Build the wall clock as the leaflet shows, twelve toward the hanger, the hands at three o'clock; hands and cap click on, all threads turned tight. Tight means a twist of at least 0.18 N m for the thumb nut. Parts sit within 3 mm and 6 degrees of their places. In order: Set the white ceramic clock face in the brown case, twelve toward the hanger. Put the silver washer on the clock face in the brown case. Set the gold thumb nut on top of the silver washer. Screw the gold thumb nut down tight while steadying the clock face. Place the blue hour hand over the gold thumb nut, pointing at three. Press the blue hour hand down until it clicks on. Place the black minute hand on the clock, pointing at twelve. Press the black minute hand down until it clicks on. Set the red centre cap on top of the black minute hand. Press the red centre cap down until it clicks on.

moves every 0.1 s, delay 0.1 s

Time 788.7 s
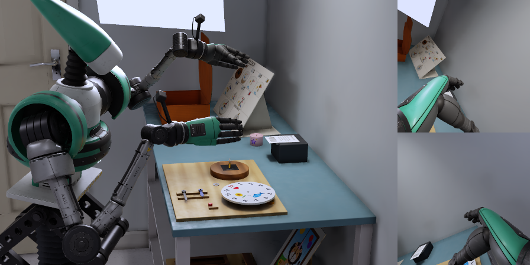C518 R515632674542535584590471467096t515488623i521606624m504606625r487607622l472604602e428686605 L537605773590535475476493403096t515512623i521394624m504394625r487393622l472396602e443642807

hold
B499503505
B496511517
B492521534
B489530550
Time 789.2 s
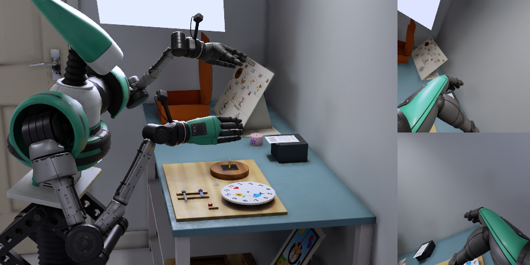C518 R515632683538535586592472471096t515488623i521606624m504606625r487607622l472604602e431686611 L532605783591536479480493402096t515512623i521394624m504394625r487393622l472396602e436641814

L498501507 B486536561
B484539566
B483539567
B485536562
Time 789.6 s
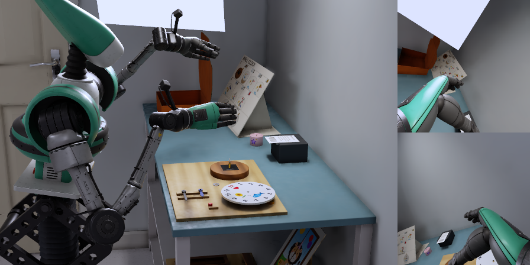C518 R510632722521536591595471489096t515488623i521606624m504606625r487607622l472604602e440686634 L509605823593535496498493400096t515512623i521394624m504394625r487393622l472396602e409642834

R499499498 B488531552
B492522537
B496512520
hold
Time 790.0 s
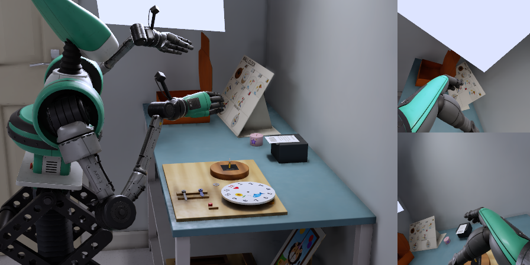C518 R502632744511536593596471500096t515488623i521606624m504606625r487607622l472604602e444686649 L490605845593535506509492401096t515512623i521394624m504394625r487393622l472396602e390642844

hold
hold
hold
hold
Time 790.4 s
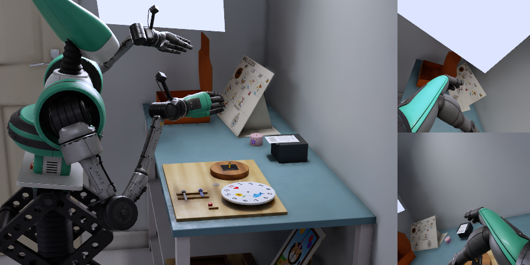C518 R503632743511535593596471500096t515488623i521606624m504606625r487607622l472604602e444686649 L490605844593535507510493401096t515512623i521394624m504394625r487393622l472396602e390642844

hold
hold
hold
L501501499
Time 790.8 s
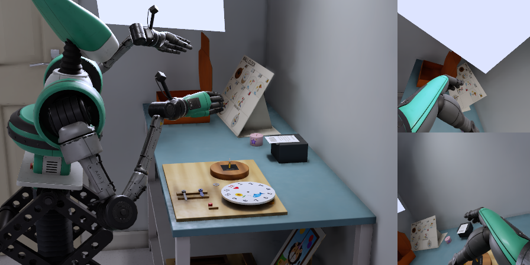C518 R503632743511535593596471499096t515488623i521606624m504606625r487607622l472604602e444686649 L490605844593535506510493401096t515512623i521394624m504394625r487393622l472396602e390642844

L504505498500502502500
L509511495499505504500e504506499
L515518491499509506500e508511497
L522526485499512507500e510514496
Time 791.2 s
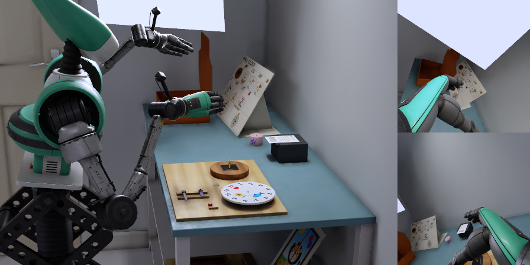C518 R503632743511535593596471499096t515488623i521606624m504606625r487607622l472604602e444686649 L494609842592540500503492400096t515512623i521394624m504394625r487393622l472396602e392644844

L527532479499515509500e513515495
L531536471500519509500e517517493
L534538461500523509500e520518492
L536540450501526509500e524519491
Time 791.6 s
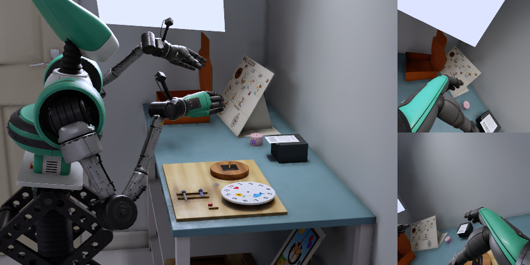C518 R503632743511535593596471499096t515488623i521606624m504606625r487607622l472604602e444686649 L506625829583551477479491403096t515512623i521394624m504394625r487393622l472396602e398650841

L536538441502528508500e528517489
L534536432503530506500
L530533425503531505500
L525530421504532503500e532509486
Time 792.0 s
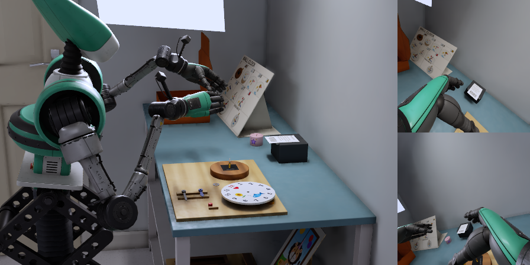C518 R503632743511535593596471499096t515488623i521606624m504606625r487607622l472604602e444686649 L519640801561560449442490419096t515512623i521394624m504394625r487393622l472396602e411656836

L519525420505531502500e531505487
L513522423506529500500e529503487
L507519428506527499500e527501487
L503516436506524498500e523500488
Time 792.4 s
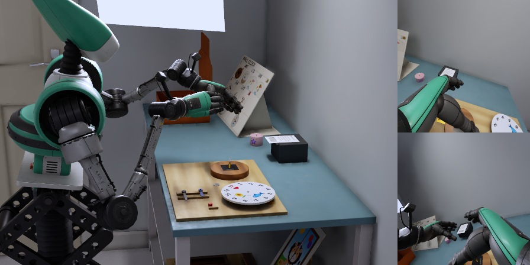C518 R503632743511535593596471499096t515488623i521606624m504606625r487607622l472604602e444686649 L524650769535566433414495449096t515512623i521394624m504394625r487393622l472396602e423658831

L500512446505520498500e520498490
L498510458504516498500e516498492
L497508470503511498500e511498494
L498504483502506499500
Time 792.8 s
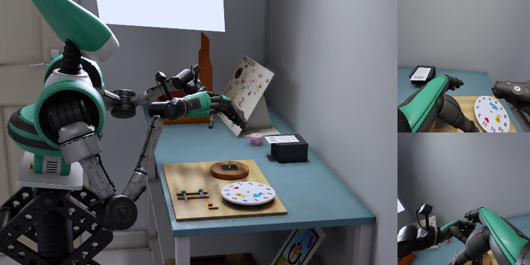C518 R503632743511535593596471499096t515488623i521606624m504606625r487607622l472604602e444686649 L524655750521570431404500471096t515512623i521394624m504394625r487393622l472396602e430657827

L499501492501503499500
L499500498
hold
hold
hold
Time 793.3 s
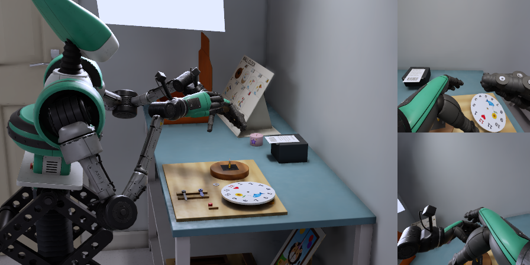C518 R503632743511535593596471499096t515488623i521606624m504606625r487607622l472604602e444686649 L523655748520570431404501473096t515512623i521394624m504394625r487393622l472396602e431657827

hold
hold
L500499501
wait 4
Li498500500m500512501r500507501l500501501
Li496500500m500543488r500533498l502518507
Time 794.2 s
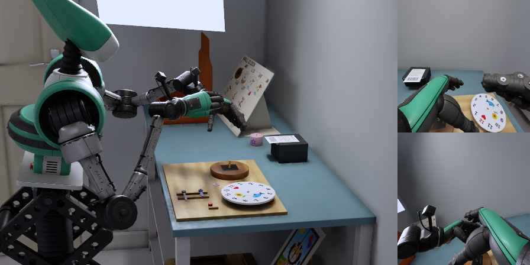C518 R503632743511535593596471499096t515488623i521606624m504606625r487607622l472604602e444686649 L523655749520570431404501473096t515512623i521394624m504394625r487393622l472396602e431657827

Li495500500m501558464r502561474l505549500
Lm502544455r502555453l507562474
Li498500500m502520466r504530452l505543454
Lm501505485r502507473
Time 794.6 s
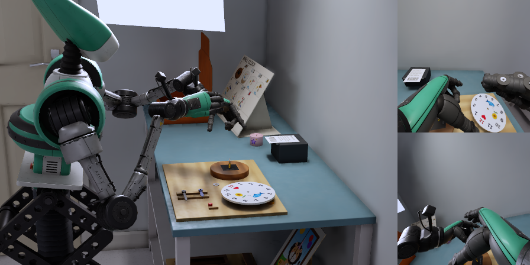C518 R503632743511535593596471499096t515488623i521606624m504606625r487607622l472604602e444686649 L523655749520570431404501473073t515512623i516396624m505454586r490458586l477456591e431657827

Lm501502493r500501492l501500480
Lm500500495r500500495
Rm500499500 Ll501500496
Ri498500500m500488501r500494501l500499500 Lr500500498
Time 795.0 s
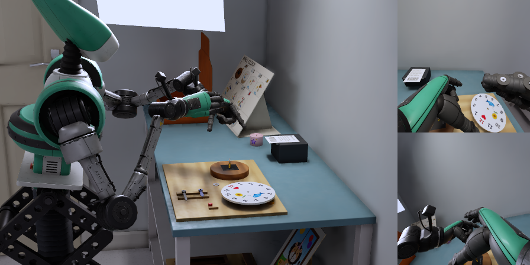C518 R503632743511535593596471499096t515488623i521606624m504606625r487607622l472604602e444686649 L523655749520570431404501473072t515512623i515394624m506457575r490460569l479461561e431657827

Ri496500500m500457488r500467498l502482507 Lr500500498l500500499
Ri495500500m502442464r502438474l505451500
Rm502457455r502445453l507438474
Ri498500500m502481466r503470452l505457455
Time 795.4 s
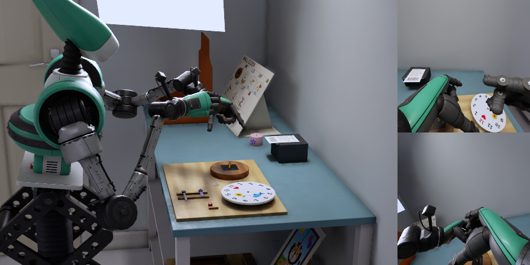C518 R503632743511535593596471499076t515488623i517605624m505553602r487555608l474568608e444686649 L523655749520570431404501473072t515512623i515394624m506456574r490460566l479461559e431657827

Rl503485459
Rm500498493l500499480
Rm500499495l501500494
R505505494498500501500t500505501i500495501r500501496l500500498 L501504498501500501500t500495501i500504501
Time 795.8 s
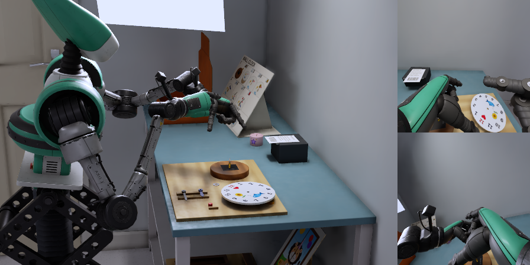C518 R503632743511535593596471499072t515488623i515605624m506544577r490539570l478539561e444686649 L523655749520570431404501473072t515512623i515394624m506456574r490460566l479461559e431657827

R515517481492499502500t500510501i500490501 L505513493505501501500t500490502i500510502
R523528469488499503500t500512501i500488501 L509521489507502502500t500488501i500512501
R527531464487499504500t500511499i500487495 L511524488508503502500t500489500i500513496
R527531464487499504500t500511494i500493497 L511524488508503502500t500490494i500510492
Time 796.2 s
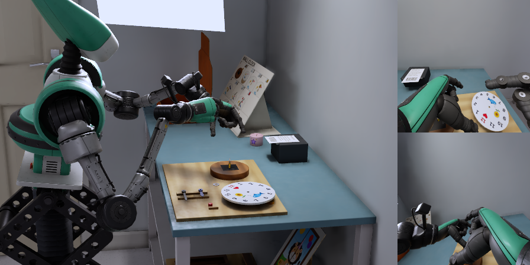C518 R509640735509546588597474503054t515499624i516593625m506543574r490540566l478539560e444681638 L526661746517575436403500475055t515501625i516406625m506456574r490460566l479461559e434658823

R526530465486499504500t500506496i500494494 L511523489509502502500i500505495
R526531466486499504500t500506497i500498500 L510523489509502502500t500496493i500502496
R526531466486499504500t500512502i500486496m500500498r500500498l501500498 L509523490508502502500t500494501i500507498m500500499r500499499
R526532466486499504500t499500498i499500498m501500500r501500500l501500500 L509523490508502502500t499499499i499500499m500500501r500499500
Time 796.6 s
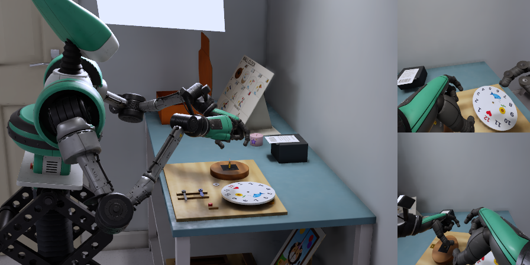C518 R520654720504563578598481509040t515509620i516585621m506543574r490540566l478539560e445675627 L530671741512583445402500479042t515492618i516415618m506456574r490460566l479461559e440659817

R526532466486499504500t500503498i500497499m500500499r500500499l501500500 L508523491508502501500t498500499m500500501
R526531466486499504500t501509496i501494500m500500497r500500497l500501498 L507522492506502501500t499502497
R525531467486499504500t500497497i500504499m500500501r500500501l500500501 L505521494504501501500t500501498i500499500e505501494
R524532469486499503500t499493498r500500501l500500501 L504520496503501501500m500500499
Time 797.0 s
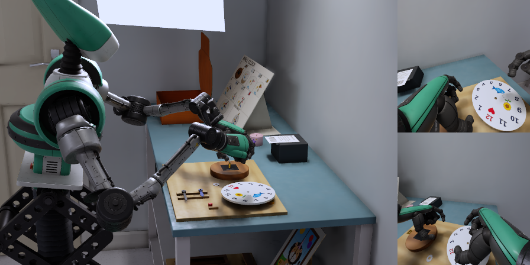C518 R531668705499577564598490514027t515518618i516577619m506543572r490540564l479539558e448669622 L533681738509588453402500482041t514491617i515415618m506456575r490459566l479461559e443660813

R521532473488499503500t499491499r500500502 L503519497
R518532477490500503500 L502519497501500500500
R514534481491500502500 L502518498502500500500
R512533485493500501500 L502515498
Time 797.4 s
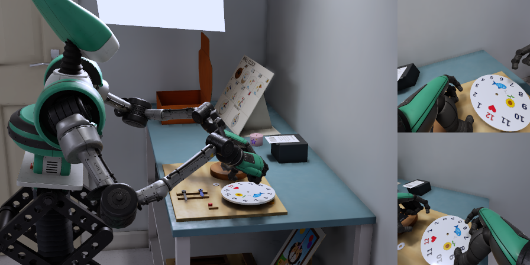C518 R539681694494586551599497516041t515509617i515585618m506543574r490540566l479539560e450667621 L534689737508589455402500482041t515491617i515415618m506456574r490459566l479461559e443662811

R509532488494500501500 L501512499
R507526491495500501500 L500508499501500500500
R504515495 L500504499
R502506498 L500502499
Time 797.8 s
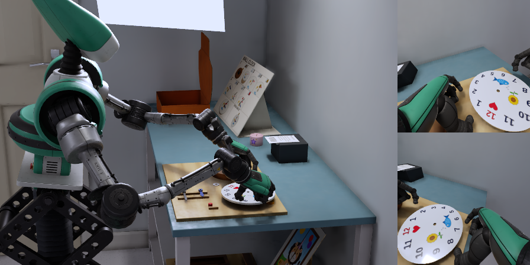C518 R543694689493589544599500517041t515508617i515586618m506543574r490540566l479539560e450668622 L535694736507590457401500483041t515491617i515415618m506456574r490459566l479461559e443663810

R500502499499500500500 L500501500
hold
hold
hold
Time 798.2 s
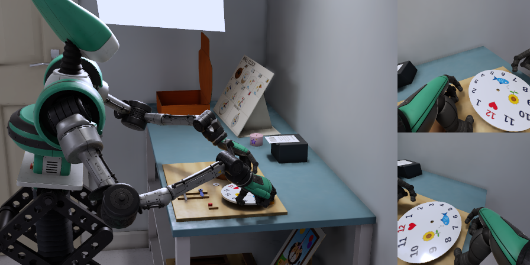C518 R543695689493590543599500517041t515508617i515586618m506543574r490540566l479539560e450668623 L535694736508590457401500483041t515491617i515415618m506456574r490459566l479461559e443663810

hold
hold
R499499501
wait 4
R500499500
hold
hold
hold
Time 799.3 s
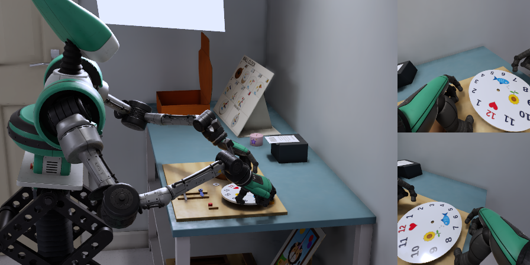C518 R543694689493590543599500517041t515508617i515586618m506543574r490540566l479539560e450668623 L535694736508590457401500483041t515491617i515415618m506456574r490459566l479461559e443663810

R501504502 L500506496
R501508504 L501512491500501500500
R500507506 L502511488
R499503507 L502504489
R499500509 L501500490
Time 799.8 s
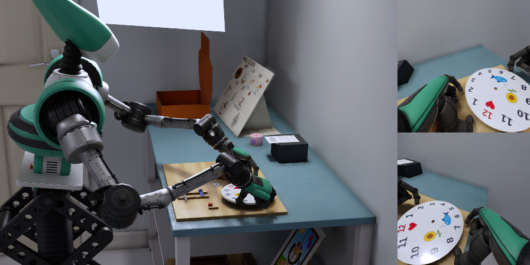C518 R543697691492590543599500517041t515508617i515586618m506543574r490540566l479539560e451669624 L536698733507590457401500484041t515491617i515415618m506456574r490459566l479461559e444665807

R499499509 L501499491
R499499507 L500499493
R499499505t502500500 L500498494t502500500
R498496504501500500500i502499501 L500496495t503500501
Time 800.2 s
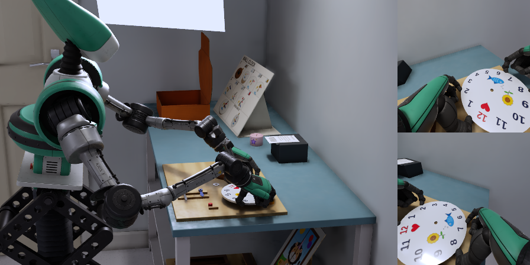C518 R543697693493590543599500517041t511508617i514586617m506543574r490540566l479539560e451670625 L536698731507590457401500483042t512491616i513414618m506456574r490459566l479461559e445665805

R498491504t504500500 L500491496t504501501i502501501
R496482507501502500500t507500500 L500481499499503500500t505501501i503502501
R494474511500504500500i503498501 L501473504499505499500i503502500
R492472516500506500500t508500500 L500471509499507499500t506500500e504485512
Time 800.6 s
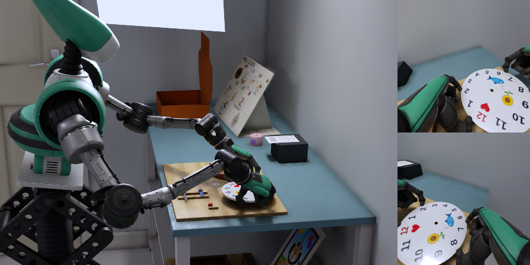C518 R543692693494590543599500514041t511508617i514586618m506543574r490540566l479539560e452669625 L536694732506590457401499485042t512492617i514414618m506456574r490459566l479461559e446663807

R490475522501507500500t508500500i503497500 L500475514500509500500i503502500
R485483532501510500500t509500500 L501482522500512500500t506500500
R480489541500513500500i502497500 L501489531499515500500i503503500
R478494549500515500500t509501500 L500494537499517500500
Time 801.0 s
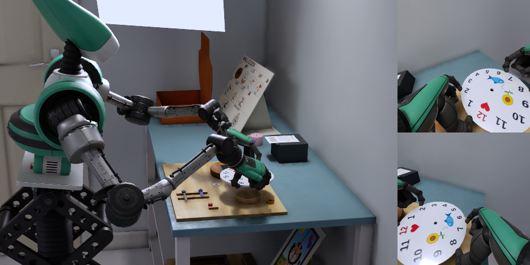C518 R538684702500590544600500501041t512508617i515586618m506543574r490540566l479539560e453671629 L537685741501590457400500497042t513491617i514413618m506456574r490459566l479461559e445657814

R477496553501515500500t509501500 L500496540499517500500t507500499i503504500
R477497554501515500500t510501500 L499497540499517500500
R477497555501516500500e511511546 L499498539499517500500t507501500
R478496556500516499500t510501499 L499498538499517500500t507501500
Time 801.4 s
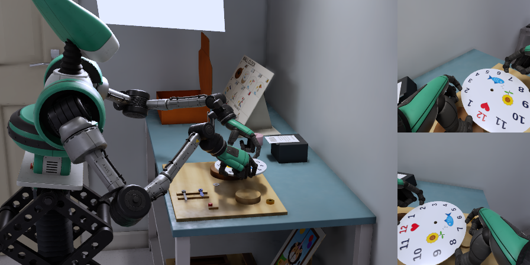C518 R530684721509590543598500479041t514508617i515586618m506543574r490540566l479539560e456677644 L537685759491590458402499520042t514491616i515413618m506456574r490459566l479461559e441654820

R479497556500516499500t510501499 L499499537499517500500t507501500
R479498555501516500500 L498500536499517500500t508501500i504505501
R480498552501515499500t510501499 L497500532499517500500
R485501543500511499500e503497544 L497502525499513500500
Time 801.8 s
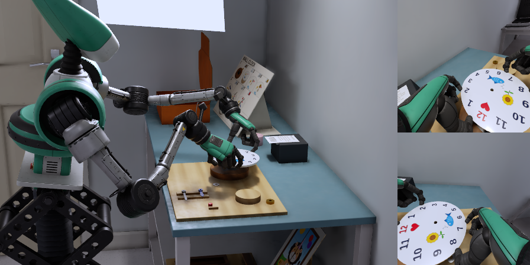C518 R522684741518590540591501458041t514508617i515586618m506543574r490540566l479539560e458679666 L537685777482590460409500541042t515492617i515414618m506456574r490459566l479461559e443651821

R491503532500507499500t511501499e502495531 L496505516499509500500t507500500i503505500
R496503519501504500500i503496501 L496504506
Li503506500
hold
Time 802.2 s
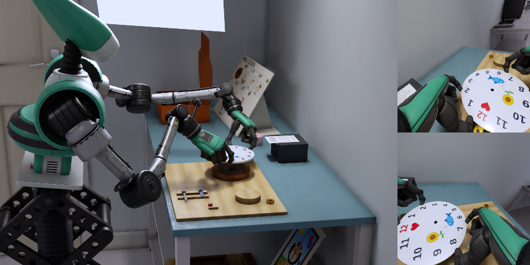C518 R518686751522590537586500449041t514508616i515586618m506543574r490540566l479539560e458678673 L537686785478590462413500550042t515492617i515414618m506456574r490459566l479461559e444650820

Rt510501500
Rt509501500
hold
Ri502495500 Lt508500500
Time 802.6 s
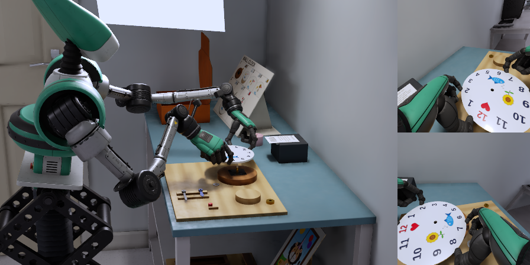C518 R518686751522590537586500449041t515508617i515586618m506543574r490540566l479539560e458678673 L537686785478590462413500550042t515492617i515414618m506456574r490459566l479461559e444650820

R503498503t508501500 L497500492
R506498496 L501501485i503507500
R510499489t508501500 L505501478500501500500
R512499485 L507501474t508499500
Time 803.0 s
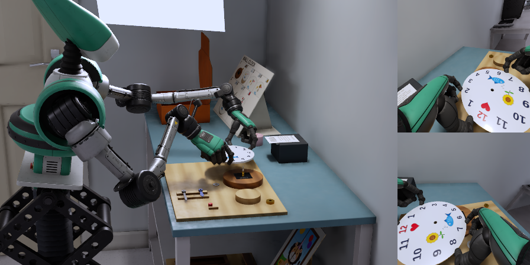C518 R519685749522590537586500449041t514508617i515585618m506543574r490540566l479539560e458678671 L538687783478590462413500550042t515492617i515414618m506456574r490459566l479461559e446650818

R513499484501499500500t508501499i502496499 L507500473
R512499484 L507500473
R512499484t507502499 L507500474
R512499485 L507500474499500500500t507499500
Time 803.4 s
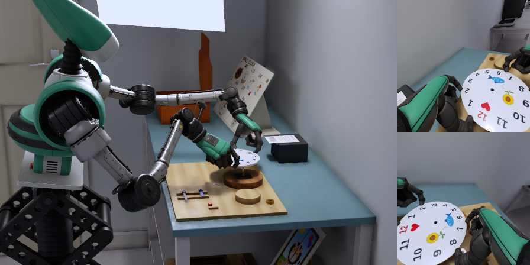C518 R523686741521590538587501450041t514508617i515586617m506543574r490540566l479539560e458679665 L542687775478590462413500550042t515492617i515414618m506456574r490459566l479461559e450649813

R513499484e503498486 L507500473
R512500484i503495501 L507500473t506499500
R511499485t508501500 L507500475t506499500
R508499492 L503499481t505499500
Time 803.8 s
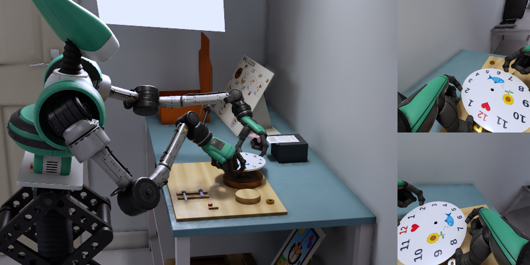C518 R528686733521590538587500450041t512509617i515586618m506543574r490540566l479539560e458679659 L546687768479590462413500549042t515492618i515415618m506456574r490459566l479461559e454649808

hold
L497499493t505499499
Lt504499499
hold
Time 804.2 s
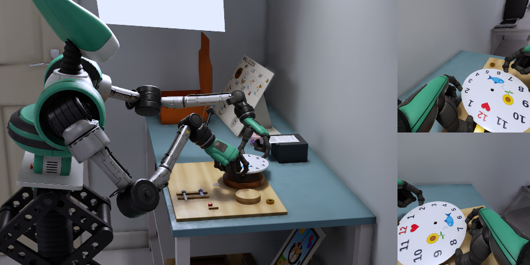C518 R529686731521590538587500450041t513508617i515586618m506543574r490540566l479539560e458679658 L547687766479590462413500549042t515492617i515415618m506456574r490459566l479461559e454649807

hold
R501499503i502495500 L497501492
R501501503 L497503492
R501505503t508502500 L497507492
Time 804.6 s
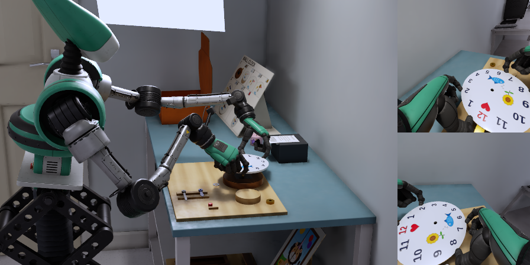C518 R529687731521590538587500450041t513508617i515585618m506543574r490540566l479539560e458679658 L547688765479590462413500548042t514492617i515415618m506456574r490459566l479461559e454649807

R501508504 L497509493
R501510504 L497511493t504499500
R501509504i503495500 L497510494
R501505504 L497507493
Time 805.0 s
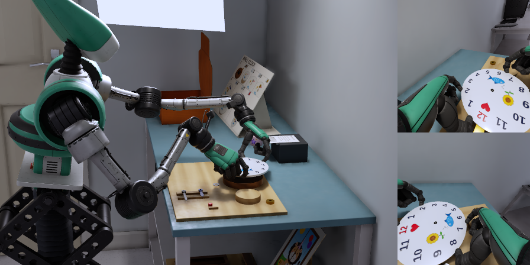C518 R529691731522590538587500450041t513508618i515585618m506543574r490540566l479539560e456680657 L547692765479590462413500548042t514492617i515415618m506456574r490459566l479461559e454650806

R501501504 L497502493
hold
Rt508503499
Ri503495501
hold
Lt505499500
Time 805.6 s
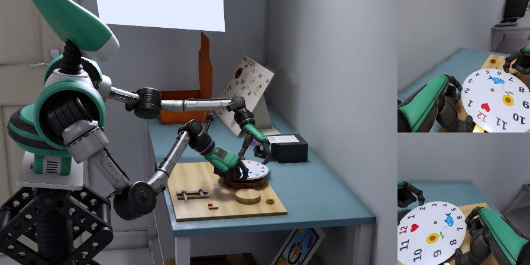C518 R529692731522590538586500450041t513509617i515586618m506543574r490540566l479539560e456680657 L547693765479590462412500548041t514492617i515415618m506456574r490459566l479461559e454650806

Li504507499
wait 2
R502499504i502494500 L497500494
R502500504501498500500 L496501494499501500500e499499503
R502504504t508502499 L496505494i504507500e498501502
R501507504 L497508494
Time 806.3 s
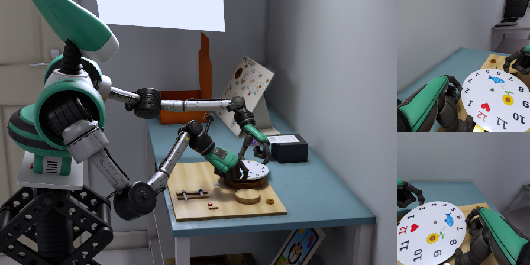C518 R529693731521590538587500451041t513509617i515585618m506543574r490540566l479539560e456680656 L547693766479590462412500548041t514492617i515415617m506456574r490459566l479461559e454650806

R501509504 L497511493
R501508504 L497509493t504498499
R501505504 L497506493
Li503507501
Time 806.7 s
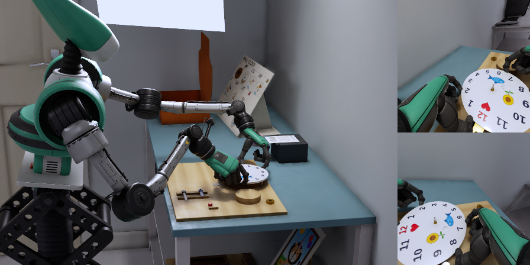C518 R529697731521590538587500451041t513509617i515585618m506543574r490540566l479539560e454681656 L547698766479590462412500548041t514491617i515415617m506456574r490459566l479461559e454651805

hold
Ri502494500 Lt504499500
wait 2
Lt504499500
hold
Ri503494499 Li503507500
hold
Rt507502499
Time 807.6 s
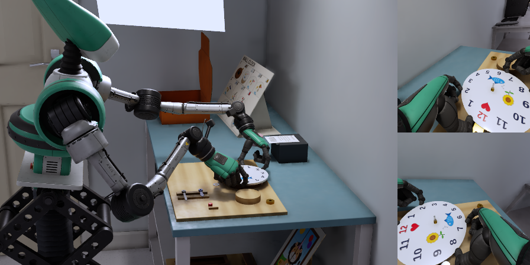C518 R529697731521590538587500451040t513509617i515585617m506543574r490540566l479539560e454681656 L547698766479590461412500548041t514491617i515415618m506456574r490459566l479461559e454651805

Lt504499500
R502498505e493507512
R502497505i502494501e481514523
R501497506e474517531
Re472515534
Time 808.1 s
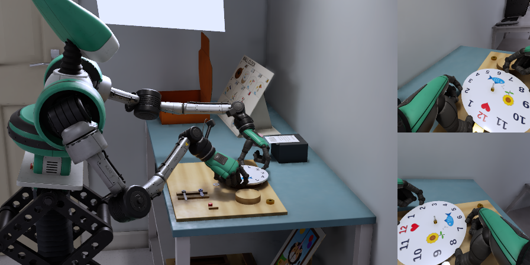C518 R529697731521590538587501451041t513508617i515585617m506543574r490540566l479539560e448685663 L547698766479590462412500548041t514492617i515415618m506456574r490459566l479461559e454651805

Re472513536
R501498505i503494501e473509536
Re481504527 Lt504499499
hold
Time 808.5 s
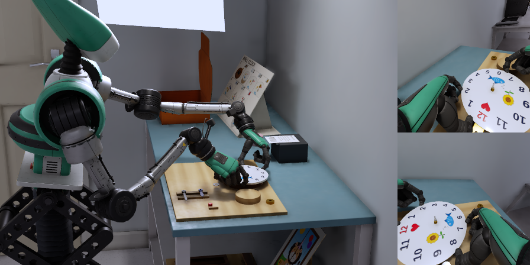C518 R529697731521590538587501451041t513508617i515585618m506543574r490540566l479539560e437690675 L547698766479590462412500548041t514491617i515415618m506456574r490459566l479461559e454651805

Li503507499
R502499505501499499500t507502500i503494500
hold
hold
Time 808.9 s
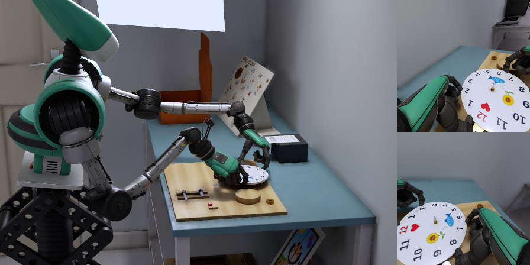C518 R529697731521590538587500451041t513508617i515585618m506543574r490540566l479539560e437690675 L547698766479590462412500548041t514492617i515415617m506456574r490459566l479461559e454651805

R502498508 L498500495
R503498511e509497501 L499500499t505499500
R504498516e516495499 L500499504i504506500
R506498519e520492498 L501499507
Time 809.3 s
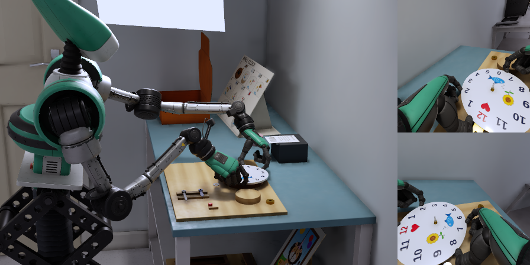C518 R529697732521590538587500451041t513508617i515585618m506543574r490540566l479539560e439689675 L548698767479590462412500548041t514492617i515415617m506456574r490459566l479461559e454651805

R506498522e521490500 L502499510i504506501
R506498521e520490501 L502499509
R505498517e517492501 L501500505t505499501
R504498512e513494501 L500500501
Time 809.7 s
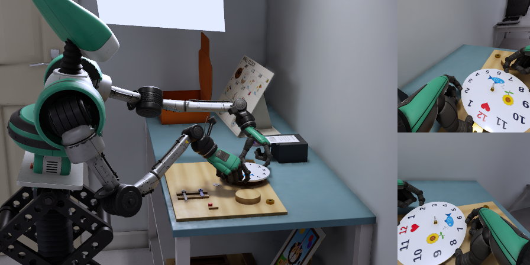C518 R531697739521590538587500451041t513508617i515585618m506543574r490540566l479539560e446686674 L549698773479590461412500548041t514491617i515414618m506456574r490459566l479461559e456648803

R502498509t508503499i504495500e508496501
hold
Li503506500
Lt504498500
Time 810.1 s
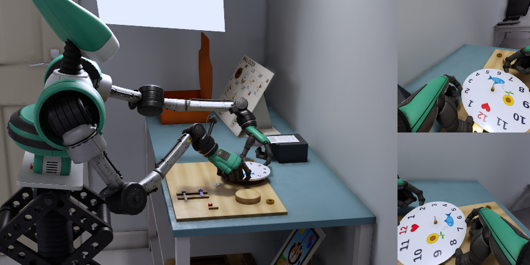C518 R531697740521590538587500451041t513509617i515586618m506543574r490540566l479539560e448685673 L550698775479590462412500548042t514492618i515415618m506456574r490459566l479461559e457647803

hold
Ri503494500
hold
Rt508502499 Lt504498499
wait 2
R500498501500500500500 L499500498500501500500
R498499497e503498493 L501499503500500500500
R497499493i502494500e504498487 L504498507i503506500
R496497491e504499485 L505496509t502499500
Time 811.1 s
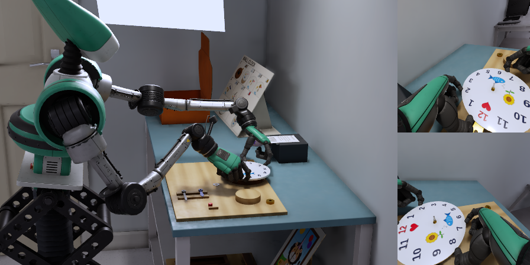C518 R531697739521590538587500451039t517509617i517583618m506543574r490540566l479539560e448685670 L550698776479590462412500547039t517491617i517418618m506456574r490459566l479461559e458645802

R496494491t502500500i499498500e506498487 L506490511t499501500i499500500
R496491493t498499500i498504500e508496488 L507483514t498501500i498496500e518467476
R497489495t496498501i498505500e508495490 L505484510t497501500i497495500e516467476
R498493496t495499500e506497493 Li498496500e508482486
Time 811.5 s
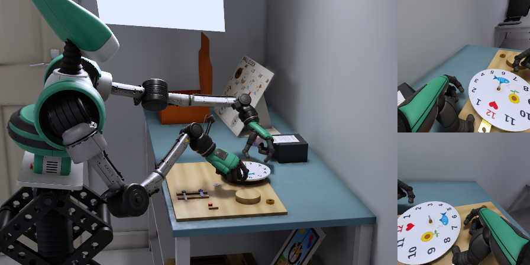C518 R529694736522590538587500451038t519510616i516582618m506543574r490540566l479539560e451684666 L553693781479590461412500547039t516491617i517418618m506456574r490459566l479461559e464635794

R499497497i499502500 L499499501
hold
hold
R496496503496501502500t500500499i500499498e510493503 L501494501500502497500e489518522
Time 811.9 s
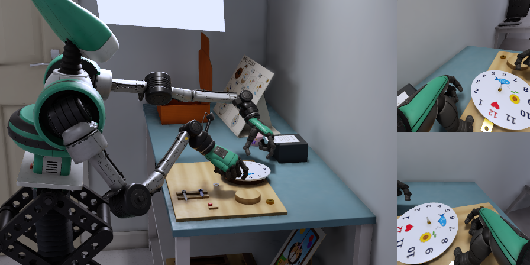C518 R529693735521590538587500451040t515509616i515585618m506543574r490540566l479539560e452683665 L553692781479590462412500548041t515491617i515415618m506456574r490459566l479461559e465633793

R491492505491501505500t501507491i501494490e519487507 L497489501501504493500e477533542
R485493509486501507500t502512490i502488490e519485515 L489490501501506491500
R480497512483501508500t501511492i501489493e514487523 L487490501500507488500
R478503512482501508500t499499500i499500500 L487492501499508487500
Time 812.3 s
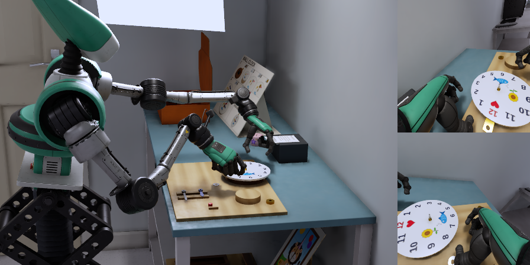C518 R524691737515596525586499450026t516518608i517576608m506543574r490540566l479539560e458678670 L551689782486592464416508553041t515491617i515415618m506456574r490459566l479461559e455645808

R478508511483501508500t500503499i500496499m500500497r500500497l500500498 L487494501498508487500
R483514509485500507500t501503499i501498499m500501500r500499500l501500500 L487495502498508487500
R488517507489500506500t501501498i501498499r500500501 L487497502497509487500
R494515504493500503500t500502499i500497499m500500499r500501500l500500499 L487498503496510487500
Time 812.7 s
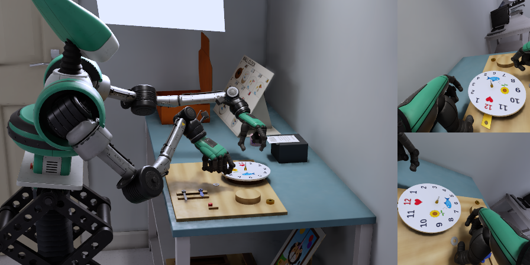C518 R516696741505600502586497449021t516522607i517572607m506544573r490540565l479539559e460676679 L547686782500593463425524562041t515491617i515415618m506456574r490459566l479461559e447652816

R498511502497500501500t500501500i499499500m500500501r500500501l500500501 L488498502496510487500
R500506500t500501500i500498500m500499500r500500499l499500500 L488499502496510487500
Rt501501500i500501500m500500501r500500501l500500501 L488500503495510487500
Ri500501500 L488501503494510488500
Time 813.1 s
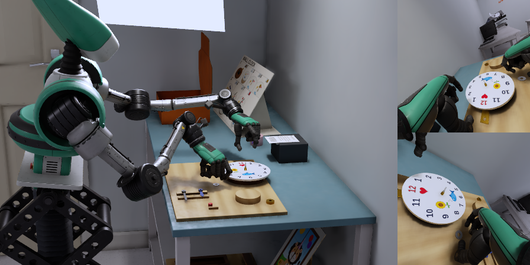C518 R515700741503600498586497449019t516522606i517570607m506543574r490540566l478539559e459676680 L542686783512590457441541570041t515491617i515415618m506456574r490459566l479461559e441657818

R500500500 L488502503494511488500
L488503502493511488500
L489504502493511489500
L491506502493511491500
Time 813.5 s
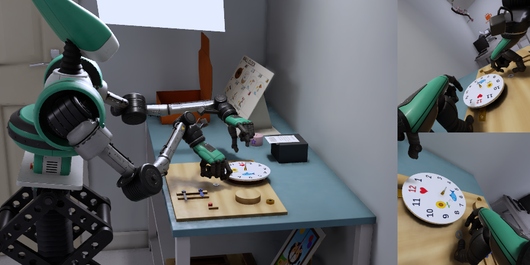C518 R515700742503600498586497449019t517523606i517571607m506544574r490541566l479539560e459676680 L538686784520582447461556573041t515491617i515415618m506456574r490459566l479461559e440660817

L494505502494509492500
L497503500496506495500
hold
hold
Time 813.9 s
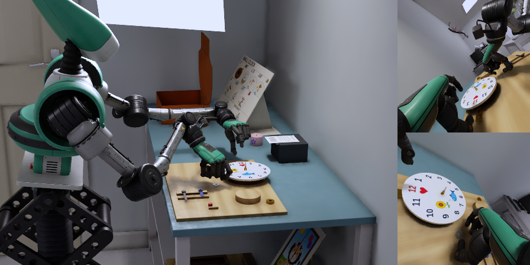C518 R515700742503600498586497449019t517523606i517571607m506544574r490541566l479539560e459676680 L535688784522576439475565572041t515491617i515415618m506456574r490459566l479461559e442660814

hold
L500500500
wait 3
R499506499
R500513499
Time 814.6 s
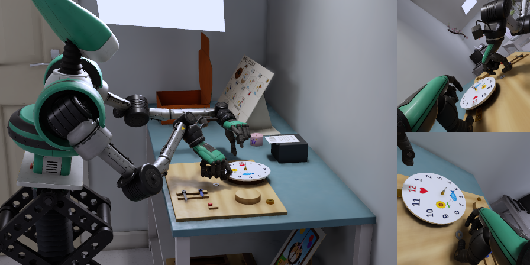C518 R515701741503600498586497449019t517523606i517571607m506544574r490541566l479539560e459676680 L536688784522576439474564572041t515491617i515415618m506456574r490459566l479461559e442660814

R500514499
R500510500
R499505500
hold
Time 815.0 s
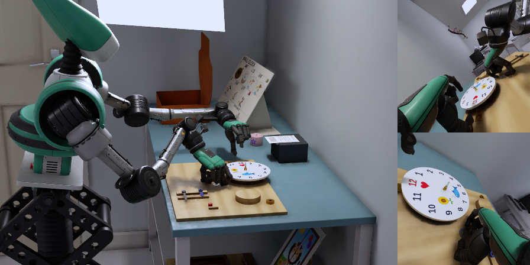C518 R515705741503600498586497449019t517524606i517571607m506544574r490541566l479539560e458677679 L535688784522576439474564572041t515491617i515415618m506456574r490459566l479461559e442660814

hold
Rt499499501
Rt500502501i500498501
R500501499t500504501i500496501
Ri500495501
Ri500495500
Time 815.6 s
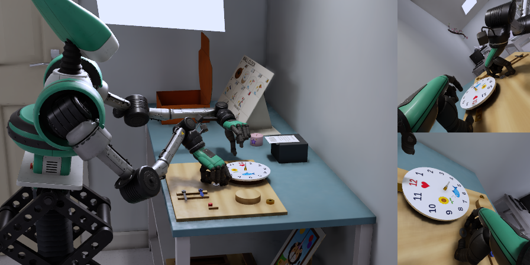C518 R515705741503600498586497449015t517525606i517568608m506544574r490541566l479539560e458677679 L535688784522576439474564572041t515491617i515415618m506456574r490459566l479461559e442660814

Rt500503500i501494500
Ri501494500
Rt501503500i501494500
Rt500504500i500494500
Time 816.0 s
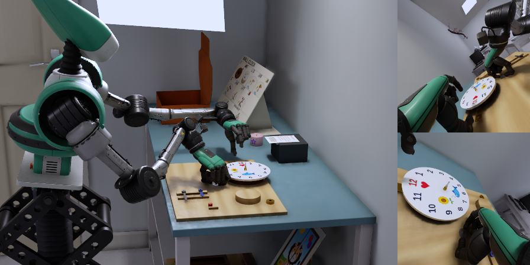C518 R515705741503600498586497449010t517527606i518561608m506544574r490541566l479539560e458677679 L535688784522576439474564572041t515491617i515415618m506456574r490459566l479461559e442660814

R500502499t500504500i500495500
hold
Rt500502499i500497498r500500499l500500499
Rt500504498i501495497m500500497r500500497l501500497
hold
Rm500500497r500500497
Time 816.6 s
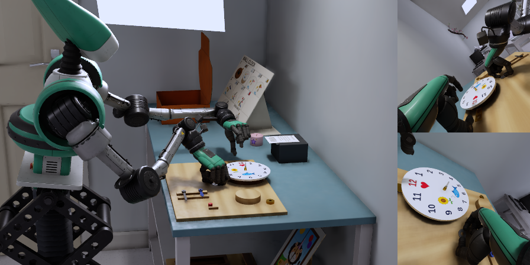C518 R515705741503600499586497449007t517529607i518560609m507544572r490540564l479539558e458677679 L535688784522576439474564572041t515491617i515415618m506456574r490459566l479461559e442660814

Rm500500497r500500497l501500497
hold
Rt500502498m500500497r500500497
Rm500500497r500500497l500500498
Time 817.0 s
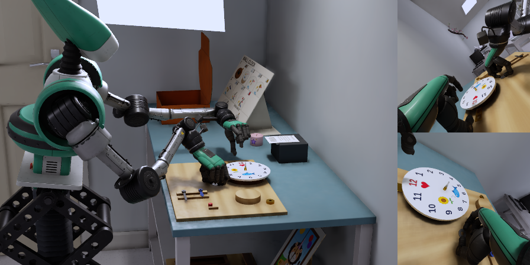C518 R515704741503600499586497449007t517530607i518561609m507544569r490540561l480539555e458677679 L535688784522576439474564572041t515491617i515415618m506456574r490459566l479461559e442660814

hold
Rm500500497r500501498l500501498
hold
hold
Rm500501498r499501499l500501499
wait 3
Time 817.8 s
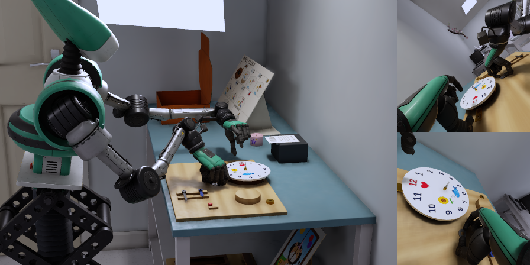C518 R515705741503600498586497449008t517530607i518560608m507545563r490542557l479541551e458677679 L535688784522576439474564572041t515491617i515415618m506456574r490459566l479461559e442660814

R501499499
R501494499
R501487500
R501481501500498500500t500501499i501495498m500500501r500501500
R506473504500494500500t500500499i501496498m500499503r500500501l500500502e512489501
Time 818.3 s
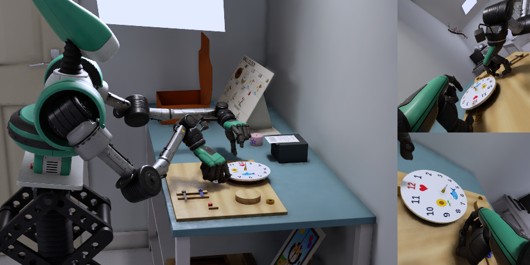C518 R515700741503600498587497450008t518530607i518560609m507545563r490542557l479541551e459676680 L536688784522576439474564572041t515491617i515415618m506456574r490459566l479461559e442660814

R513468507500490500500r500500502
R522469512500485500500m500499503l500499502
R528476516500482501500r500500502
R531482518500481500500
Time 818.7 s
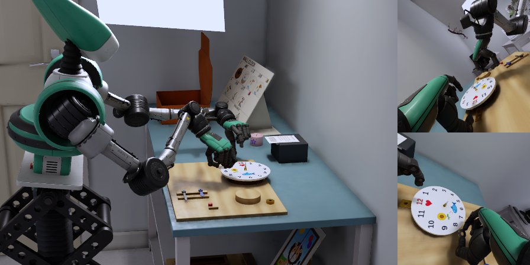C518 R523688746503600499595497468008t518529607i518560608m507544567r490542559l478540554e465669681 L536688784522576439474564572041t515491617i515415618m506456574r490459566l479461559e442660814

R531488519500481500500e518479501
R530494518501481500500t500502498e518477497
R529498516501481500500t500503498i501495498r500500499e514481498
R524501513501484499500t500504498m500501499l501501499
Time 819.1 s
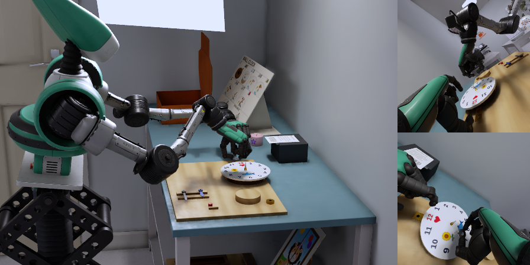C518 R536685753502600499600498494007t518529607i518560608m507544567r490542560l478540554e472660682 L536688784522576439474564572041t515491617i515415618m506456574r490459566l479461559e442660814

R517504510501488499500i501494497m500501498r500501498
R510505506501492499500r500501498l500501499
R504505503501495500500m500500498r500501498l500501499
R501504501
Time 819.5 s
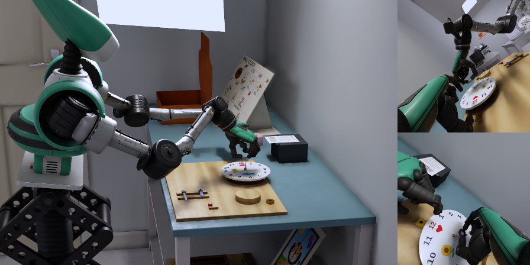C518 R541687756503600500600497508007t518530607i518560609m507545565r490543558l478541552e473659682 L536688784522576439474564572041t515491617i515415618m506456574r490459566l479461559e442660814

R500501500
hold
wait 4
R501503500
R502506500
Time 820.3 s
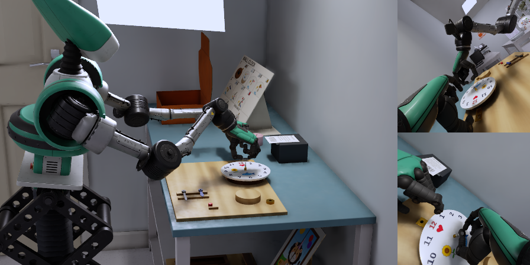C518 R541687756503600501600497508007t518530607i518560609m507544564r490543557l478542552e473659682 L536688784522576439474564572041t515491617i515415618m506456574r490459566l479461559e442660814

R501509500
R500511500
R500513500
R500512500
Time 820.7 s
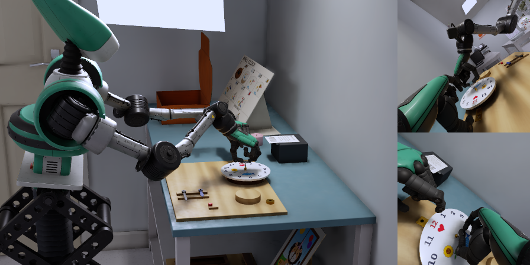C518 R541691757503600500600497508007t518530607i518560609m507544564r490543557l478542552e472661682 L536688784522576439474564572041t515491617i515415618m506456574r490459566l479461559e442660814

R499509500
R499506500
R500505500
R500504500
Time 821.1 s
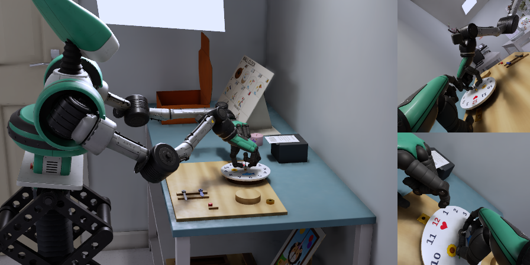C518 R541695757503600500600497508007t518530607i518560609m507544564r490543557l478542552e471662682 L536688784522576439474564572041t515491617i515415618m506456574r490459566l479461559e442660814

hold
hold
hold
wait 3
R500502500t500501499i500497499
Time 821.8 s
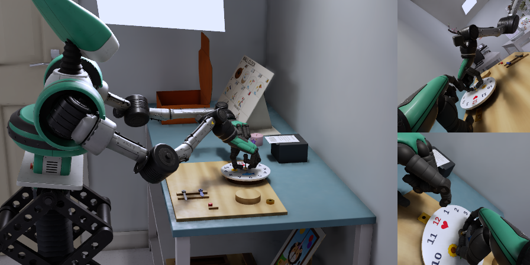C518 R541696757503600500600497508007t518530607i518560609m507544564r490543557l478542552e471662682 L536688784522576439474564572041t515491617i515415618m506456574r490459566l479461559e442660814

R500504500t499500500i500499500
Rt500499500i500501500
Rt500498500i500502500
Rt500497500i500503500
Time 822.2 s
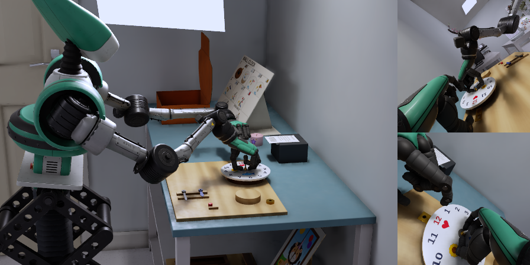C518 R541697757503600500600497508008t517529607i518561609m507544564r490543557l478542552e471662682 L536688784522576439474564572041t515491617i515415618m506456574r490459566l479461559e442660814

Rt499493499i499509499m500499504r500498503l500498502
Rt499495500m500500506r500498504l500499503
Rt500498500i499505499m500499507r500500504l500500504
R500498500t500499500i499502500m500500506r500500504l500500503
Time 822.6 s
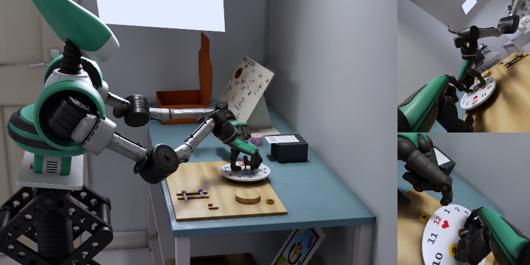C518 R541697757503600501600497508018t517523607i517570608m507544570r490541561l478541555e471662682 L536688784522576439474564572041t515491617i515415618m506456574r490459566l479461559e442660814

R500493500t500497500i499504500l500500503
R500486499
R502481492500496500500r500500502
R505480483500493500500
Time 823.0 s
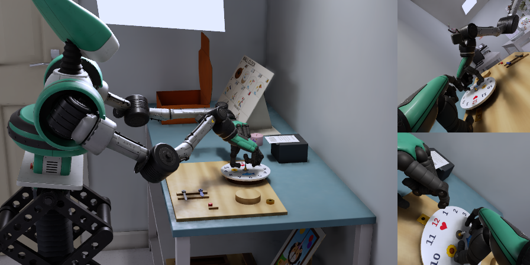C518 R542692756503600501599497510023t517521607i516573608m507544574r490541564l478541558e472661681 L536688784522576439474565572041t515491617i515415618m506456574r490459566l479461559e442660814

R510486466500488500500l500499501
R514493453500484500500r500499501e504503452
R517500444500483500500m500500501e502502447
R518502443500483501500l501500501
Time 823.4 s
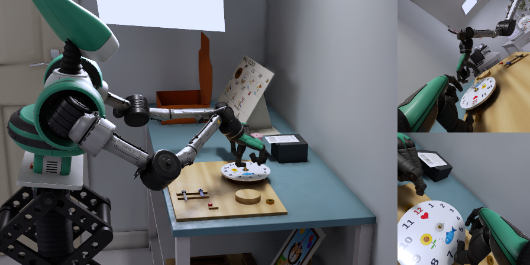C518 R547688738504600501595496530023t517520607i516574608m507544574r490540566l478540559e473662664 L536688784522576439474564572041t515491617i515415618m506456574r490459566l479461559e442660814

R517505444500483501500l501500501
R517507445500483500500
R516511448501483500500
R515515452501485501500
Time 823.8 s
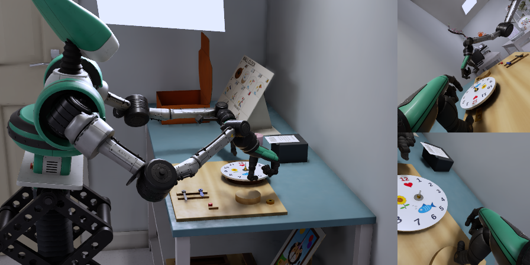C518 R554691716503600502585496552023t517520607i516574608m507544574r490540566l479540560e471662647 L536688784522576439474564572041t515491617i515415618m506456574r490459566l479461559e442660814

R511516464500488500500
R507516477500491500500
R503514489500495500500
R501511495500498500500
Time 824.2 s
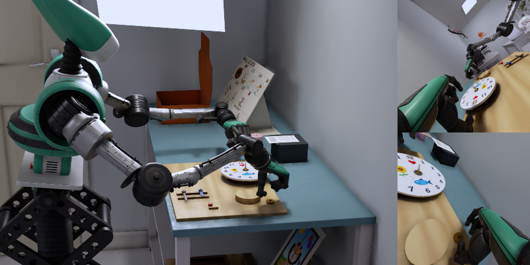C518 R557698705503600502578497563023t517520607i516574608m507544575r490540566l479540560e469662642 L536688784522576439474564572041t515491617i515415618m506456574r490459566l479461559e442660814

hold
hold
R500500500
hold
hold
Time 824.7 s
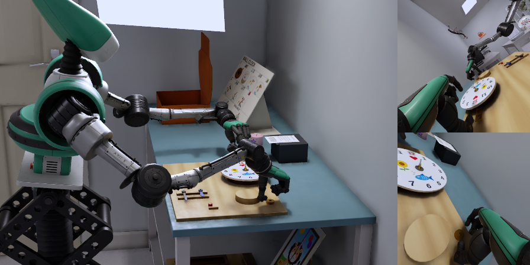C518 R558700705503600502577497563023t517520607i516574608m507544575r490540566l479540560e469662642 L536688784522576439474564572041t515491617i515415618m506456574r490459566l479461559e442660814

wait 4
R500504501500499500500
R500509501
R500512501
R500511500
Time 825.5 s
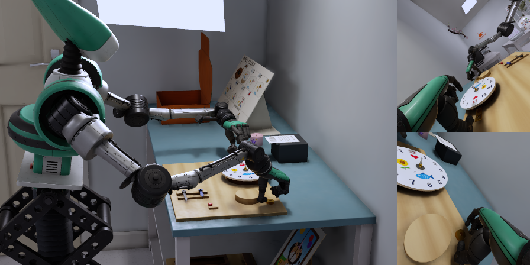C518 R558702705503600502577497564023t517520607i516574608m507544575r490540566l479540560e469663643 L536688784522576439474564572041t515491617i515415618m506456574r490459566l479461559e442660814

R499507500
R499503500
hold
hold
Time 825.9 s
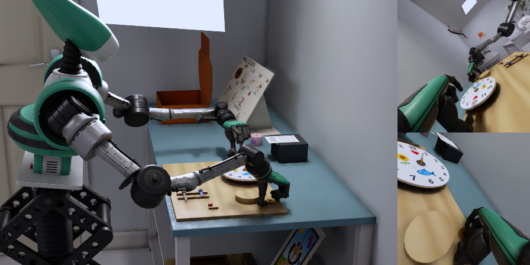C518 R558704705503600502577496564023t516521606i516574608m507544575r490540566l479540560e468663643 L535688784522576439474564572041t515491617i515415618m506456574r490459566l479461559e442660814

R499501500t501505500i501495500
R499500500
Ri501495500
Ri500495500
Rt500502500i500495500
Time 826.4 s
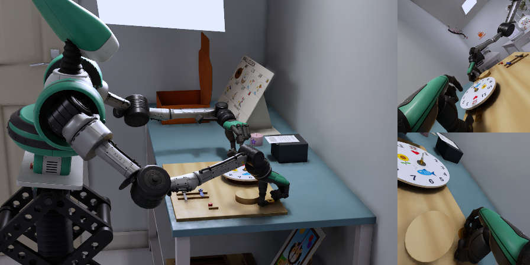C518 R557704705503600502577497564016t517525606i517568608m507544575r490540566l479540560e468664643 L536688784522576439474564572041t515491617i515415618m506456574r490459566l479461559e442660814

Rt500502500i500495500
Rt500503500i501495500
Rt500499500i500499500
Rt500501499i500497498m500500499r500500499l500500499
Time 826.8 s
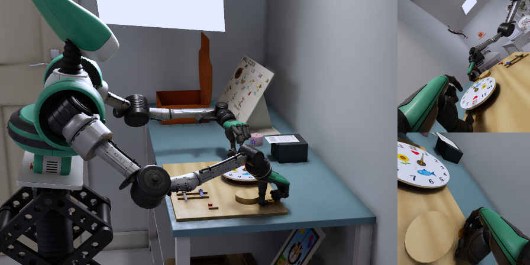C518 R557704705503600502577496564012t517526607i518564609m507544575r490540566l479540560e468663643 L536688784522576439474564572041t515491617i515415618m506456574r490459566l479461559e442660814

Rt500503499i500496498m500500497r500500497l500500497
hold
Rt501504499i501496499m500500497r500500497
Rm500500497r500500497l501501498
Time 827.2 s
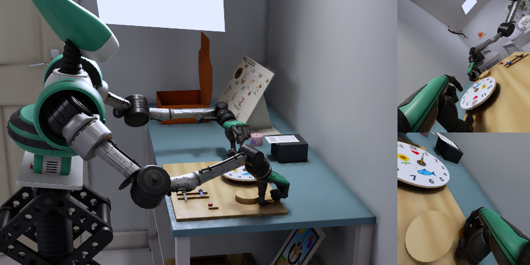C518 R557704705503600502577497564011t517528606i518564608m507544571r490540563l479540557e468664643 L535688784522576439474564572041t515491617i515415618m506456574r490459566l479461559e442660814

Rt500503499i501495498m500500497l501501498
Rm500500497r500500497l500501498
hold
Rm500500497r500501498l500500498
hold
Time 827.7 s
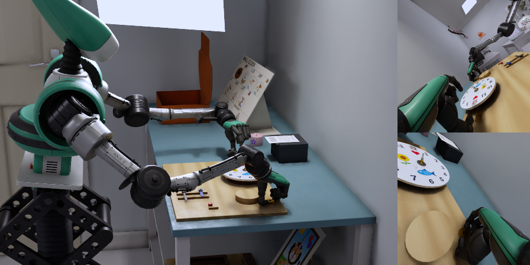C518 R557704705503600502577497564010t518528607i518564608m507544567r490540559l478541554e468664643 L535688784522576439474564572041t515491617i515415618m506456574r490459566l479461559e442660814

R500499500
R500496500m500501498r499501499l500501499
R500492501
R500486501
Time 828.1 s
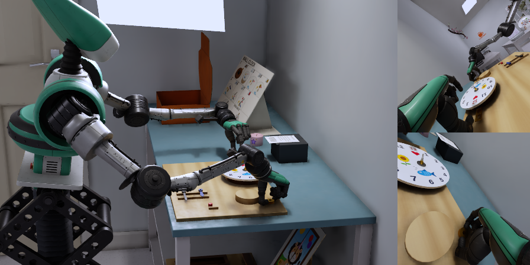C518 R557703705503600502577497564011t518528607i518564608m507545564r490542558l478541552e469663642 L536688784522576439474564572041t515491617i515415618m506456574r490459566l479461559e442660814

R499481503
R496474513500499500500
R493471525
R488474539500498500500
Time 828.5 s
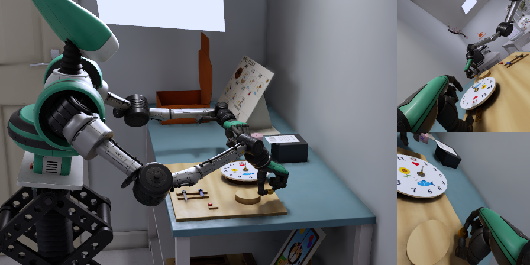C518 R556693710503600502576496565011t518528607i518564608m507545564r490542558l478542552e471661644 L536688784522576439474564572041t515491617i515415618m506456574r490459566l479461559e442660814

R485479548500498500500
R483485553500497500500
R484488554e510495529
R484493554500498500500
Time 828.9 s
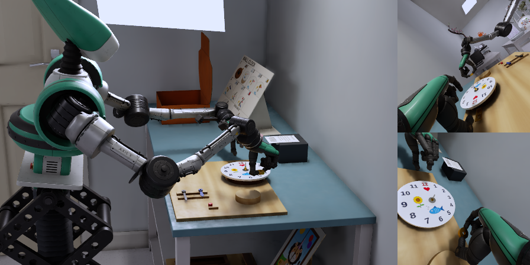C518 R550686731502600502574497567011t518528607i518564608m507545564r490542558l478542552e474660655 L536688784522576439474564572041t515491617i515415618m506456574r490459566l479461559e442660814

R484495553500497500500
R484498549500497500500
R486500542
R490502531500499499500
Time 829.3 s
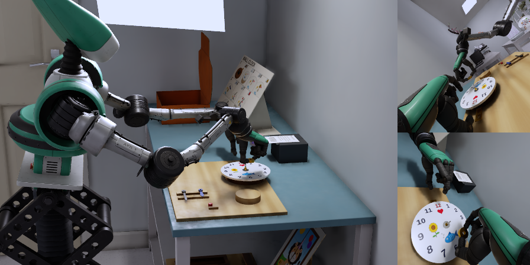C518 R543686751502600502572497569011t518528607i518564608m507545564r490542558l478542552e476658668 L536688784522576439474564572041t515491617i515415618m506456574r490459566l479461559e442660814

R494503521
R496505512500499500500
R498505506
hold
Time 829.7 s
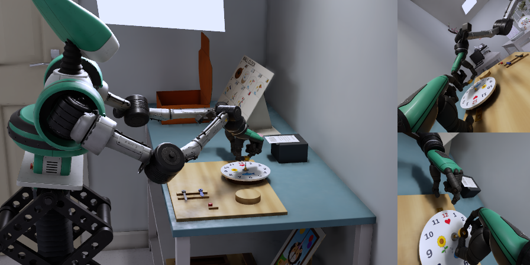C518 R542688758502600502571497570011t518528607i518564608m507545564r490542558l478542552e476658673 L536688784522576439474564572041t515491617i515415618m506456574r490459566l479461559e442660814

hold
hold
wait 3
R499502499
R499505499
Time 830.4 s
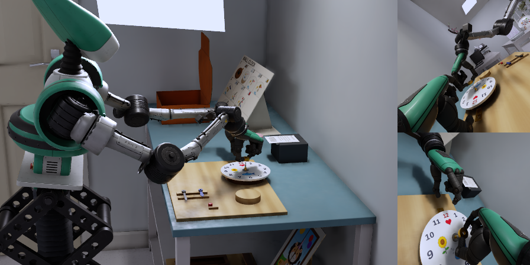C518 R542688758502600502571497570011t518528607i518564608m507545564r490542558l478542552e476658672 L536688784522576439474564572041t515491617i515415618m506456574r490459566l479461559e442660814

R499508499
R500509499
R500510500
R500510500
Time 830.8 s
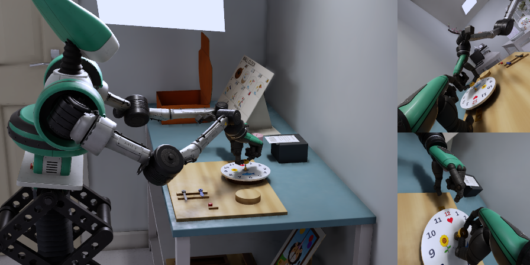C518 R542691757502600502571497570011t518528607i518564608m507545564r490542558l478542552e475660672 L536688784522576439474564572041t515491617i515415618m506456574r490459566l479461559e442660814

R499508500
R500506499
R500504500
R500503500
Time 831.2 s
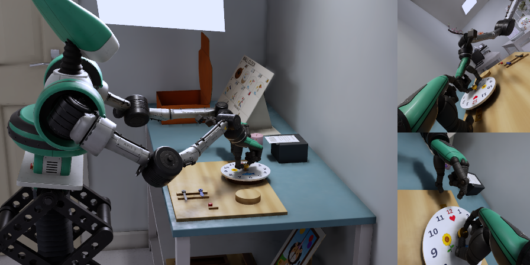C518 R542695757502600502571497570011t518528607i518564608m507545564r490542558l478542552e474661672 L536688784522576439474564572041t515491617i515415618m506456574r490459566l479461559e442660814

hold
hold
hold
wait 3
R499500500500508499500
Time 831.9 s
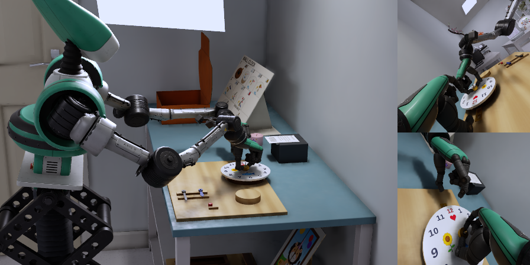C518 R542695757502600502571497570011t518528607i518564608m507545564r490542558l478542552e474661672 L536688784522576439474564572041t515491617i515415618m506456574r490459566l479461559e442660814

R499500500500516499500
R499500500501520500500
R499500500500520500500
R499500500500521500500
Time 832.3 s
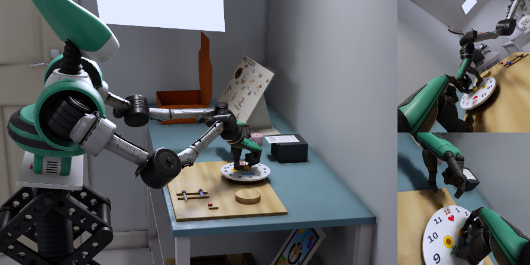C518 R542695757503600502585496553011t517528607i518564608m507545564r490542558l478542552e473663674 L536688784522576439474564572041t515491617i515415618m506456574r490459566l479461559e442660814

R499500500500521500500
R499499500500520500500e499498511
R499499500500520500500
R499499500500521500500
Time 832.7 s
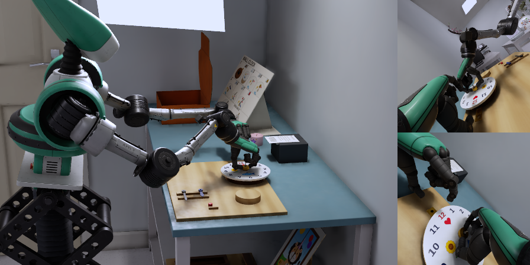C518 R541696757503600502596497527011t517528607i518564608m507545564r490542558l478542552e472662679 L536688784522576439474564572041t515491617i515415618m506456574r490459566l479461559e442660814

R499499500499519500500e500494514
R499499500499512499500
hold
R500499500500501500500
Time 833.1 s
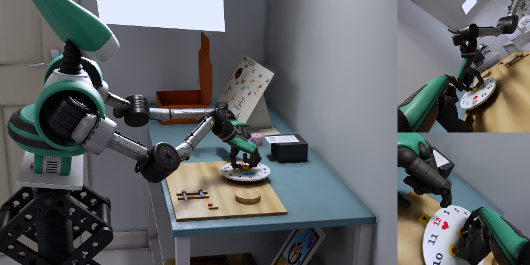C518 R541696757504600500600496505011t517528607i518564608m507545564r490542558l478542552e472661682 L536688784522576439474564572041t515491617i515415618m506456574r490459566l479461559e442660814

hold
hold
Lt501500500i500499500
Lt516493503i500491500m500500506r500501501
Lt542473498i503471498m499490532r500502515l500502505
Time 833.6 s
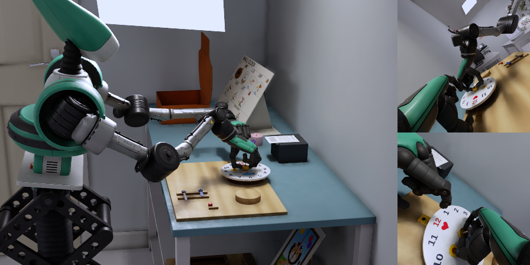C518 R541696757503600500600497505011t517528607i518564608m507545564r490542558l478542552e472661683 L536688784522576439474564572041t516491617i515415618m506456574r490459566l479461559e442660814

Lt554451485i508454488m497447551r496477547l497493528
Lt541435468i510455480m498403529r492425548l487458544
Lt507433461i508476486m500403494r492396512l479423523
Lt484450469i504491492r496420484l481429499
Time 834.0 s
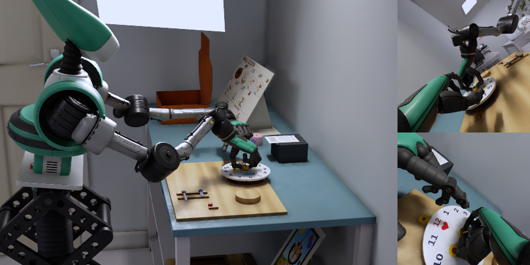C518 R541696757503600500600497505011t517528607i518564608m507545564r490542558l478542552e472661683 L536688784522576439474564572046t576435597i523364604m504384625r484414621l469441601e442660814

Lt481473484i502495495l494456482
Lt491492496m500495494r500491491l501488491
Ri501496498 L499499501501500500500t494498501r500497497l502495495
R500499500500499500500t500501500i500499500 L497496504504500502500t496499500l501497497
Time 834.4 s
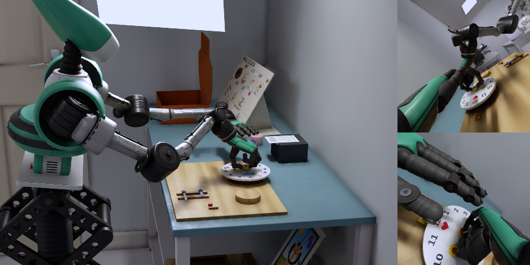C518 R541696757503600500600497505011t517528607i518564608m507545564r490542558l478542552e472661683 L536688784522576439474564572031t559398575i526357597m505348603r482356598l459381588e442660814

R500498500499498501500t500499500i500501500 L495494508509500503500
R500497500498496502500t500498500i500501500 L492494510513499505500
R500496501498493502500t500498500i500502500 L490496511516499506500
R499495502497490503500t500497500i500503500 L489500509518500507500e492489517
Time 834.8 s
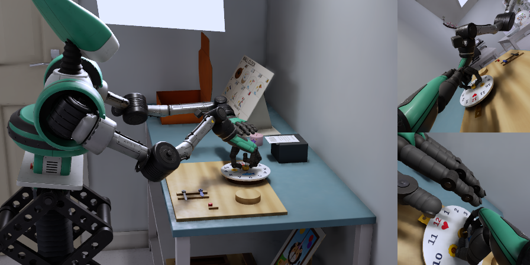C518 R541695757502600499600498509013t517527607i518565609m507545564r490542558l478542552e472660683 L533686788518585451471552580030t555397574i526357597m505347602r482355597l460377585e439658819

R499495501496488504500t499495500i499506499m500499503r500500502l500500501 L490503507518500506500e494488514
R499493501495486506500t498490500i498510499m500499505r500499504l500498503 L491508506518500506500
R498492501495485506500t497487507i498514505m500499507l500499502 L491513504518500506500
R496495501497489504500t498486513i498516514m500500506r500500504l501498504 L493521500516500506500
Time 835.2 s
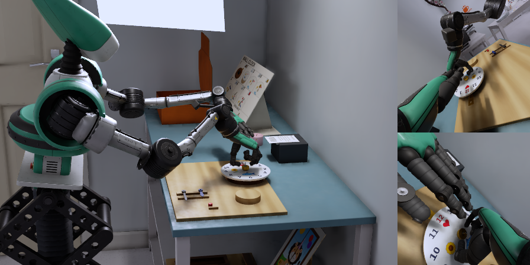C518 R541692757496600493596506527025t516519608i516574608m507544568r490541561l478540554e474656683 L529689792509596475467527591030t555397574i526357597m505347602r482355597l460377585e437654824

R497498500t499485515i499516516m500500505r500501503 L495526498513500505500
R497499499t501489510r500500502l501499504 L497525496509500504500
R497499498t502495504r500500502l500500502 L499519497
R496499498t501498501l500500502 L500515498
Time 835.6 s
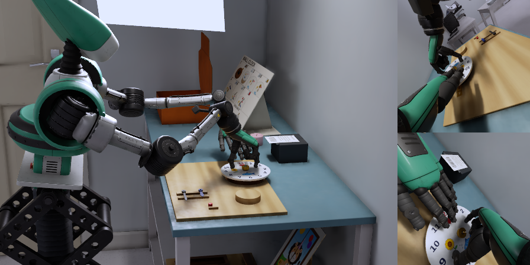C518 R539692757494599491594508534051t515502624i515593625m507543574r490541564l479539558e474657683 L527699792503600491466509594030t555397574i526357597m505347602r482355597l460377585e438655823

R496499499 L500513499
R497500499r500499501 L500512499
R497500499t499500500 L499512500501500500500m500500501
R497500498 L499513500m500503504
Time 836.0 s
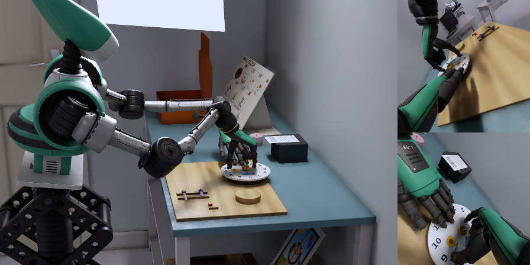C518 R538691757495599491594508533052t516501624i515592625m507543574r490541566l478539560e474657682 L527704791504599490466510593032t555397574i527356596m505344598r482355597l460377585e437657822

R497500499 L499513500
R498500499 Lm500504506
R497500499 Li500503504
R492500498 L500509499m500506508
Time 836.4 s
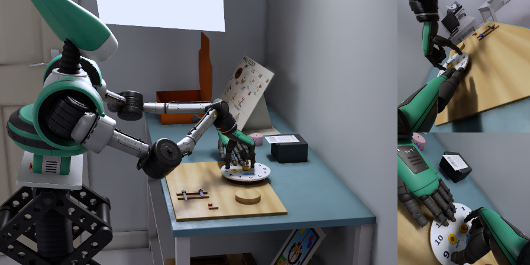C518 R536691757495599491594508533052t515501624i515592625m507543574r490540566l478539560e474658681 L527705791505599488466513593034t555397574i527354593m505341595r482353594l460377585e437657821

R488500495 Li500504505m500507509
R487500488e500507483 Li500505506m499508510
R488501482 Lm499508510r500503504
R488501483i499490502 Li500506507m499509511
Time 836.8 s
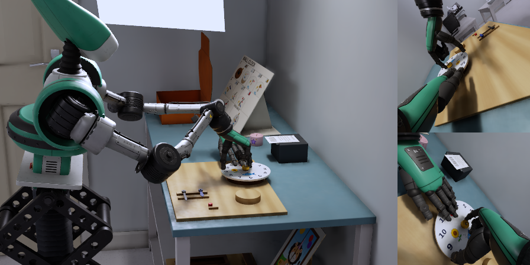C518 R532691754495599491594507534058t515501624i516604623m507543574r490540566l478539560e473661675 L527705791506599487466514593034t555397574i527354594m505342596r483353594l460377585e437658821

R486501489i499483503 Lm498510511r500504505
R485501502i502480504 Li499506507m498510511r499505506
R490501513i503485502 Li499506507m498510511
R501501519i501498500 Lm499512512r500504505
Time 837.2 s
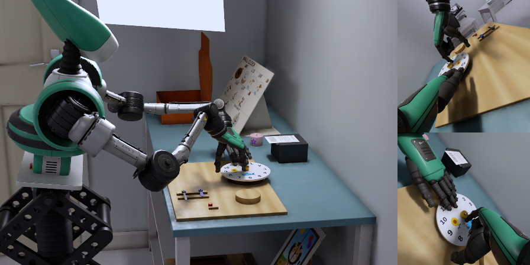C518 R526691751495599491594508533050t515501624i515589626m507543574r490540566l478539560e472663673 L527705791506599487466514593032t555397574i527356596m504344598r482355597l460377585e437658821

R510501520i500505500 Li500506506m499512512
R515500516 Lm499512513
R516500508i500509499 Lm499511512
R513500497i499509499 Lm499512512
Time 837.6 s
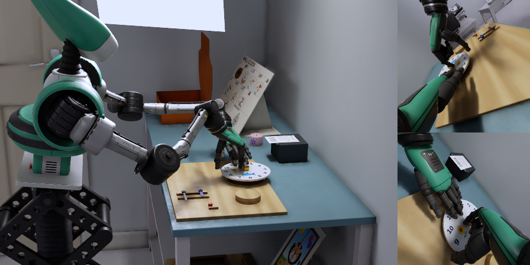C518 R529691758494599490594509534049t515501624i516587626m507543574r490540566l478539560e473660680 L527705790506599487466514593031t555397574i526357597m504345599r482355598l460377585e437658821

R509500487i499509498 Lm499513513
R502501480i498508499 Lm499514514
R497501478i497503499 Lm499513514
R491501481i497495501 L498511503506500504500m499514514
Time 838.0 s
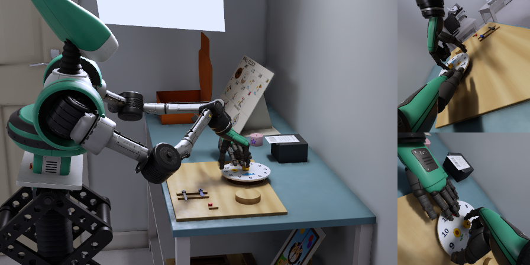C518 R531691754495599491594508534058t515501624i518605623m507543574r490540566l478539560e473662675 L527705790506599487467515593031t555397574i527357597m505345599r482355598l460377585e437658821

R487501489i496486503 Li500505506m498515515
R486501501i498481504 Lr500503503
R490501513i502480504 Lm498516515r500503503
R499502520i504486502
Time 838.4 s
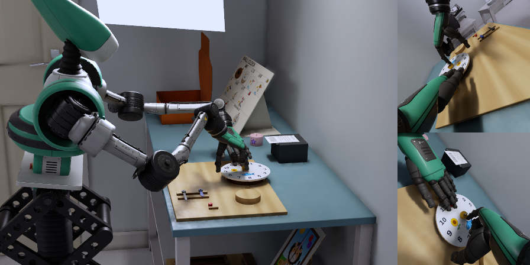C518 R527691750495599491594507532053t515501624i511595624m507543574r490540566l478539560e472663673 L527704790506599487467515593031t555397574i527357598m504345600r482356599l460377585e437658821

R508502523 Li500504504m499516515r500502501
R515501516i501503500
R516500509i500509500 Lr501501501
R512501497i500511499 Lm499517516
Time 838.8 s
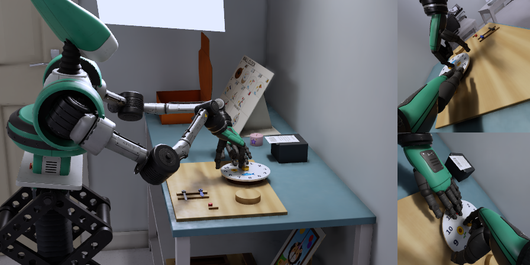C518 R529691758494599490594509533048t515501624i516584626m507543574r490540566l478539560e473660681 L527704790506599486467515593031t555397574i526357598m504345600r482356598l460377585e437658821

R508501487i499511499 Li501504504
R501501480i499509499e502504480 Lr501502502
R497501477 Li501504504m499518517
R491502481i497496500
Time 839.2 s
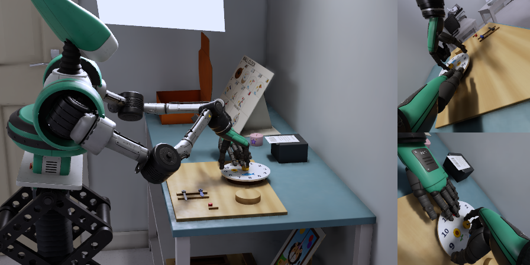C518 R531691754495599491594508534058t515501624i518604624m507543574r490540566l478539560e473661675 L527705791506599486467515593031t555397574i527357597m505345600r483356598l460377585e437658821

R487502489i497487502 Li500503504m498519518r500502503
R486502501i498483503 Lm498519518r500502503
R489502512i501482504 Lm498519518r500502502
R498502520i503486503 Li500502502r500501501
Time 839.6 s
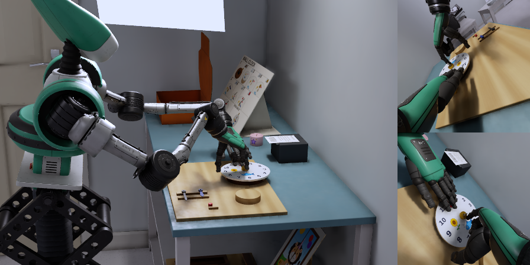C518 R527691750496599491594507532054t515501624i511597624m507543574r490540566l478539560e472663673 L527704790506599486467515593030t555397574i527357598m504346601r483356599l460377585e437658821

R506503524i504492502 Li500502502
R514502518
R516502509i502505500 Lm499520518r500500501
R513501497i501507499 Lm499520518
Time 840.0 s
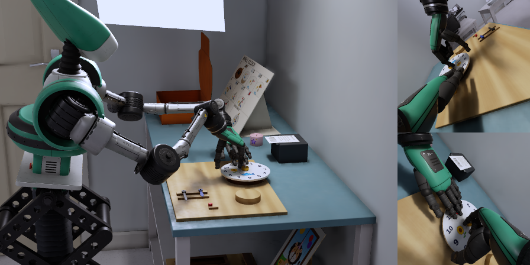C518 R529691758494599490594508533047t515501624i516584626m507543574r490540566l478539560e473660680 L527704791506599486467515593031t555397574i527357597m504345600r482356598l460377585e437658821

R509501488i500508499 Li500503502r500501500
R513501488i498509499
R518501491i498507499 Lm499521518r500501501
R514501495i497502499 Lm499520517r500500499
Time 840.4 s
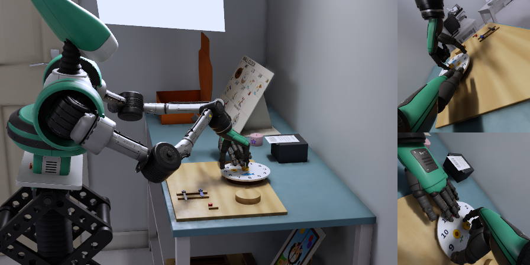C518 R534691755495599491594508534053t515501624i517594625m507543574r490540566l478539560e474659679 L527704790506599486467515593030t555397574i527358597m504346601r482356599l460377585e437658821

Ri498500500 Li500501502m499520517
Ri498498500 Lm499520517r500499498
Lr500499498
Lm499520518r500499497
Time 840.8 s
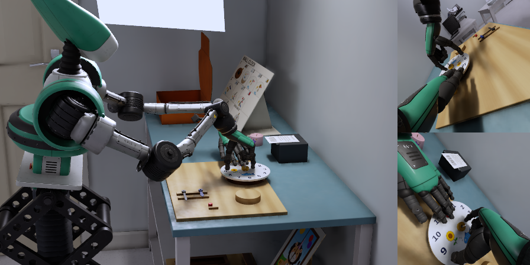C518 R536691754495599491594508533052t515501624i515593625m507543574r490540566l478539560e474659679 L527704790506599486467515593030t555397574i527357598m504346601r482356599l460377585e437658821

Lr500499497
R502502501 Lm499521518r500499497
R503503501 Lr500498496
Li500501501r500497494
Lr500496493
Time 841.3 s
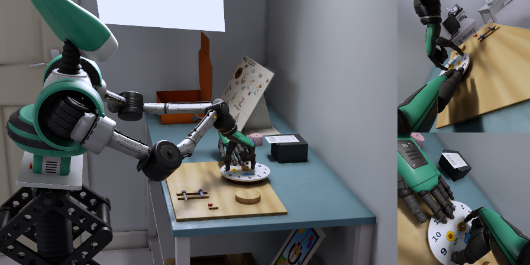C518 R536692754495599491594508533052t515501624i515593625m507543574r490540566l478539560e474659679 L527704790506599486467515593030t555397574i527357598m504346601r482356598l460377585e437658821

Lr500496492
Li500501501m499522519r500496493
Lr500499499
Lr500503504
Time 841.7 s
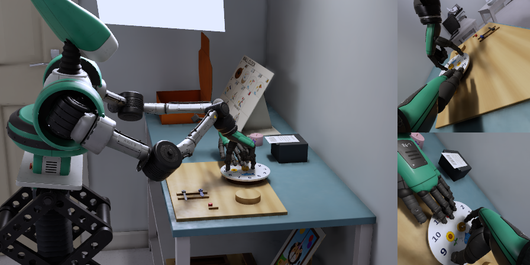C518 R536692755495599491594508533052t515501624i515593625m507543574r490540566l478539560e474659679 L527704791506599486467515593031t555397574i527357597m504346601r482351592l460377585e437658821

Lm499523520
Lr500502502
Lr499500500
Lr500499499
Lm499523520r500499498
R498501501
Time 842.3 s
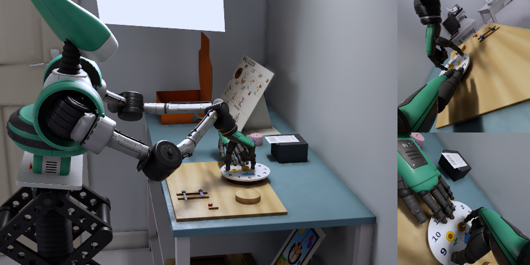C518 R536692755495599491594508533052t515501624i515593625m507543574r490540566l478539560e474659679 L527704790506599486467515593030t555397574i527357597m504346601r482355598l460377585e437658821

R490501502 Lm500524520r500499498
R486501498
R487501488 Li500500501
R488502483 Lm499524520r499499497
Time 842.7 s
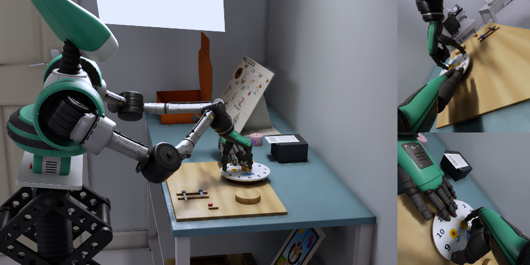C518 R532691754495599491594508533055t515501624i514599624m507543574r490540566l478539560e473661676 L527704790506599486467515593030t555397574i527357597m505346601r483356599l460377585e437658821

R487502486i500489502 Lr499499496
R486501496i502487503 Lr499498496
R489501508i503489502 Lr499497495
R496501515i501498500 Li501500500r500499500
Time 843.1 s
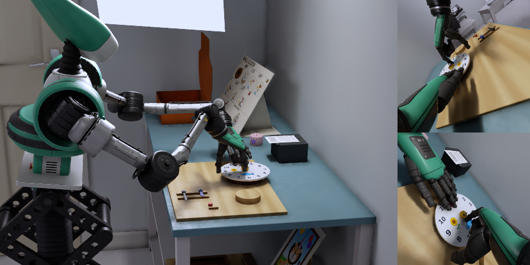C518 R527692749495599491594508533051t515501624i515591626m507543574r490540566l478539560e472664672 L527704790506599486467515593031t555397574i526357597m504346601r482355596l460377585e437658821

R505501520i500503500 Lr500501502
R512501519 Li501500499m499525520
R516501514i500508499 Lr500502502
R517501504i499513499e505491505 Li500500499m500525520
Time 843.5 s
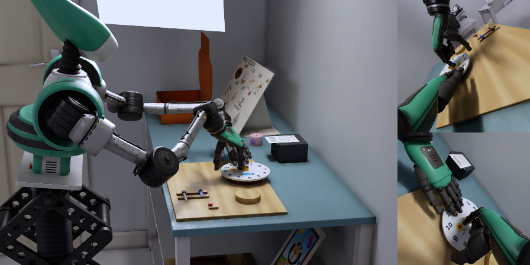C518 R528692757494599491594509533047t515501624i516582626m507543574r490540566l478539560e472661680 L527704790506599486467515593030t555397574i527357598m503347602r482355597l460377585e437658821

R514501492i498514498
R509501483i498511498 Li500499498
R506502476 Li500499498
R509502485i497498500 Li500499497m500525520
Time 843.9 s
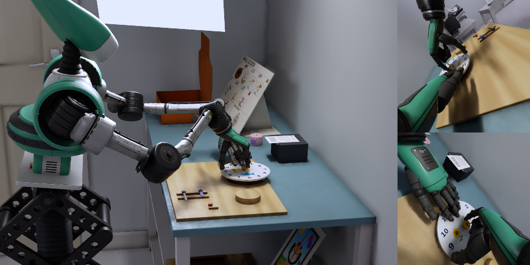C518 R532691754495599491594508534056t515501624i517602624m507543574r490540566l478539560e473661676 L527704790506599486467515593030t555397574i527357598m504347602r482356598l460377585e437658821

R518501506i497494501
R514500523i500494501 Li499499497m500524520
R491501526i501495501 Li500498496
R479501514 Li500498495
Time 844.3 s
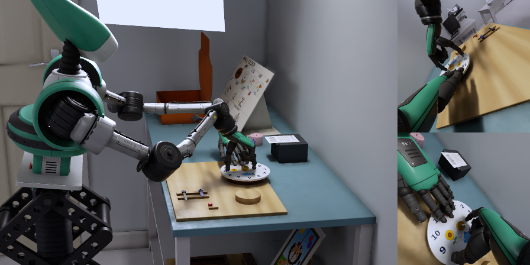C518 R536692757494599491594509533053t515501624i514595625m507543574r490540566l478539560e474658681 L527704790506599486467515593030t555397574i527357598m504347602r482356598l460377585e437658821

R487501496 Li500497494
R502501481 Li500497494m500525521
R507502474i500499500 Li500500501
R513502480 Li500501503
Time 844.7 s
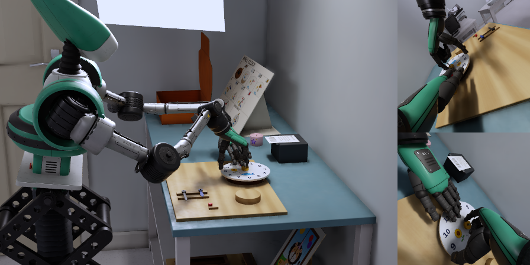C518 R531691755495600491594508534055t515501624i518599624m507543574r490540566l478539560e473661676 L527704791506599486467515593032t555397574i527354592m504346601r482355597l460377585e437658821

R520502501i497489502 Li500503504m500526522
R513500521i498492501 Li500502503
R491500526i499498500e500494518 Lm500526521
R479501515i500501500 Lm500526521
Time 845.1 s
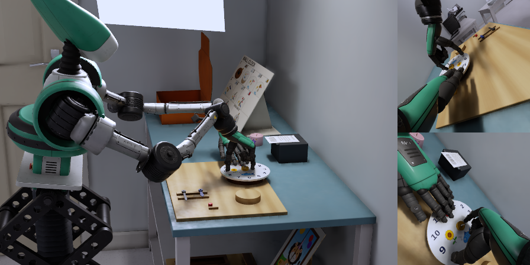C518 R536692757494599491594509533051t515501624i514591625m507543574r490540566l478539560e474658681 L527704791506599486467515593031t555397574i527356596m505346602r482355597l460377585e437658821

R488501497i501502500
R502501482
R507502474 L498512502
R513502479
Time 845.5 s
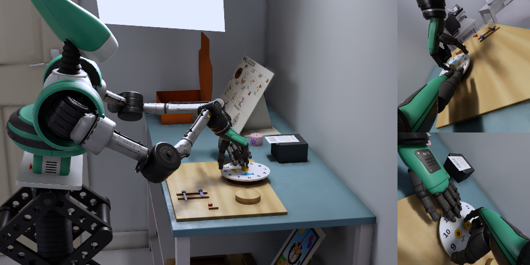C518 R531691756495600491594508534055t515501624i519598625m507543574r490540566l478539560e473661676 L527704791506599486467515593031t555397574i527356597m505346601r482355597l460377585e437658821

R520502500i496491501
R514500521i498492501 Lm499527521
R491500527i499498500
R478501516i500501500
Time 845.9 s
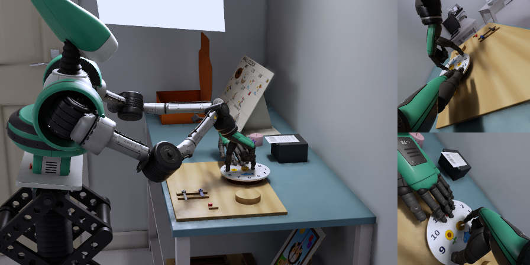C518 R536692757494599491594509533051t515501624i514591625m507543574r490540566l478539560e474658681 L527704790506599486467515593030t555397574i527356597m504347602r482355597l460377585e437658821

R487501496
R502501481
R508502474
R513502480
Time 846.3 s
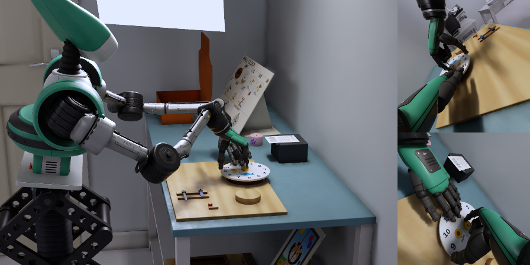C518 R531692755495599491594508534055t515501624i518599624m507543574r490540566l478539560e473661676 L527704790506599486467515593030t555397574i527356597m504347602r482355597l460377585e437658821

R520501501i497490502
R513500521i499493501e505485523
R491500526i500499500
R479501515
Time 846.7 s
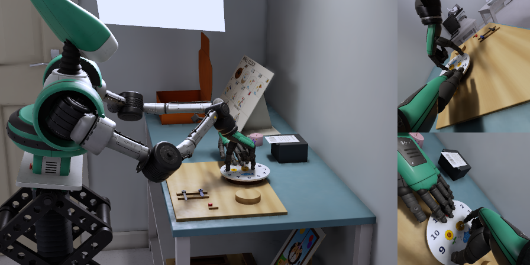C518 R536692756494599491594509533051t515501624i514591626m507543574r490540566l478539560e474658681 L527704790506599486467515593030t555397574i527356597m504347602r482355597l460377585e437658821

R487501497 Lm499526521
R502501482
R508502474 Lm500525521
R513502479i497496500
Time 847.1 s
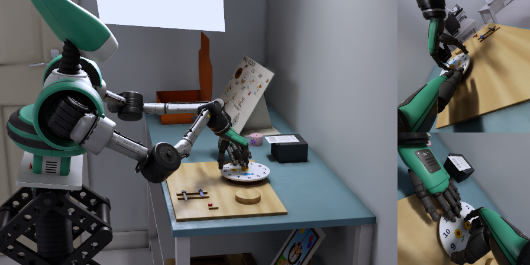C518 R531691756495600491594508534055t515501624i519599625m507543574r490540566l478539560e473661676 L527704790506599486467515593031t555397574i527356597m504346601r482355597l460377585e437658821

R520502501i497491501
R514500521i498493501 Li499500500
R491500526i499499500
R478501515i500501500
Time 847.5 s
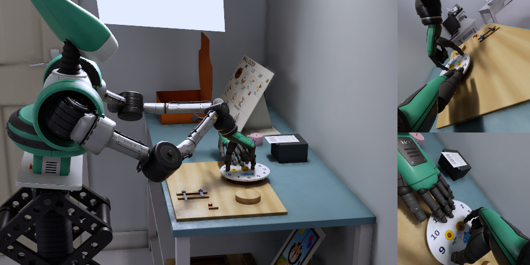C518 R536692756494599491594509533051t515501624i514591625m507543574r490540566l478539560e474658681 L527704790506599486467515593031t555397574i527356597m504347602r482355597l460377585e437658821

R487501497 Lm499525520
R502501482 Lm499526521
R508502474 Lm499525520
R513502480 Lm500526520
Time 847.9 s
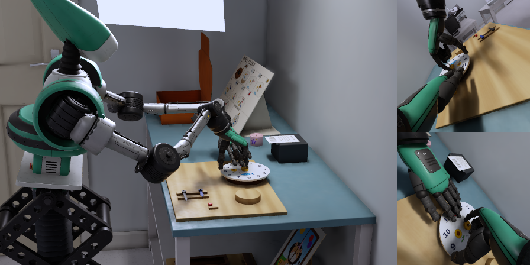C518 R531691755495599491594508534055t515501624i518599624m507543574r490540566l478539560e473661676 L527704790506599486467515593031t555397574i526356597m504346602r482355597l460377585e437658821

R520502500i497490502e506488508
R514500521i498492501 Lm499526521
R492500526i499498500
R479501516i500501500
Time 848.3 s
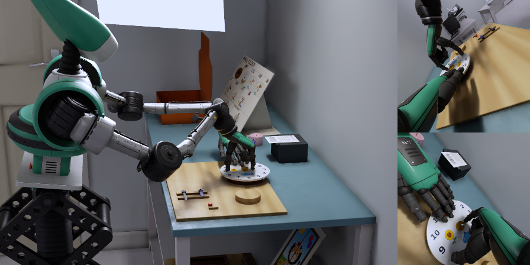C518 R536692756494599491594509533051t515501624i514591626m507543574r490540566l478539560e474658681 L527704790506599486467515593030t555397574i526356597m504347602r482355597l460377585e437658821

R487501497
R502501481
R508502474
R512502478i497498500
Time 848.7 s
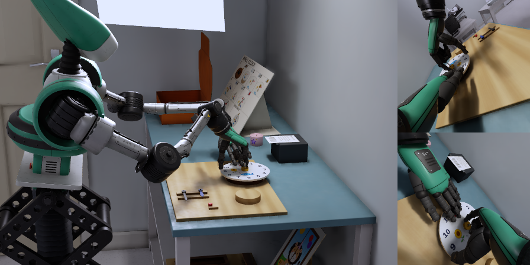C518 R531691756495600492593508535053t515501624i520596626m507543574r490540566l478539560e473661676 L527704790506599486467515593031t555397574i526356597m504346601r482355597l460377585e437658821

R517503491i492495500
R514502507i495491501
R509500510i499497500
Ri501500500 Lm500526521
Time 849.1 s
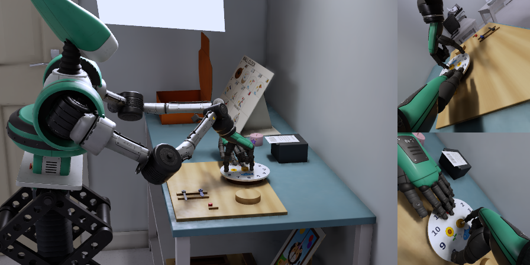C518 R536692753495599491594508534051t515501624i514592625m507543574r490540566l478539560e474659678 L527704790506599486467515593031t555397574i526356596m504347602r482355597l460377585e437658821

hold
hold
R501501500
hold
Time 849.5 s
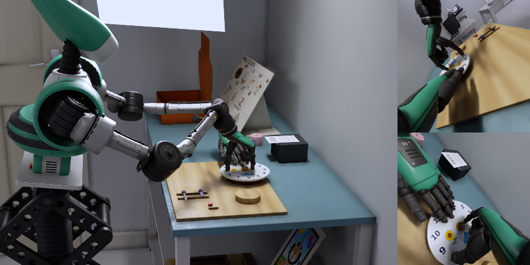C518 R536692754495599491594508533052t515501624i515592625m507543574r490540566l478539560e474659678 L527704790506599486467515593031t555397574i526356596m504347602r482355597l460377585e437658821

hold
R503500501501497500500t500504498i500495495
R505499503502494499500t501508493i500489487
R506500503502492499500t501513485i501487483
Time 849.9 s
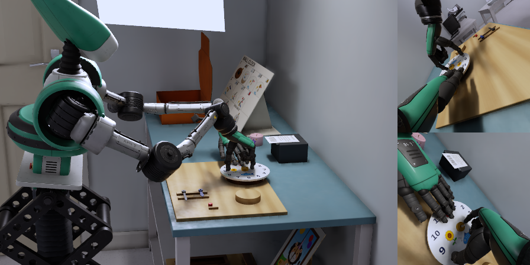C518 R537691754496600492593507537043t515506622i515585620m507543574r490540566l478539560e474659678 L527704790506599486467515593031t555397574i526356596m504347602r482355597l460377585e437658821

R506501503502492499500t501510485i501490488
R506502503502492499500t501510489i502490494
R506502503502492499500t501509496i501495499
R505504503502492499500t500503498i500499499m500500499r500500499l501500499
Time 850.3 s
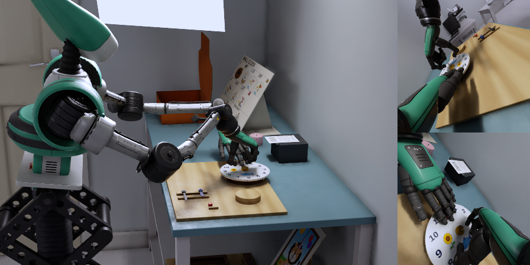C518 R539692756498600494588504548023t517519607i517572608m507543574r490540566l478539560e474659676 L527704790506599486467515593031t555397574i526356596m504347602r482355597l460377585e437658821

R505505503503492499500t500501499i500498500m499500500r501500500l501500500
R506506503503492499500t500502499i500497500r500500501
R506506503502493499500m500500501r500500501
R504506502502493499500t500503500
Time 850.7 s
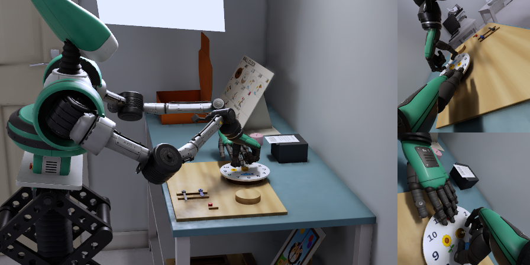C518 R541693757501600497582501558019t517522606i517570608m506543574r490540566l479539560e474660675 L527704790506599486467515593031t555397574i526356596m504347602r482355597l460377585e437658821

R501506501502492500500t500501500i500498499r500500499
R501506500503492499500t500503500i500496499m500500497r500500497l500500498
R501506500503492499500t500499500i500499500m499500500r500500499l499500500
R501505500502492499500t501501500i500501500m500500501r500500501l500500501
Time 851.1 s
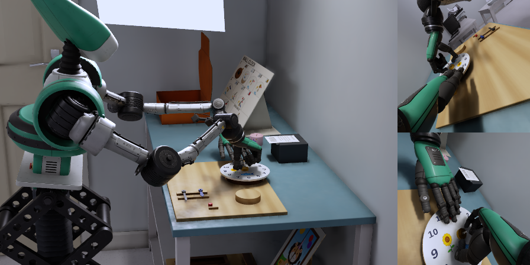C518 R541695757502600501575498566015t517525606i517567607m506543573r490540564l479539559e474661673 L527704790506599486467515593031t555397574i526356596m504347602r482355597l460377585e437658821

R501504500502493499500l500500501 Lm500527521
R501503500501495500500t500501500i500501500
hold
hold
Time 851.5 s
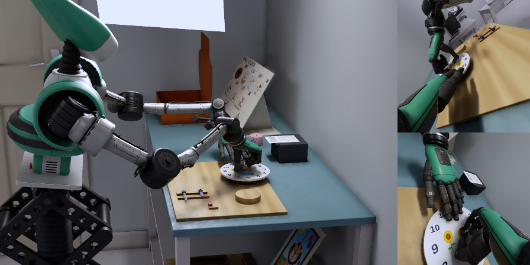C518 R541696757503600503569496572016t517525606i517569607m506543575r490540566l479539560e473662672 L527704790506599486467515593030t555397574i526356596m504347602r482355597l460377585e437658821

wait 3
Lm499526521
hold
Lm500525521
hold
Rt500502500i500498500
R502501500t501508500i501492500 Lm500525520
R503501500i500496500
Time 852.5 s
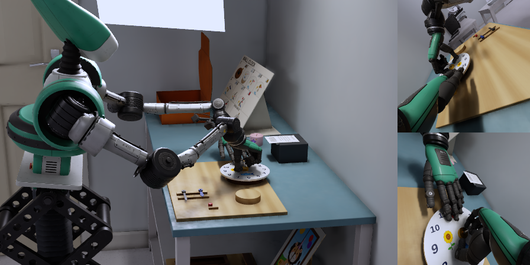C518 R541696757503600503570496572012t517527606i517566607m506543575r490540566l479539560e473662672 L527704791506599486467515593031t555397574i526356596m504346602r482355597l460377585e437658821

Rt501504498i501496498m500500498r500500499l500500499
R502502501t500502498i500499498m500500497r500500498l500500498
Rt500503498i501497499
R502502501500501500500i500498500m500500498r500501498l501501498
R501501500500508500500r500501498
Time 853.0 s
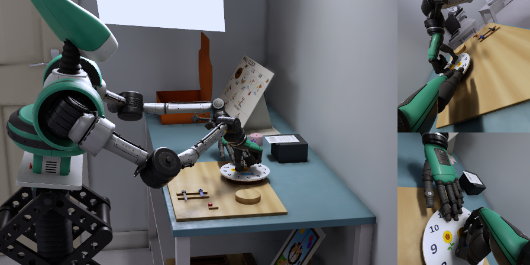C518 R541696757503600503570496572010t518529606i518565607m506543572r490540564l478539558e474661672 L527704790507599486467515593030t555397574i526356596m504347602r482355597l460377585e437658821

R501502500500516500500
R501502501500520500500t500504499i500497500e499502504
R501502501500520500500t501504499i501496499
R501502501500520500500t502505499
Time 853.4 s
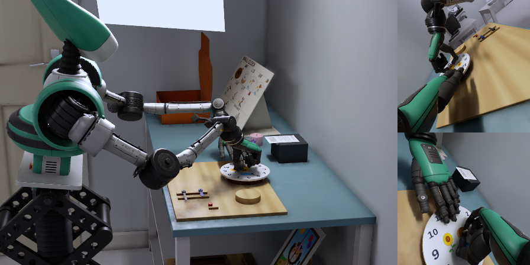C518 R541696757504600502583496555010t516529606i518564607m506543571r490541563l479540557e473662673 L527704790507599486466515593030t555397574i526356596m504347602r482355597l460377585e437658821

R501502502500521501500t502506498i501496498m500500499
R500502502500521500500l500500499
R500502502499519500500t503506498r500500499 Lm501524519
R501502502499512500500i500495498
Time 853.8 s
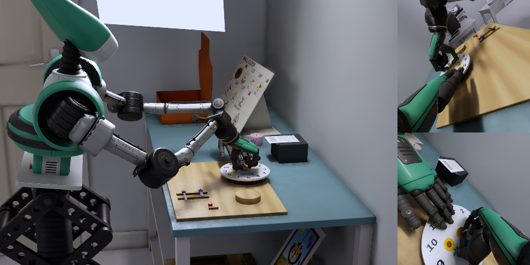C518 R541696756504600502596496529009t515530606i518564607m506543570r490541563l479540556e471663678 L527704791507599486466515593030t555397574i526356596m504347602r482355597l460377585e437658821

Rt504507498m500500499
Rt504507497i501493497 Lm501523519
hold
Rt504509496r500500499l500500499
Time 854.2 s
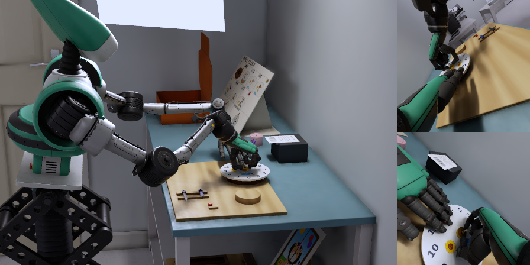C518 R541696756504600501597496522009t515530606i518564607m507543569r490541561l479540555e471663679 L527704791507599486466515593030t555397574i526356596m504347602r482355597l460377585e437658821

hold
Rt504510496i501491497m500500499
hold
Rt504511495i501490496r500501499
hold
Rt505513494i502489495m500500499l500500499 Lm502523519
R501502502500502501500
R501502502500509501500
R501502502500516500500t505515493i502488494m500501499r499500499 Lm502522518
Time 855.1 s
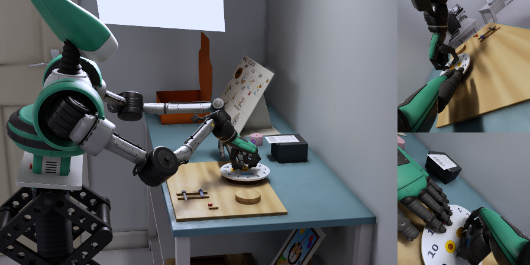C518 R541696756504600501598496517009t515530606i518564607m507543567r490542560l478540554e471663680 L527704791507599486466515593030t555397574i526356596m504347602r482355597l460377585e437658821

R501502501500520500500e502491512
R501502501500520500500t506516492i503487493l500501499e506485510
R501502501500513500500
Rt507517492i503486493m500500499r500501499
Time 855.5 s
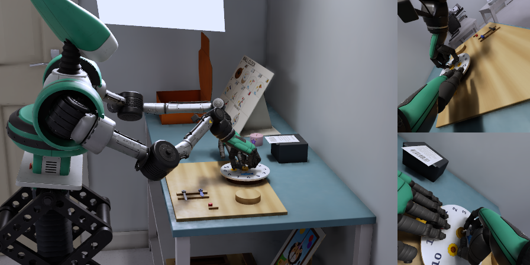C518 R540696756504600500600496493009t515530606i519564607m507544567r490542559l478541553e472659684 L527704791506599486466515593030t555397574i526356596m504347602r482355597l460377585e437658821

R502502502t507517491i502485492
hold
Rt507519490i502484491m500500499r500500499l501500499
hold
Rt506520490i500482490
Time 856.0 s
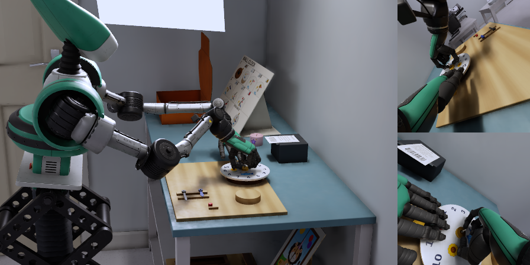C518 R541696756504600500600496492009t517530606i523564608m507544565r490542558l478541553e472659684 L527704791506599486466515593030t555397574i526356596m504347602r482355597l460377585e437658821

Rt505521489i497481488r500500499 Lm502521518
hold
Rt506522488i498480487m500500499
hold
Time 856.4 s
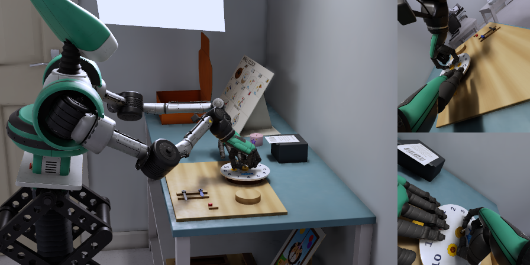C518 R541696756504600500600496492009t515530606i520564608m507544565r490542558l479541552e472659684 L527704791506599486466515593031t555397574i526356596m504346602r482355597l460377585e437658821

Rt507518491i502485491
Rt502506498i502494498 Lm503522519
Rt499499500i501500500m500500501
Rt499498500i501502500
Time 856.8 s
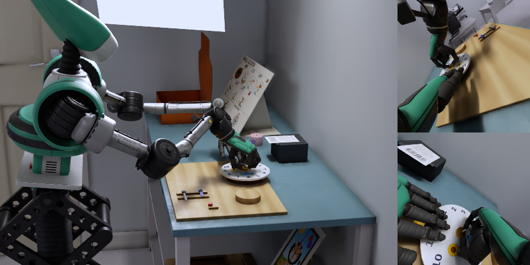C518 R541696756504600500600496493009t515530607i519564608m507544564r490542557l479541552e472659684 L527704791506599486466515593031t555397574i526356596m504346602r482355597l460377585e437658821

Rt499498500i501503500
Rt500497500i501504500
Rt500497500i500504500r500500501
Rt501497500i499503500m500499504r500500503l500499502
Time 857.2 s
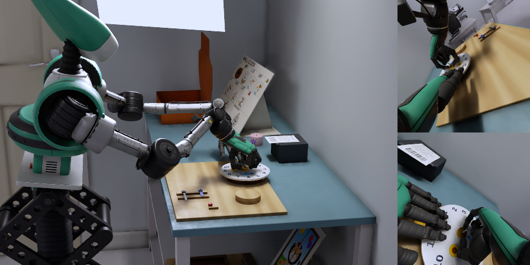C518 R541696757504600500600496493014t514527606i520567608m507544565r490542558l479541552e472659684 L527704791506599486466515593031t555397574i526356596m505346601r482355597l460377585e437658821

Rt502498500i498501500m500500506r500500504l501497503
Ri498500500m500499507r500500504l500499505
R501501500500499500500m500500505r500500503
R501501501500493500500t501500500i499500500l500500503 Lm501523519
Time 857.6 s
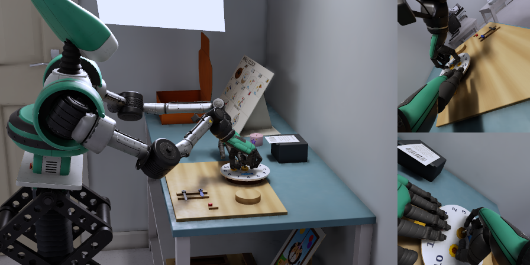C518 R541696757504600500600496493016t516525606i518569608m507543572r490542562l479539556e472659684 L527704791506599486466515593031t555397574i526356596m505346601r482355597l460377585e437658821

R501501501500487500500r500500502
R501501501499484501500m500500501l500500502
R502502501500483501500r500499501
R502501502500482500500r500499501
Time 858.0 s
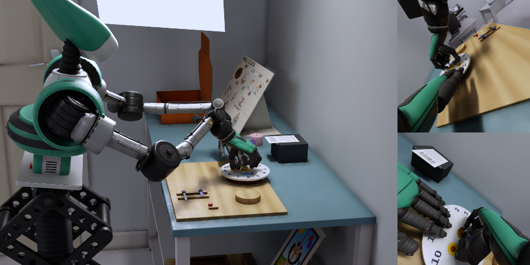C518 R541696757504600500599496511016t517525606i517569608m507544574r490542564l478539559e473660680 L527704791506599486466515593031t555397574i526356596m504347602r482355597l460377585e437658821

R501501501500482500500l501500500
R501501501500483500500r500499501e504498487
R502502501500483501500
R502501502500483501500
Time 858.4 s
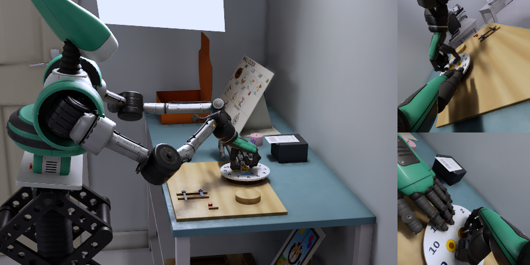C518 R541696757504600501594496535016t517525606i517569608m507543574r490541565l479539559e474660674 L527704791506599486466515593031t555397574i526356596m504347602r482355597l460377585e437658821

R501501502501483501500
R501501501501483500500
R502501501500482500500
R502501501500482500500
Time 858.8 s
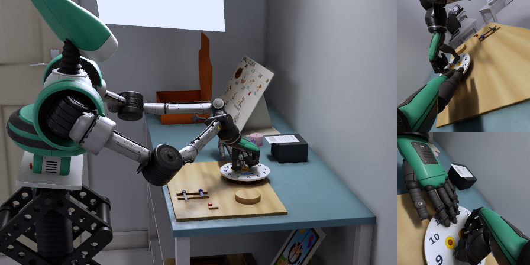C518 R541696758504600502582496557016t517525606i517569608m507543574r490540566l479539559e475659671 L527704791506599486466515593031t555397574i526356596m504347602r482355597l460377585e437658821

R502500501500484501500
R502501501500490501500 Lm501522519
hold
hold
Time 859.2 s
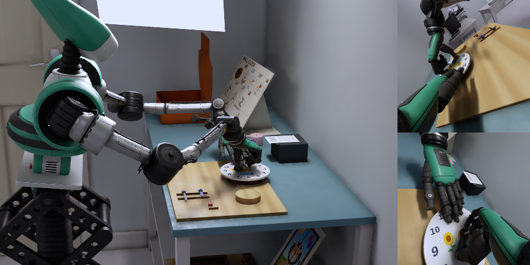C518 R541696759503600502570496572016t517525606i517569608m507543574r490540566l479539559e476658671 L527704791506599486466515593031t555397574i526356596m504347602r482355597l460377585e437658821

R501501500
hold
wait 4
R502501498t501506500i501494500 Lm501523520
R503501497t501511500i502489500
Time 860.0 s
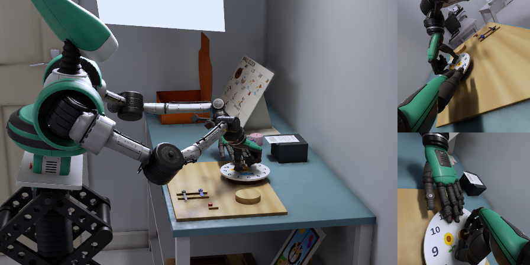C518 R541696758503600503570496572015t517526606i517568608m507543574r490540566l479539559e476658671 L527704791506599486466515593031t555397574i526356596m504346601r482355597l460377585e437658821

Rt500503499i500498499
Rt500508496i501494496m500500498r500500498l500500498 Lm502524520
R502502500t502517491i503486490m500500497r500500497
R502502500500501500500t502523488i504481488m500500497r500500497l501500497
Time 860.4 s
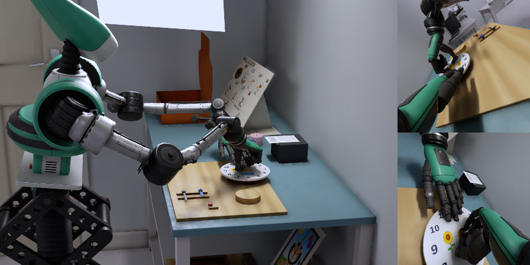C518 R541696758503600502570496572010t518529606i518564607m507544572r490540564l479539558e476658670 L527704791506599486466515593031t555397574i526356596m504346602r482355597l460377585e437658821

R501501500500508500500m500500497r500500497
R501502501500516500500t502525486i503477486m500500497r500500497l501501498
R501502500500520500500i504477486m500500497r500500497l500500498
R502502500500521500500m500500497r500500497l500500498
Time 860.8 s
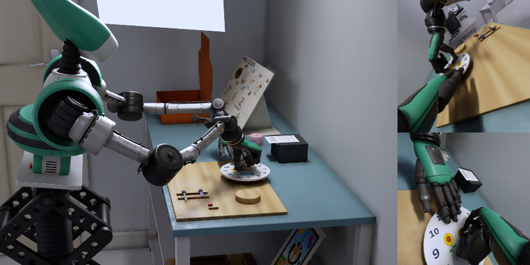C518 R541696758503600502581496558010t515529607i519565608m507544569r490540560l479540555e475659671 L527704791506599486466515593031t555397574i526356596m504346602r482355597l460377585e437658821

R502502500500521500500m500500497l500500498
R502502499500521500500t507525485m500500497r500501497l500501498
R502502499500521500500
R502502499500520500500t509525485m500501497l500501498e500498512
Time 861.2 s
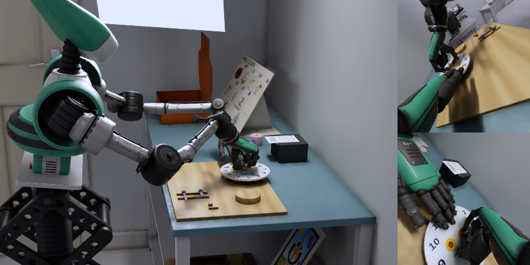C518 R541696758504600502594496533009t512529607i519564608m507544565r490541557l479540553e474660676 L527704791506599486466515593031t555397574i526356596m504346602r482355597l460377585e437658821

R502502499500514500500
Rr500501499l500501499
hold
hold
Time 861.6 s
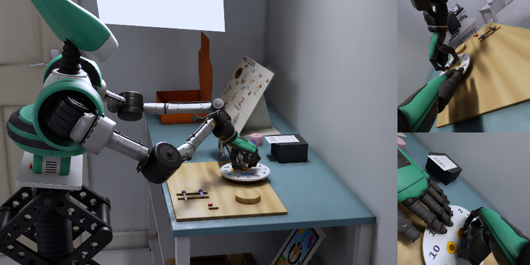C518 R541696757504600501598496521009t513530607i519564608m507545563r490543556l478541551e474660677 L527704791506599486466515593031t555397574i526356596m504347602r482355597l460377585e437658821

Rt510526484r499502499
Lm502524519
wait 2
R501502501499508500500
R501502501499516500500
R501502501500520500500t510526484i504479487e499495517
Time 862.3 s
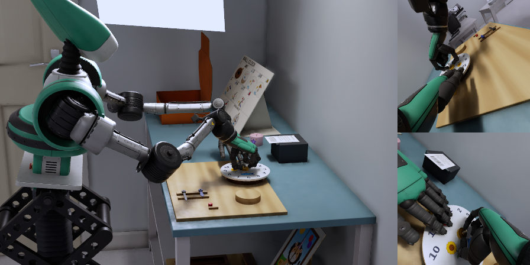C518 R541696757504600500599496511009t513530607i519563607m507545563r490543556l478542551e473659680 L527704791506599486466515593030t555397574i526356596m504347602r482355597l460377585e437658821

R501502501500520500500e502490515
R502502501500513500500 Lm503523519
hold
hold
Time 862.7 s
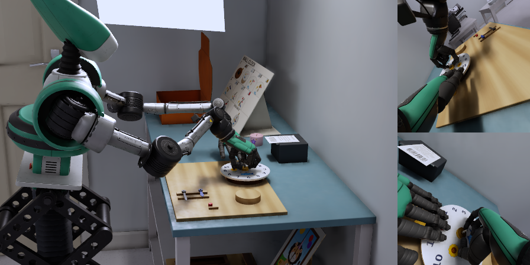C518 R541696757504600500600496493009t513530607i518563607m507545563r490543556l478542551e474657683 L527704791506599486466515593030t555397574i526356596m504347602r482355597l460377585e437658821

R502502503500501500500
hold
Rt511526483i504480488
hold
Lm504522519
R502502503
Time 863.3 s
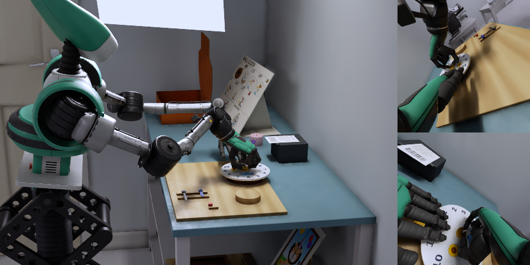C518 R541696756504600500600496492009t514530607i519563608m507545563r490543556l478542551e474657683 L527704791506599486466515593030t555397574i526356596m504347602r482355597l460377585e437658821

Rt509521489i502484491
Rt503507497i500494498
Rt499499500i499500500
R502502504500500501500t499498500i499501500
Rt500498500i500503500
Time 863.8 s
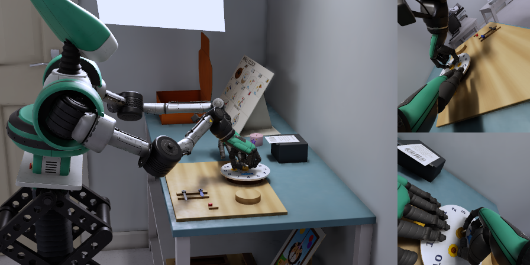C518 R541696757504600500600496492010t513529607i519563608m507545563r490543556l478542551e474657684 L527704791506599486465515593031t555397574i526356596m504347602r482355597l460377585e437658822

R501502502t501497500i500504500
Rt501495501i500505500
Rt500495500
Rt501498500i499502500m500499503r500498502l500499502
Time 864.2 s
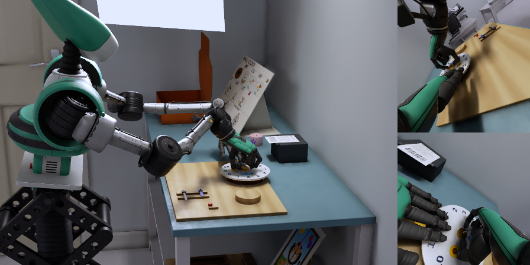C518 R541696757504600500600496492018t514524608i519569608m507545563r490543556l478542551e474657684 L527704791506599486466515593031t555397574i526356596m505346602r482355597l460377585e437658822

Rt502500499m500499507r500499504l500499503
Ri498500500m500499508r500498507 L497511501m503523519
Rt502501499m500500506l501499505 L497506501
Rm500500504r500500503 L497498501
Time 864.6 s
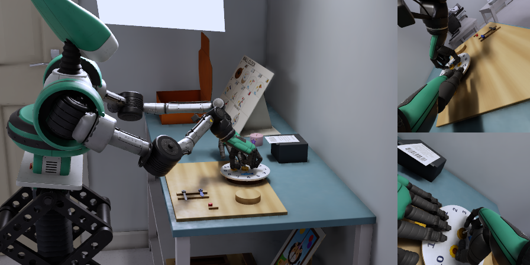C518 R541696757504600500600496492017t516524607i517569608m507543571r490541562l478540555e474657684 L527704791506599487466515593030t555397574i526356596m504347603r482355597l460377585e437658822

R501498500m500500503r500500502l500500503 L497485503
R500493500r500500502l500500502 L496474508
R500486501r500500502 L494466515m502515510e499482512
R499483501r500500502 L493463518m500499500
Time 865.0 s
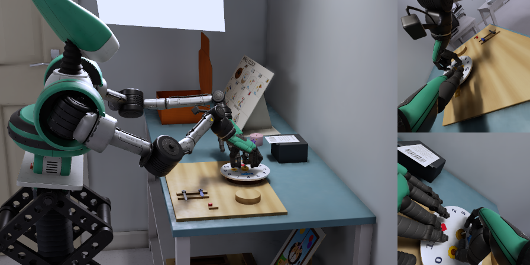C518 R541694757504600500600496492016t516525606i517569608m507543574r490541565l478540558e474656684 L526694794503600491466510594020t555397574i526356597m508369620r482355597l460377585e436653825

R499487500l501500501 L495475513m498482487
Rr500499501 L498490504m497480483
Rl501499501 Lm497486486
hold
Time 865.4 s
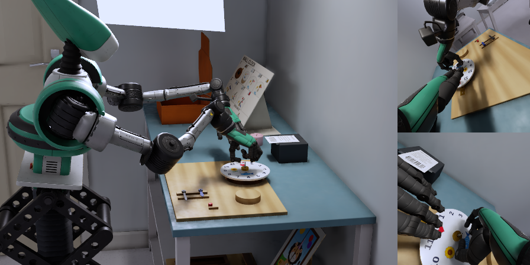C518 R541690757504600500600496492016t516525606i517569608m507543574r490540566l479539560e475655684 L525688797503600492466509594029t555396574i526356597m505349605r482355597l460377585e436650827

hold
Lm500499499
R499499500 L499500500
R498499500
hold
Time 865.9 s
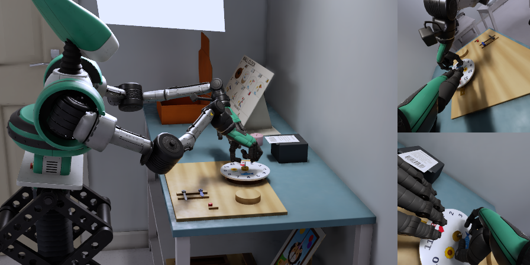C518 R541690757504600500600496492016t516525606i517569608m507543574r490540566l479539560e475655684 L524688797503600492466508594030t555396574i526356597m504347602r482355597l460377585e436650827

hold
hold
R497496497500501500500i500499500 L500497500495498498500
R493492493500502500500t501503499i501497499m500500499r500500499l500501499 L499494500490495496500
R487490488500503500500t501502500i500498500m500500501r500501500l500501500 L498494499487494495500
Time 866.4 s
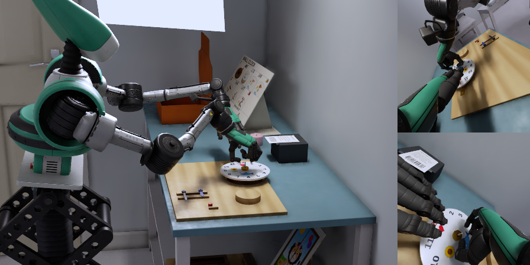C518 R540689756504600500600496491016t516525606i517568608m507543574r490540566l479539560e475655683 L525687797505599488465513593030t555396574i526356597m504347602r482355597l460377585e434652828

R480491482500503500500i500499500m499500500r500500499e502507480 L498496498486494494500
R471494475500504500500t500503499i500497499m500500498r500500498l500500498e500511472 L498498498486494493500
R465497469500506501500t500499500i500499500m500501500r500499500l500499500 L498500497486493493500
R461499465500507501500t500502500i500497500m500500499r500500499l500500499 L498501497486493493500
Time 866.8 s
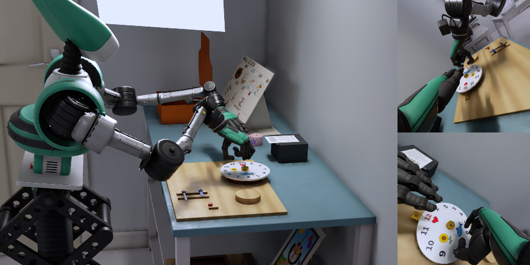C518 R531686748505600500599495486011t517528606i518566607m506543573r490540565l479539558e475660672 L524685796515594469459534584030t555396574i526356597m504347602r482355597l460377585e427657830

R460502464500506501500t500499501i500501501m500500502r500500502l500500501 L498503497486493493500
R460506464499506501500 L498504497487494492500
R461510465499506501500r500500501 L498505497487494492500
R464514468499506501500e486513472 L498507499489494493500
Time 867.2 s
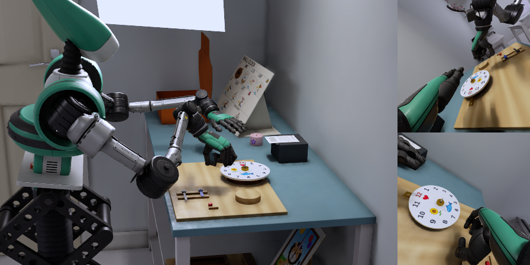C518 R514687734505600500597496477012t517527606i518566608m506543574r490540566l478539559e469668659 L524686794528584454456554572030t555396574i526356597m504347602r482355597l460377585e419663829

R469517472499506501500 L498507499491496494500
R479518480 L499505499
R487518488500503501500 L500502499498499499500
R494514495
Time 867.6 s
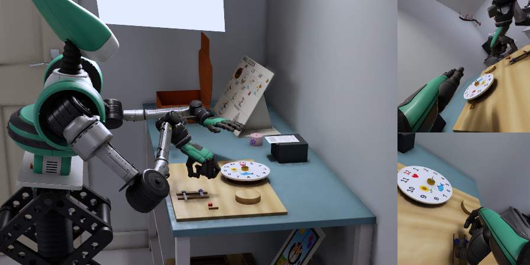C518 R503694724504600499596496471013t517527606i518566608m506543574r490540566l478539559e464672650 L524688794536577447456564563030t555396574i526356597m504347602r482355597l460377585e416667827

R497510498 L500500500
R499505500
R500502500
hold
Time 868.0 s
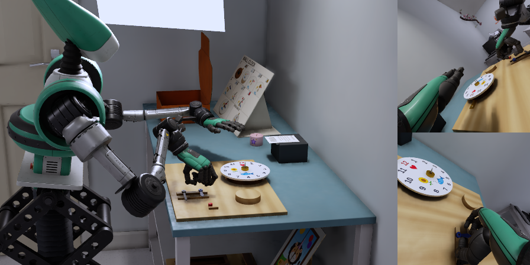C518 R502697723504600499595496470013t517527606i518566608m506543574r490540566l478539559e463673650 L524688794537577447456564563030t555396574i526356597m504347602r482355597l460377585e416667827

hold
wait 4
R500506500
R500512500
R500514500
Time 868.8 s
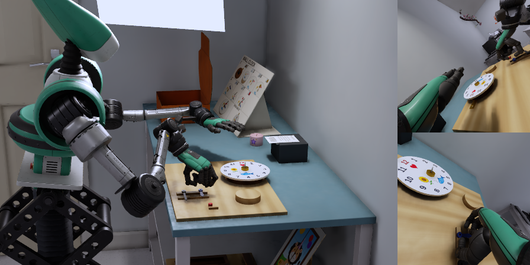C518 R502700723504600499595496470013t517527606i518566608m506543574r490540566l478539559e462673649 L524688794537577447456564563030t555396574i526356597m504347602r482355597l460377585e416667827

R500511500
R499507500
hold
R499502500499500501500
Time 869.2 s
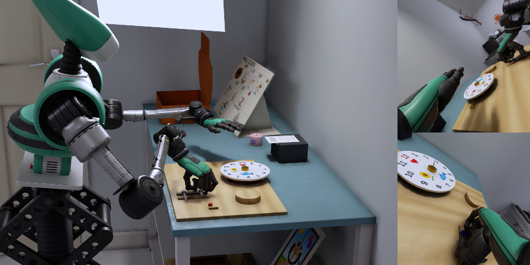C518 R502702723504600499595496470012t517528606i518566608m506543574r490540566l478539559e461674649 L524688794537577447456564563030t555396574i526356597m504347602r482355597l460377585e416667827

hold
hold
R500501500500500500500t500502501i500498500
Rt500504501i500495500
hold
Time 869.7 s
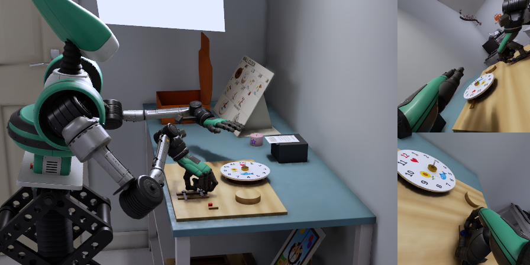C518 R502702723503600499595497469011t517528606i518565608m506543574r490540566l478539559e461674650 L524688794537577447456564563030t555396574i526356597m504347602r482355597l460377585e416667827

Rt500504500i500495500
Ri501495500
Ri501495500
R500501499t500502500i500495500
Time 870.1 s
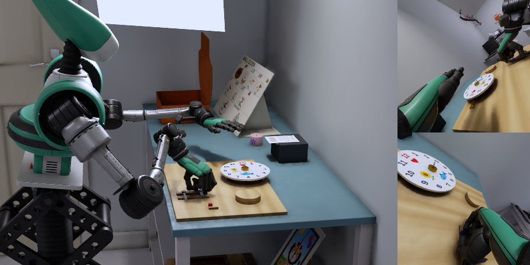C518 R502702723503600499595497469004t517532606i518559608m506543574r490540566l478539559e461674650 L524688794537577447456564563030t555396574i526356597m504347602r482355597l460377585e416667827

Rt501500500i499500500
Rt501501499i500499499m500500499r500500499l501500499
Rt501503498i501497498m500500497r500500497l501500497
hold
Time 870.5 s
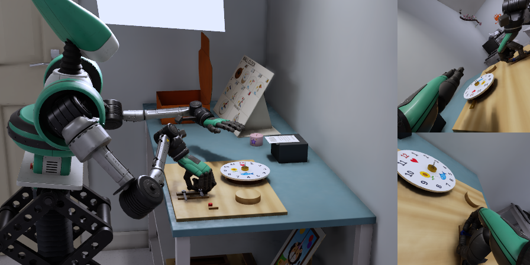C518 R502702723503600499595497469003t518533606i518558607m506543574r490540565l479539559e461674649 L524688794537577447456564563030t555396574i526356597m504347602r482355597l460377585e416667827

Rt500503499i501496499m500500497r500500497
Rm500500497r500500497l500500498
Rm500500497l500500498
Rm500500497r500500497l501501498
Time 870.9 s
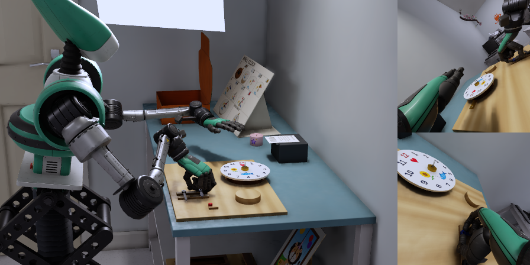C518 R502702723503600499595496469001t518534606i519558608m507544570r490540562l479539556e461674649 L524688794537577447456564563030t555396574i526356597m504347602r482355597l460377585e416667827

Rm500500497r500501497l501501498
hold
Rm500500497r500501498l500501498
hold
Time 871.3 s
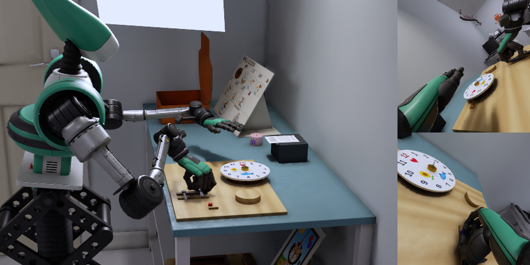C518 R502702723503600499595496469001t518534606i519558608m507544565r490541558l479541553e461674649 L524688794537577447456564563030t555396574i526356597m504347602r482355597l460377585e416667827

hold
Rt499502499m500501499r500501499l500500499
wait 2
Rr499501499
hold
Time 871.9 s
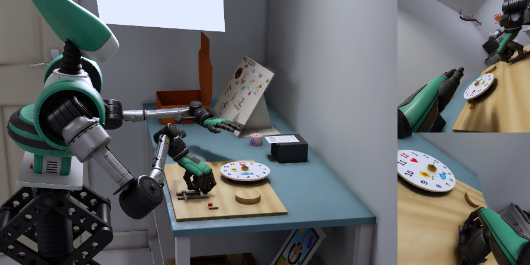C518 R502702723503600499595496469002t518534606i519558608m507545564r490542557l479541551e461674649 L524688794537577447456564563030t555396574i526356597m504347602r482355597l460377585e416667827

hold
R500497500
R500493500
R501486501500498500500
R502482502500495500500
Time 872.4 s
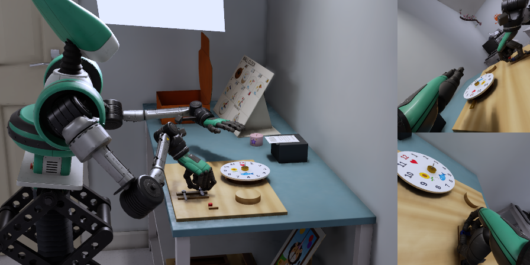C518 R503700723503600499595497470002t517534606i519558608m507545564r490542557l478541551e462673650 L524688794537577447456564563030t555396574i526356597m504347602r482355597l460377585e416667827

R507479507500489500500e511488498
R512478511500484500500
R516481514500481500500
R518486515500481500500
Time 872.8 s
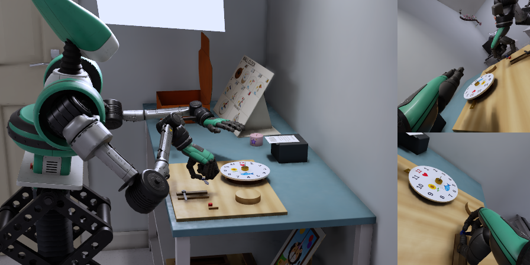C518 R507691727503600499599497490002t517534606i519558608m507545564r490542557l478541551e467668649 L524688794537577447456564563030t555396574i526356597m504347602r482355597l460377585e416667827

R518489517501480500500
R519490517501480500500
R519492517501480500500
R520494518500480500500
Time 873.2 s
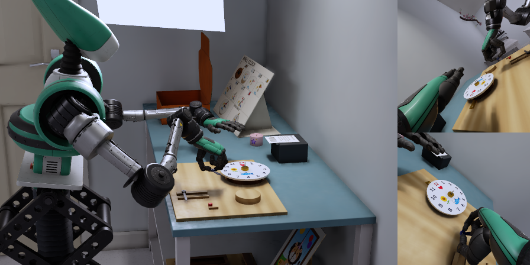C518 R515687734503600500598497519002t517534606i519557608m507545564r490542557l478541551e470664650 L524688794537577447456564563030t555396574i526356597m504347602r482355597l460377585e416667827

R520495518500480500500
R520495518501480500500
R520496518501480500500
R519497518501480500500
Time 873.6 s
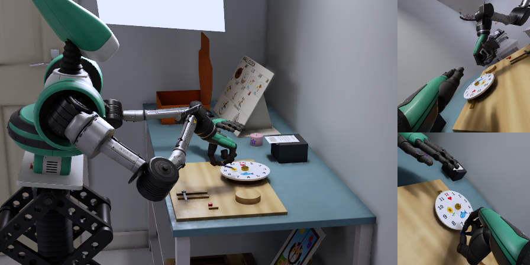C518 R523686742503600501589497546002t517534606i519557608m507545564r490542557l478541551e473661652 L524688794537577447456564563030t555396574i526356597m504347602r482355597l460377585e416667827

R520498518501480500500e509489508
R520499518501481500500
R519500518501481500500
R519500518501480500500
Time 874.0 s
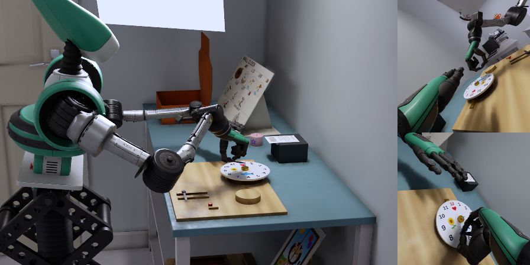C518 R531685749502600502573497568002t517534606i519557608m507545564r490542557l478541551e477656657 L524688794537577447456564563030t555396574i526356597m504347602r482355597l460377585e416667827

R519500517501480499500i500495497
R518501517501480499500
R516503515501482500500
R513504512500484500500
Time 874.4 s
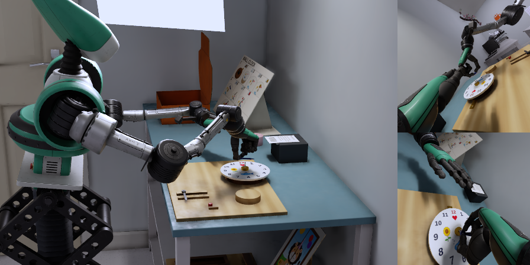C518 R538686756501600503551497586002t517534606i518557608m507545564r490542557l478541551e479652666 L524688794537577447456564563030t555396574i526356597m504347602r482355597l460377585e416667827

R508504507500488500500
R504504504500492499500
R501503501501496499500
hold
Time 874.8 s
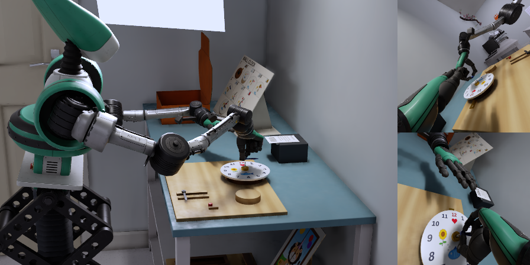C518 R541687758502600503539496592002t517534606i518557608m507545564r490542557l478541551e480651670 L524688794537577447456564563030t555396574i526356597m504347602r482355597l460377585e416667827

hold
R500500500
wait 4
R501502500500498500500
R502506500500497500500
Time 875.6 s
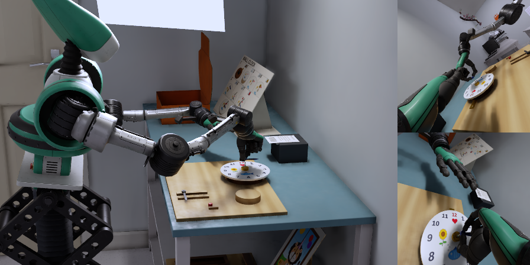C518 R541688758502600504538496592002t517534606i518557608m507545564r490542557l478541551e480651670 L524688794537577447456564563030t555396574i526356597m504347602r482355597l460377585e416667827

R501510500500497500500
R500512500
R500509500
R500505500
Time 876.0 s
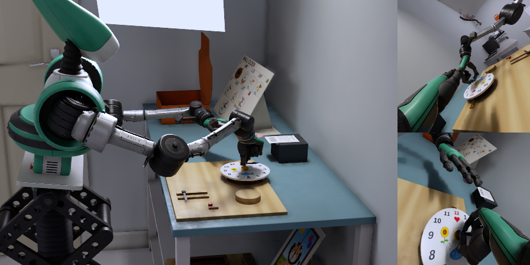C518 R541692758501600504536496593002t517534606i518557608m507545564r490542557l478541551e479652671 L524688794537577447456564563030t555396574i526356597m504347602r482355597l460377585e416667827

R500503500
R500503499
hold
R500501500
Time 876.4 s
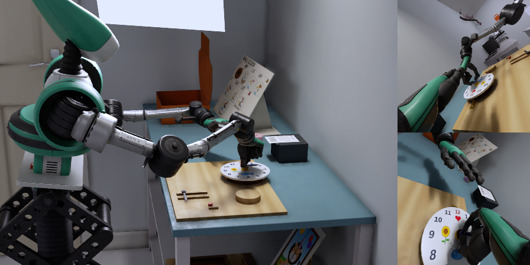C518 R541693758501600504536496593002t517534606i518557608m507545564r490542557l478541551e479652671 L524688794537577447456564563030t555396574i526356597m504347602r482355597l460377585e416667827

hold
hold
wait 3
R500500500499502500500t500501500i501497499
R500501500499503500500t501500500i500499500
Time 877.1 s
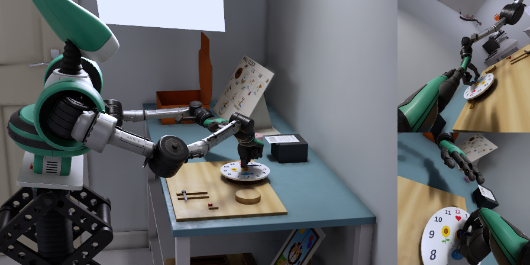C518 R541693759501600504536496593002t517534606i518557608m507545564r490542557l478541551e479652672 L524688794537577447456564563030t555396574i526356597m504347602r482355597l460377585e416667827

R500501500500502500500t500499500i500501500
R500500499t500498500i500502500
R500495499501500500500t500497500i500503500
R500492499t500497500i500503500
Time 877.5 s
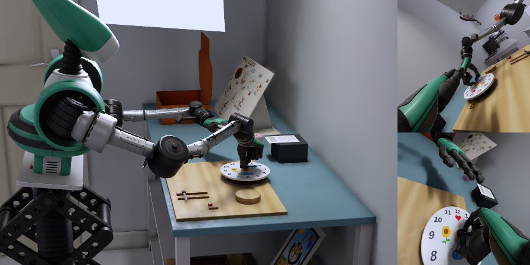C518 R542694758501600503539496592004t518532606i518559608m507545564r490542557l478541551e479653671 L524688794537577447456564563030t555396574i526356597m504347602r482355597l460377585e416667827

R499493499501500500500t500499500i499504500m500499503r500499502l500499502
Rm500500506r500499504l500499503
Rm500499507
Rm500500506r500499506l501499505
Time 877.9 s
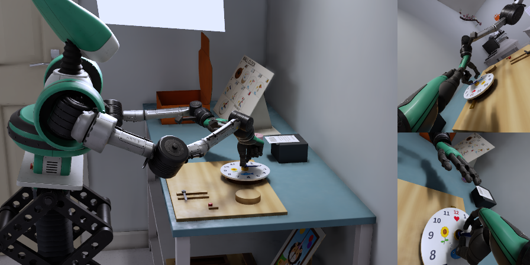C518 R541691758501600504539495592008t518530606i518563608m507544568r490541559l478540554e479652670 L524688794537577447456564563030t555396574i526356597m504347602r482355597l460377585e416667827

Rt500503500i501497500m500500505r500499506l501499506
R500499500t500505500i501494500
hold
Ri500496500
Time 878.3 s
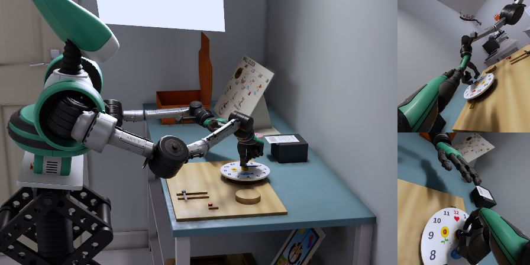C518 R541691758501600504539495592002t518534606i518559608m507544574r490540566l479539560e479652670 L524688794537577447456564563030t555396574i526356597m504347602r482355597l460377585e416667827

hold
Rt500501500
Rt500498499i500499499
Rt500501499i501496498m500500499r500500499l500500499
Rt500499500i500500499m499500500r500500501l500500499
Rt500502499i500498499m500500499r500500499
Rt501505498i501496498m500500497r500500497l501500498
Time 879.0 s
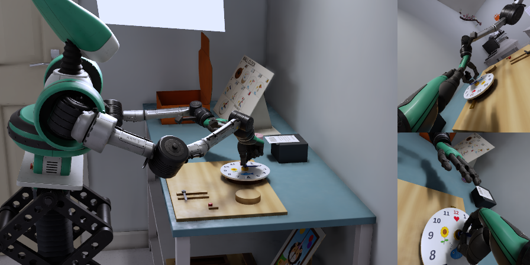C518 R541691758501600504539495592000t518536606i519555607m506544574r490540566l478539559e479652670 L524688794537577447456564563030t555396574i526356597m504347602r482355597l460377585e416667827

R500500500t501507497i501494497l501500497
R500501500t500500501i500503501m500500502r500500501l500500501
R500503500t499498502i499504502m500500502l500500502
R500505500i499505502m500500502
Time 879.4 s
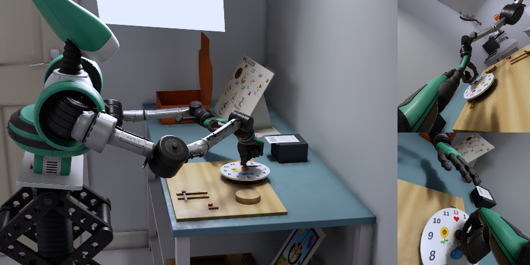C518 R542692758501600504539495592000t518538605i519556607m506544573r490540565l479539559e479652671 L524688794537577447456564563030t555396574i526356597m504347602r482355597l460377585e416667827

R500504500i499502501m500500501
R500502500i500499500
Ri500499500
hold
hold
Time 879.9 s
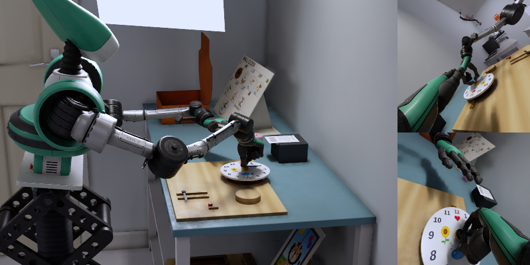C518 R542693758502600504539495592000t517538606i518558608m507544574r490540566l479539559e479653671 L524688794537577447456564563030t555396574i526356597m504347602r482355597l460377585e416667827

hold
Rt500500501i500499499
hold
Ri500498499
hold
Rt501500502
R500502499
R499506499
R499510499
R500514500i501497498
R500517500t501498501
R500517500t501501500i501495498m500500499r500500499l500500499
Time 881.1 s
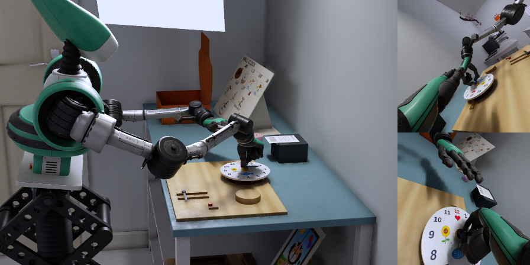C518 R542694758502600505539494592000t518538604i519558608m507544574r490540566l479539559e478653671 L523688793537577447456564563030t555396574i526356597m504347602r482355597l460377585e416667827

R500514499t501504499i501493497m500500497r500500497l501500497
R499507499t501506500i501492497
R500500499t501506500m500500497r500500497l501501497
R500491499m500500497r500500497l501501498
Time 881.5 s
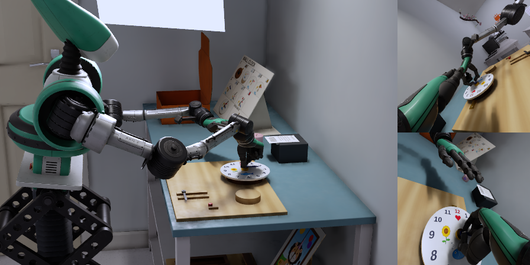C518 R542694758502600505539495592000t518538604i518558608m507544571r490540563l479539556e479653671 L524688794537577447456564563030t555396574i526356597m504347602r482355597l460377585e416667827

R500483499m500500497l500500498e504491496
R500482500t501506497i502492495m500500497r500500497l500500498
R499489501t499497502i499504502m500500502r500500505l500499504
R499496500t499496502r500501505l500499505
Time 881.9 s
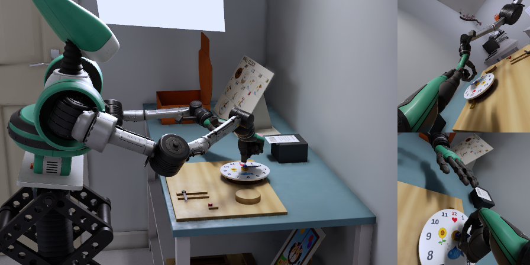C518 R541688758501600504539495592000t518540604i520553606m507544568r490540561l479539555e480651670 L524688794537577447456564563030t555396574i526356597m504347602r482355597l460377585e416667827

hold
R500500500m500500502r500500502
Rm499500502r500500501
Rm499500502
Rm500500502
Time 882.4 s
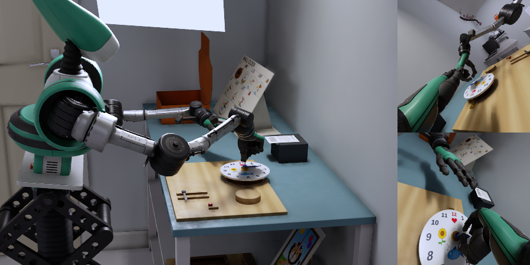C518 R541688758501600504539495592000t517537606i518557608m506543573r490540566l479539559e480651670 L524688794537577447456564563030t555396574i526356597m504347602r482355597l460377585e416667827

hold
Rm500500501
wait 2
R495497496500492500500t500494501i499506500 L503496501499500499500
R490495493500485500500t500490501i499509499 L508494502498500498500
R486495489500481500500i499508500 L514494503497500497500
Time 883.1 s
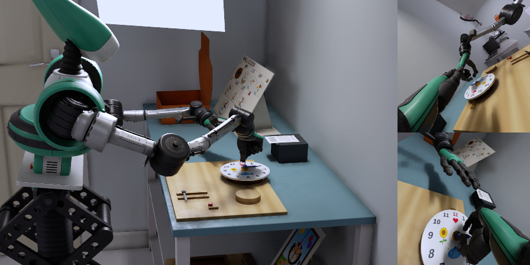C518 R539687757501600504529495596006t517532607i518562608m506543574r490540566l479539559e480651669 L525687794538575446457566562030t555396574i526356597m504347602r482355597l460377585e418667826

R483497488500480500500 L520496504495500497500
R481498487500480501500t500499499 L525499506494500496500
R480499486500480501500 L527502507494500495500
R479499485500480501500 L523505506495500496500
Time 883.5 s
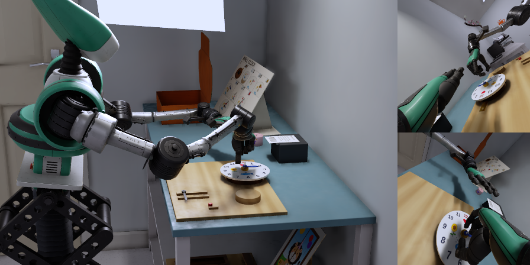C518 R532686752500600505501495600012t517527606i517566608m506543574r490540566l479539559e479652665 L535686796542569440461573556030t555396574i526356597m504347602r482355597l460377585e429667820

R479499485500479501500 L516506503496500497500
R478499485499479501500 L509507501
R478500486499480501500 L504507501499500499500
R478500485500480501500
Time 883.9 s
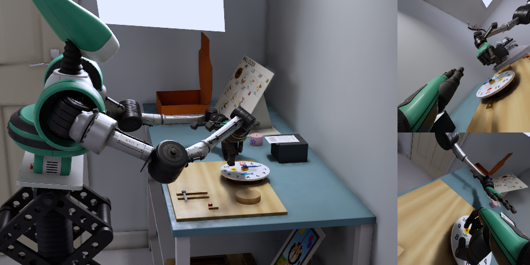C518 R523686746499600504472496596012t517527606i517566608m506543574r490540566l479539559e479653661 L540689797543565437463576553030t555396574i526356597m504347602r482355597l460377585e436665816

R478501485500480501500
R478501485499480501500
R478501485499480501500
R478502485500479501500e499499493
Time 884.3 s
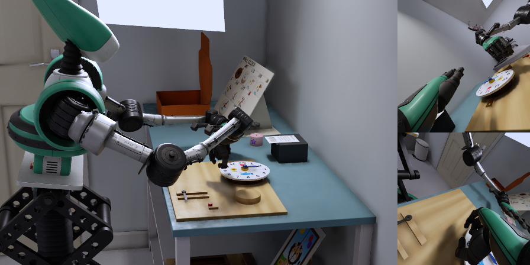C518 R514686739498600503446496584012t517527606i517566608m506543574r490540566l479539559e478654659 L540689797543565437463576553030t555396574i526356597m504347602r482355597l460377585e436665816

R478502485500479501500
R478502485499480500500
R478503485499480500500
R478504485499480501500
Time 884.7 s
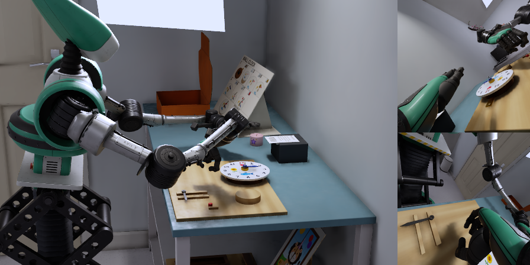C518 R505687733498600503424496565012t517527606i517566608m506543574r490540566l479539559e477655656 L540689797543565437463576553030t555396574i526356597m504347602r482355597l460377585e436665816

R478505485499480501500
R479506486500480501500
R480506486500480500500e500497494
R480507486499480500500e504490491
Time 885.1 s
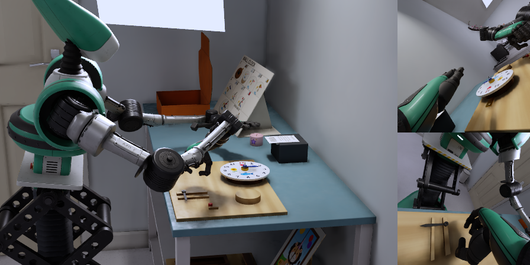C518 R496690727497600502409496541012t517527606i517566608m506543574r490540566l479539559e476656653 L540689797543565437463576553030t555396574i526356597m504347602r482355597l460377585e436665816

R481508487499480500500e506486491
R483512488500481501500e505488494
R487513490500483501500e503490497
R491512494500488501500e502496500
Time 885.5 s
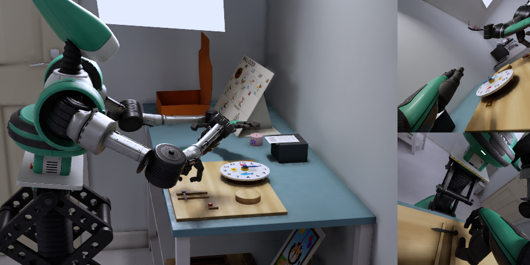C518 R489694723497600501401496515012t517527606i517566608m506543574r490540566l479539559e478651650 L540689797543565437463576553030t555396574i526356597m504347602r482355597l460377585e436665816

R496510497500493500500
R499506499
hold
hold
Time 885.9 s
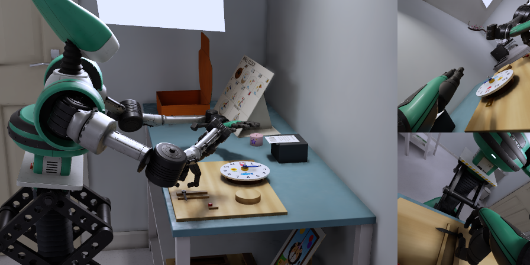C518 R488697722496600500400496508012t517527606i517566608m506543574r490540566l479539559e478651651 L540689797543565437463576553030t555396574i526356597m504347602r482355597l460377585e436665816

hold
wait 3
R499506502
R498511504
R499513504
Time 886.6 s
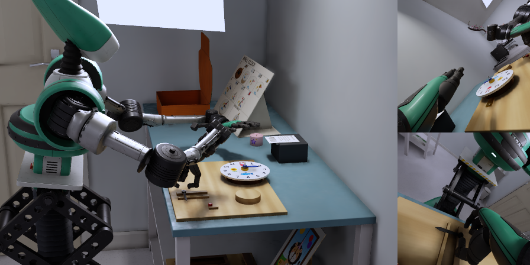C518 R488700723496600500400496508012t517527606i517566608m506543574r490540566l479539559e478652651 L540689797543565437463576553030t555396574i526356597m504347602r482355597l460377585e436665816

R500511502
R500507500
hold
hold
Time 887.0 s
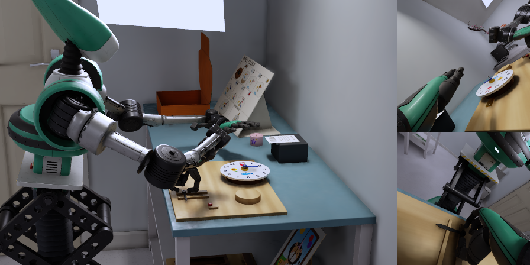C518 R488702723497600500400497509012t517528606i517566608m506543574r490540566l479539559e478653652 L540689797543565437463576553030t555396574i526356597m504347602r482355597l460377585e436665816

Rt500502501i500497500
Rt500504501i500495500
R499501500
Rt501504500i501495500
Ri501495500
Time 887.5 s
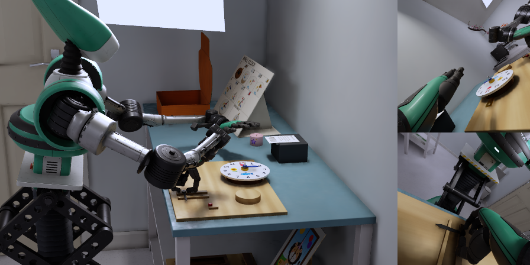C518 R488702723497600500400497509006t517531606i518561608m506543574r490540566l479539559e478653652 L540689797543565437463576553030t555396574i526356597m504347602r482355597l460377585e436665816

Rt500502500i500495500
Rt500502500i500495500
Rt500499500i500499500
Rt500501499i500498499m500500499r500500499l500501499
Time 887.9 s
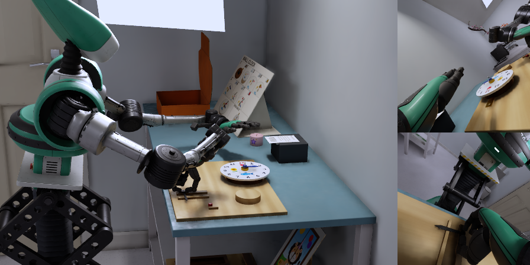C518 R488702723497600500400497509003t517532606i518557608m506543574r490540566l479539559e478653652 L540689797543565437463576553030t555396574i526356597m504347602r482355597l460377585e436665816

Rt501503498i501497498m500500497r500500497l501500497
Rl501501497
Rt500503499i500496499m500500497r500500497
Rm500500497r500500497l500500498
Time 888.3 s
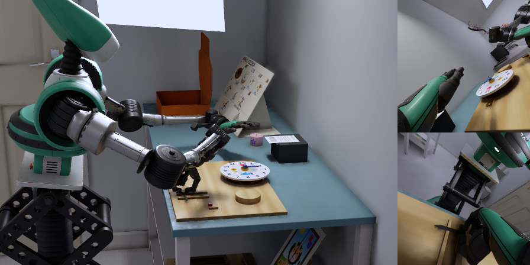C518 R488702723496600500400496509001t518534605i519557607m506543571r490540563l479540556e478653652 L540689797543565437463576553030t555396574i526356597m504347602r482355597l460377585e436665816

Rm500500497l500500498
Ri501496498m500500497r500500497l500500498
hold
Rm500500497r500501497l500501498
hold
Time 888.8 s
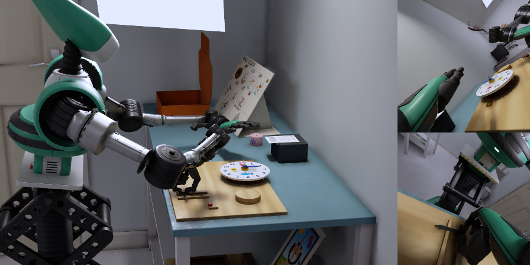C518 R488702723496600500400496509001t518534606i519557607m506544566r490541558l479540553e478653652 L540689797543565437463576553030t555396574i526356597m504347602r482355597l460377585e436665816

hold
Rm500501498r499501499l500501499
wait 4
R500497499
R500493499
R501487500500503500500r500501499
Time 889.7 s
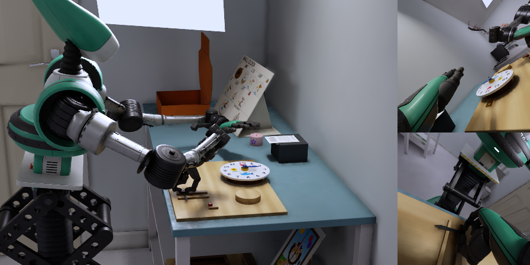C518 R488702723496600500400496508002t518534606i519557608m506545564r490542557l478541552e478653652 L540689797543565437463576553030t555396574i526356597m504347602r482355597l460377585e436665816

R502484501499507500500t499500500i500497499m500500501r500501501l501500501
R504483503500513500500m500500503r500500502l501499502
R506485505500517500500
R508488506500519500500t501502499m500499503r500499502
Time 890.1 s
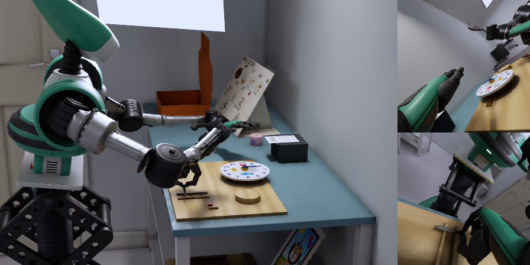C518 R489695724497600500402497521002t517533606i518557608m506544565r490542559l479541553e478651650 L540689797543565437463576553030t555396574i526356597m504347602r482355597l460377585e436665816

R510490506500520500500e499496492
R510492506500520500500e499496491
R510492507500519500500
R510494507500519500500
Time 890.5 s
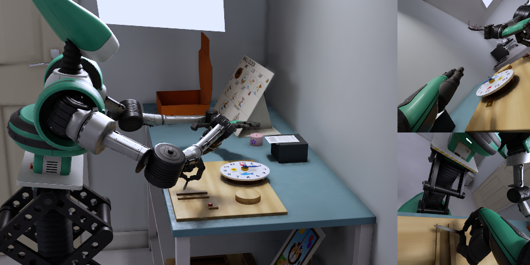C518 R493692727496600501412497548001t518534606i518557608m506543567r490541560l479540554e478650647 L540689797543565437463576553030t555396574i526356597m504347602r482355597l460377585e436665816

R511494507501520499500
R511495507501520499500 L500500500
R512495507500519500500
R512496508500519500500
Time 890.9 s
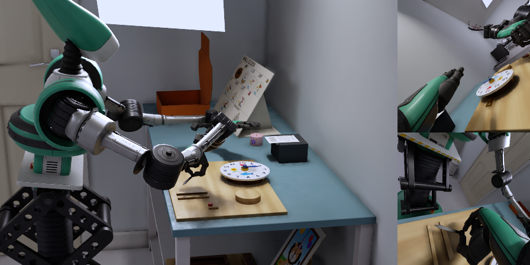C518 R498689730497600502429497570001t518534606i518557608m506543567r490541560l479540554e477650644 L540689797543565437463576553030t555396574i526356597m504347602r482355597l460377585e436665816

R512496508500519500500
R511496508500519499500
R511496508500520499500e499497493
R511497507500520499500e499496493
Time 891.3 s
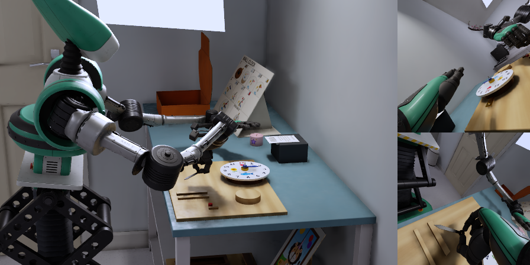C518 R503688733498600502451497587001t518534606i518557608m506543567r490541560l479540554e476650642 L540689797543565437463576553030t555396574i526356597m504347602r482355597l460377585e436665816

R512497507501519499500
R512497508501519500500
R512498508500519500500
R512498508500519499500
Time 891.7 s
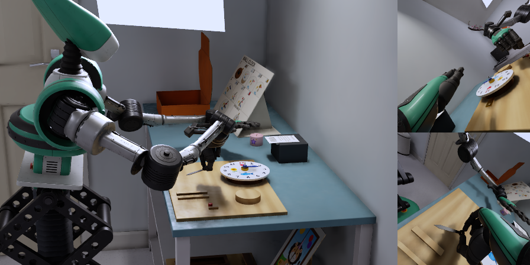C518 R508687736498600503477497597001t518534606i518557608m506543567r490541560l479540554e476649641 L540689797543565437463576553030t555396574i526356597m504347602r482355597l460377585e436665816

R511498508500520499500
R511498508500520500500
R512498508500519500500
R512498508500519499500
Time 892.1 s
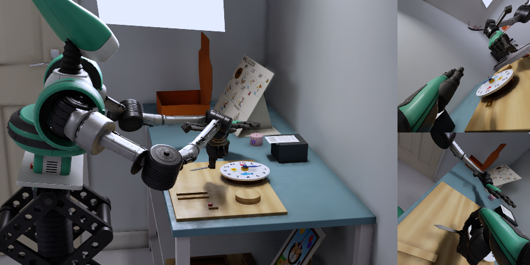C518 R513686740499600503505497600001t518534606i518557608m506543567r490541560l479540554e476649641 L540689797543565437463576553030t555396574i526356597m504347602r482355597l460377585e436665816

R512498508500519499500
R511498508500519499500
R512498508500520499500
R512499508500520499500e504497507
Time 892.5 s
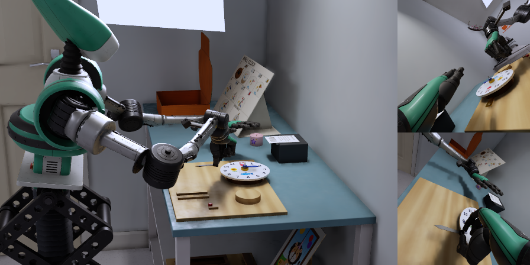C518 R518685743500600503532497595001t518534606i518557608m506543567r490541560l479540554e477648643 L540689797543565437463576553030t555396574i526356597m504347602r482355597l460377585e436665816

R512499508500520499500
R512499508500519499500
R512498508500519499500
R511499508500519500500
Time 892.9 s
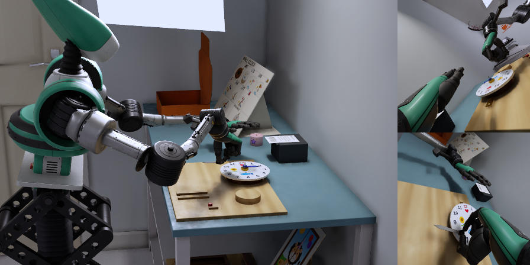C518 R523685746502600503557497582001t518534606i518557608m506543567r490541560l479540554e479648647 L540689797543565437463576553030t555396574i526356597m504347602r482355597l460377585e436665816

R511500508500520500500
R511500508500520499500
R512499508499519499500
R511499508499519499500
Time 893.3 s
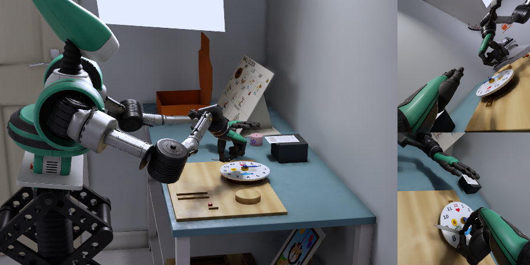C518 R528685749502600502578497563001t518534606i518557608m506543567r490541560l479540554e480648655 L540689797543565437463576553030t555396574i526356597m504347602r482355597l460377585e436665816

R511500508500520499500t500502499i501497499l500500501
R511500508500520499500
R511500508500519499500e503495523
R511500507500519499500
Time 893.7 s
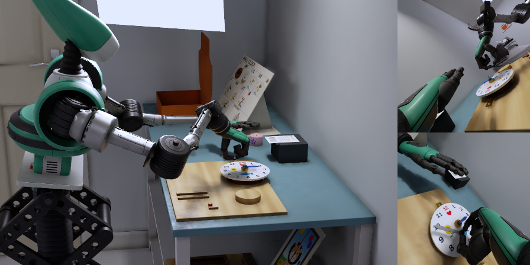C518 R533685753503600501592497539001t518534606i519557608m506543567r490541560l478540555e481648664 L540689797543565437463576553030t555396574i526356597m504347602r482355597l460377585e436665816

R511500507500519499500
R510501507500519500500
R510501507499519500500
R509501506499520499500
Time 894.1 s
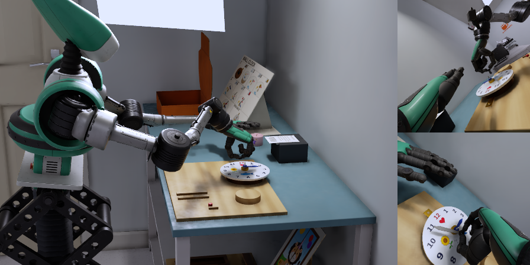C518 R538686756503600501599497512001t518534606i519557608m506543568r490541560l478540555e481647674 L540689797543565437463576553030t555396574i526356597m504347602r482355597l460377585e436665816

R508501506500519499500
R506502504500516499500
R503503502500512499500
R501503501
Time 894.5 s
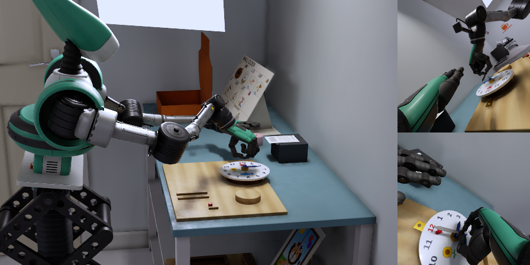C518 R541687758503600499599497487001t518534606i519557608m506543568r490541560l478540555e479646684 L540689797543565437463576553030t555396574i526356597m504347602r482355597l460377585e436665816

R500501501500502500500
hold
hold
hold
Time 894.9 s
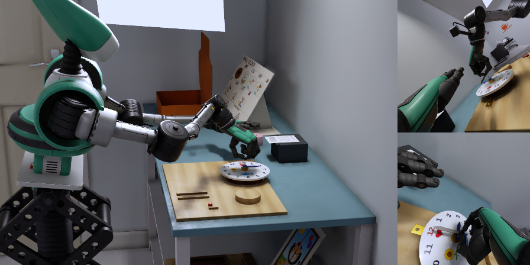C518 R541687758503600499599497483001t518534606i519557608m506543568r490541560l478540555e479645685 L540689797543565437463576553030t555396574i526356597m504347602r482355597l460377585e436665816

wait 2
R500502498501502504500
R500504497503505509500e502493502
R499504496504506512500e503488502
R499503496504506511500e503488502
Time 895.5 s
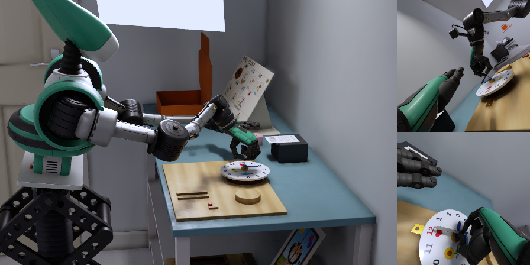C518 R540689757495600502598505479001t518534606i519557608m506543568r490541560l478540555e480643685 L540689797543565437463576553030t555396574i526356597m504347602r482355597l460377585e436665816

R499501498503504507500e502493501
hold
R500499500
hold
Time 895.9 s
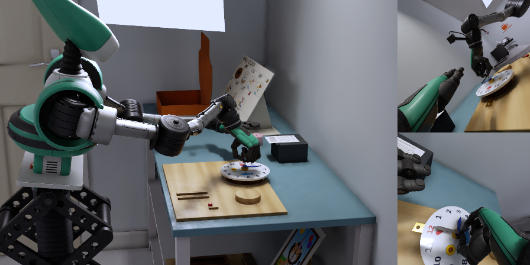C518 R540689757487599506596514475001t518534606i519557608m506543568r490541560l478540555e480641685 L540689797543565437463576553030t555396574i526356597m504347602r482355597l460377585e436665816

hold
hold
R500500500
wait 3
R500500500500499501500
R500501500500499502500e501496500
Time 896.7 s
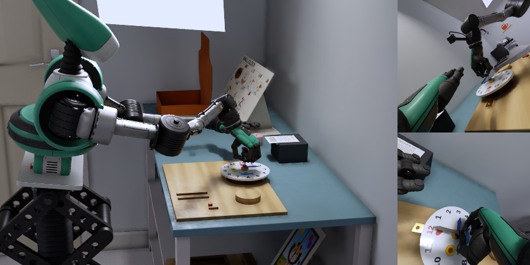C518 R540689757486599505596515476001t518534606i519557608m506543568r490541560l478540555e480641686 L540689797543565437463576553030t555396574i526356597m504347602r482355597l460377585e436665816

R500502500e501494500
R500503500e501496499
R500502500e500498500
hold
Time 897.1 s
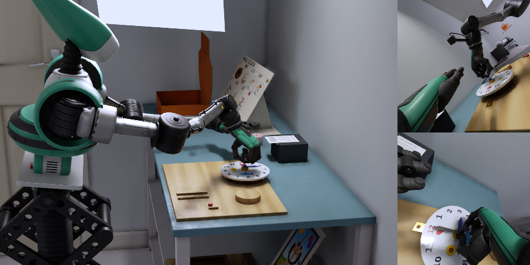C518 R540691757485599505596516476001t518534606i519557608m506543568r490541560l478540555e481640686 L540689797543565437463576553030t555396574i526356597m504347602r482355597l460377585e436665816

R500500500
hold
hold
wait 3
R500502499501501500500
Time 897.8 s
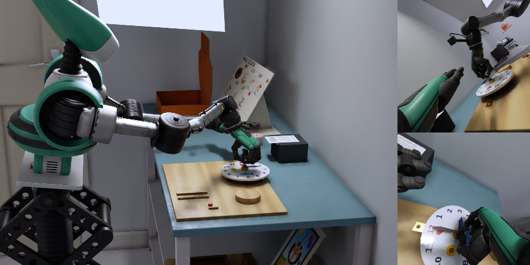C518 R540691757485599505596516476001t518534607i519557608m506543568r490541560l478540555e480640686 L540689797543565437463576553030t555396574i526356597m504347602r482355597l460377585e436665816

R500504499e501498499
R500504499500501500500e501497500
hold
hold
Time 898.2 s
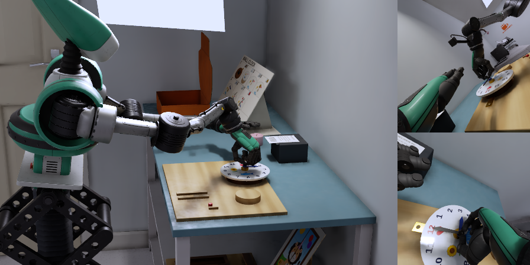C518 R540692757485599506596516475001t518534607i519557608m506543568r490541560l478540555e481639686 L540689797543565437463576553030t555396574i526356597m504347602r482355597l460377585e436665816

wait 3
Rt500501499i500499499
Rt499500500i500499500
Rt500499500i500501500
Rt500498500i500502500
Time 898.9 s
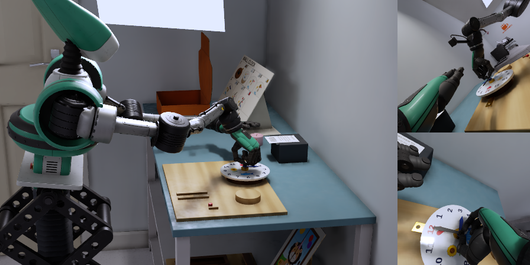C518 R540692757485599506596516475001t518533607i519557608m506543568r490541560l478540555e481639686 L540689797543565437463576553030t555396574i526356597m504347602r482355597l460377585e436665816

Rt500497500i500503500
Rt500496500i500504500
Rt500498500i499505500m500500502r500500502l500500501
Rt500501500m500500504l500500502
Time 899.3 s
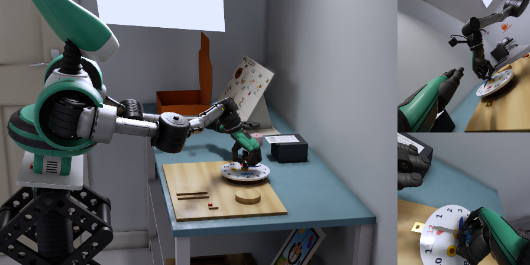C518 R540692757485599506595516475007t518530606i519560608m506543568r490541560l478540555e481639686 L540689797543565437463576553030t555396574i526356597m504347602r482355597l460377585e436665816

Rt500501500m500500505
Rt500501500m500500504r500500502l500500502
R499498500499500497500r500500502
R498496501497500492500r500500502
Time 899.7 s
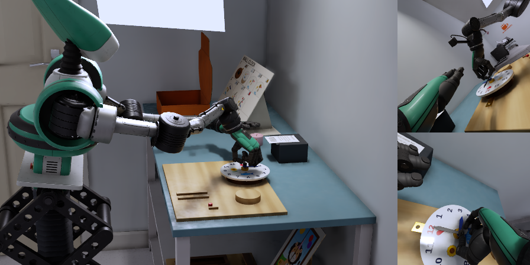C518 R540692757485599506596516475008t518531607i518563608m506543573r490541563l478540557e481639685 L540689797543565437463576553030t555396574i526356597m504347602r482355597l460377585e436665816

R497494502495500487500m500500501r500500502l501500501
R497494502495500486500
R498496501496500489500r500499501
R499498500498500494500r500499501l500499501
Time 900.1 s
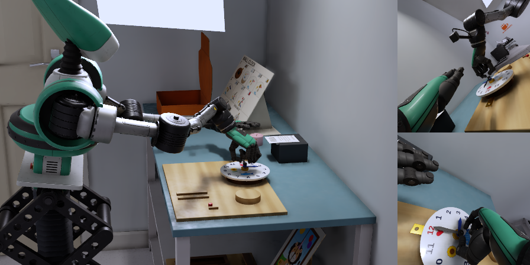C518 R539690757502600500597498475008t518531607i518564608m506543574r490541565l479540558e481639685 L540689797543565437463576553030t555396574i526356597m504347602r482355597l460377585e436665816

hold
hold
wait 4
R500500501t500505500i500495500
hold
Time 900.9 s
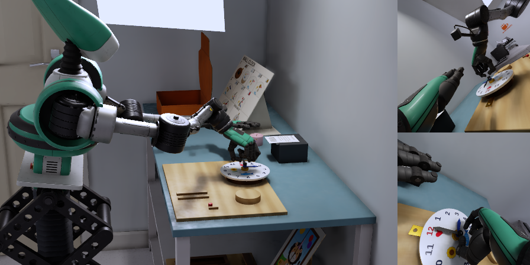C518 R540690757505600499597495475007t518531607i518563608m506543574r490540566l478539559e481639685 L540689797543565437463576553030t555396574i526356597m504347602r482355597l460377585e436665816

Ri501495500
Ri501497500
R500500500t500501500
R500501500t500501500
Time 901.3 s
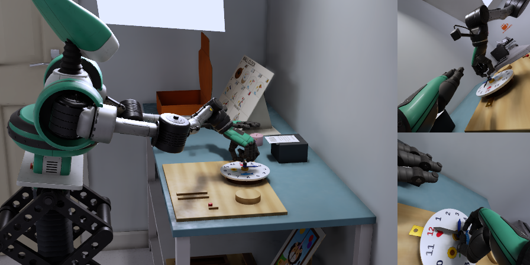C518 R540690757505600499597495475000t518536607i519558608m506543574r490540566l478539559e481639685 L540689797543565437463576553030t555396574i526356597m504347602r482355597l460377585e436665816

R500503500t500499499i500498499
R499504500t500502498i500495498m500500498r500500498l501500499
R499503500t500499499i500499499m500501500r500500501l501500500
R500502500t500503499i500498499m500500499r500500499
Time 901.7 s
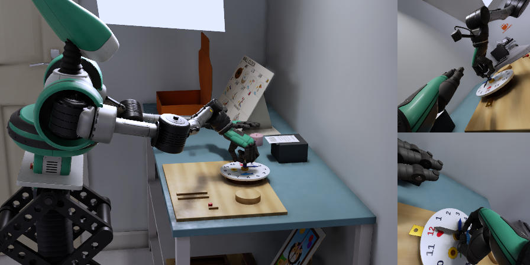C518 R540691757505600499597495475000t518537605i519555607m506543573r490540565l479539559e481640685 L540689797543565437463576553030t555396574i526356597m504347602r482355597l460377585e436665816

Rt500500501i500502501m500500501r500500501l500500501
Rt500501501i499503501m500500501
Rt500500502i499503502
Ri499503502
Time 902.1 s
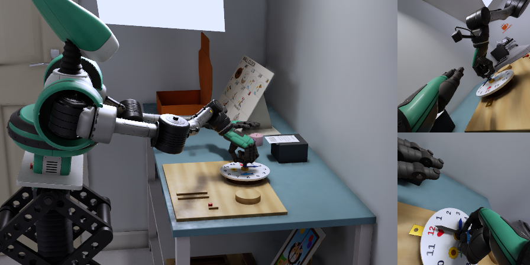C518 R540691758505600499597494475000t518538605i519556607m506543574r490540566l479539559e481640685 L540689797543565437463576553030t555396574i526356597m504347602r482355597l460377585e436665816

Rt500499502
hold
Rt500498501
hold
Rt500497501
hold
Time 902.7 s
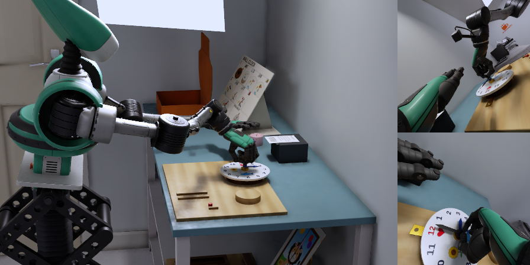C518 R540691758505600499597494475000t518538606i519557608m506544574r490540566l479539559e481640685 L540689797543565437463576553030t555396574i526356597m504347602r482355597l460377585e436665816

hold
hold
hold
Ri499502502
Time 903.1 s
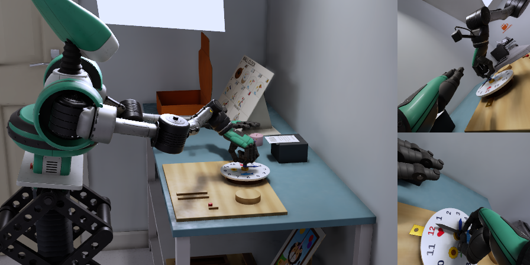C518 R540691758505600499597494475000t518537606i519557608m506544574r490540566l479539559e481640685 L540689797543565437463576553030t555396574i526356597m504347602r482355597l460377585e436665816

hold
hold
hold
R500499499t500492501i499508501
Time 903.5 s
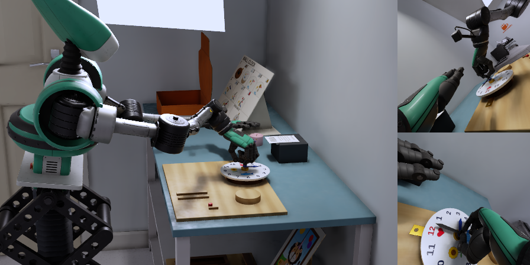C518 R540691758506600499597494475000t518537606i518557608m506544574r490540566l479539559e481640685 L540689797543565437463576553030t555396574i526356597m504347602r482355597l460377585e436665816

R500497499t500489503i499510501
R500496499t500492501i499510501
Rt500499499i500502499
R500498500t500503498i500497499
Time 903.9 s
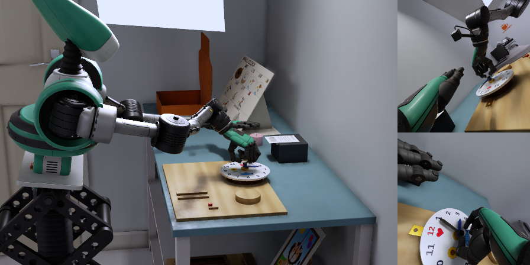C518 R540690757505600499597495475012t518528608i517567609m506544574r490540566l479539559e481640685 L540689797543565437463576553030t555396574i526356597m504347602r482355597l460377585e436665816

R500499500500500501500
R501501499502500506500
R501503498504500511500
R502505497505500514500
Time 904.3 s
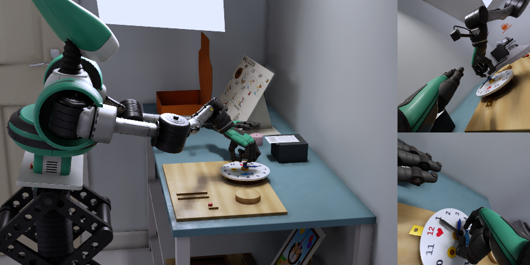C518 R540690757500600500597500475008t518531606i518563608m506544574r490540566l479539559e481640685 L540689797543565437463576553030t555396574i526356597m504347602r482355597l460377585e436665816

R502505498505500513500
R501503499503500508500
hold
hold
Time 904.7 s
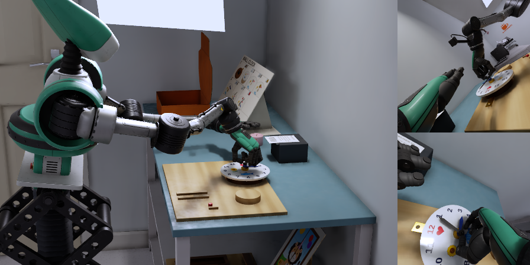C518 R540692757485599506596516475008t518531606i518563608m506544574r490540566l479539559e480640686 L540689797543565437463576553030t555396574i526356597m504347602r482355597l460377585e436665816

R500499500500500500500
hold
hold
Ri501497500
Rt500502500i501495500
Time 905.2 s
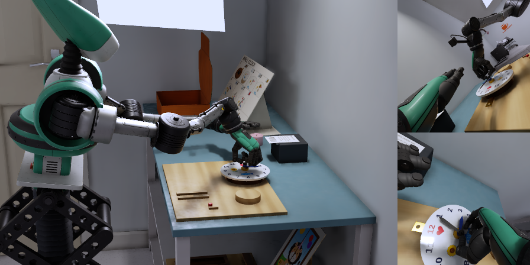C518 R540692757485599506596516475007t518531606i518563608m506544574r490540566l479539559e480640686 L540689797543565437463576553030t555396574i526356597m504347602r482355597l460377585e436665816

Rt500503500i501494500
Rt500504500i500494500
Ri500494500
Rt500500499i500499500
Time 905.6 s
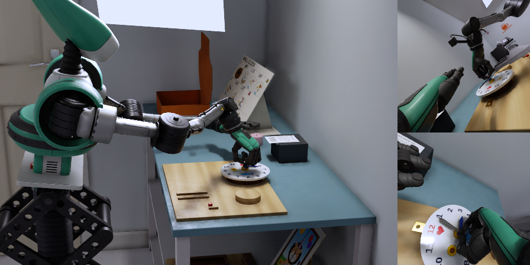C518 R540692757485599506596516475002t518534607i518557609m506544574r490540566l479539559e480640686 L540689797543565437463576553030t555396574i526356597m504347602r482355597l460377585e436665816

Rt500501498i501497497m500500499r500500499l500500499
Rt500503497i501496496m500500497r500500497l500500497
Rl501500497
Rt500504498i501494497m500500497r500500497
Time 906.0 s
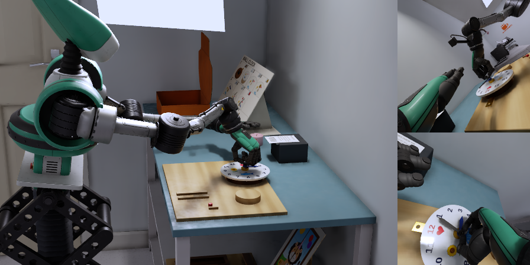C518 R540692757485599506596516475002t518534606i518557608m507544572r490540564l479539557e480640686 L540689797543565437463576553030t555396574i526356597m504347602r482355597l460377585e436665816

Rm500500497r500500497l501501498
Rm500500497l500500498
Rm500500497r500500497l500500498
Rm500500497r500500497l500500498
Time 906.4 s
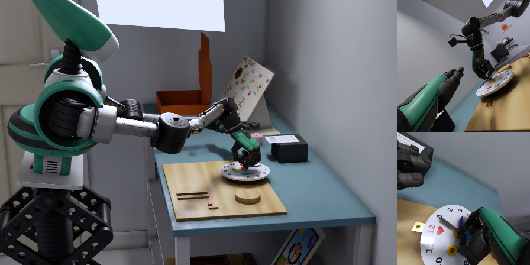C518 R540692757485599506596516475001t518534606i518557608m507544568r490540561l479540555e480640686 L540689797543565437463576553030t555396574i526356597m504347602r482355597l460377585e436665816

hold
Rm500500497r500501498l500501498
hold
hold
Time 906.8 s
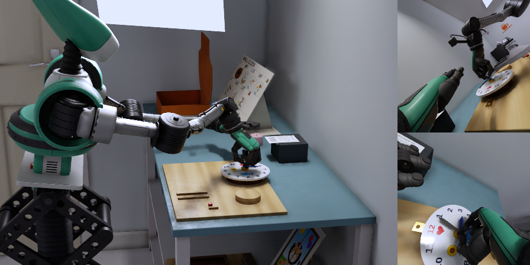C518 R540692757485599506596516475002t518534606i518557608m507544564r490541558l478541552e480640686 L540689797543565437463576553030t555396574i526356597m504347602r482355597l460377585e436665816

Rm500501499r500501499l500501499
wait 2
R500500499500492500500r499501499
R500500499500486500500
R501500499500489500500
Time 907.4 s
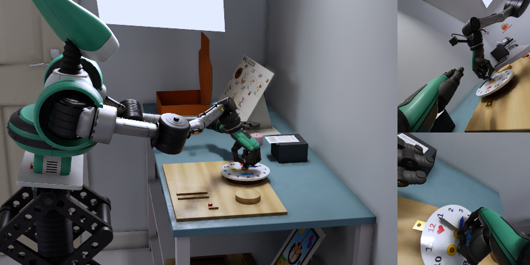C518 R540692757485599504598516485002t518534606i518557608m507545564r490542557l478542551e481640684 L540689797543565437463576553030t555396574i526356597m504347602r482355597l460377585e436665816

R500499499500495500500
hold
R500500500
hold
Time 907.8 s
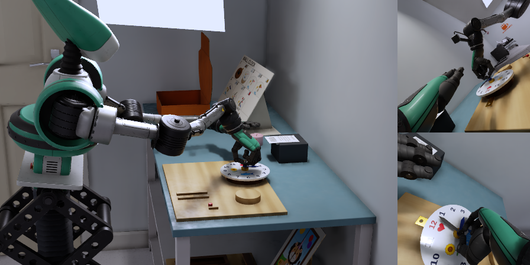C518 R540692757484599503598516489002t518534606i518557608m507545564r490542556l478542551e481640683 L540689797543565437463576553030t555396574i526356597m504347602r482355597l460377585e436665816

hold
hold
hold
hold
R500499499500493500500e502497494
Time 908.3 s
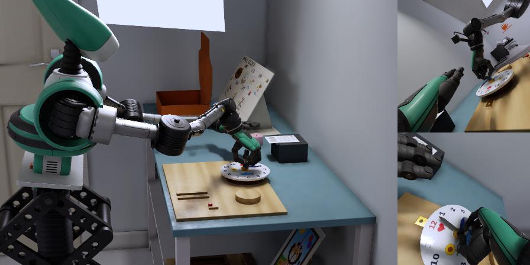C518 R540692757484599503598516489002t518534606i518557608m507545564r490542556l478542551e481640683 L540689797543565437463576553030t555396574i526356597m504347602r482355597l460377585e436665816

R501499499500486501500
R501499499500488501500
R500500500
hold
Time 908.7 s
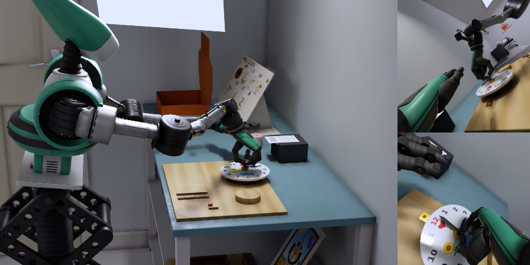C518 R540692756483599501599517503002t518534606i518557608m507545564r490542556l478542551e482640680 L540689797543565437463576553030t555396574i526356597m504347602r482355597l460377585e436665816

hold
hold
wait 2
R500500500500493500500
R500500500500487500500
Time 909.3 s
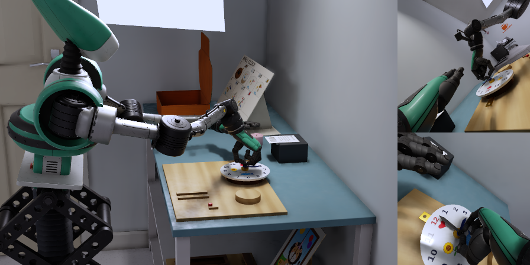C518 R540692757483599501598517506002t518534606i518557608m507545564r490542556l478542551e482640680 L540689797543565437463576553030t555396574i526356597m504347602r482355597l460377585e436665816

R500499499500489500500
hold
hold
hold
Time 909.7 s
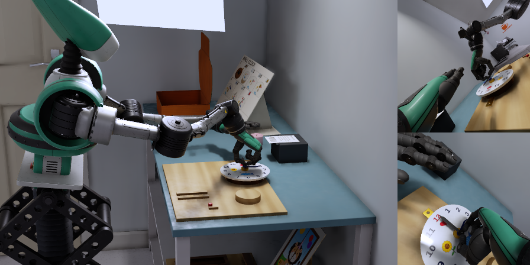C518 R540692756483599499597516515002t518534606i518557608m507545564r490542556l478542551e482640678 L540689797543565437463576553030t555396574i526356597m504347602r482355597l460377585e436665816

R500500500
hold
hold
R500500500500494500500
R500500500500489500500
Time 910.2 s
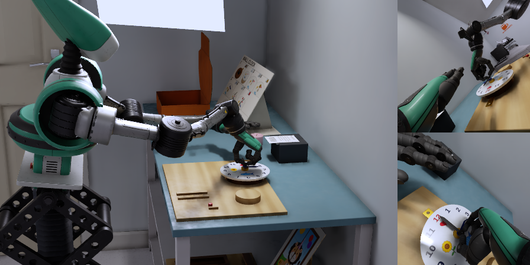C518 R540692756484599499597516516002t518534606i518557608m507545564r490542556l478542551e482640678 L540689797543565437463576553030t555396574i526356597m504347602r482355597l460377585e436665816

R500500499500491500500
R500500499500496500500
hold
hold
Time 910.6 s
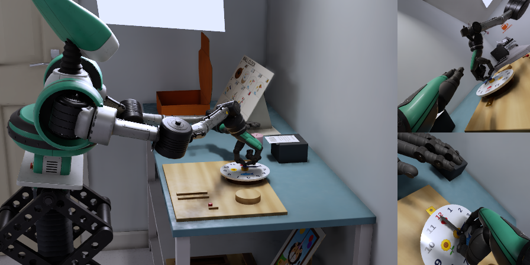C518 R541692756484599497595516526002t518534606i518557608m507545564r490542556l478542551e482640677 L540689797543565437463576553030t555396574i526356597m504347602r482355597l460377585e436665816

Rt500502499i501495497
Rt500501500i500498499
Rt500499500i500501500
Rt500498500i500502500
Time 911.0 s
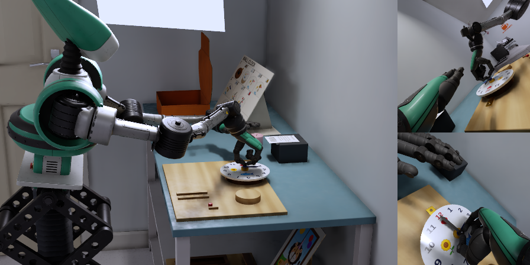C518 R541692756484599497595516526002t518534607i518557608m507545564r490542556l478542551e482640677 L540689797543565437463576553030t555396574i526356597m504347602r482355597l460377585e436665816

Rt500497500i500503500
Rt500496500i499506500m500499503r500500502l500499501
Rt500499500m500500506r501497503l501497503
Rm500500506r500499506l501498505
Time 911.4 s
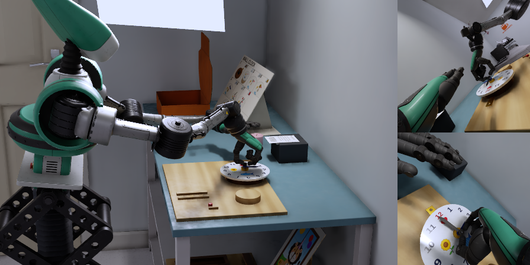C518 R541692756484599497595516526008t518530606i518562608m507544565r490542558l478541552e482640677 L540689797543565437463576553030t555396574i526356597m504347602r482355597l460377585e436665816

Rm500500506r500499504
R500500500m500499505r500500503l500500502
R500499500500500499500r500500502l500500502
R499498500501500494500r500500502
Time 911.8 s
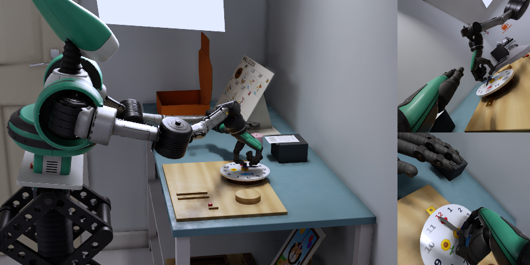C518 R541692756484599497595516526008t518531606i518564608m507543573r490540563l478539556e482640677 L540689797543565437463576553030t555396574i526356597m504347602r482355597l460377585e436665816

R498496501502500489500r500500502
R497495500503500486500i500499499r500500502l501500502
R497495500503500486500r500500502e502501484
R498497500502500491500
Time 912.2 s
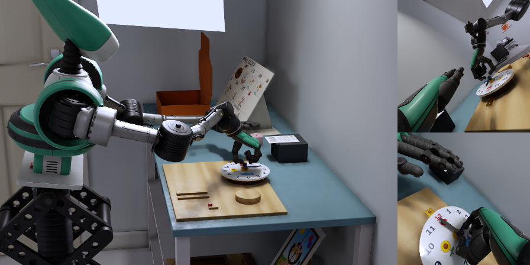C518 R541690756500600500597500526007t518531606i518563608m507543574r490540565l479539559e483642671 L540689797543565437463576553030t555396574i526356597m504347602r482355597l460377585e436665816

hold
hold
hold
hold
hold
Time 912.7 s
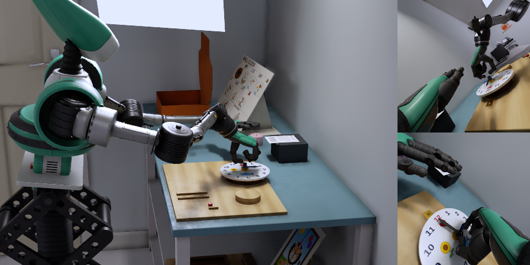C518 R541690757505600501596495526007t518531606i518563608m507543574r490540566l479539559e483642670 L540689797543565437463576553030t555396574i526356597m504347602r482355597l460377585e436665816

R499499501t500505500i501495500
R498498502
Ri501495500
Ri500497500
R500500500
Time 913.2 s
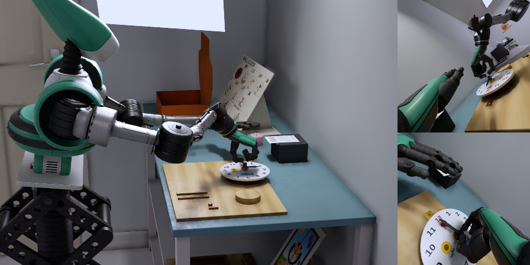C518 R540690757505600501596495526000t518536606i519557608m507543574r490540566l479539559e483641670 L540689797543565437463576553030t555396574i526356597m504347602r482355597l460377585e436665816

R500501500t500501500
R500503500t500499499i500498499
R500504499t500502498i501496498m500500498r500500498l500500498
R500503499t500499500i500499500m499500501r500499500l500500501
R500502500t500502499i500498499m499500500r500500499l500500499
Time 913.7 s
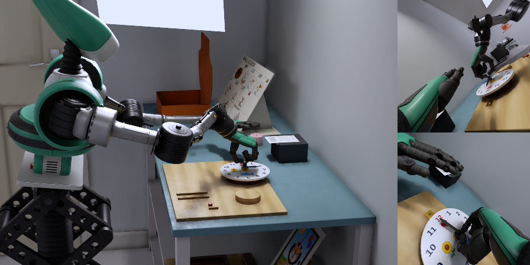C518 R540691757505600501596495526000t518537605i519555607m507543573r490540565l479539559e483642670 L540689797543565437463576553030t555396574i526356597m504347602r482355597l460377585e436665816

Rt499501501i499502501m500500502r500500501l500500501
Ri500503501
Rt500500501
Ri499502502
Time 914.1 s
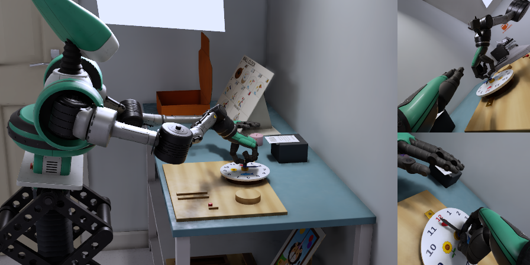C518 R540691757505600502596495526000t517538606i519556607m507543574r490540566l479539559e483642670 L540689797543565437463576553030t555396574i526356597m504347602r482355597l460377585e436665816

R500501499t500499501
Ri499502502
Rt500499501
Rt500499501
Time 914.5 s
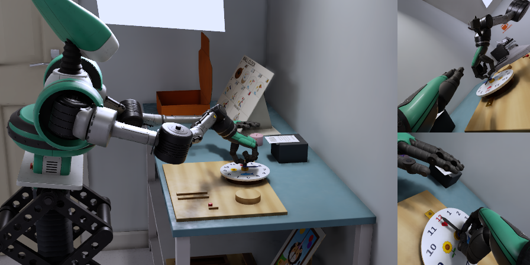C518 R540691757505600502596495526000t517538606i519556608m507543575r490540566l479539560e483642670 L540689797543565437463576553030t555396574i526356597m504347602r482355597l460377585e436665816

hold
hold
R500499500t500492502i498508501
R500496500t500490501i498510501
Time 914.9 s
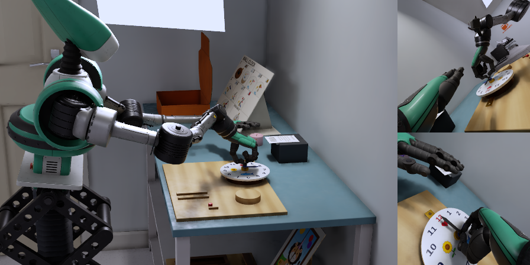C518 R540691757505600502596495526000t517538606i519557608m507543575r490540566l479539560e483642670 L540689797543565437463576553030t555396574i526356597m504347602r482355597l460377585e436665816

R500496500t500491501i498510501
R500496500t500498499i500501499
Rt500502499
R500499500499500501500i501497499
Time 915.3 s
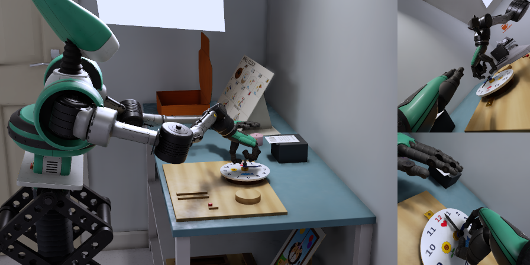C518 R540690757505600502596495526011t517529607i517566608m507543575r490540566l479539560e483642670 L540689797543565437463576553030t555396574i526356597m504347602r482355597l460377585e436665816

R501502499498500506500i500498500
R503504498498500511500
R504506498498500514500
R503505498498500514500
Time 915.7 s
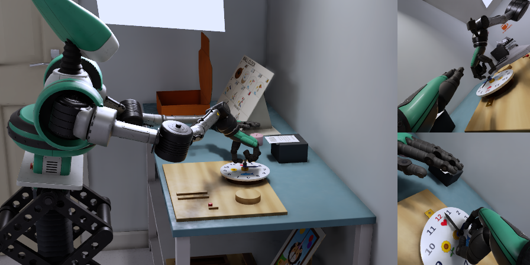C518 R541691757494600499596506526007t517531606i518563608m507543575r490540566l479539560e483641674 L540689797543565437463576553030t555396574i526356597m504347602r482355597l460377585e436665816

R501503499499500509500
hold
hold
hold
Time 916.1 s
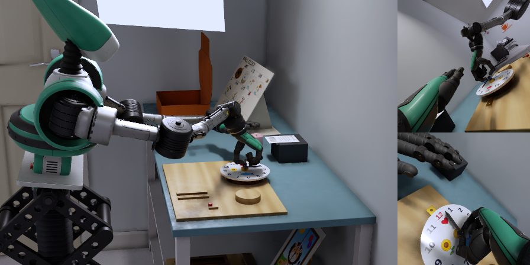C518 R541692756483599498595516526007t517531606i518563608m507543575r490540566l479539560e482640677 L540689797543565437463576553030t555396574i526356597m504347602r482355597l460377585e436665816

Rt500503500i501495500
hold
Rt500503500i501495500
Rt500503500i500495500
Rt500498500i500495500
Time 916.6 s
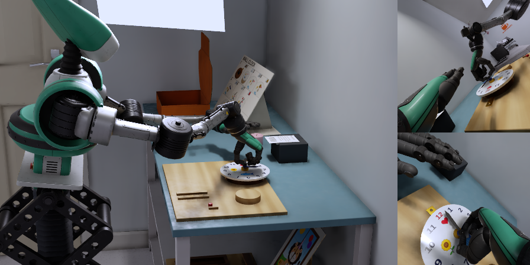C518 R541692756484599498595516526002t517533607i519558608m507543575r490540566l479539560e482640677 L540689797543565437463576553030t555396574i526356597m504347602r482355597l460377585e436665816

Rt500499499i500499499
Rt501502498i501498498m500500498r500500499l500500499
Ri501497497m500500497r500500497l501500497
Rm500500497
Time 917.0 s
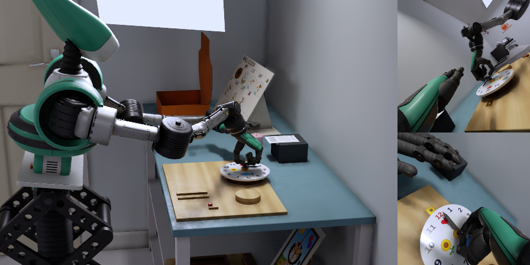C518 R541692756484599498595516526001t517533606i519556608m507543574r490540565l479539559e482640677 L540689797543565437463576553030t555396574i526356597m504347602r482355597l460377585e436665816

Rt500503499i500496498m500500497r500500497
Rm500500497r500500497l500500498
Rm500500497l500500498
Rm500500497r500500497l500500498
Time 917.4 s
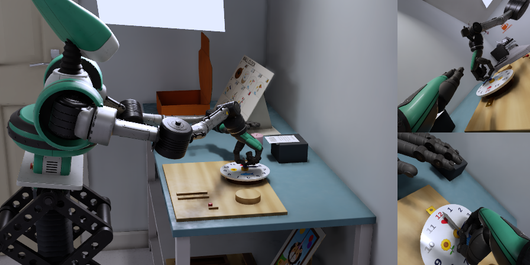C518 R541692756484599498595516526000t517534606i519556608m507543570r490540562l479539556e482640677 L540689797543565437463576553030t555396574i526356597m504347602r482355597l460377585e436665816

Rm500500497l500501498
Rm500500497r500501498
Rm500501498l500501499
Rm500501498r500501499l500501499
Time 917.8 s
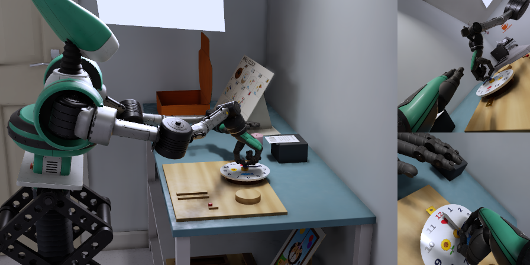C518 R541692756484599498595516526000t517535606i519556608m507544566r490540559l479540553e482640677 L540689797543565437463576553030t555396574i526356597m504347602r482355597l460377585e436665816

hold
Rr500501499
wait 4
R500500499500497500500
R500500499500495500500
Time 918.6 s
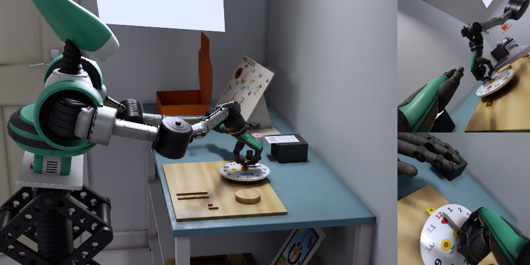C518 R541692756484599498595516527001t517535606i519556608m507544564r490542558l478541553e482640676 L540689797543565437463576553030t555396574i526356597m504347602r482355597l460377585e436665816

Rt500503499i501495498r499501500
hold
hold
hold
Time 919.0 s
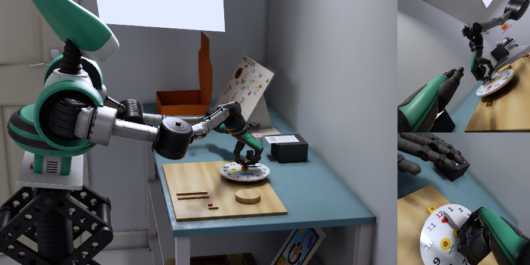C518 R541692756484599497594516530000t517535606i519555608m507544564r490542558l478541553e483641676 L540689797543565437463576553030t555396574i526356597m504347602r482355597l460377585e436665816

Rt501504499i501495498m500500499r500501499l500501499
hold
hold
R500500500500497500500
R500500500499495500500
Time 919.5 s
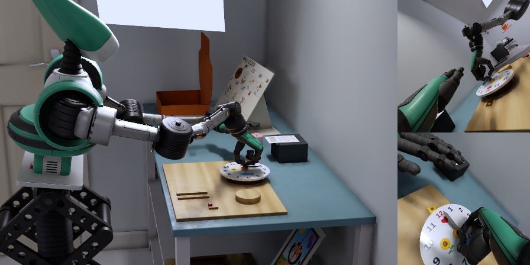C518 R541692756484599497594516531000t518535606i519555608m507544564r490543557l478542552e483641676 L540689797543565437463576553030t555396574i526356597m504347602r482355597l460377585e436665816

R500500500500496500500
hold
hold
hold
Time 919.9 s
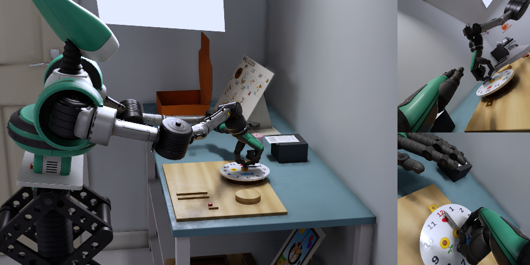C518 R541692756484599496592516535000t518535606i519555608m507544563r490543557l478542552e483641676 L540689797543565437463576553030t555396574i526356597m504347602r482355597l460377585e436665816

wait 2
Rt500502499i501497498
R500500499499499500500t499500500i500499500
Rt500499500i500501500
R499500500500499499500t500498500i499502500
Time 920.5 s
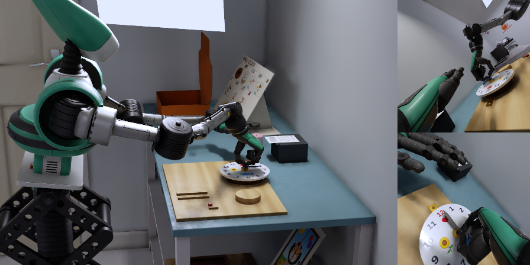C518 R541692756484599495592517535000t518535606i519555608m507544563r490543557l478542552e483641676 L540689797543565437463576553030t555396574i526356597m504347602r482355597l460377585e436665816

R498498500502500494500t501497500i500503500
R497495500503500489500t500496500i499503500
R497494501504500486500t500496500i499507499m500499504r500500502l501498502e502502481
R497495502504500486500t499499500i499505499m500499507r500497504l500499503e501501483
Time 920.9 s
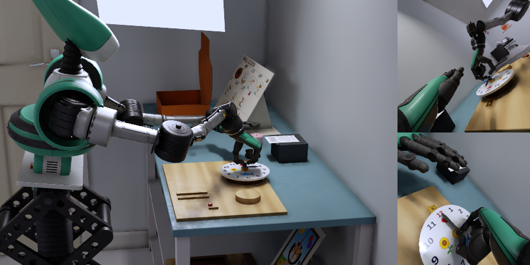C518 R541691756497600499593503536006t518531606i518560608m507544564r490543557l478541552e483642670 L540689797543565437463576553030t555396574i526356597m504347602r482355597l460377585e436665816

R498497501503500491500m500499507r500497504l501497504
Rm499500506r500499502l501499505
Rr500500502l501499504
Rm500500502r500500502
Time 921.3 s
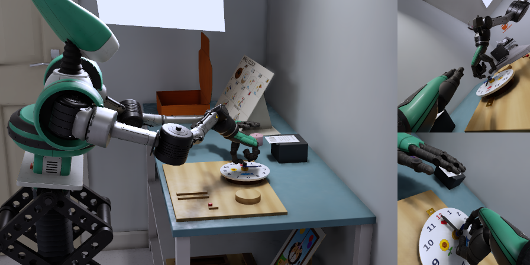C518 R540690756505600502593495536007t517531606i518563608m506543572r490541562l479539558e483642667 L540689797543565437463576553030t555396574i526356597m504347602r482355597l460377585e436665816

Rm500501502r500500502l500500502
Rr500500502
Rr500500502
Rr500500502
R500499500
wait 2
R499499501t500502500i500497500
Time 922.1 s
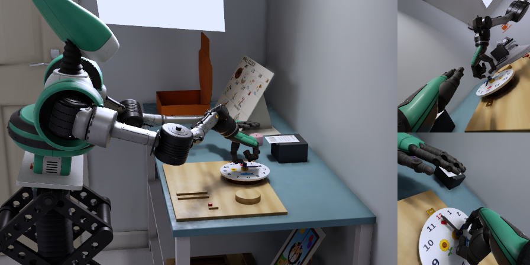C518 R541690757505600502593495536007t517531606i518563608m506544574r490541566l478539560e483642668 L540689797543565437463576553030t555396574i526356597m504347602r482355597l460377585e436665816

R499499502t500505500i500495500
R499499502
Ri500496500
R500500500i500497500
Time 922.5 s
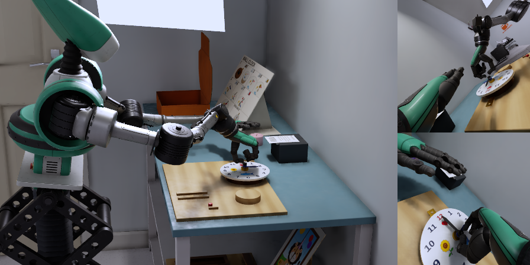C518 R540690757505600502593495536000t517536606i518558608m506544574r490541566l478539560e483642668 L540689797543565437463576553030t555396574i526356597m504347602r482355597l460377585e436665816

R500501500t500501500
R500502500t500497500
R500503500t501501499i501497498m500500499r500500499l500500499
R500503500t500501500i500499500m500499500r500500501l501500500
R499503500t500501499i500498499r500500501
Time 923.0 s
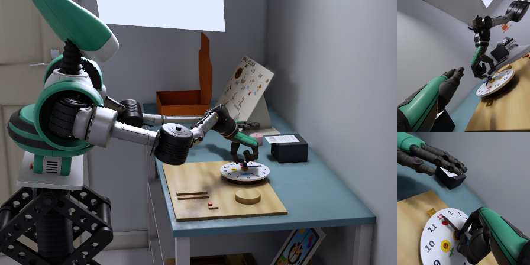C518 R540691757505600502593495536000t518536606i519556607m506544574r490541565l478539559e483642668 L540689797543565437463576553030t555396574i526356597m504347602r482355597l460377585e436665816

Rt500503498i500496498m500500498r500500499l500500499
Rt501506497i501494497m500500497r500500497l500500497
Rt501505498m500500497l501500497
Rt501506498m500500497r500500497l501501497
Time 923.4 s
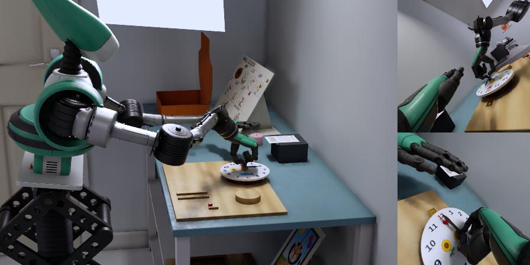C518 R540691757505600502593495536000t517537605i519554606m506543572r490540564l479539558e483642668 L540689797543565437463576553030t555396574i526356597m504347602r482355597l460377585e436665816

Rt501505498m500500497r500500497
Ri501496499m500500497l500500498
Rt500499501i500498500m500500497r500500497l500500498
Rt500497502i500501502r500501498
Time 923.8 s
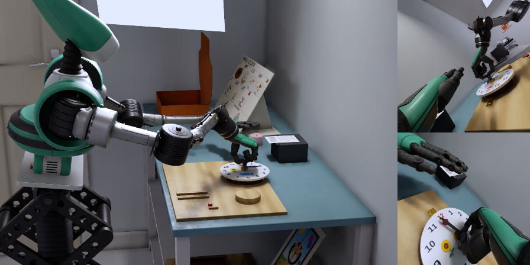C518 R540691757505600502593495536000t518539604i519553606m506543568r490540561l479540555e483642668 L540689797543565437463576553030t555396574i526356597m504347602r482355597l460377585e436665816

Rm500501501r500501500l500500501
Ri500501501m500500504r500500503l500500503
Rr500500504
R500501500m500500502r500500502
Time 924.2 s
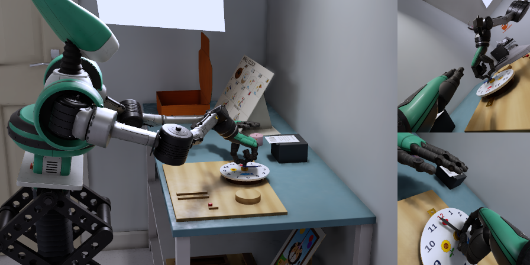C518 R540691757505600502593495536000t518537606i519554607m506543569r490541561l478540556e483642668 L540689797543565437463576553030t555396574i526356597m504347602r482355597l460377585e436665816

R500498500t500498501i499503501m500500502r500500502l500500501
R500496500t500495502i499506501m500500502r500500502l500500502
R500495500t500494501i499508500m500500502
Ri499506500m500500502r500500502
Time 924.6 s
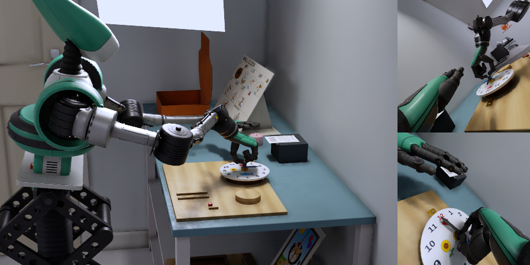C518 R540690757505600502593495536001t518534607i518558608m506543572r490541564l478540558e483642668 L540689797543565437463576553030t555396574i526356597m504347602r482355597l460377585e436665816

Rm500500502
R500500499500500501500l501499501
R502502498498500506500
R503504497497500511500
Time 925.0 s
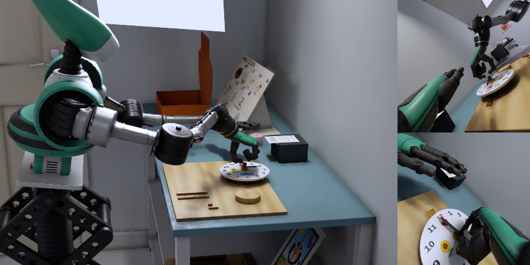C518 R540690757504600501593496536007t518531607i518563608m506543574r490541566l479539559e483642669 L540689797543565437463576553030t555396574i526356597m504347602r482355597l460377585e436665816

R503505497496500514500
R502505498496500513500
R501503499498500508500
R501500499499500503500
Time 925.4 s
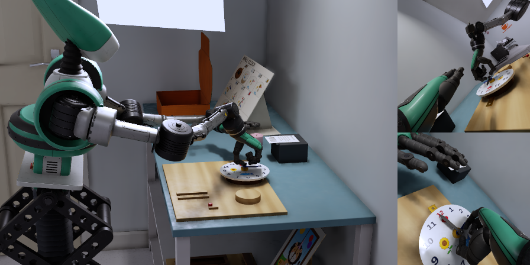C518 R541692756485599496592515536007t518531607i518563608m506543574r490541566l479539560e483640675 L540689797543565437463576553030t555396574i526356597m504347602r482355597l460377585e436665816

R500500499
hold
Rt500503500i500497500
Rt500505499i501495500
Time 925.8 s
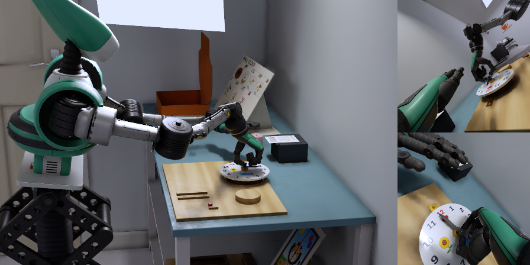C518 R541692756484599496592516536006t518532607i518562608m506543574r490541566l479539560e483640675 L540689797543565437463576553030t555396574i526356597m504347602r482355597l460377585e436665816

Ri501495500
Ri501495500
Rt500497500i500495500
Ri500495500
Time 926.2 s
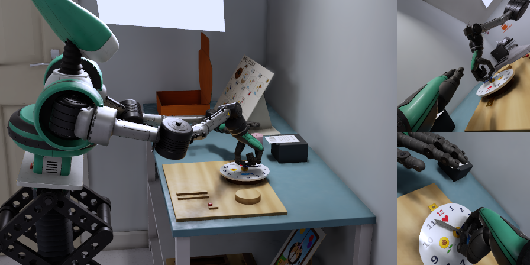C518 R541692756484599496592516536000t517535606i519556608m506543574r490541566l479539560e483640675 L540689797543565437463576553030t555396574i526356597m504347602r482355597l460377585e436665816

Rt500498500
Rt500502499i500498498m500500499r500500499l500500499
Rt501505498i501497497m500500497r500500497l500500497
Rm500500497l501500497
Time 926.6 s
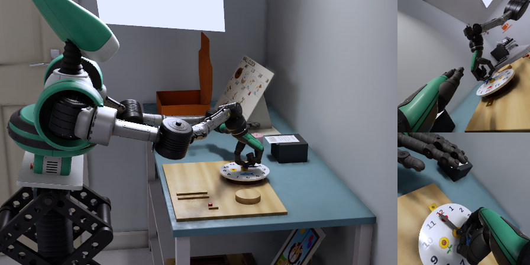C518 R541692756484599496592516536000t517535606i519553607m507543573r490541565l479539558e483640675 L540689797543565437463576553030t555396574i526356597m504347602r482355597l460377585e436665816

Rm500500497r500500497
Rt500502500i500498500m500500497r500500497l501500498
Rt500503499i500497499m500500497l500500498
Rm500500497r500500497l500500498
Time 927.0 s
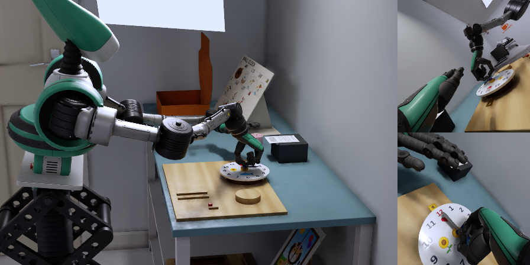C518 R541692756484599496592516536000t517536605i519553607m507543569r490540561l479539555e483640675 L540689797543565437463576553030t555396574i526356597m504347602r482355597l460377585e436665816

Rt501504499i501496498m500500497r500500497l500501498
Rm500500497
Rr499501498l500501498
Rm500501498
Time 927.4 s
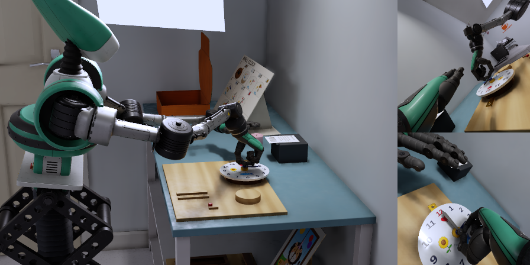C518 R541692756484599496592516536000t517537606i520552607m507543565r490541558l479540553e483640675 L540689797543565437463576553030t555396574i526356597m504347602r482355597l460377585e436665816

Rl500501499
Rr500501499
hold
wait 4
R499500499500503500500
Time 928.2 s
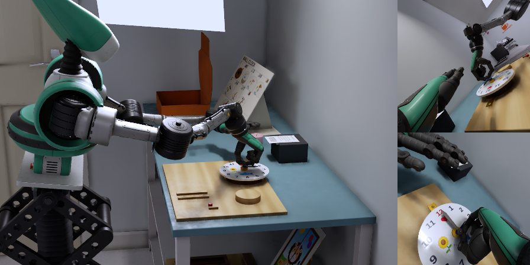C518 R541692756484599496592516536000t517538606i520552607m507544564r490542557l479541552e483640675 L540689797543565437463576553030t555396574i526356597m504347602r482355597l460377585e436665816

R499501498500505500500
R499501498500504500500t501503499i500496499r500501499
R500501500500502500500i500497499
R500500500t500501500i500499500m500500501r500500501
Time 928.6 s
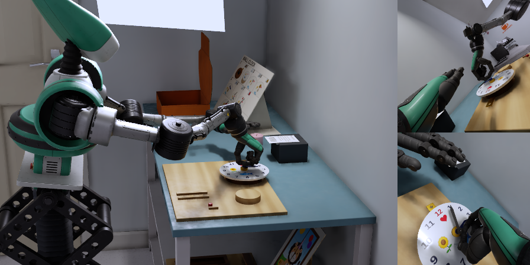C518 R541693755484599497594516531000t518539605i519550607m507544564r490542557l479541552e483641675 L540689797543565437463576553030t555396574i526356597m504347602r482355597l460377585e436665816

Ri500498500m500500502r500499502l500500502
Rm500500503r500499503
Rl500499502
Rt500502500
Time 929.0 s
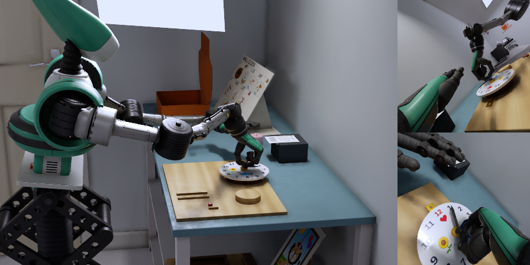C518 R541693755484599497594517531000t518538606i519550608m507544566r490541559l478541554e483641675 L540689797543565437463576553030t555396574i526356597m504347602r482355597l460377585e436665816

Ri500499499m500500501
Rr500500501
Rt500502499
Rt500502499
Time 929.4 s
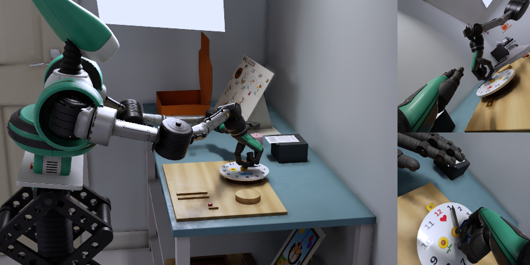C518 R541693755484599497594517531000t518539606i519550607m507544567r490541560l478540554e483641675 L540689797543565437463576553030t555396574i526356597m504347602r482355597l460377585e436665816

R500500500500499500500
R501500500500492500500
R501500500500486500500
R501499500500489500500
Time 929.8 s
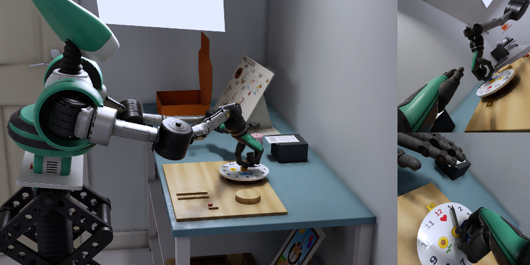C518 R541693755484599495591517537000t518539606i519550607m507544567r490541560l478540554e483641675 L540689797543565437463576553030t555396574i526356597m504347602r482355597l460377585e436665816

hold
R500499500
Rt500503499i500498499r500500499
Rm500500499
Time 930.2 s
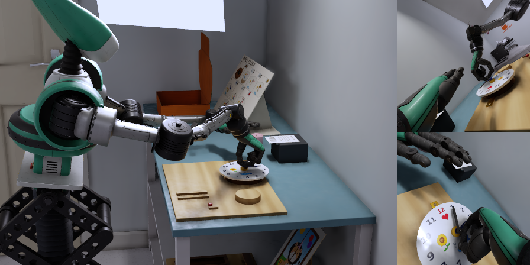C518 R541693755484599494589516543000t517539606i519550608m507544567r490541560l478540554e483641674 L540689797543565437463576553030t555396574i526356597m504347602r482355597l460377585e436665816

Rt501504498i501496498m500500498r500501498l501501499
Rm500500497r500501498l501501498
Rt501502499i501498499m500500499
Ri500498499m500500501r499500500l500500501
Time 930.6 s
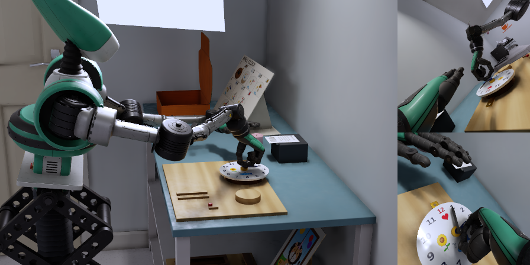C518 R541693755484599494589516543000t517539606i520550608m507544565r490542558l479541553e483641674 L540689797543565437463576553030t555396574i526356597m504347602r482355597l460377585e436665816

Rt500501499i500499499r500499501
Rm500500502r500499502
hold
hold
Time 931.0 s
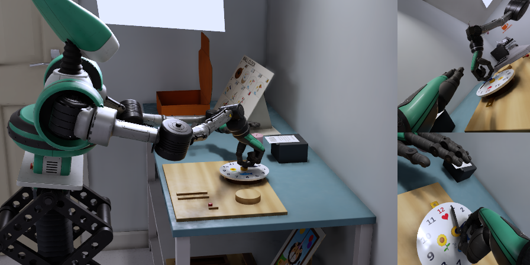C518 R541693755484599494589516543000t517539606i520551608m507544567r490541560l478541554e483641674 L540689797543565437463576553030t555396574i526356597m504347602r482355597l460377585e436665816

R500499500500492500500
R501498501500486500500
R501498500500489500500
R500499500500495500500
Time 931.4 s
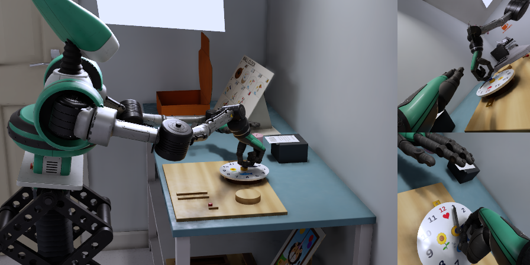C518 R542693755485599493583516554000t517539606i520551608m507544567r490541560l478541554e483641674 L540689797543565437463576553030t555396574i526356597m504347602r482355597l460377585e436665816

hold
hold
hold
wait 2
R500499501500494500500e501496500
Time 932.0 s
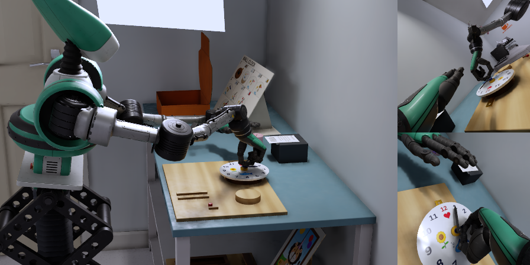C518 R542692755485599492582516555000t517539606i520551608m507544567r490541560l478541554e483641674 L540689797543565437463576553030t555396574i526356597m504347602r482355597l460377585e436665816

R501499501500487500500
R501499501500484500500
R501499502500484500500
R501499502500484500500
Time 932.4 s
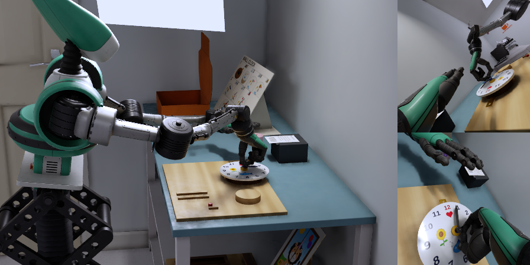C518 R542692756487599489569517571000t517539606i520551608m507544567r490541560l478541554e483640675 L540689797543565437463576553030t555396574i526356597m504347602r482355597l460377585e436665816

R501499501500485500500
R500499500501490500500
hold
hold
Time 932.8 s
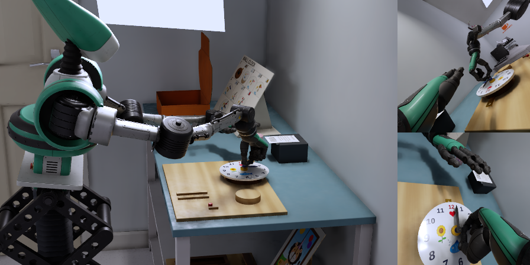C518 R542692756489599488558516580000t517539606i520551608m507544567r490541560l478541554e483640676 L540689797543565437463576553030t555396574i526356597m504347602r482355597l460377585e436665816

hold
Ri500499499m500500501
Rt501499500i500503500m499499502r500500502l500500501
Rt501494500i499509500m499499505l501498503
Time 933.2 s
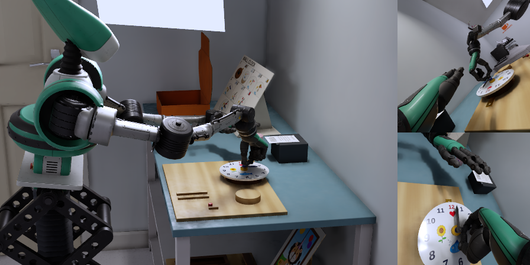C518 R542692756489599488558516580000t517539606i519552607m507544568r490541561l478541555e483640676 L540689797543565437463576553030t555396574i526356597m504347602r482355597l460377585e436665816

Rt500492500i498511500m500500502l500499503
Rm500500502r500500502
Ri499505500m500500502r500500502l500500502
Rm500500502r500500502
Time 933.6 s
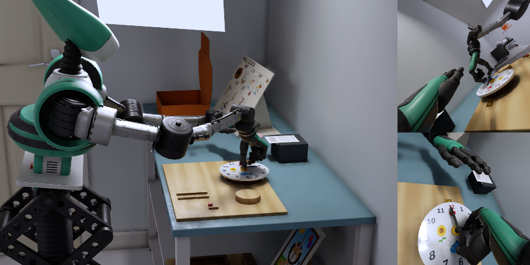C518 R542692756489599488558516580007t517531606i518563607m506543572r490541564l478539558e483640676 L540689797543565437463576553030t555396574i526356597m504347602r482355597l460377585e436665816

Rm500500502r500500502
R500499500l500500501
R498497501504500496500m500500501r500499501
R496494501509500492500r500499501
R495494500511500490500
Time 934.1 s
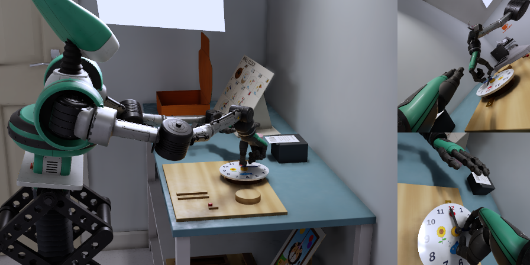C518 R542691757494600494559508581007t517531606i518564608m506543574r490540566l478539559e483642671 L540689797543565437463576553030t555396574i526356597m504347602r482355597l460377585e436665816

R496494500511500491500
R497496500507500495500
hold
hold
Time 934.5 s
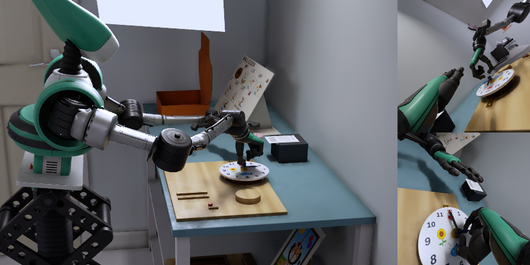C518 R541689757503600504559495581007t517531606i518564608m506543574r490540566l478539559e482645663 L540689797543565437463576553030t555396574i526356597m504347602r482355597l460377585e436665816

hold
hold
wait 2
R498500503t500505500i500495500
R496500505
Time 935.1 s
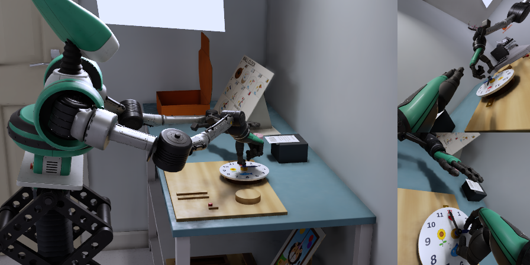C518 R541689757503600504559495581007t517531606i518563608m506543574r490540566l478539559e482645664 L540689797543565437463576553030t555396574i526356597m504347602r482355597l460377585e436665816

R496500504
Ri500496500
R500501500
R500502500t500501500i500498500
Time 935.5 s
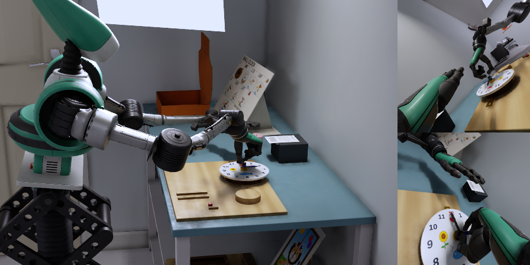C518 R540689758503600504559495581000t517536606i518558608m506543574r490540566l478539559e482645664 L540689797543565437463576553030t555396574i526356597m504347602r482355597l460377585e436665816

R500503500t500499500i500498499
R499503500t501502499i501496498m500500498r500500498l501500499
R500503500t500499500i500499500m500500501r499500500l501500500
R500502500t500502499i500498499m500501500
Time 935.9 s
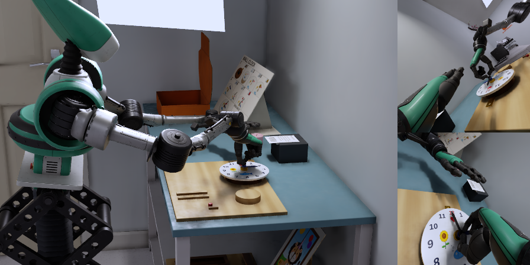C518 R540691758503600504559495581000t518537606i519555607m506543573r490540565l479539559e482646664 L540689797543565437463576553030t555396574i526356597m504347602r482355597l460377585e436665816

Rt500500501i500502501m500500501r500500501
Ri500503501
Ri499503502m500500501
Rt500500502i499503502
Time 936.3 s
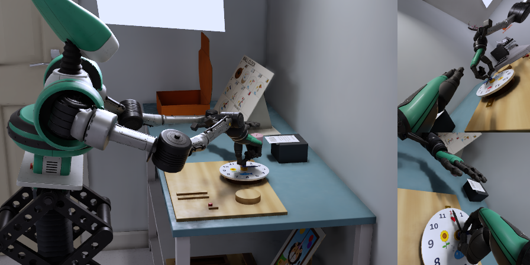C518 R540691758503600504559495581000t518538605i519556607m506543574r490540566l479539559e482646664 L540689797543565437463576553030t555396574i526356597m504347602r482355597l460377585e436665816

hold
hold
Rt500499501
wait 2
R500502500500504500500i499502502
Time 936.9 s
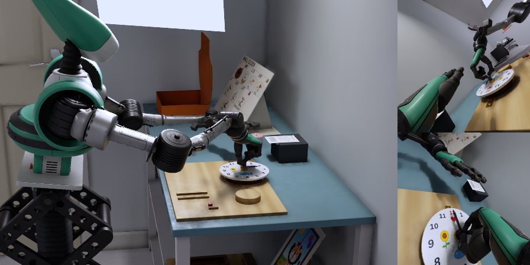C518 R540691758503600504559495581000t518538606i519557608m507544574r490540566l479539559e482646664 L540689797543565437463576553030t555396574i526356597m504347602r482355597l460377585e436665816

R500502500500508500500t500498501
R500502499500510500500e501498499
R500502499500510500500
R500502499499507500500
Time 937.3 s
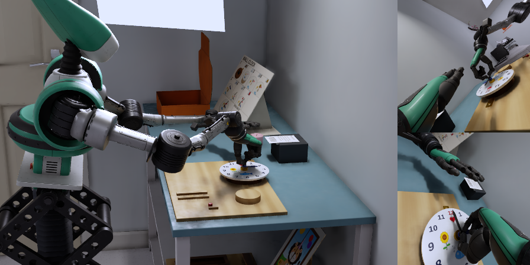C518 R540691758503600504567495574000t518538606i518557608m507544574r490540566l479539559e482645664 L540689797543565437463576553030t555396574i526356597m504347602r482355597l460377585e436665816

hold
hold
R500502500500500500500
hold
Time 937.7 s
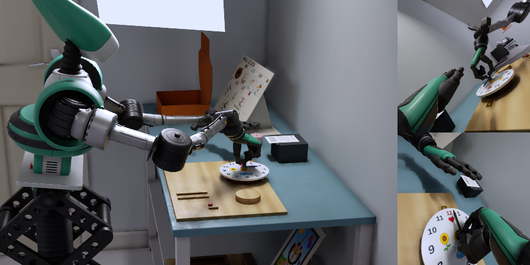C518 R540691758504600504570495571000t518537606i518557608m507544574r490540566l479539559e482645664 L540689797543565437463576553030t555396574i526356597m504347602r482355597l460377585e436665816

hold
R500506500500499500500
R500510500500498500500
R499513499499498500500i499502501
R499516499
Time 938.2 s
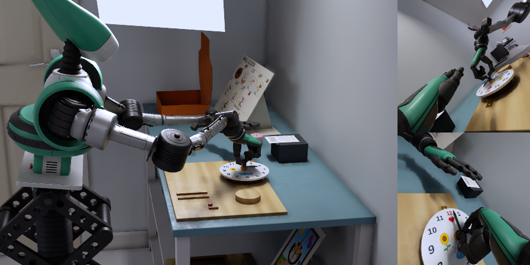C518 R540691758504600505569494572000t518537606i519557608m507544574r490540566l479539559e482646664 L540689797543565437464576553030t555396574i526356597m504347602r482355597l460377585e436665816

R500515499t500498501i500501501
R500513499t500502500i500497500m500500499r500500499l500500499
R500508499t501505499i501494499m500500497r500500497l500500497
R500501499t501507498i501493498
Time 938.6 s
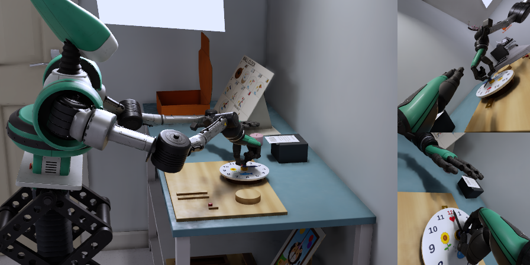C518 R540692758505600504569494572000t518538604i519557606m507544574r490540565l479539559e482646664 L540689797543565437464576553030t555396574i526356597m504347602r482355597l460377585e436665816

R499495499m500500497r500500497
R499490499m500500497r500500497l501501498
R499488500t500501500i500498499m500500497l501501498
R499491500i500499500m500500497r500500497l501501498
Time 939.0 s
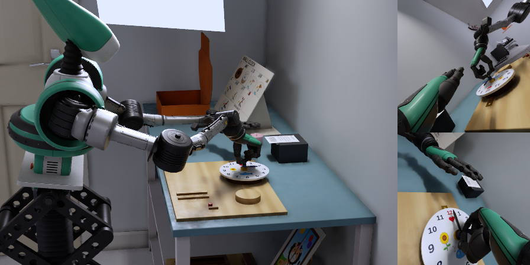C518 R540689758504600503569495572000t518541604i519553606m507544570r490540561l479540556e482645664 L540689797543565437463576553030t555396574i526356597m504347602r482355597l460377585e436665816

Rt499496503i499503502m500500502r500501504l500499504
Rl500499505
hold
Rt500499500m499500502r500500502
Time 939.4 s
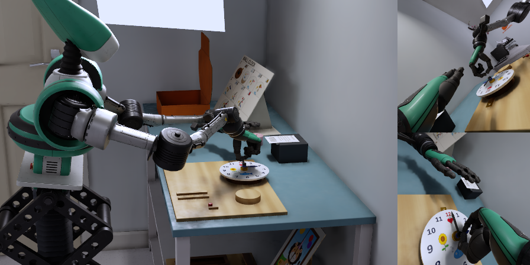C518 R540688758504600503569495573000t517538606i519556608m507544571r490541564l479539559e482644664 L540689797543565437463576553030t555396574i526356597m504347602r482355597l460377585e436665816

Rm499500502
Rm500500502
Rm500500502
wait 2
R497497495t500494501i499506500
R494495489t500489502i499510500
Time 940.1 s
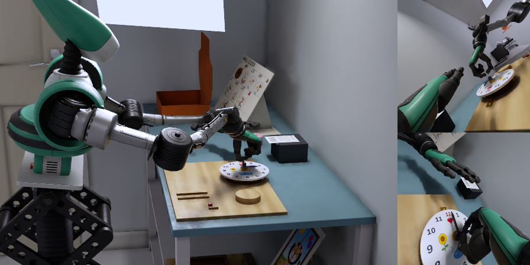C518 R540688758504600503569495573000t517537606i518557608m506543574r490541566l479539560e482644663 L540689797543565437463576553030t555396574i526356597m504347602r482355597l460377585e436665816

R491495480500499501500t500491501
R487497474
R482498464t500499499e493500459
R478499456500499501500e489499451
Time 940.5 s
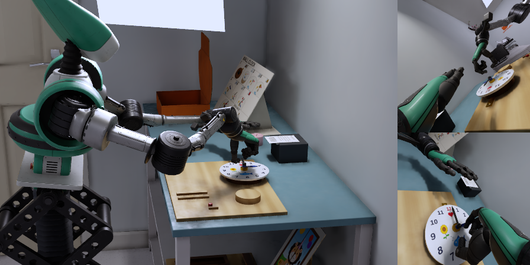C518 R536686749503600503568495573012t517528607i518566608m506544574r490541566l479539560e481645651 L540689797543565437463576553030t555396574i526356597m504347602r482355597l460377585e436665816

R476500451
R475502451499498501500
R475504451
R475505451
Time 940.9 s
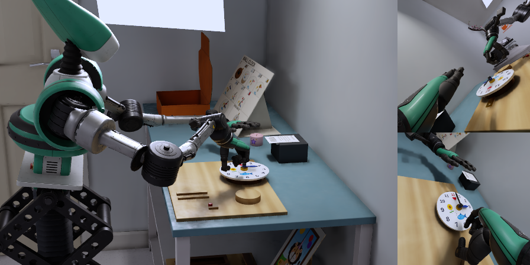C518 R526686730504600503567495574012t517528607i517567608m506544574r490541566l479539560e473645630 L540689797543565437463576553030t555396574i526356597m504347602r482355597l460377585e436665816

R475507451500499502500
R476509452
R478513455500499501500
R481516460499498501500
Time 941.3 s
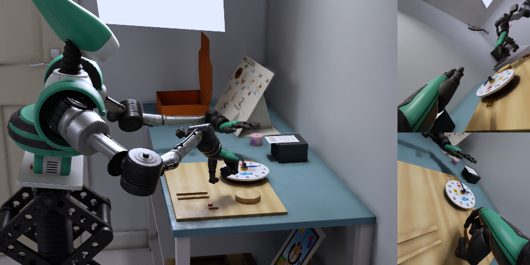C518 R516690710503600503566496575012t517528607i517567608m506544574r490541566l479539560e460642612 L540689797543565437463576553030t555396574i526356597m504347602r482355597l460377585e436665816

R486517471
R491516482
R495514492
R498510497
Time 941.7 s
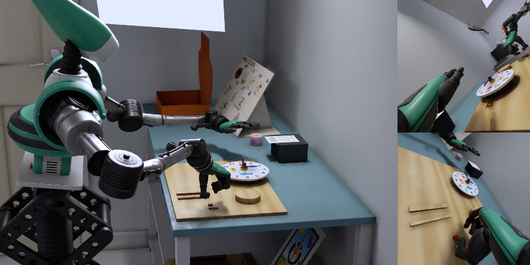C518 R511696699502600502565497576012t517528607i517567608m506544574r490541566l479539560e453640606 L540689797543565437463576553030t555396574i526356597m504347602r482355597l460377585e436665816

R500505499
hold
hold
hold
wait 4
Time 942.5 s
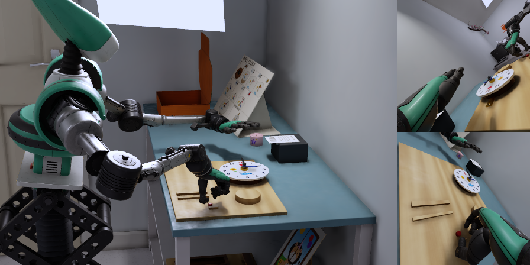C518 R510698699502600502565497576012t517528607i517567608m506544574r490541566l479539560e453640606 L540689797543565437463576553030t555396574i526356597m504347602r482355597l460377585e436665816

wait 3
R500503501
R500507502e502499501
R500509502501500500500
R500508502
R499508501
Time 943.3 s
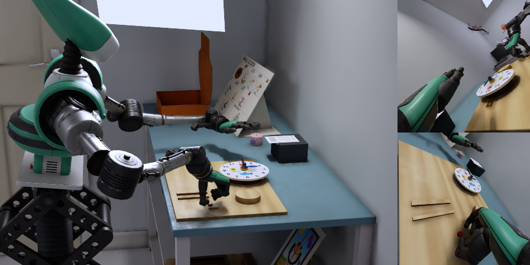C518 R511701699502600503565496576012t517528607i517567608m506544574r490541566l479539560e453641607 L540689797543565437463576553030t555396574i526356597m504347602r482355597l460377585e436665816

R500506500
R500506500
R500506500
hold
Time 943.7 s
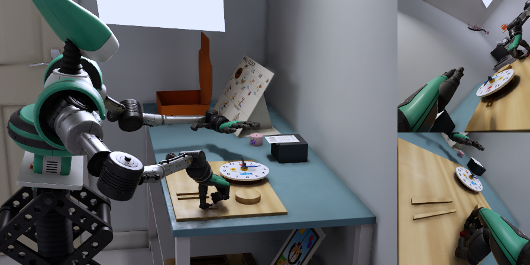C518 R511704700502600503565496576012t517528606i518567608m506544574r490541566l479539560e453642607 L540689797543565437463576553030t555396574i526356597m504347602r482355597l460377585e436665816

Rt500499500
hold
hold
R499501499t500504501i500495500
R499500499
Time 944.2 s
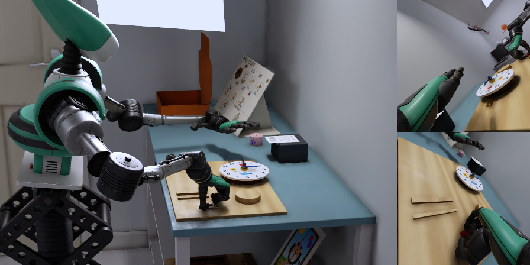C518 R511704700502600503565496576012t518528606i518566608m506544574r490541566l479539560e453642607 L540689797543565437463576553030t555396574i526356597m504347602r482355597l460377585e436665816

hold
R500500500t500503500i501495500
Rt500503500i501495500
Rt500503500i501495500
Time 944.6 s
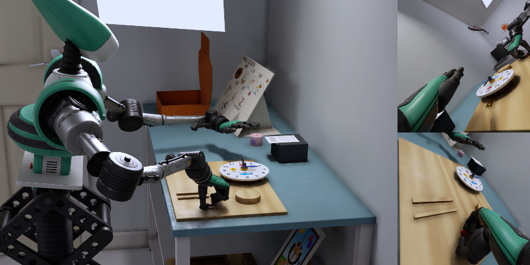C518 R510704699502600503565496576005t518531607i518559608m506544574r490541566l479539560e453642607 L540689797543565437463576553030t555396574i526356597m504347602r482355597l460377585e436665816

Rt500503500i500495500
Rt500504500i500495500
Rt500500499i500499499
Rt500502498i500498498m500500497r500500498l500500498
Rr500500497
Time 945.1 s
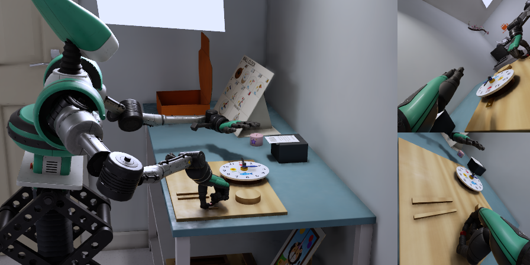C518 R510704700502600503565496576003t518532607i518557608m506543574r490541566l479539560e453642607 L540689797543565437463576553030t555396574i526356597m504347602r482355597l460377585e436665816

Rt500504499i501496499m500500497l500500497
Ri501496499m500500497r500500497
Rm500500497r500500497l501501498
Rm500500497l501501498
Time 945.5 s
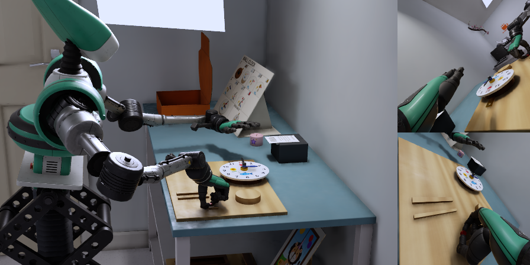C518 R510704700502600503565496576002t518533607i519556608m506544570r490540562l479539556e453642607 L540689797543565437463576553030t555396574i526356597m504347602r482355597l460377585e436665816

hold
Ri500496498m500500498r499501498l500501498
hold
R500500500
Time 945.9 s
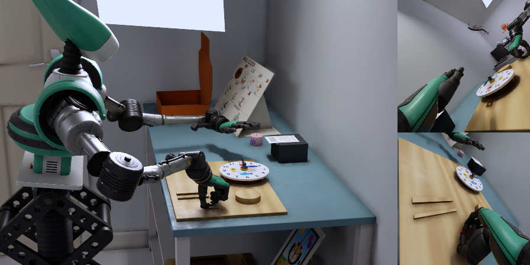C518 R510704700502600503565496576001t518533607i518556608m506544567r490541559l479541554e453642607 L540689797543565437463576553030t555396574i526356597m504347602r482355597l460377585e436665816

R500497500
R500492500
R501486501
R502481504t500502499i501497498
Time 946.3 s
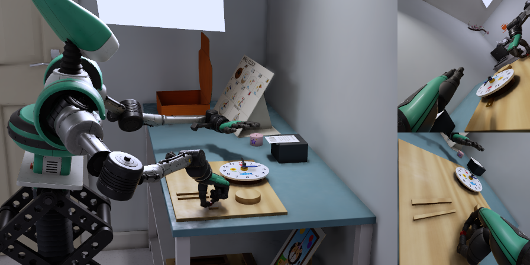C518 R511701700502600503565496576001t517533607i518556608m506544566r490541559l479541554e453641607 L540689797543565437463576553030t555396574i526356597m504347602r482355597l460377585e436665816

R506476513m500500501r500500501l500499501
R512473524
R519475536
R522480544
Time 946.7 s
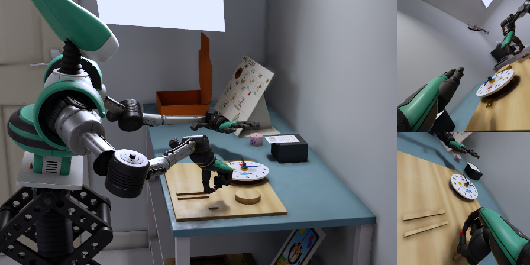C518 R515691708502600503565496576002t517533607i519556608m506544567r490541560l478540554e461642613 L540689797543565437463576553030t555396574i526356597m504347602r482355597l460377585e436665816

R524485549
R525488550e533505546
R525491550499500499500e531501549
R526493550e526499551
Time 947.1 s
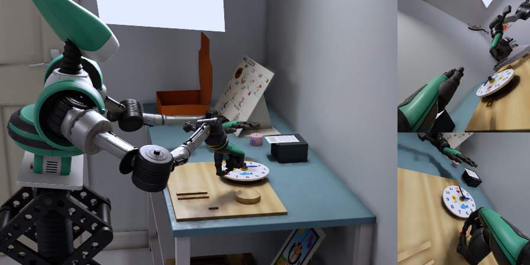C518 R525686729501600503565497576002t517533607i519556608m506544567r490541560l478540554e474644632 L540689797543565437463576553030t555396574i526356597m504347602r482355597l460377585e436665816

R526496551m500500501e521499552
R525497550i500496498
R522501545t500502498m500501500
R520501539m500500499l501500499
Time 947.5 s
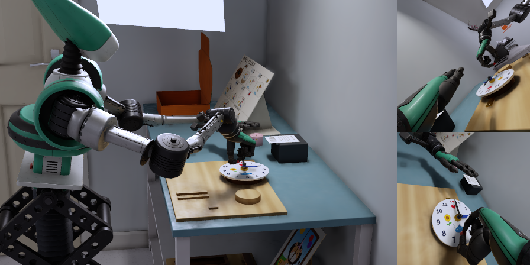C518 R535685749501600502565498576001t517533607i518556608m506544568r490541560l478540554e482643654 L540689797543565437463576553030t555396574i526356597m504347602r482355597l460377585e436665816

R515502528r500501499
R511503519
R506504510
R503505505t500501499
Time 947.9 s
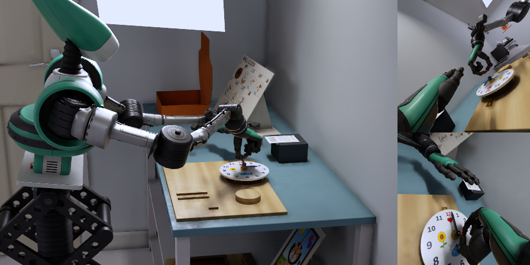C518 R540686758501600502565498576001t517534606i518556608m506544567r490542559l479540554e483643665 L540689797543565437463576553030t555396574i526356597m504347602r482355597l460377585e436665816

Rr500500501l500500501
Rm500500501
R500500500500500499500
R500500500
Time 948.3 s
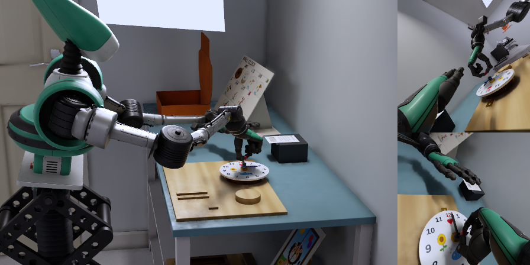C518 R541687759502600503565497576001t517533606i518556608m506544567r490542560l478540554e483643666 L540689797543565437463576553030t555396574i526356597m504347602r482355597l460377585e436665816

hold
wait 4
R500503499
R499506499
R499506499
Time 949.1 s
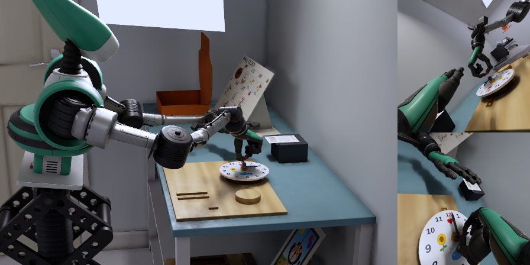C518 R541689758502600502565497576001t517533606i518556608m506544568r490542560l478540555e482644665 L540689797543565437463576553030t555396574i526356597m504347602r482355597l460377585e436665816

hold
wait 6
R500500500
R500502500
R500504500
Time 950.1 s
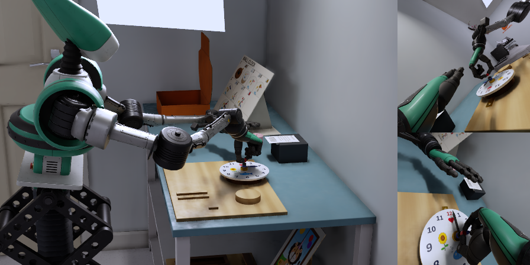C518 R541690758502600503565497576001t517533606i518556608m506544568r490542560l478540555e482644665 L540689797543565437463576553030t555396574i526356597m504347602r482355597l460377585e436665816

hold
hold
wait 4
Ri500498499
Rt499500500i500499500
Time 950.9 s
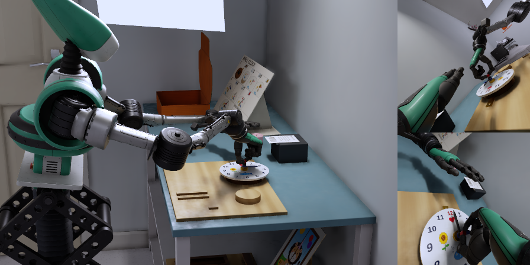C518 R541690759502600503565497576001t518533606i518556608m506544568r490542560l478540555e482645665 L540689797543565437463576553030t555396574i526356597m504347602r482355597l460377585e436665816

Rt500499500i500501500
Rt500498500i500502500
Rt500497500i500502500
Rt500497500i499503500
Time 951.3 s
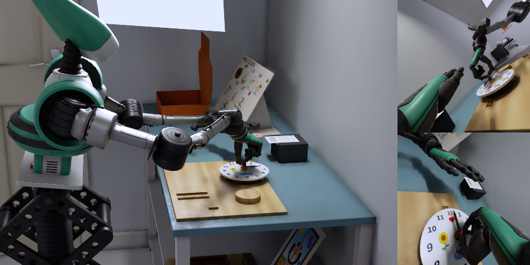C518 R541690758502600502565497576004t517532607i518558608m506544568r490542560l478540555e482645665 L540689797543565437463576553030t555396574i526356597m504347602r482355597l460377585e436665816

Ri499505500m500500501r500500501l500500501
Rt500501500m500499503r500500502l500500502
Rt500501500m500500505l500500503
Rm500500505r500500502l500500502
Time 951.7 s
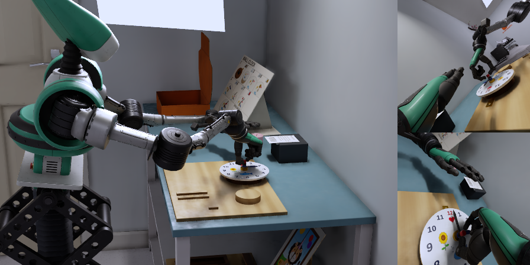C518 R541690758502600503565497576008t517530607i518563608m506543570r490542561l478540556e482645665 L540689797543565437463576553030t555396574i526356597m504347602r482355597l460377585e436665816

Rm500500502r500500502l500500502
Ri500499499m500500502r500500502
R499497499501500500500r500500502
R499490499501500499500
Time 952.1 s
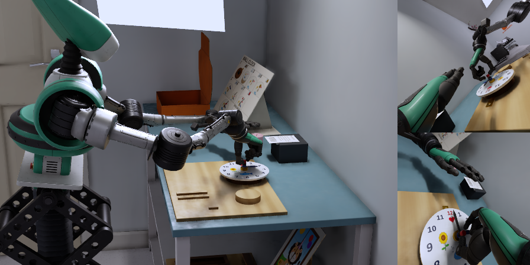C518 R541690758502600503565496576008t517530607i518563608m506543574r490542564l478540558e482645665 L540689797543565437463576553030t555396574i526356597m504347602r482355597l460377585e436665816

R499489498501500499500r500499501l501499501
R499492499r500499501
hold
Rr500499501
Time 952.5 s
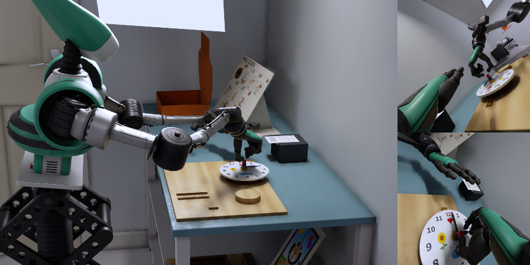C518 R540687758503600504565495576007t517531607i518563608m506543574r490541566l479539559e482644664 L540689797543565437463576553030t555396574i526356597m504347602r482355597l460377585e436665816

hold
Rt500505500i501495500
hold
Ri500495500
Rt500502500i500495500
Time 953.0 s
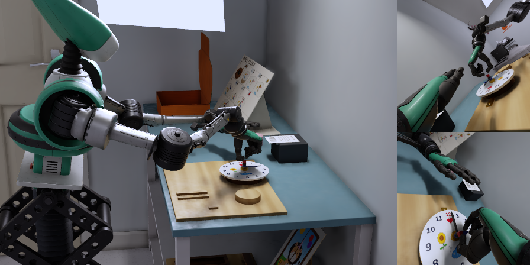C518 R540687758503600504565495576001t517535607i518558608m506543574r490540566l479539559e482644664 L540689797543565437463576553030t555396574i526356597m504347602r482355597l460377585e436665816

Ri500495500
Rt500501500i501495500
Rt500502500i501495500
Rt500503500
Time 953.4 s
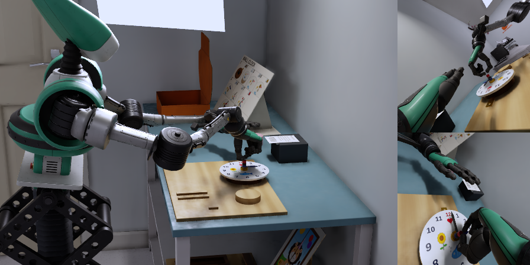C518 R540687758503600504565495576000t517537607i519553608m506543574r490540566l479539559e482644664 L540689797543565437463576553030t555396574i526356597m504347602r482355597l460377585e436665816

R500500500t500504500
Rt500505500
Rt500505499
R500500500t500502498i500497498m500500499r500500499
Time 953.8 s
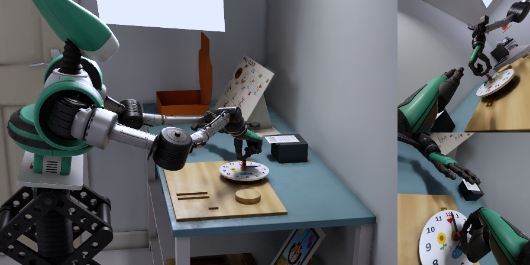C518 R540687758503600504565495576000t517540607i519552609m506543574r490540566l479539559e482644664 L540689797543565437463576553030t555396574i526356597m504347602r482355597l460377585e436665816

R500502500t500502498m500500497r500500497l500500498
R500504500t501502498
R499506500m500500497r500500497l501500497
R499507500m500500497r500501498l501501498
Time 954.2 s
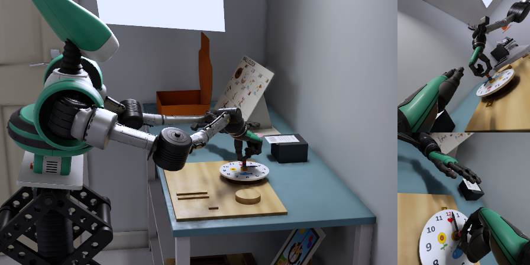C518 R541688758503600504565495576000t517540606i519551608m507543571r490540563l479539557e482644664 L540689797543565437463576553030t555396574i526356597m504347602r482355597l460377585e436665816

R499509500t501503498i501497498r500501498l500501498
R499511499t501506497i501494497m500500498r500501498l500501498
R499511499t501508496i501493496m500500497r500500497l500500498
Ri501493497m500500497l500501498
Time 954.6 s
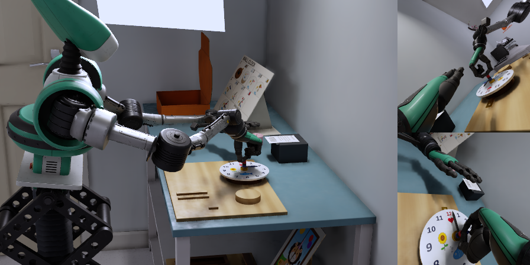C518 R540689758504600505565494576000t517540605i520550606m507543568r490541560l479540554e482645664 L540689797543565437463576553030t555396574i526356597m504347602r482355597l460377585e436665816

R499508500m500500497r500501497l500501498
R499502500m500500497l500501498e501497499
R499498500m500501498r500501498l500501498e502495499
R499495500i497496498m500501498r499501498
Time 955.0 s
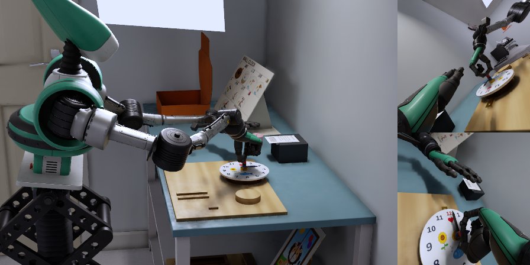C518 R540689758503600504565495576000t517541605i523548606m507544564r490542557l478542552e482644664 L540689797543565437463576553030t555396574i526356597m504347602r482355597l460377585e436665816

R499494500500500500500
R500493500i499495497m500501499
Ri501493496
R500498500i501493496
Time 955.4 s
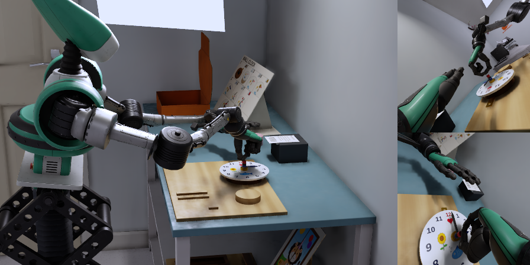C518 R540687758503600504565495576000t517541606i523549607m507545563r490542556l478542551e483643664 L540689797543565437463576553030t555396574i526356597m504347602r482355597l460377585e436665816

Ri498495497
hold
Ri501494496
Rt502503499i499498499m500501498r500501498l500501498
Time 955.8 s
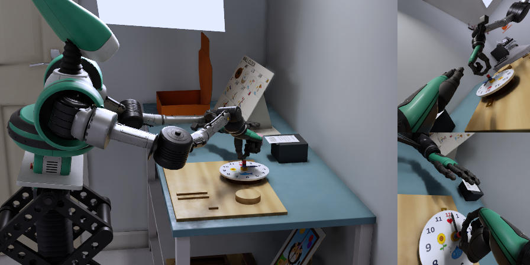C518 R540687758503600504565495576000t516541606i520550607m507545563r490542556l478542551e483643664 L540689797543565437463576553030t555396574i526356597m504347602r482355597l460377585e436665816

Rt501501499i499499499m500500501r500501500l501500500
Rt502501499i501499499m500499503r500500502l501499502
Rt501501499m500498504r500499504l501498503
Rm500499504l500498503
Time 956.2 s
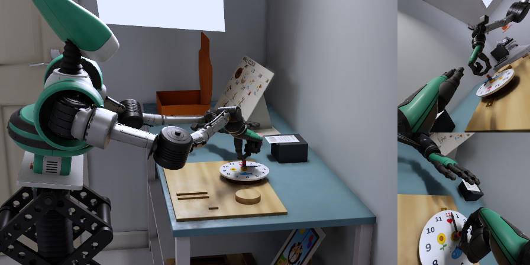C518 R540687758503600504565495576000t517540606i520551607m507544565r490542558l479541552e483643664 L540689797543565437463576553030t555396574i526356597m504347602r482355597l460377585e436665816

Ri500499499r500499502
hold
R500496500t501499501i500502501m500500501r500500501l501500501 L500497500
R499491499501500499500t499488506i498514505m500500503r500500502l501500502 L499492501
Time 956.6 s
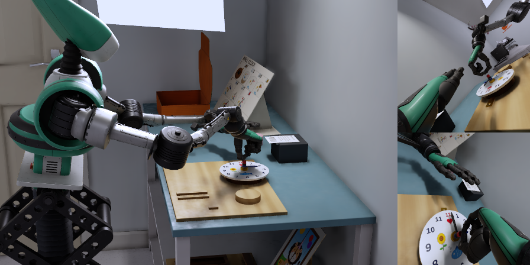C518 R540686758503600504565495576000t517539606i520552607m507544567r490541560l478540554e483643664 L540689797543565437463576553030t555396574i526356597m504347602r482355597l460377585e436665816

R497484496503500498500t498476506i497527506m500500506l500500502 L498486503501500501500
R493479492504500497500t496474505i495528505m500500506r500500502 L495482506503500502500e491495513
R487475486507500494500r500500502l500500502 L491480511505500503500e488492518
R479474477510500491500t499492500r500500502 L485480519506500504500
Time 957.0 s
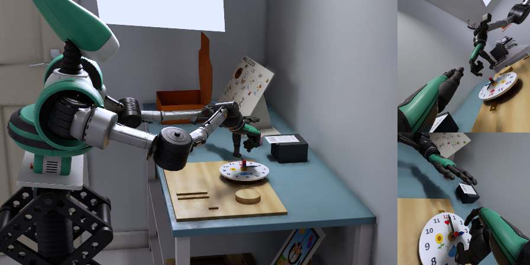C518 R538678755509599510564487575034t514513613i515581614m507544574r490541562l478540556e482643656 L538683800542568440461573556030t555396574i526356597m504347602r482355597l460377585e433663821

R473478470513500490500r500500502 L483484522507500505500
R470482467514500490500t501500500r500500502l500500502 L484489521507500505500
R469488466514500489500t501500500i500500499 L488494516506500505500
R469492466514500489500r500499501 L492497512505500504500
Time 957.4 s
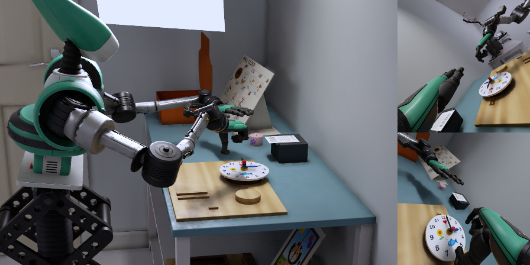C518 R527670743525593528561463570037t514511613i515583614m507544574r490541565l478540559e473647633 L532678808537576447456564563030t555396574i526356597m504347602r482355597l460377585e428659827

R472496469513499490500r500499501l501499501 L495499507
R476498473512499491500 L497499503
R481500479510500492500
R486500485508500494500
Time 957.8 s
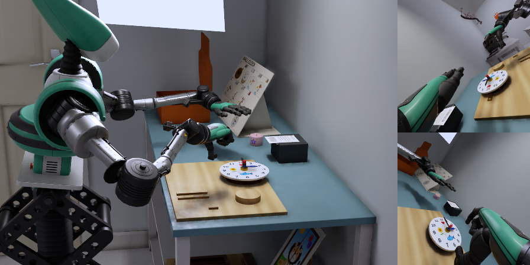C518 R517668732537582543554443563037t515511613i515583613m507544574r490540566l479539560e459651616 L530678810535578449455562564030t555396574i526356597m504347602r482355597l460377585e427658828

R491501491505500496500
hold
R499500499501500499500
hold
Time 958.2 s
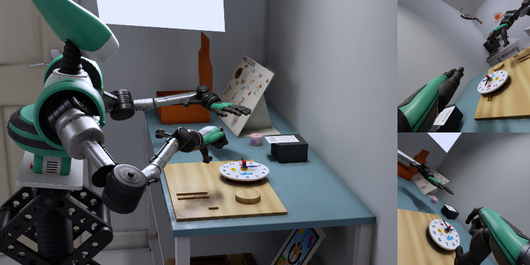C518 R515668730540579547551438560037t515511613i515583613m507544574r490540566l479539560e455653613 L530678810535578449455562564030t555396574i526356597m504347602r482355597l460377585e427658828

hold
hold
hold
hold
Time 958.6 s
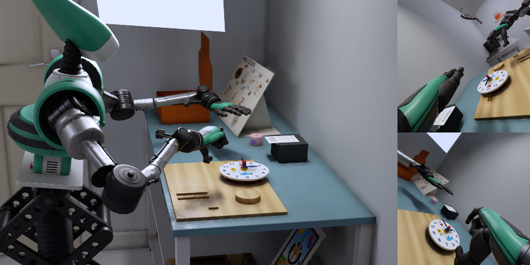C518 R515668730540579547551438560037t515511613i515583613m507544574r490540566l479539560e454653613 L530678810535578449455562564030t555396574i526356597m504347602r482355597l460377585e427658828

R500500500
hold
hold
hold
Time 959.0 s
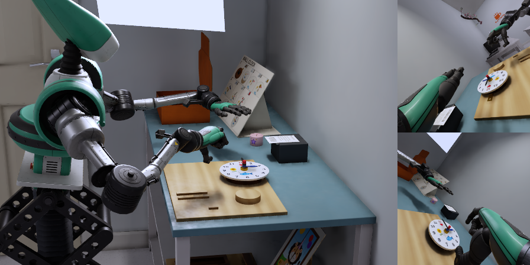C518 R515668730540579547551438560037t515511613i515583613m507544574r490540566l479539560e454653613 L531678810535578449455562564030t555396574i526356597m504347602r482355597l460377585e427658828

done
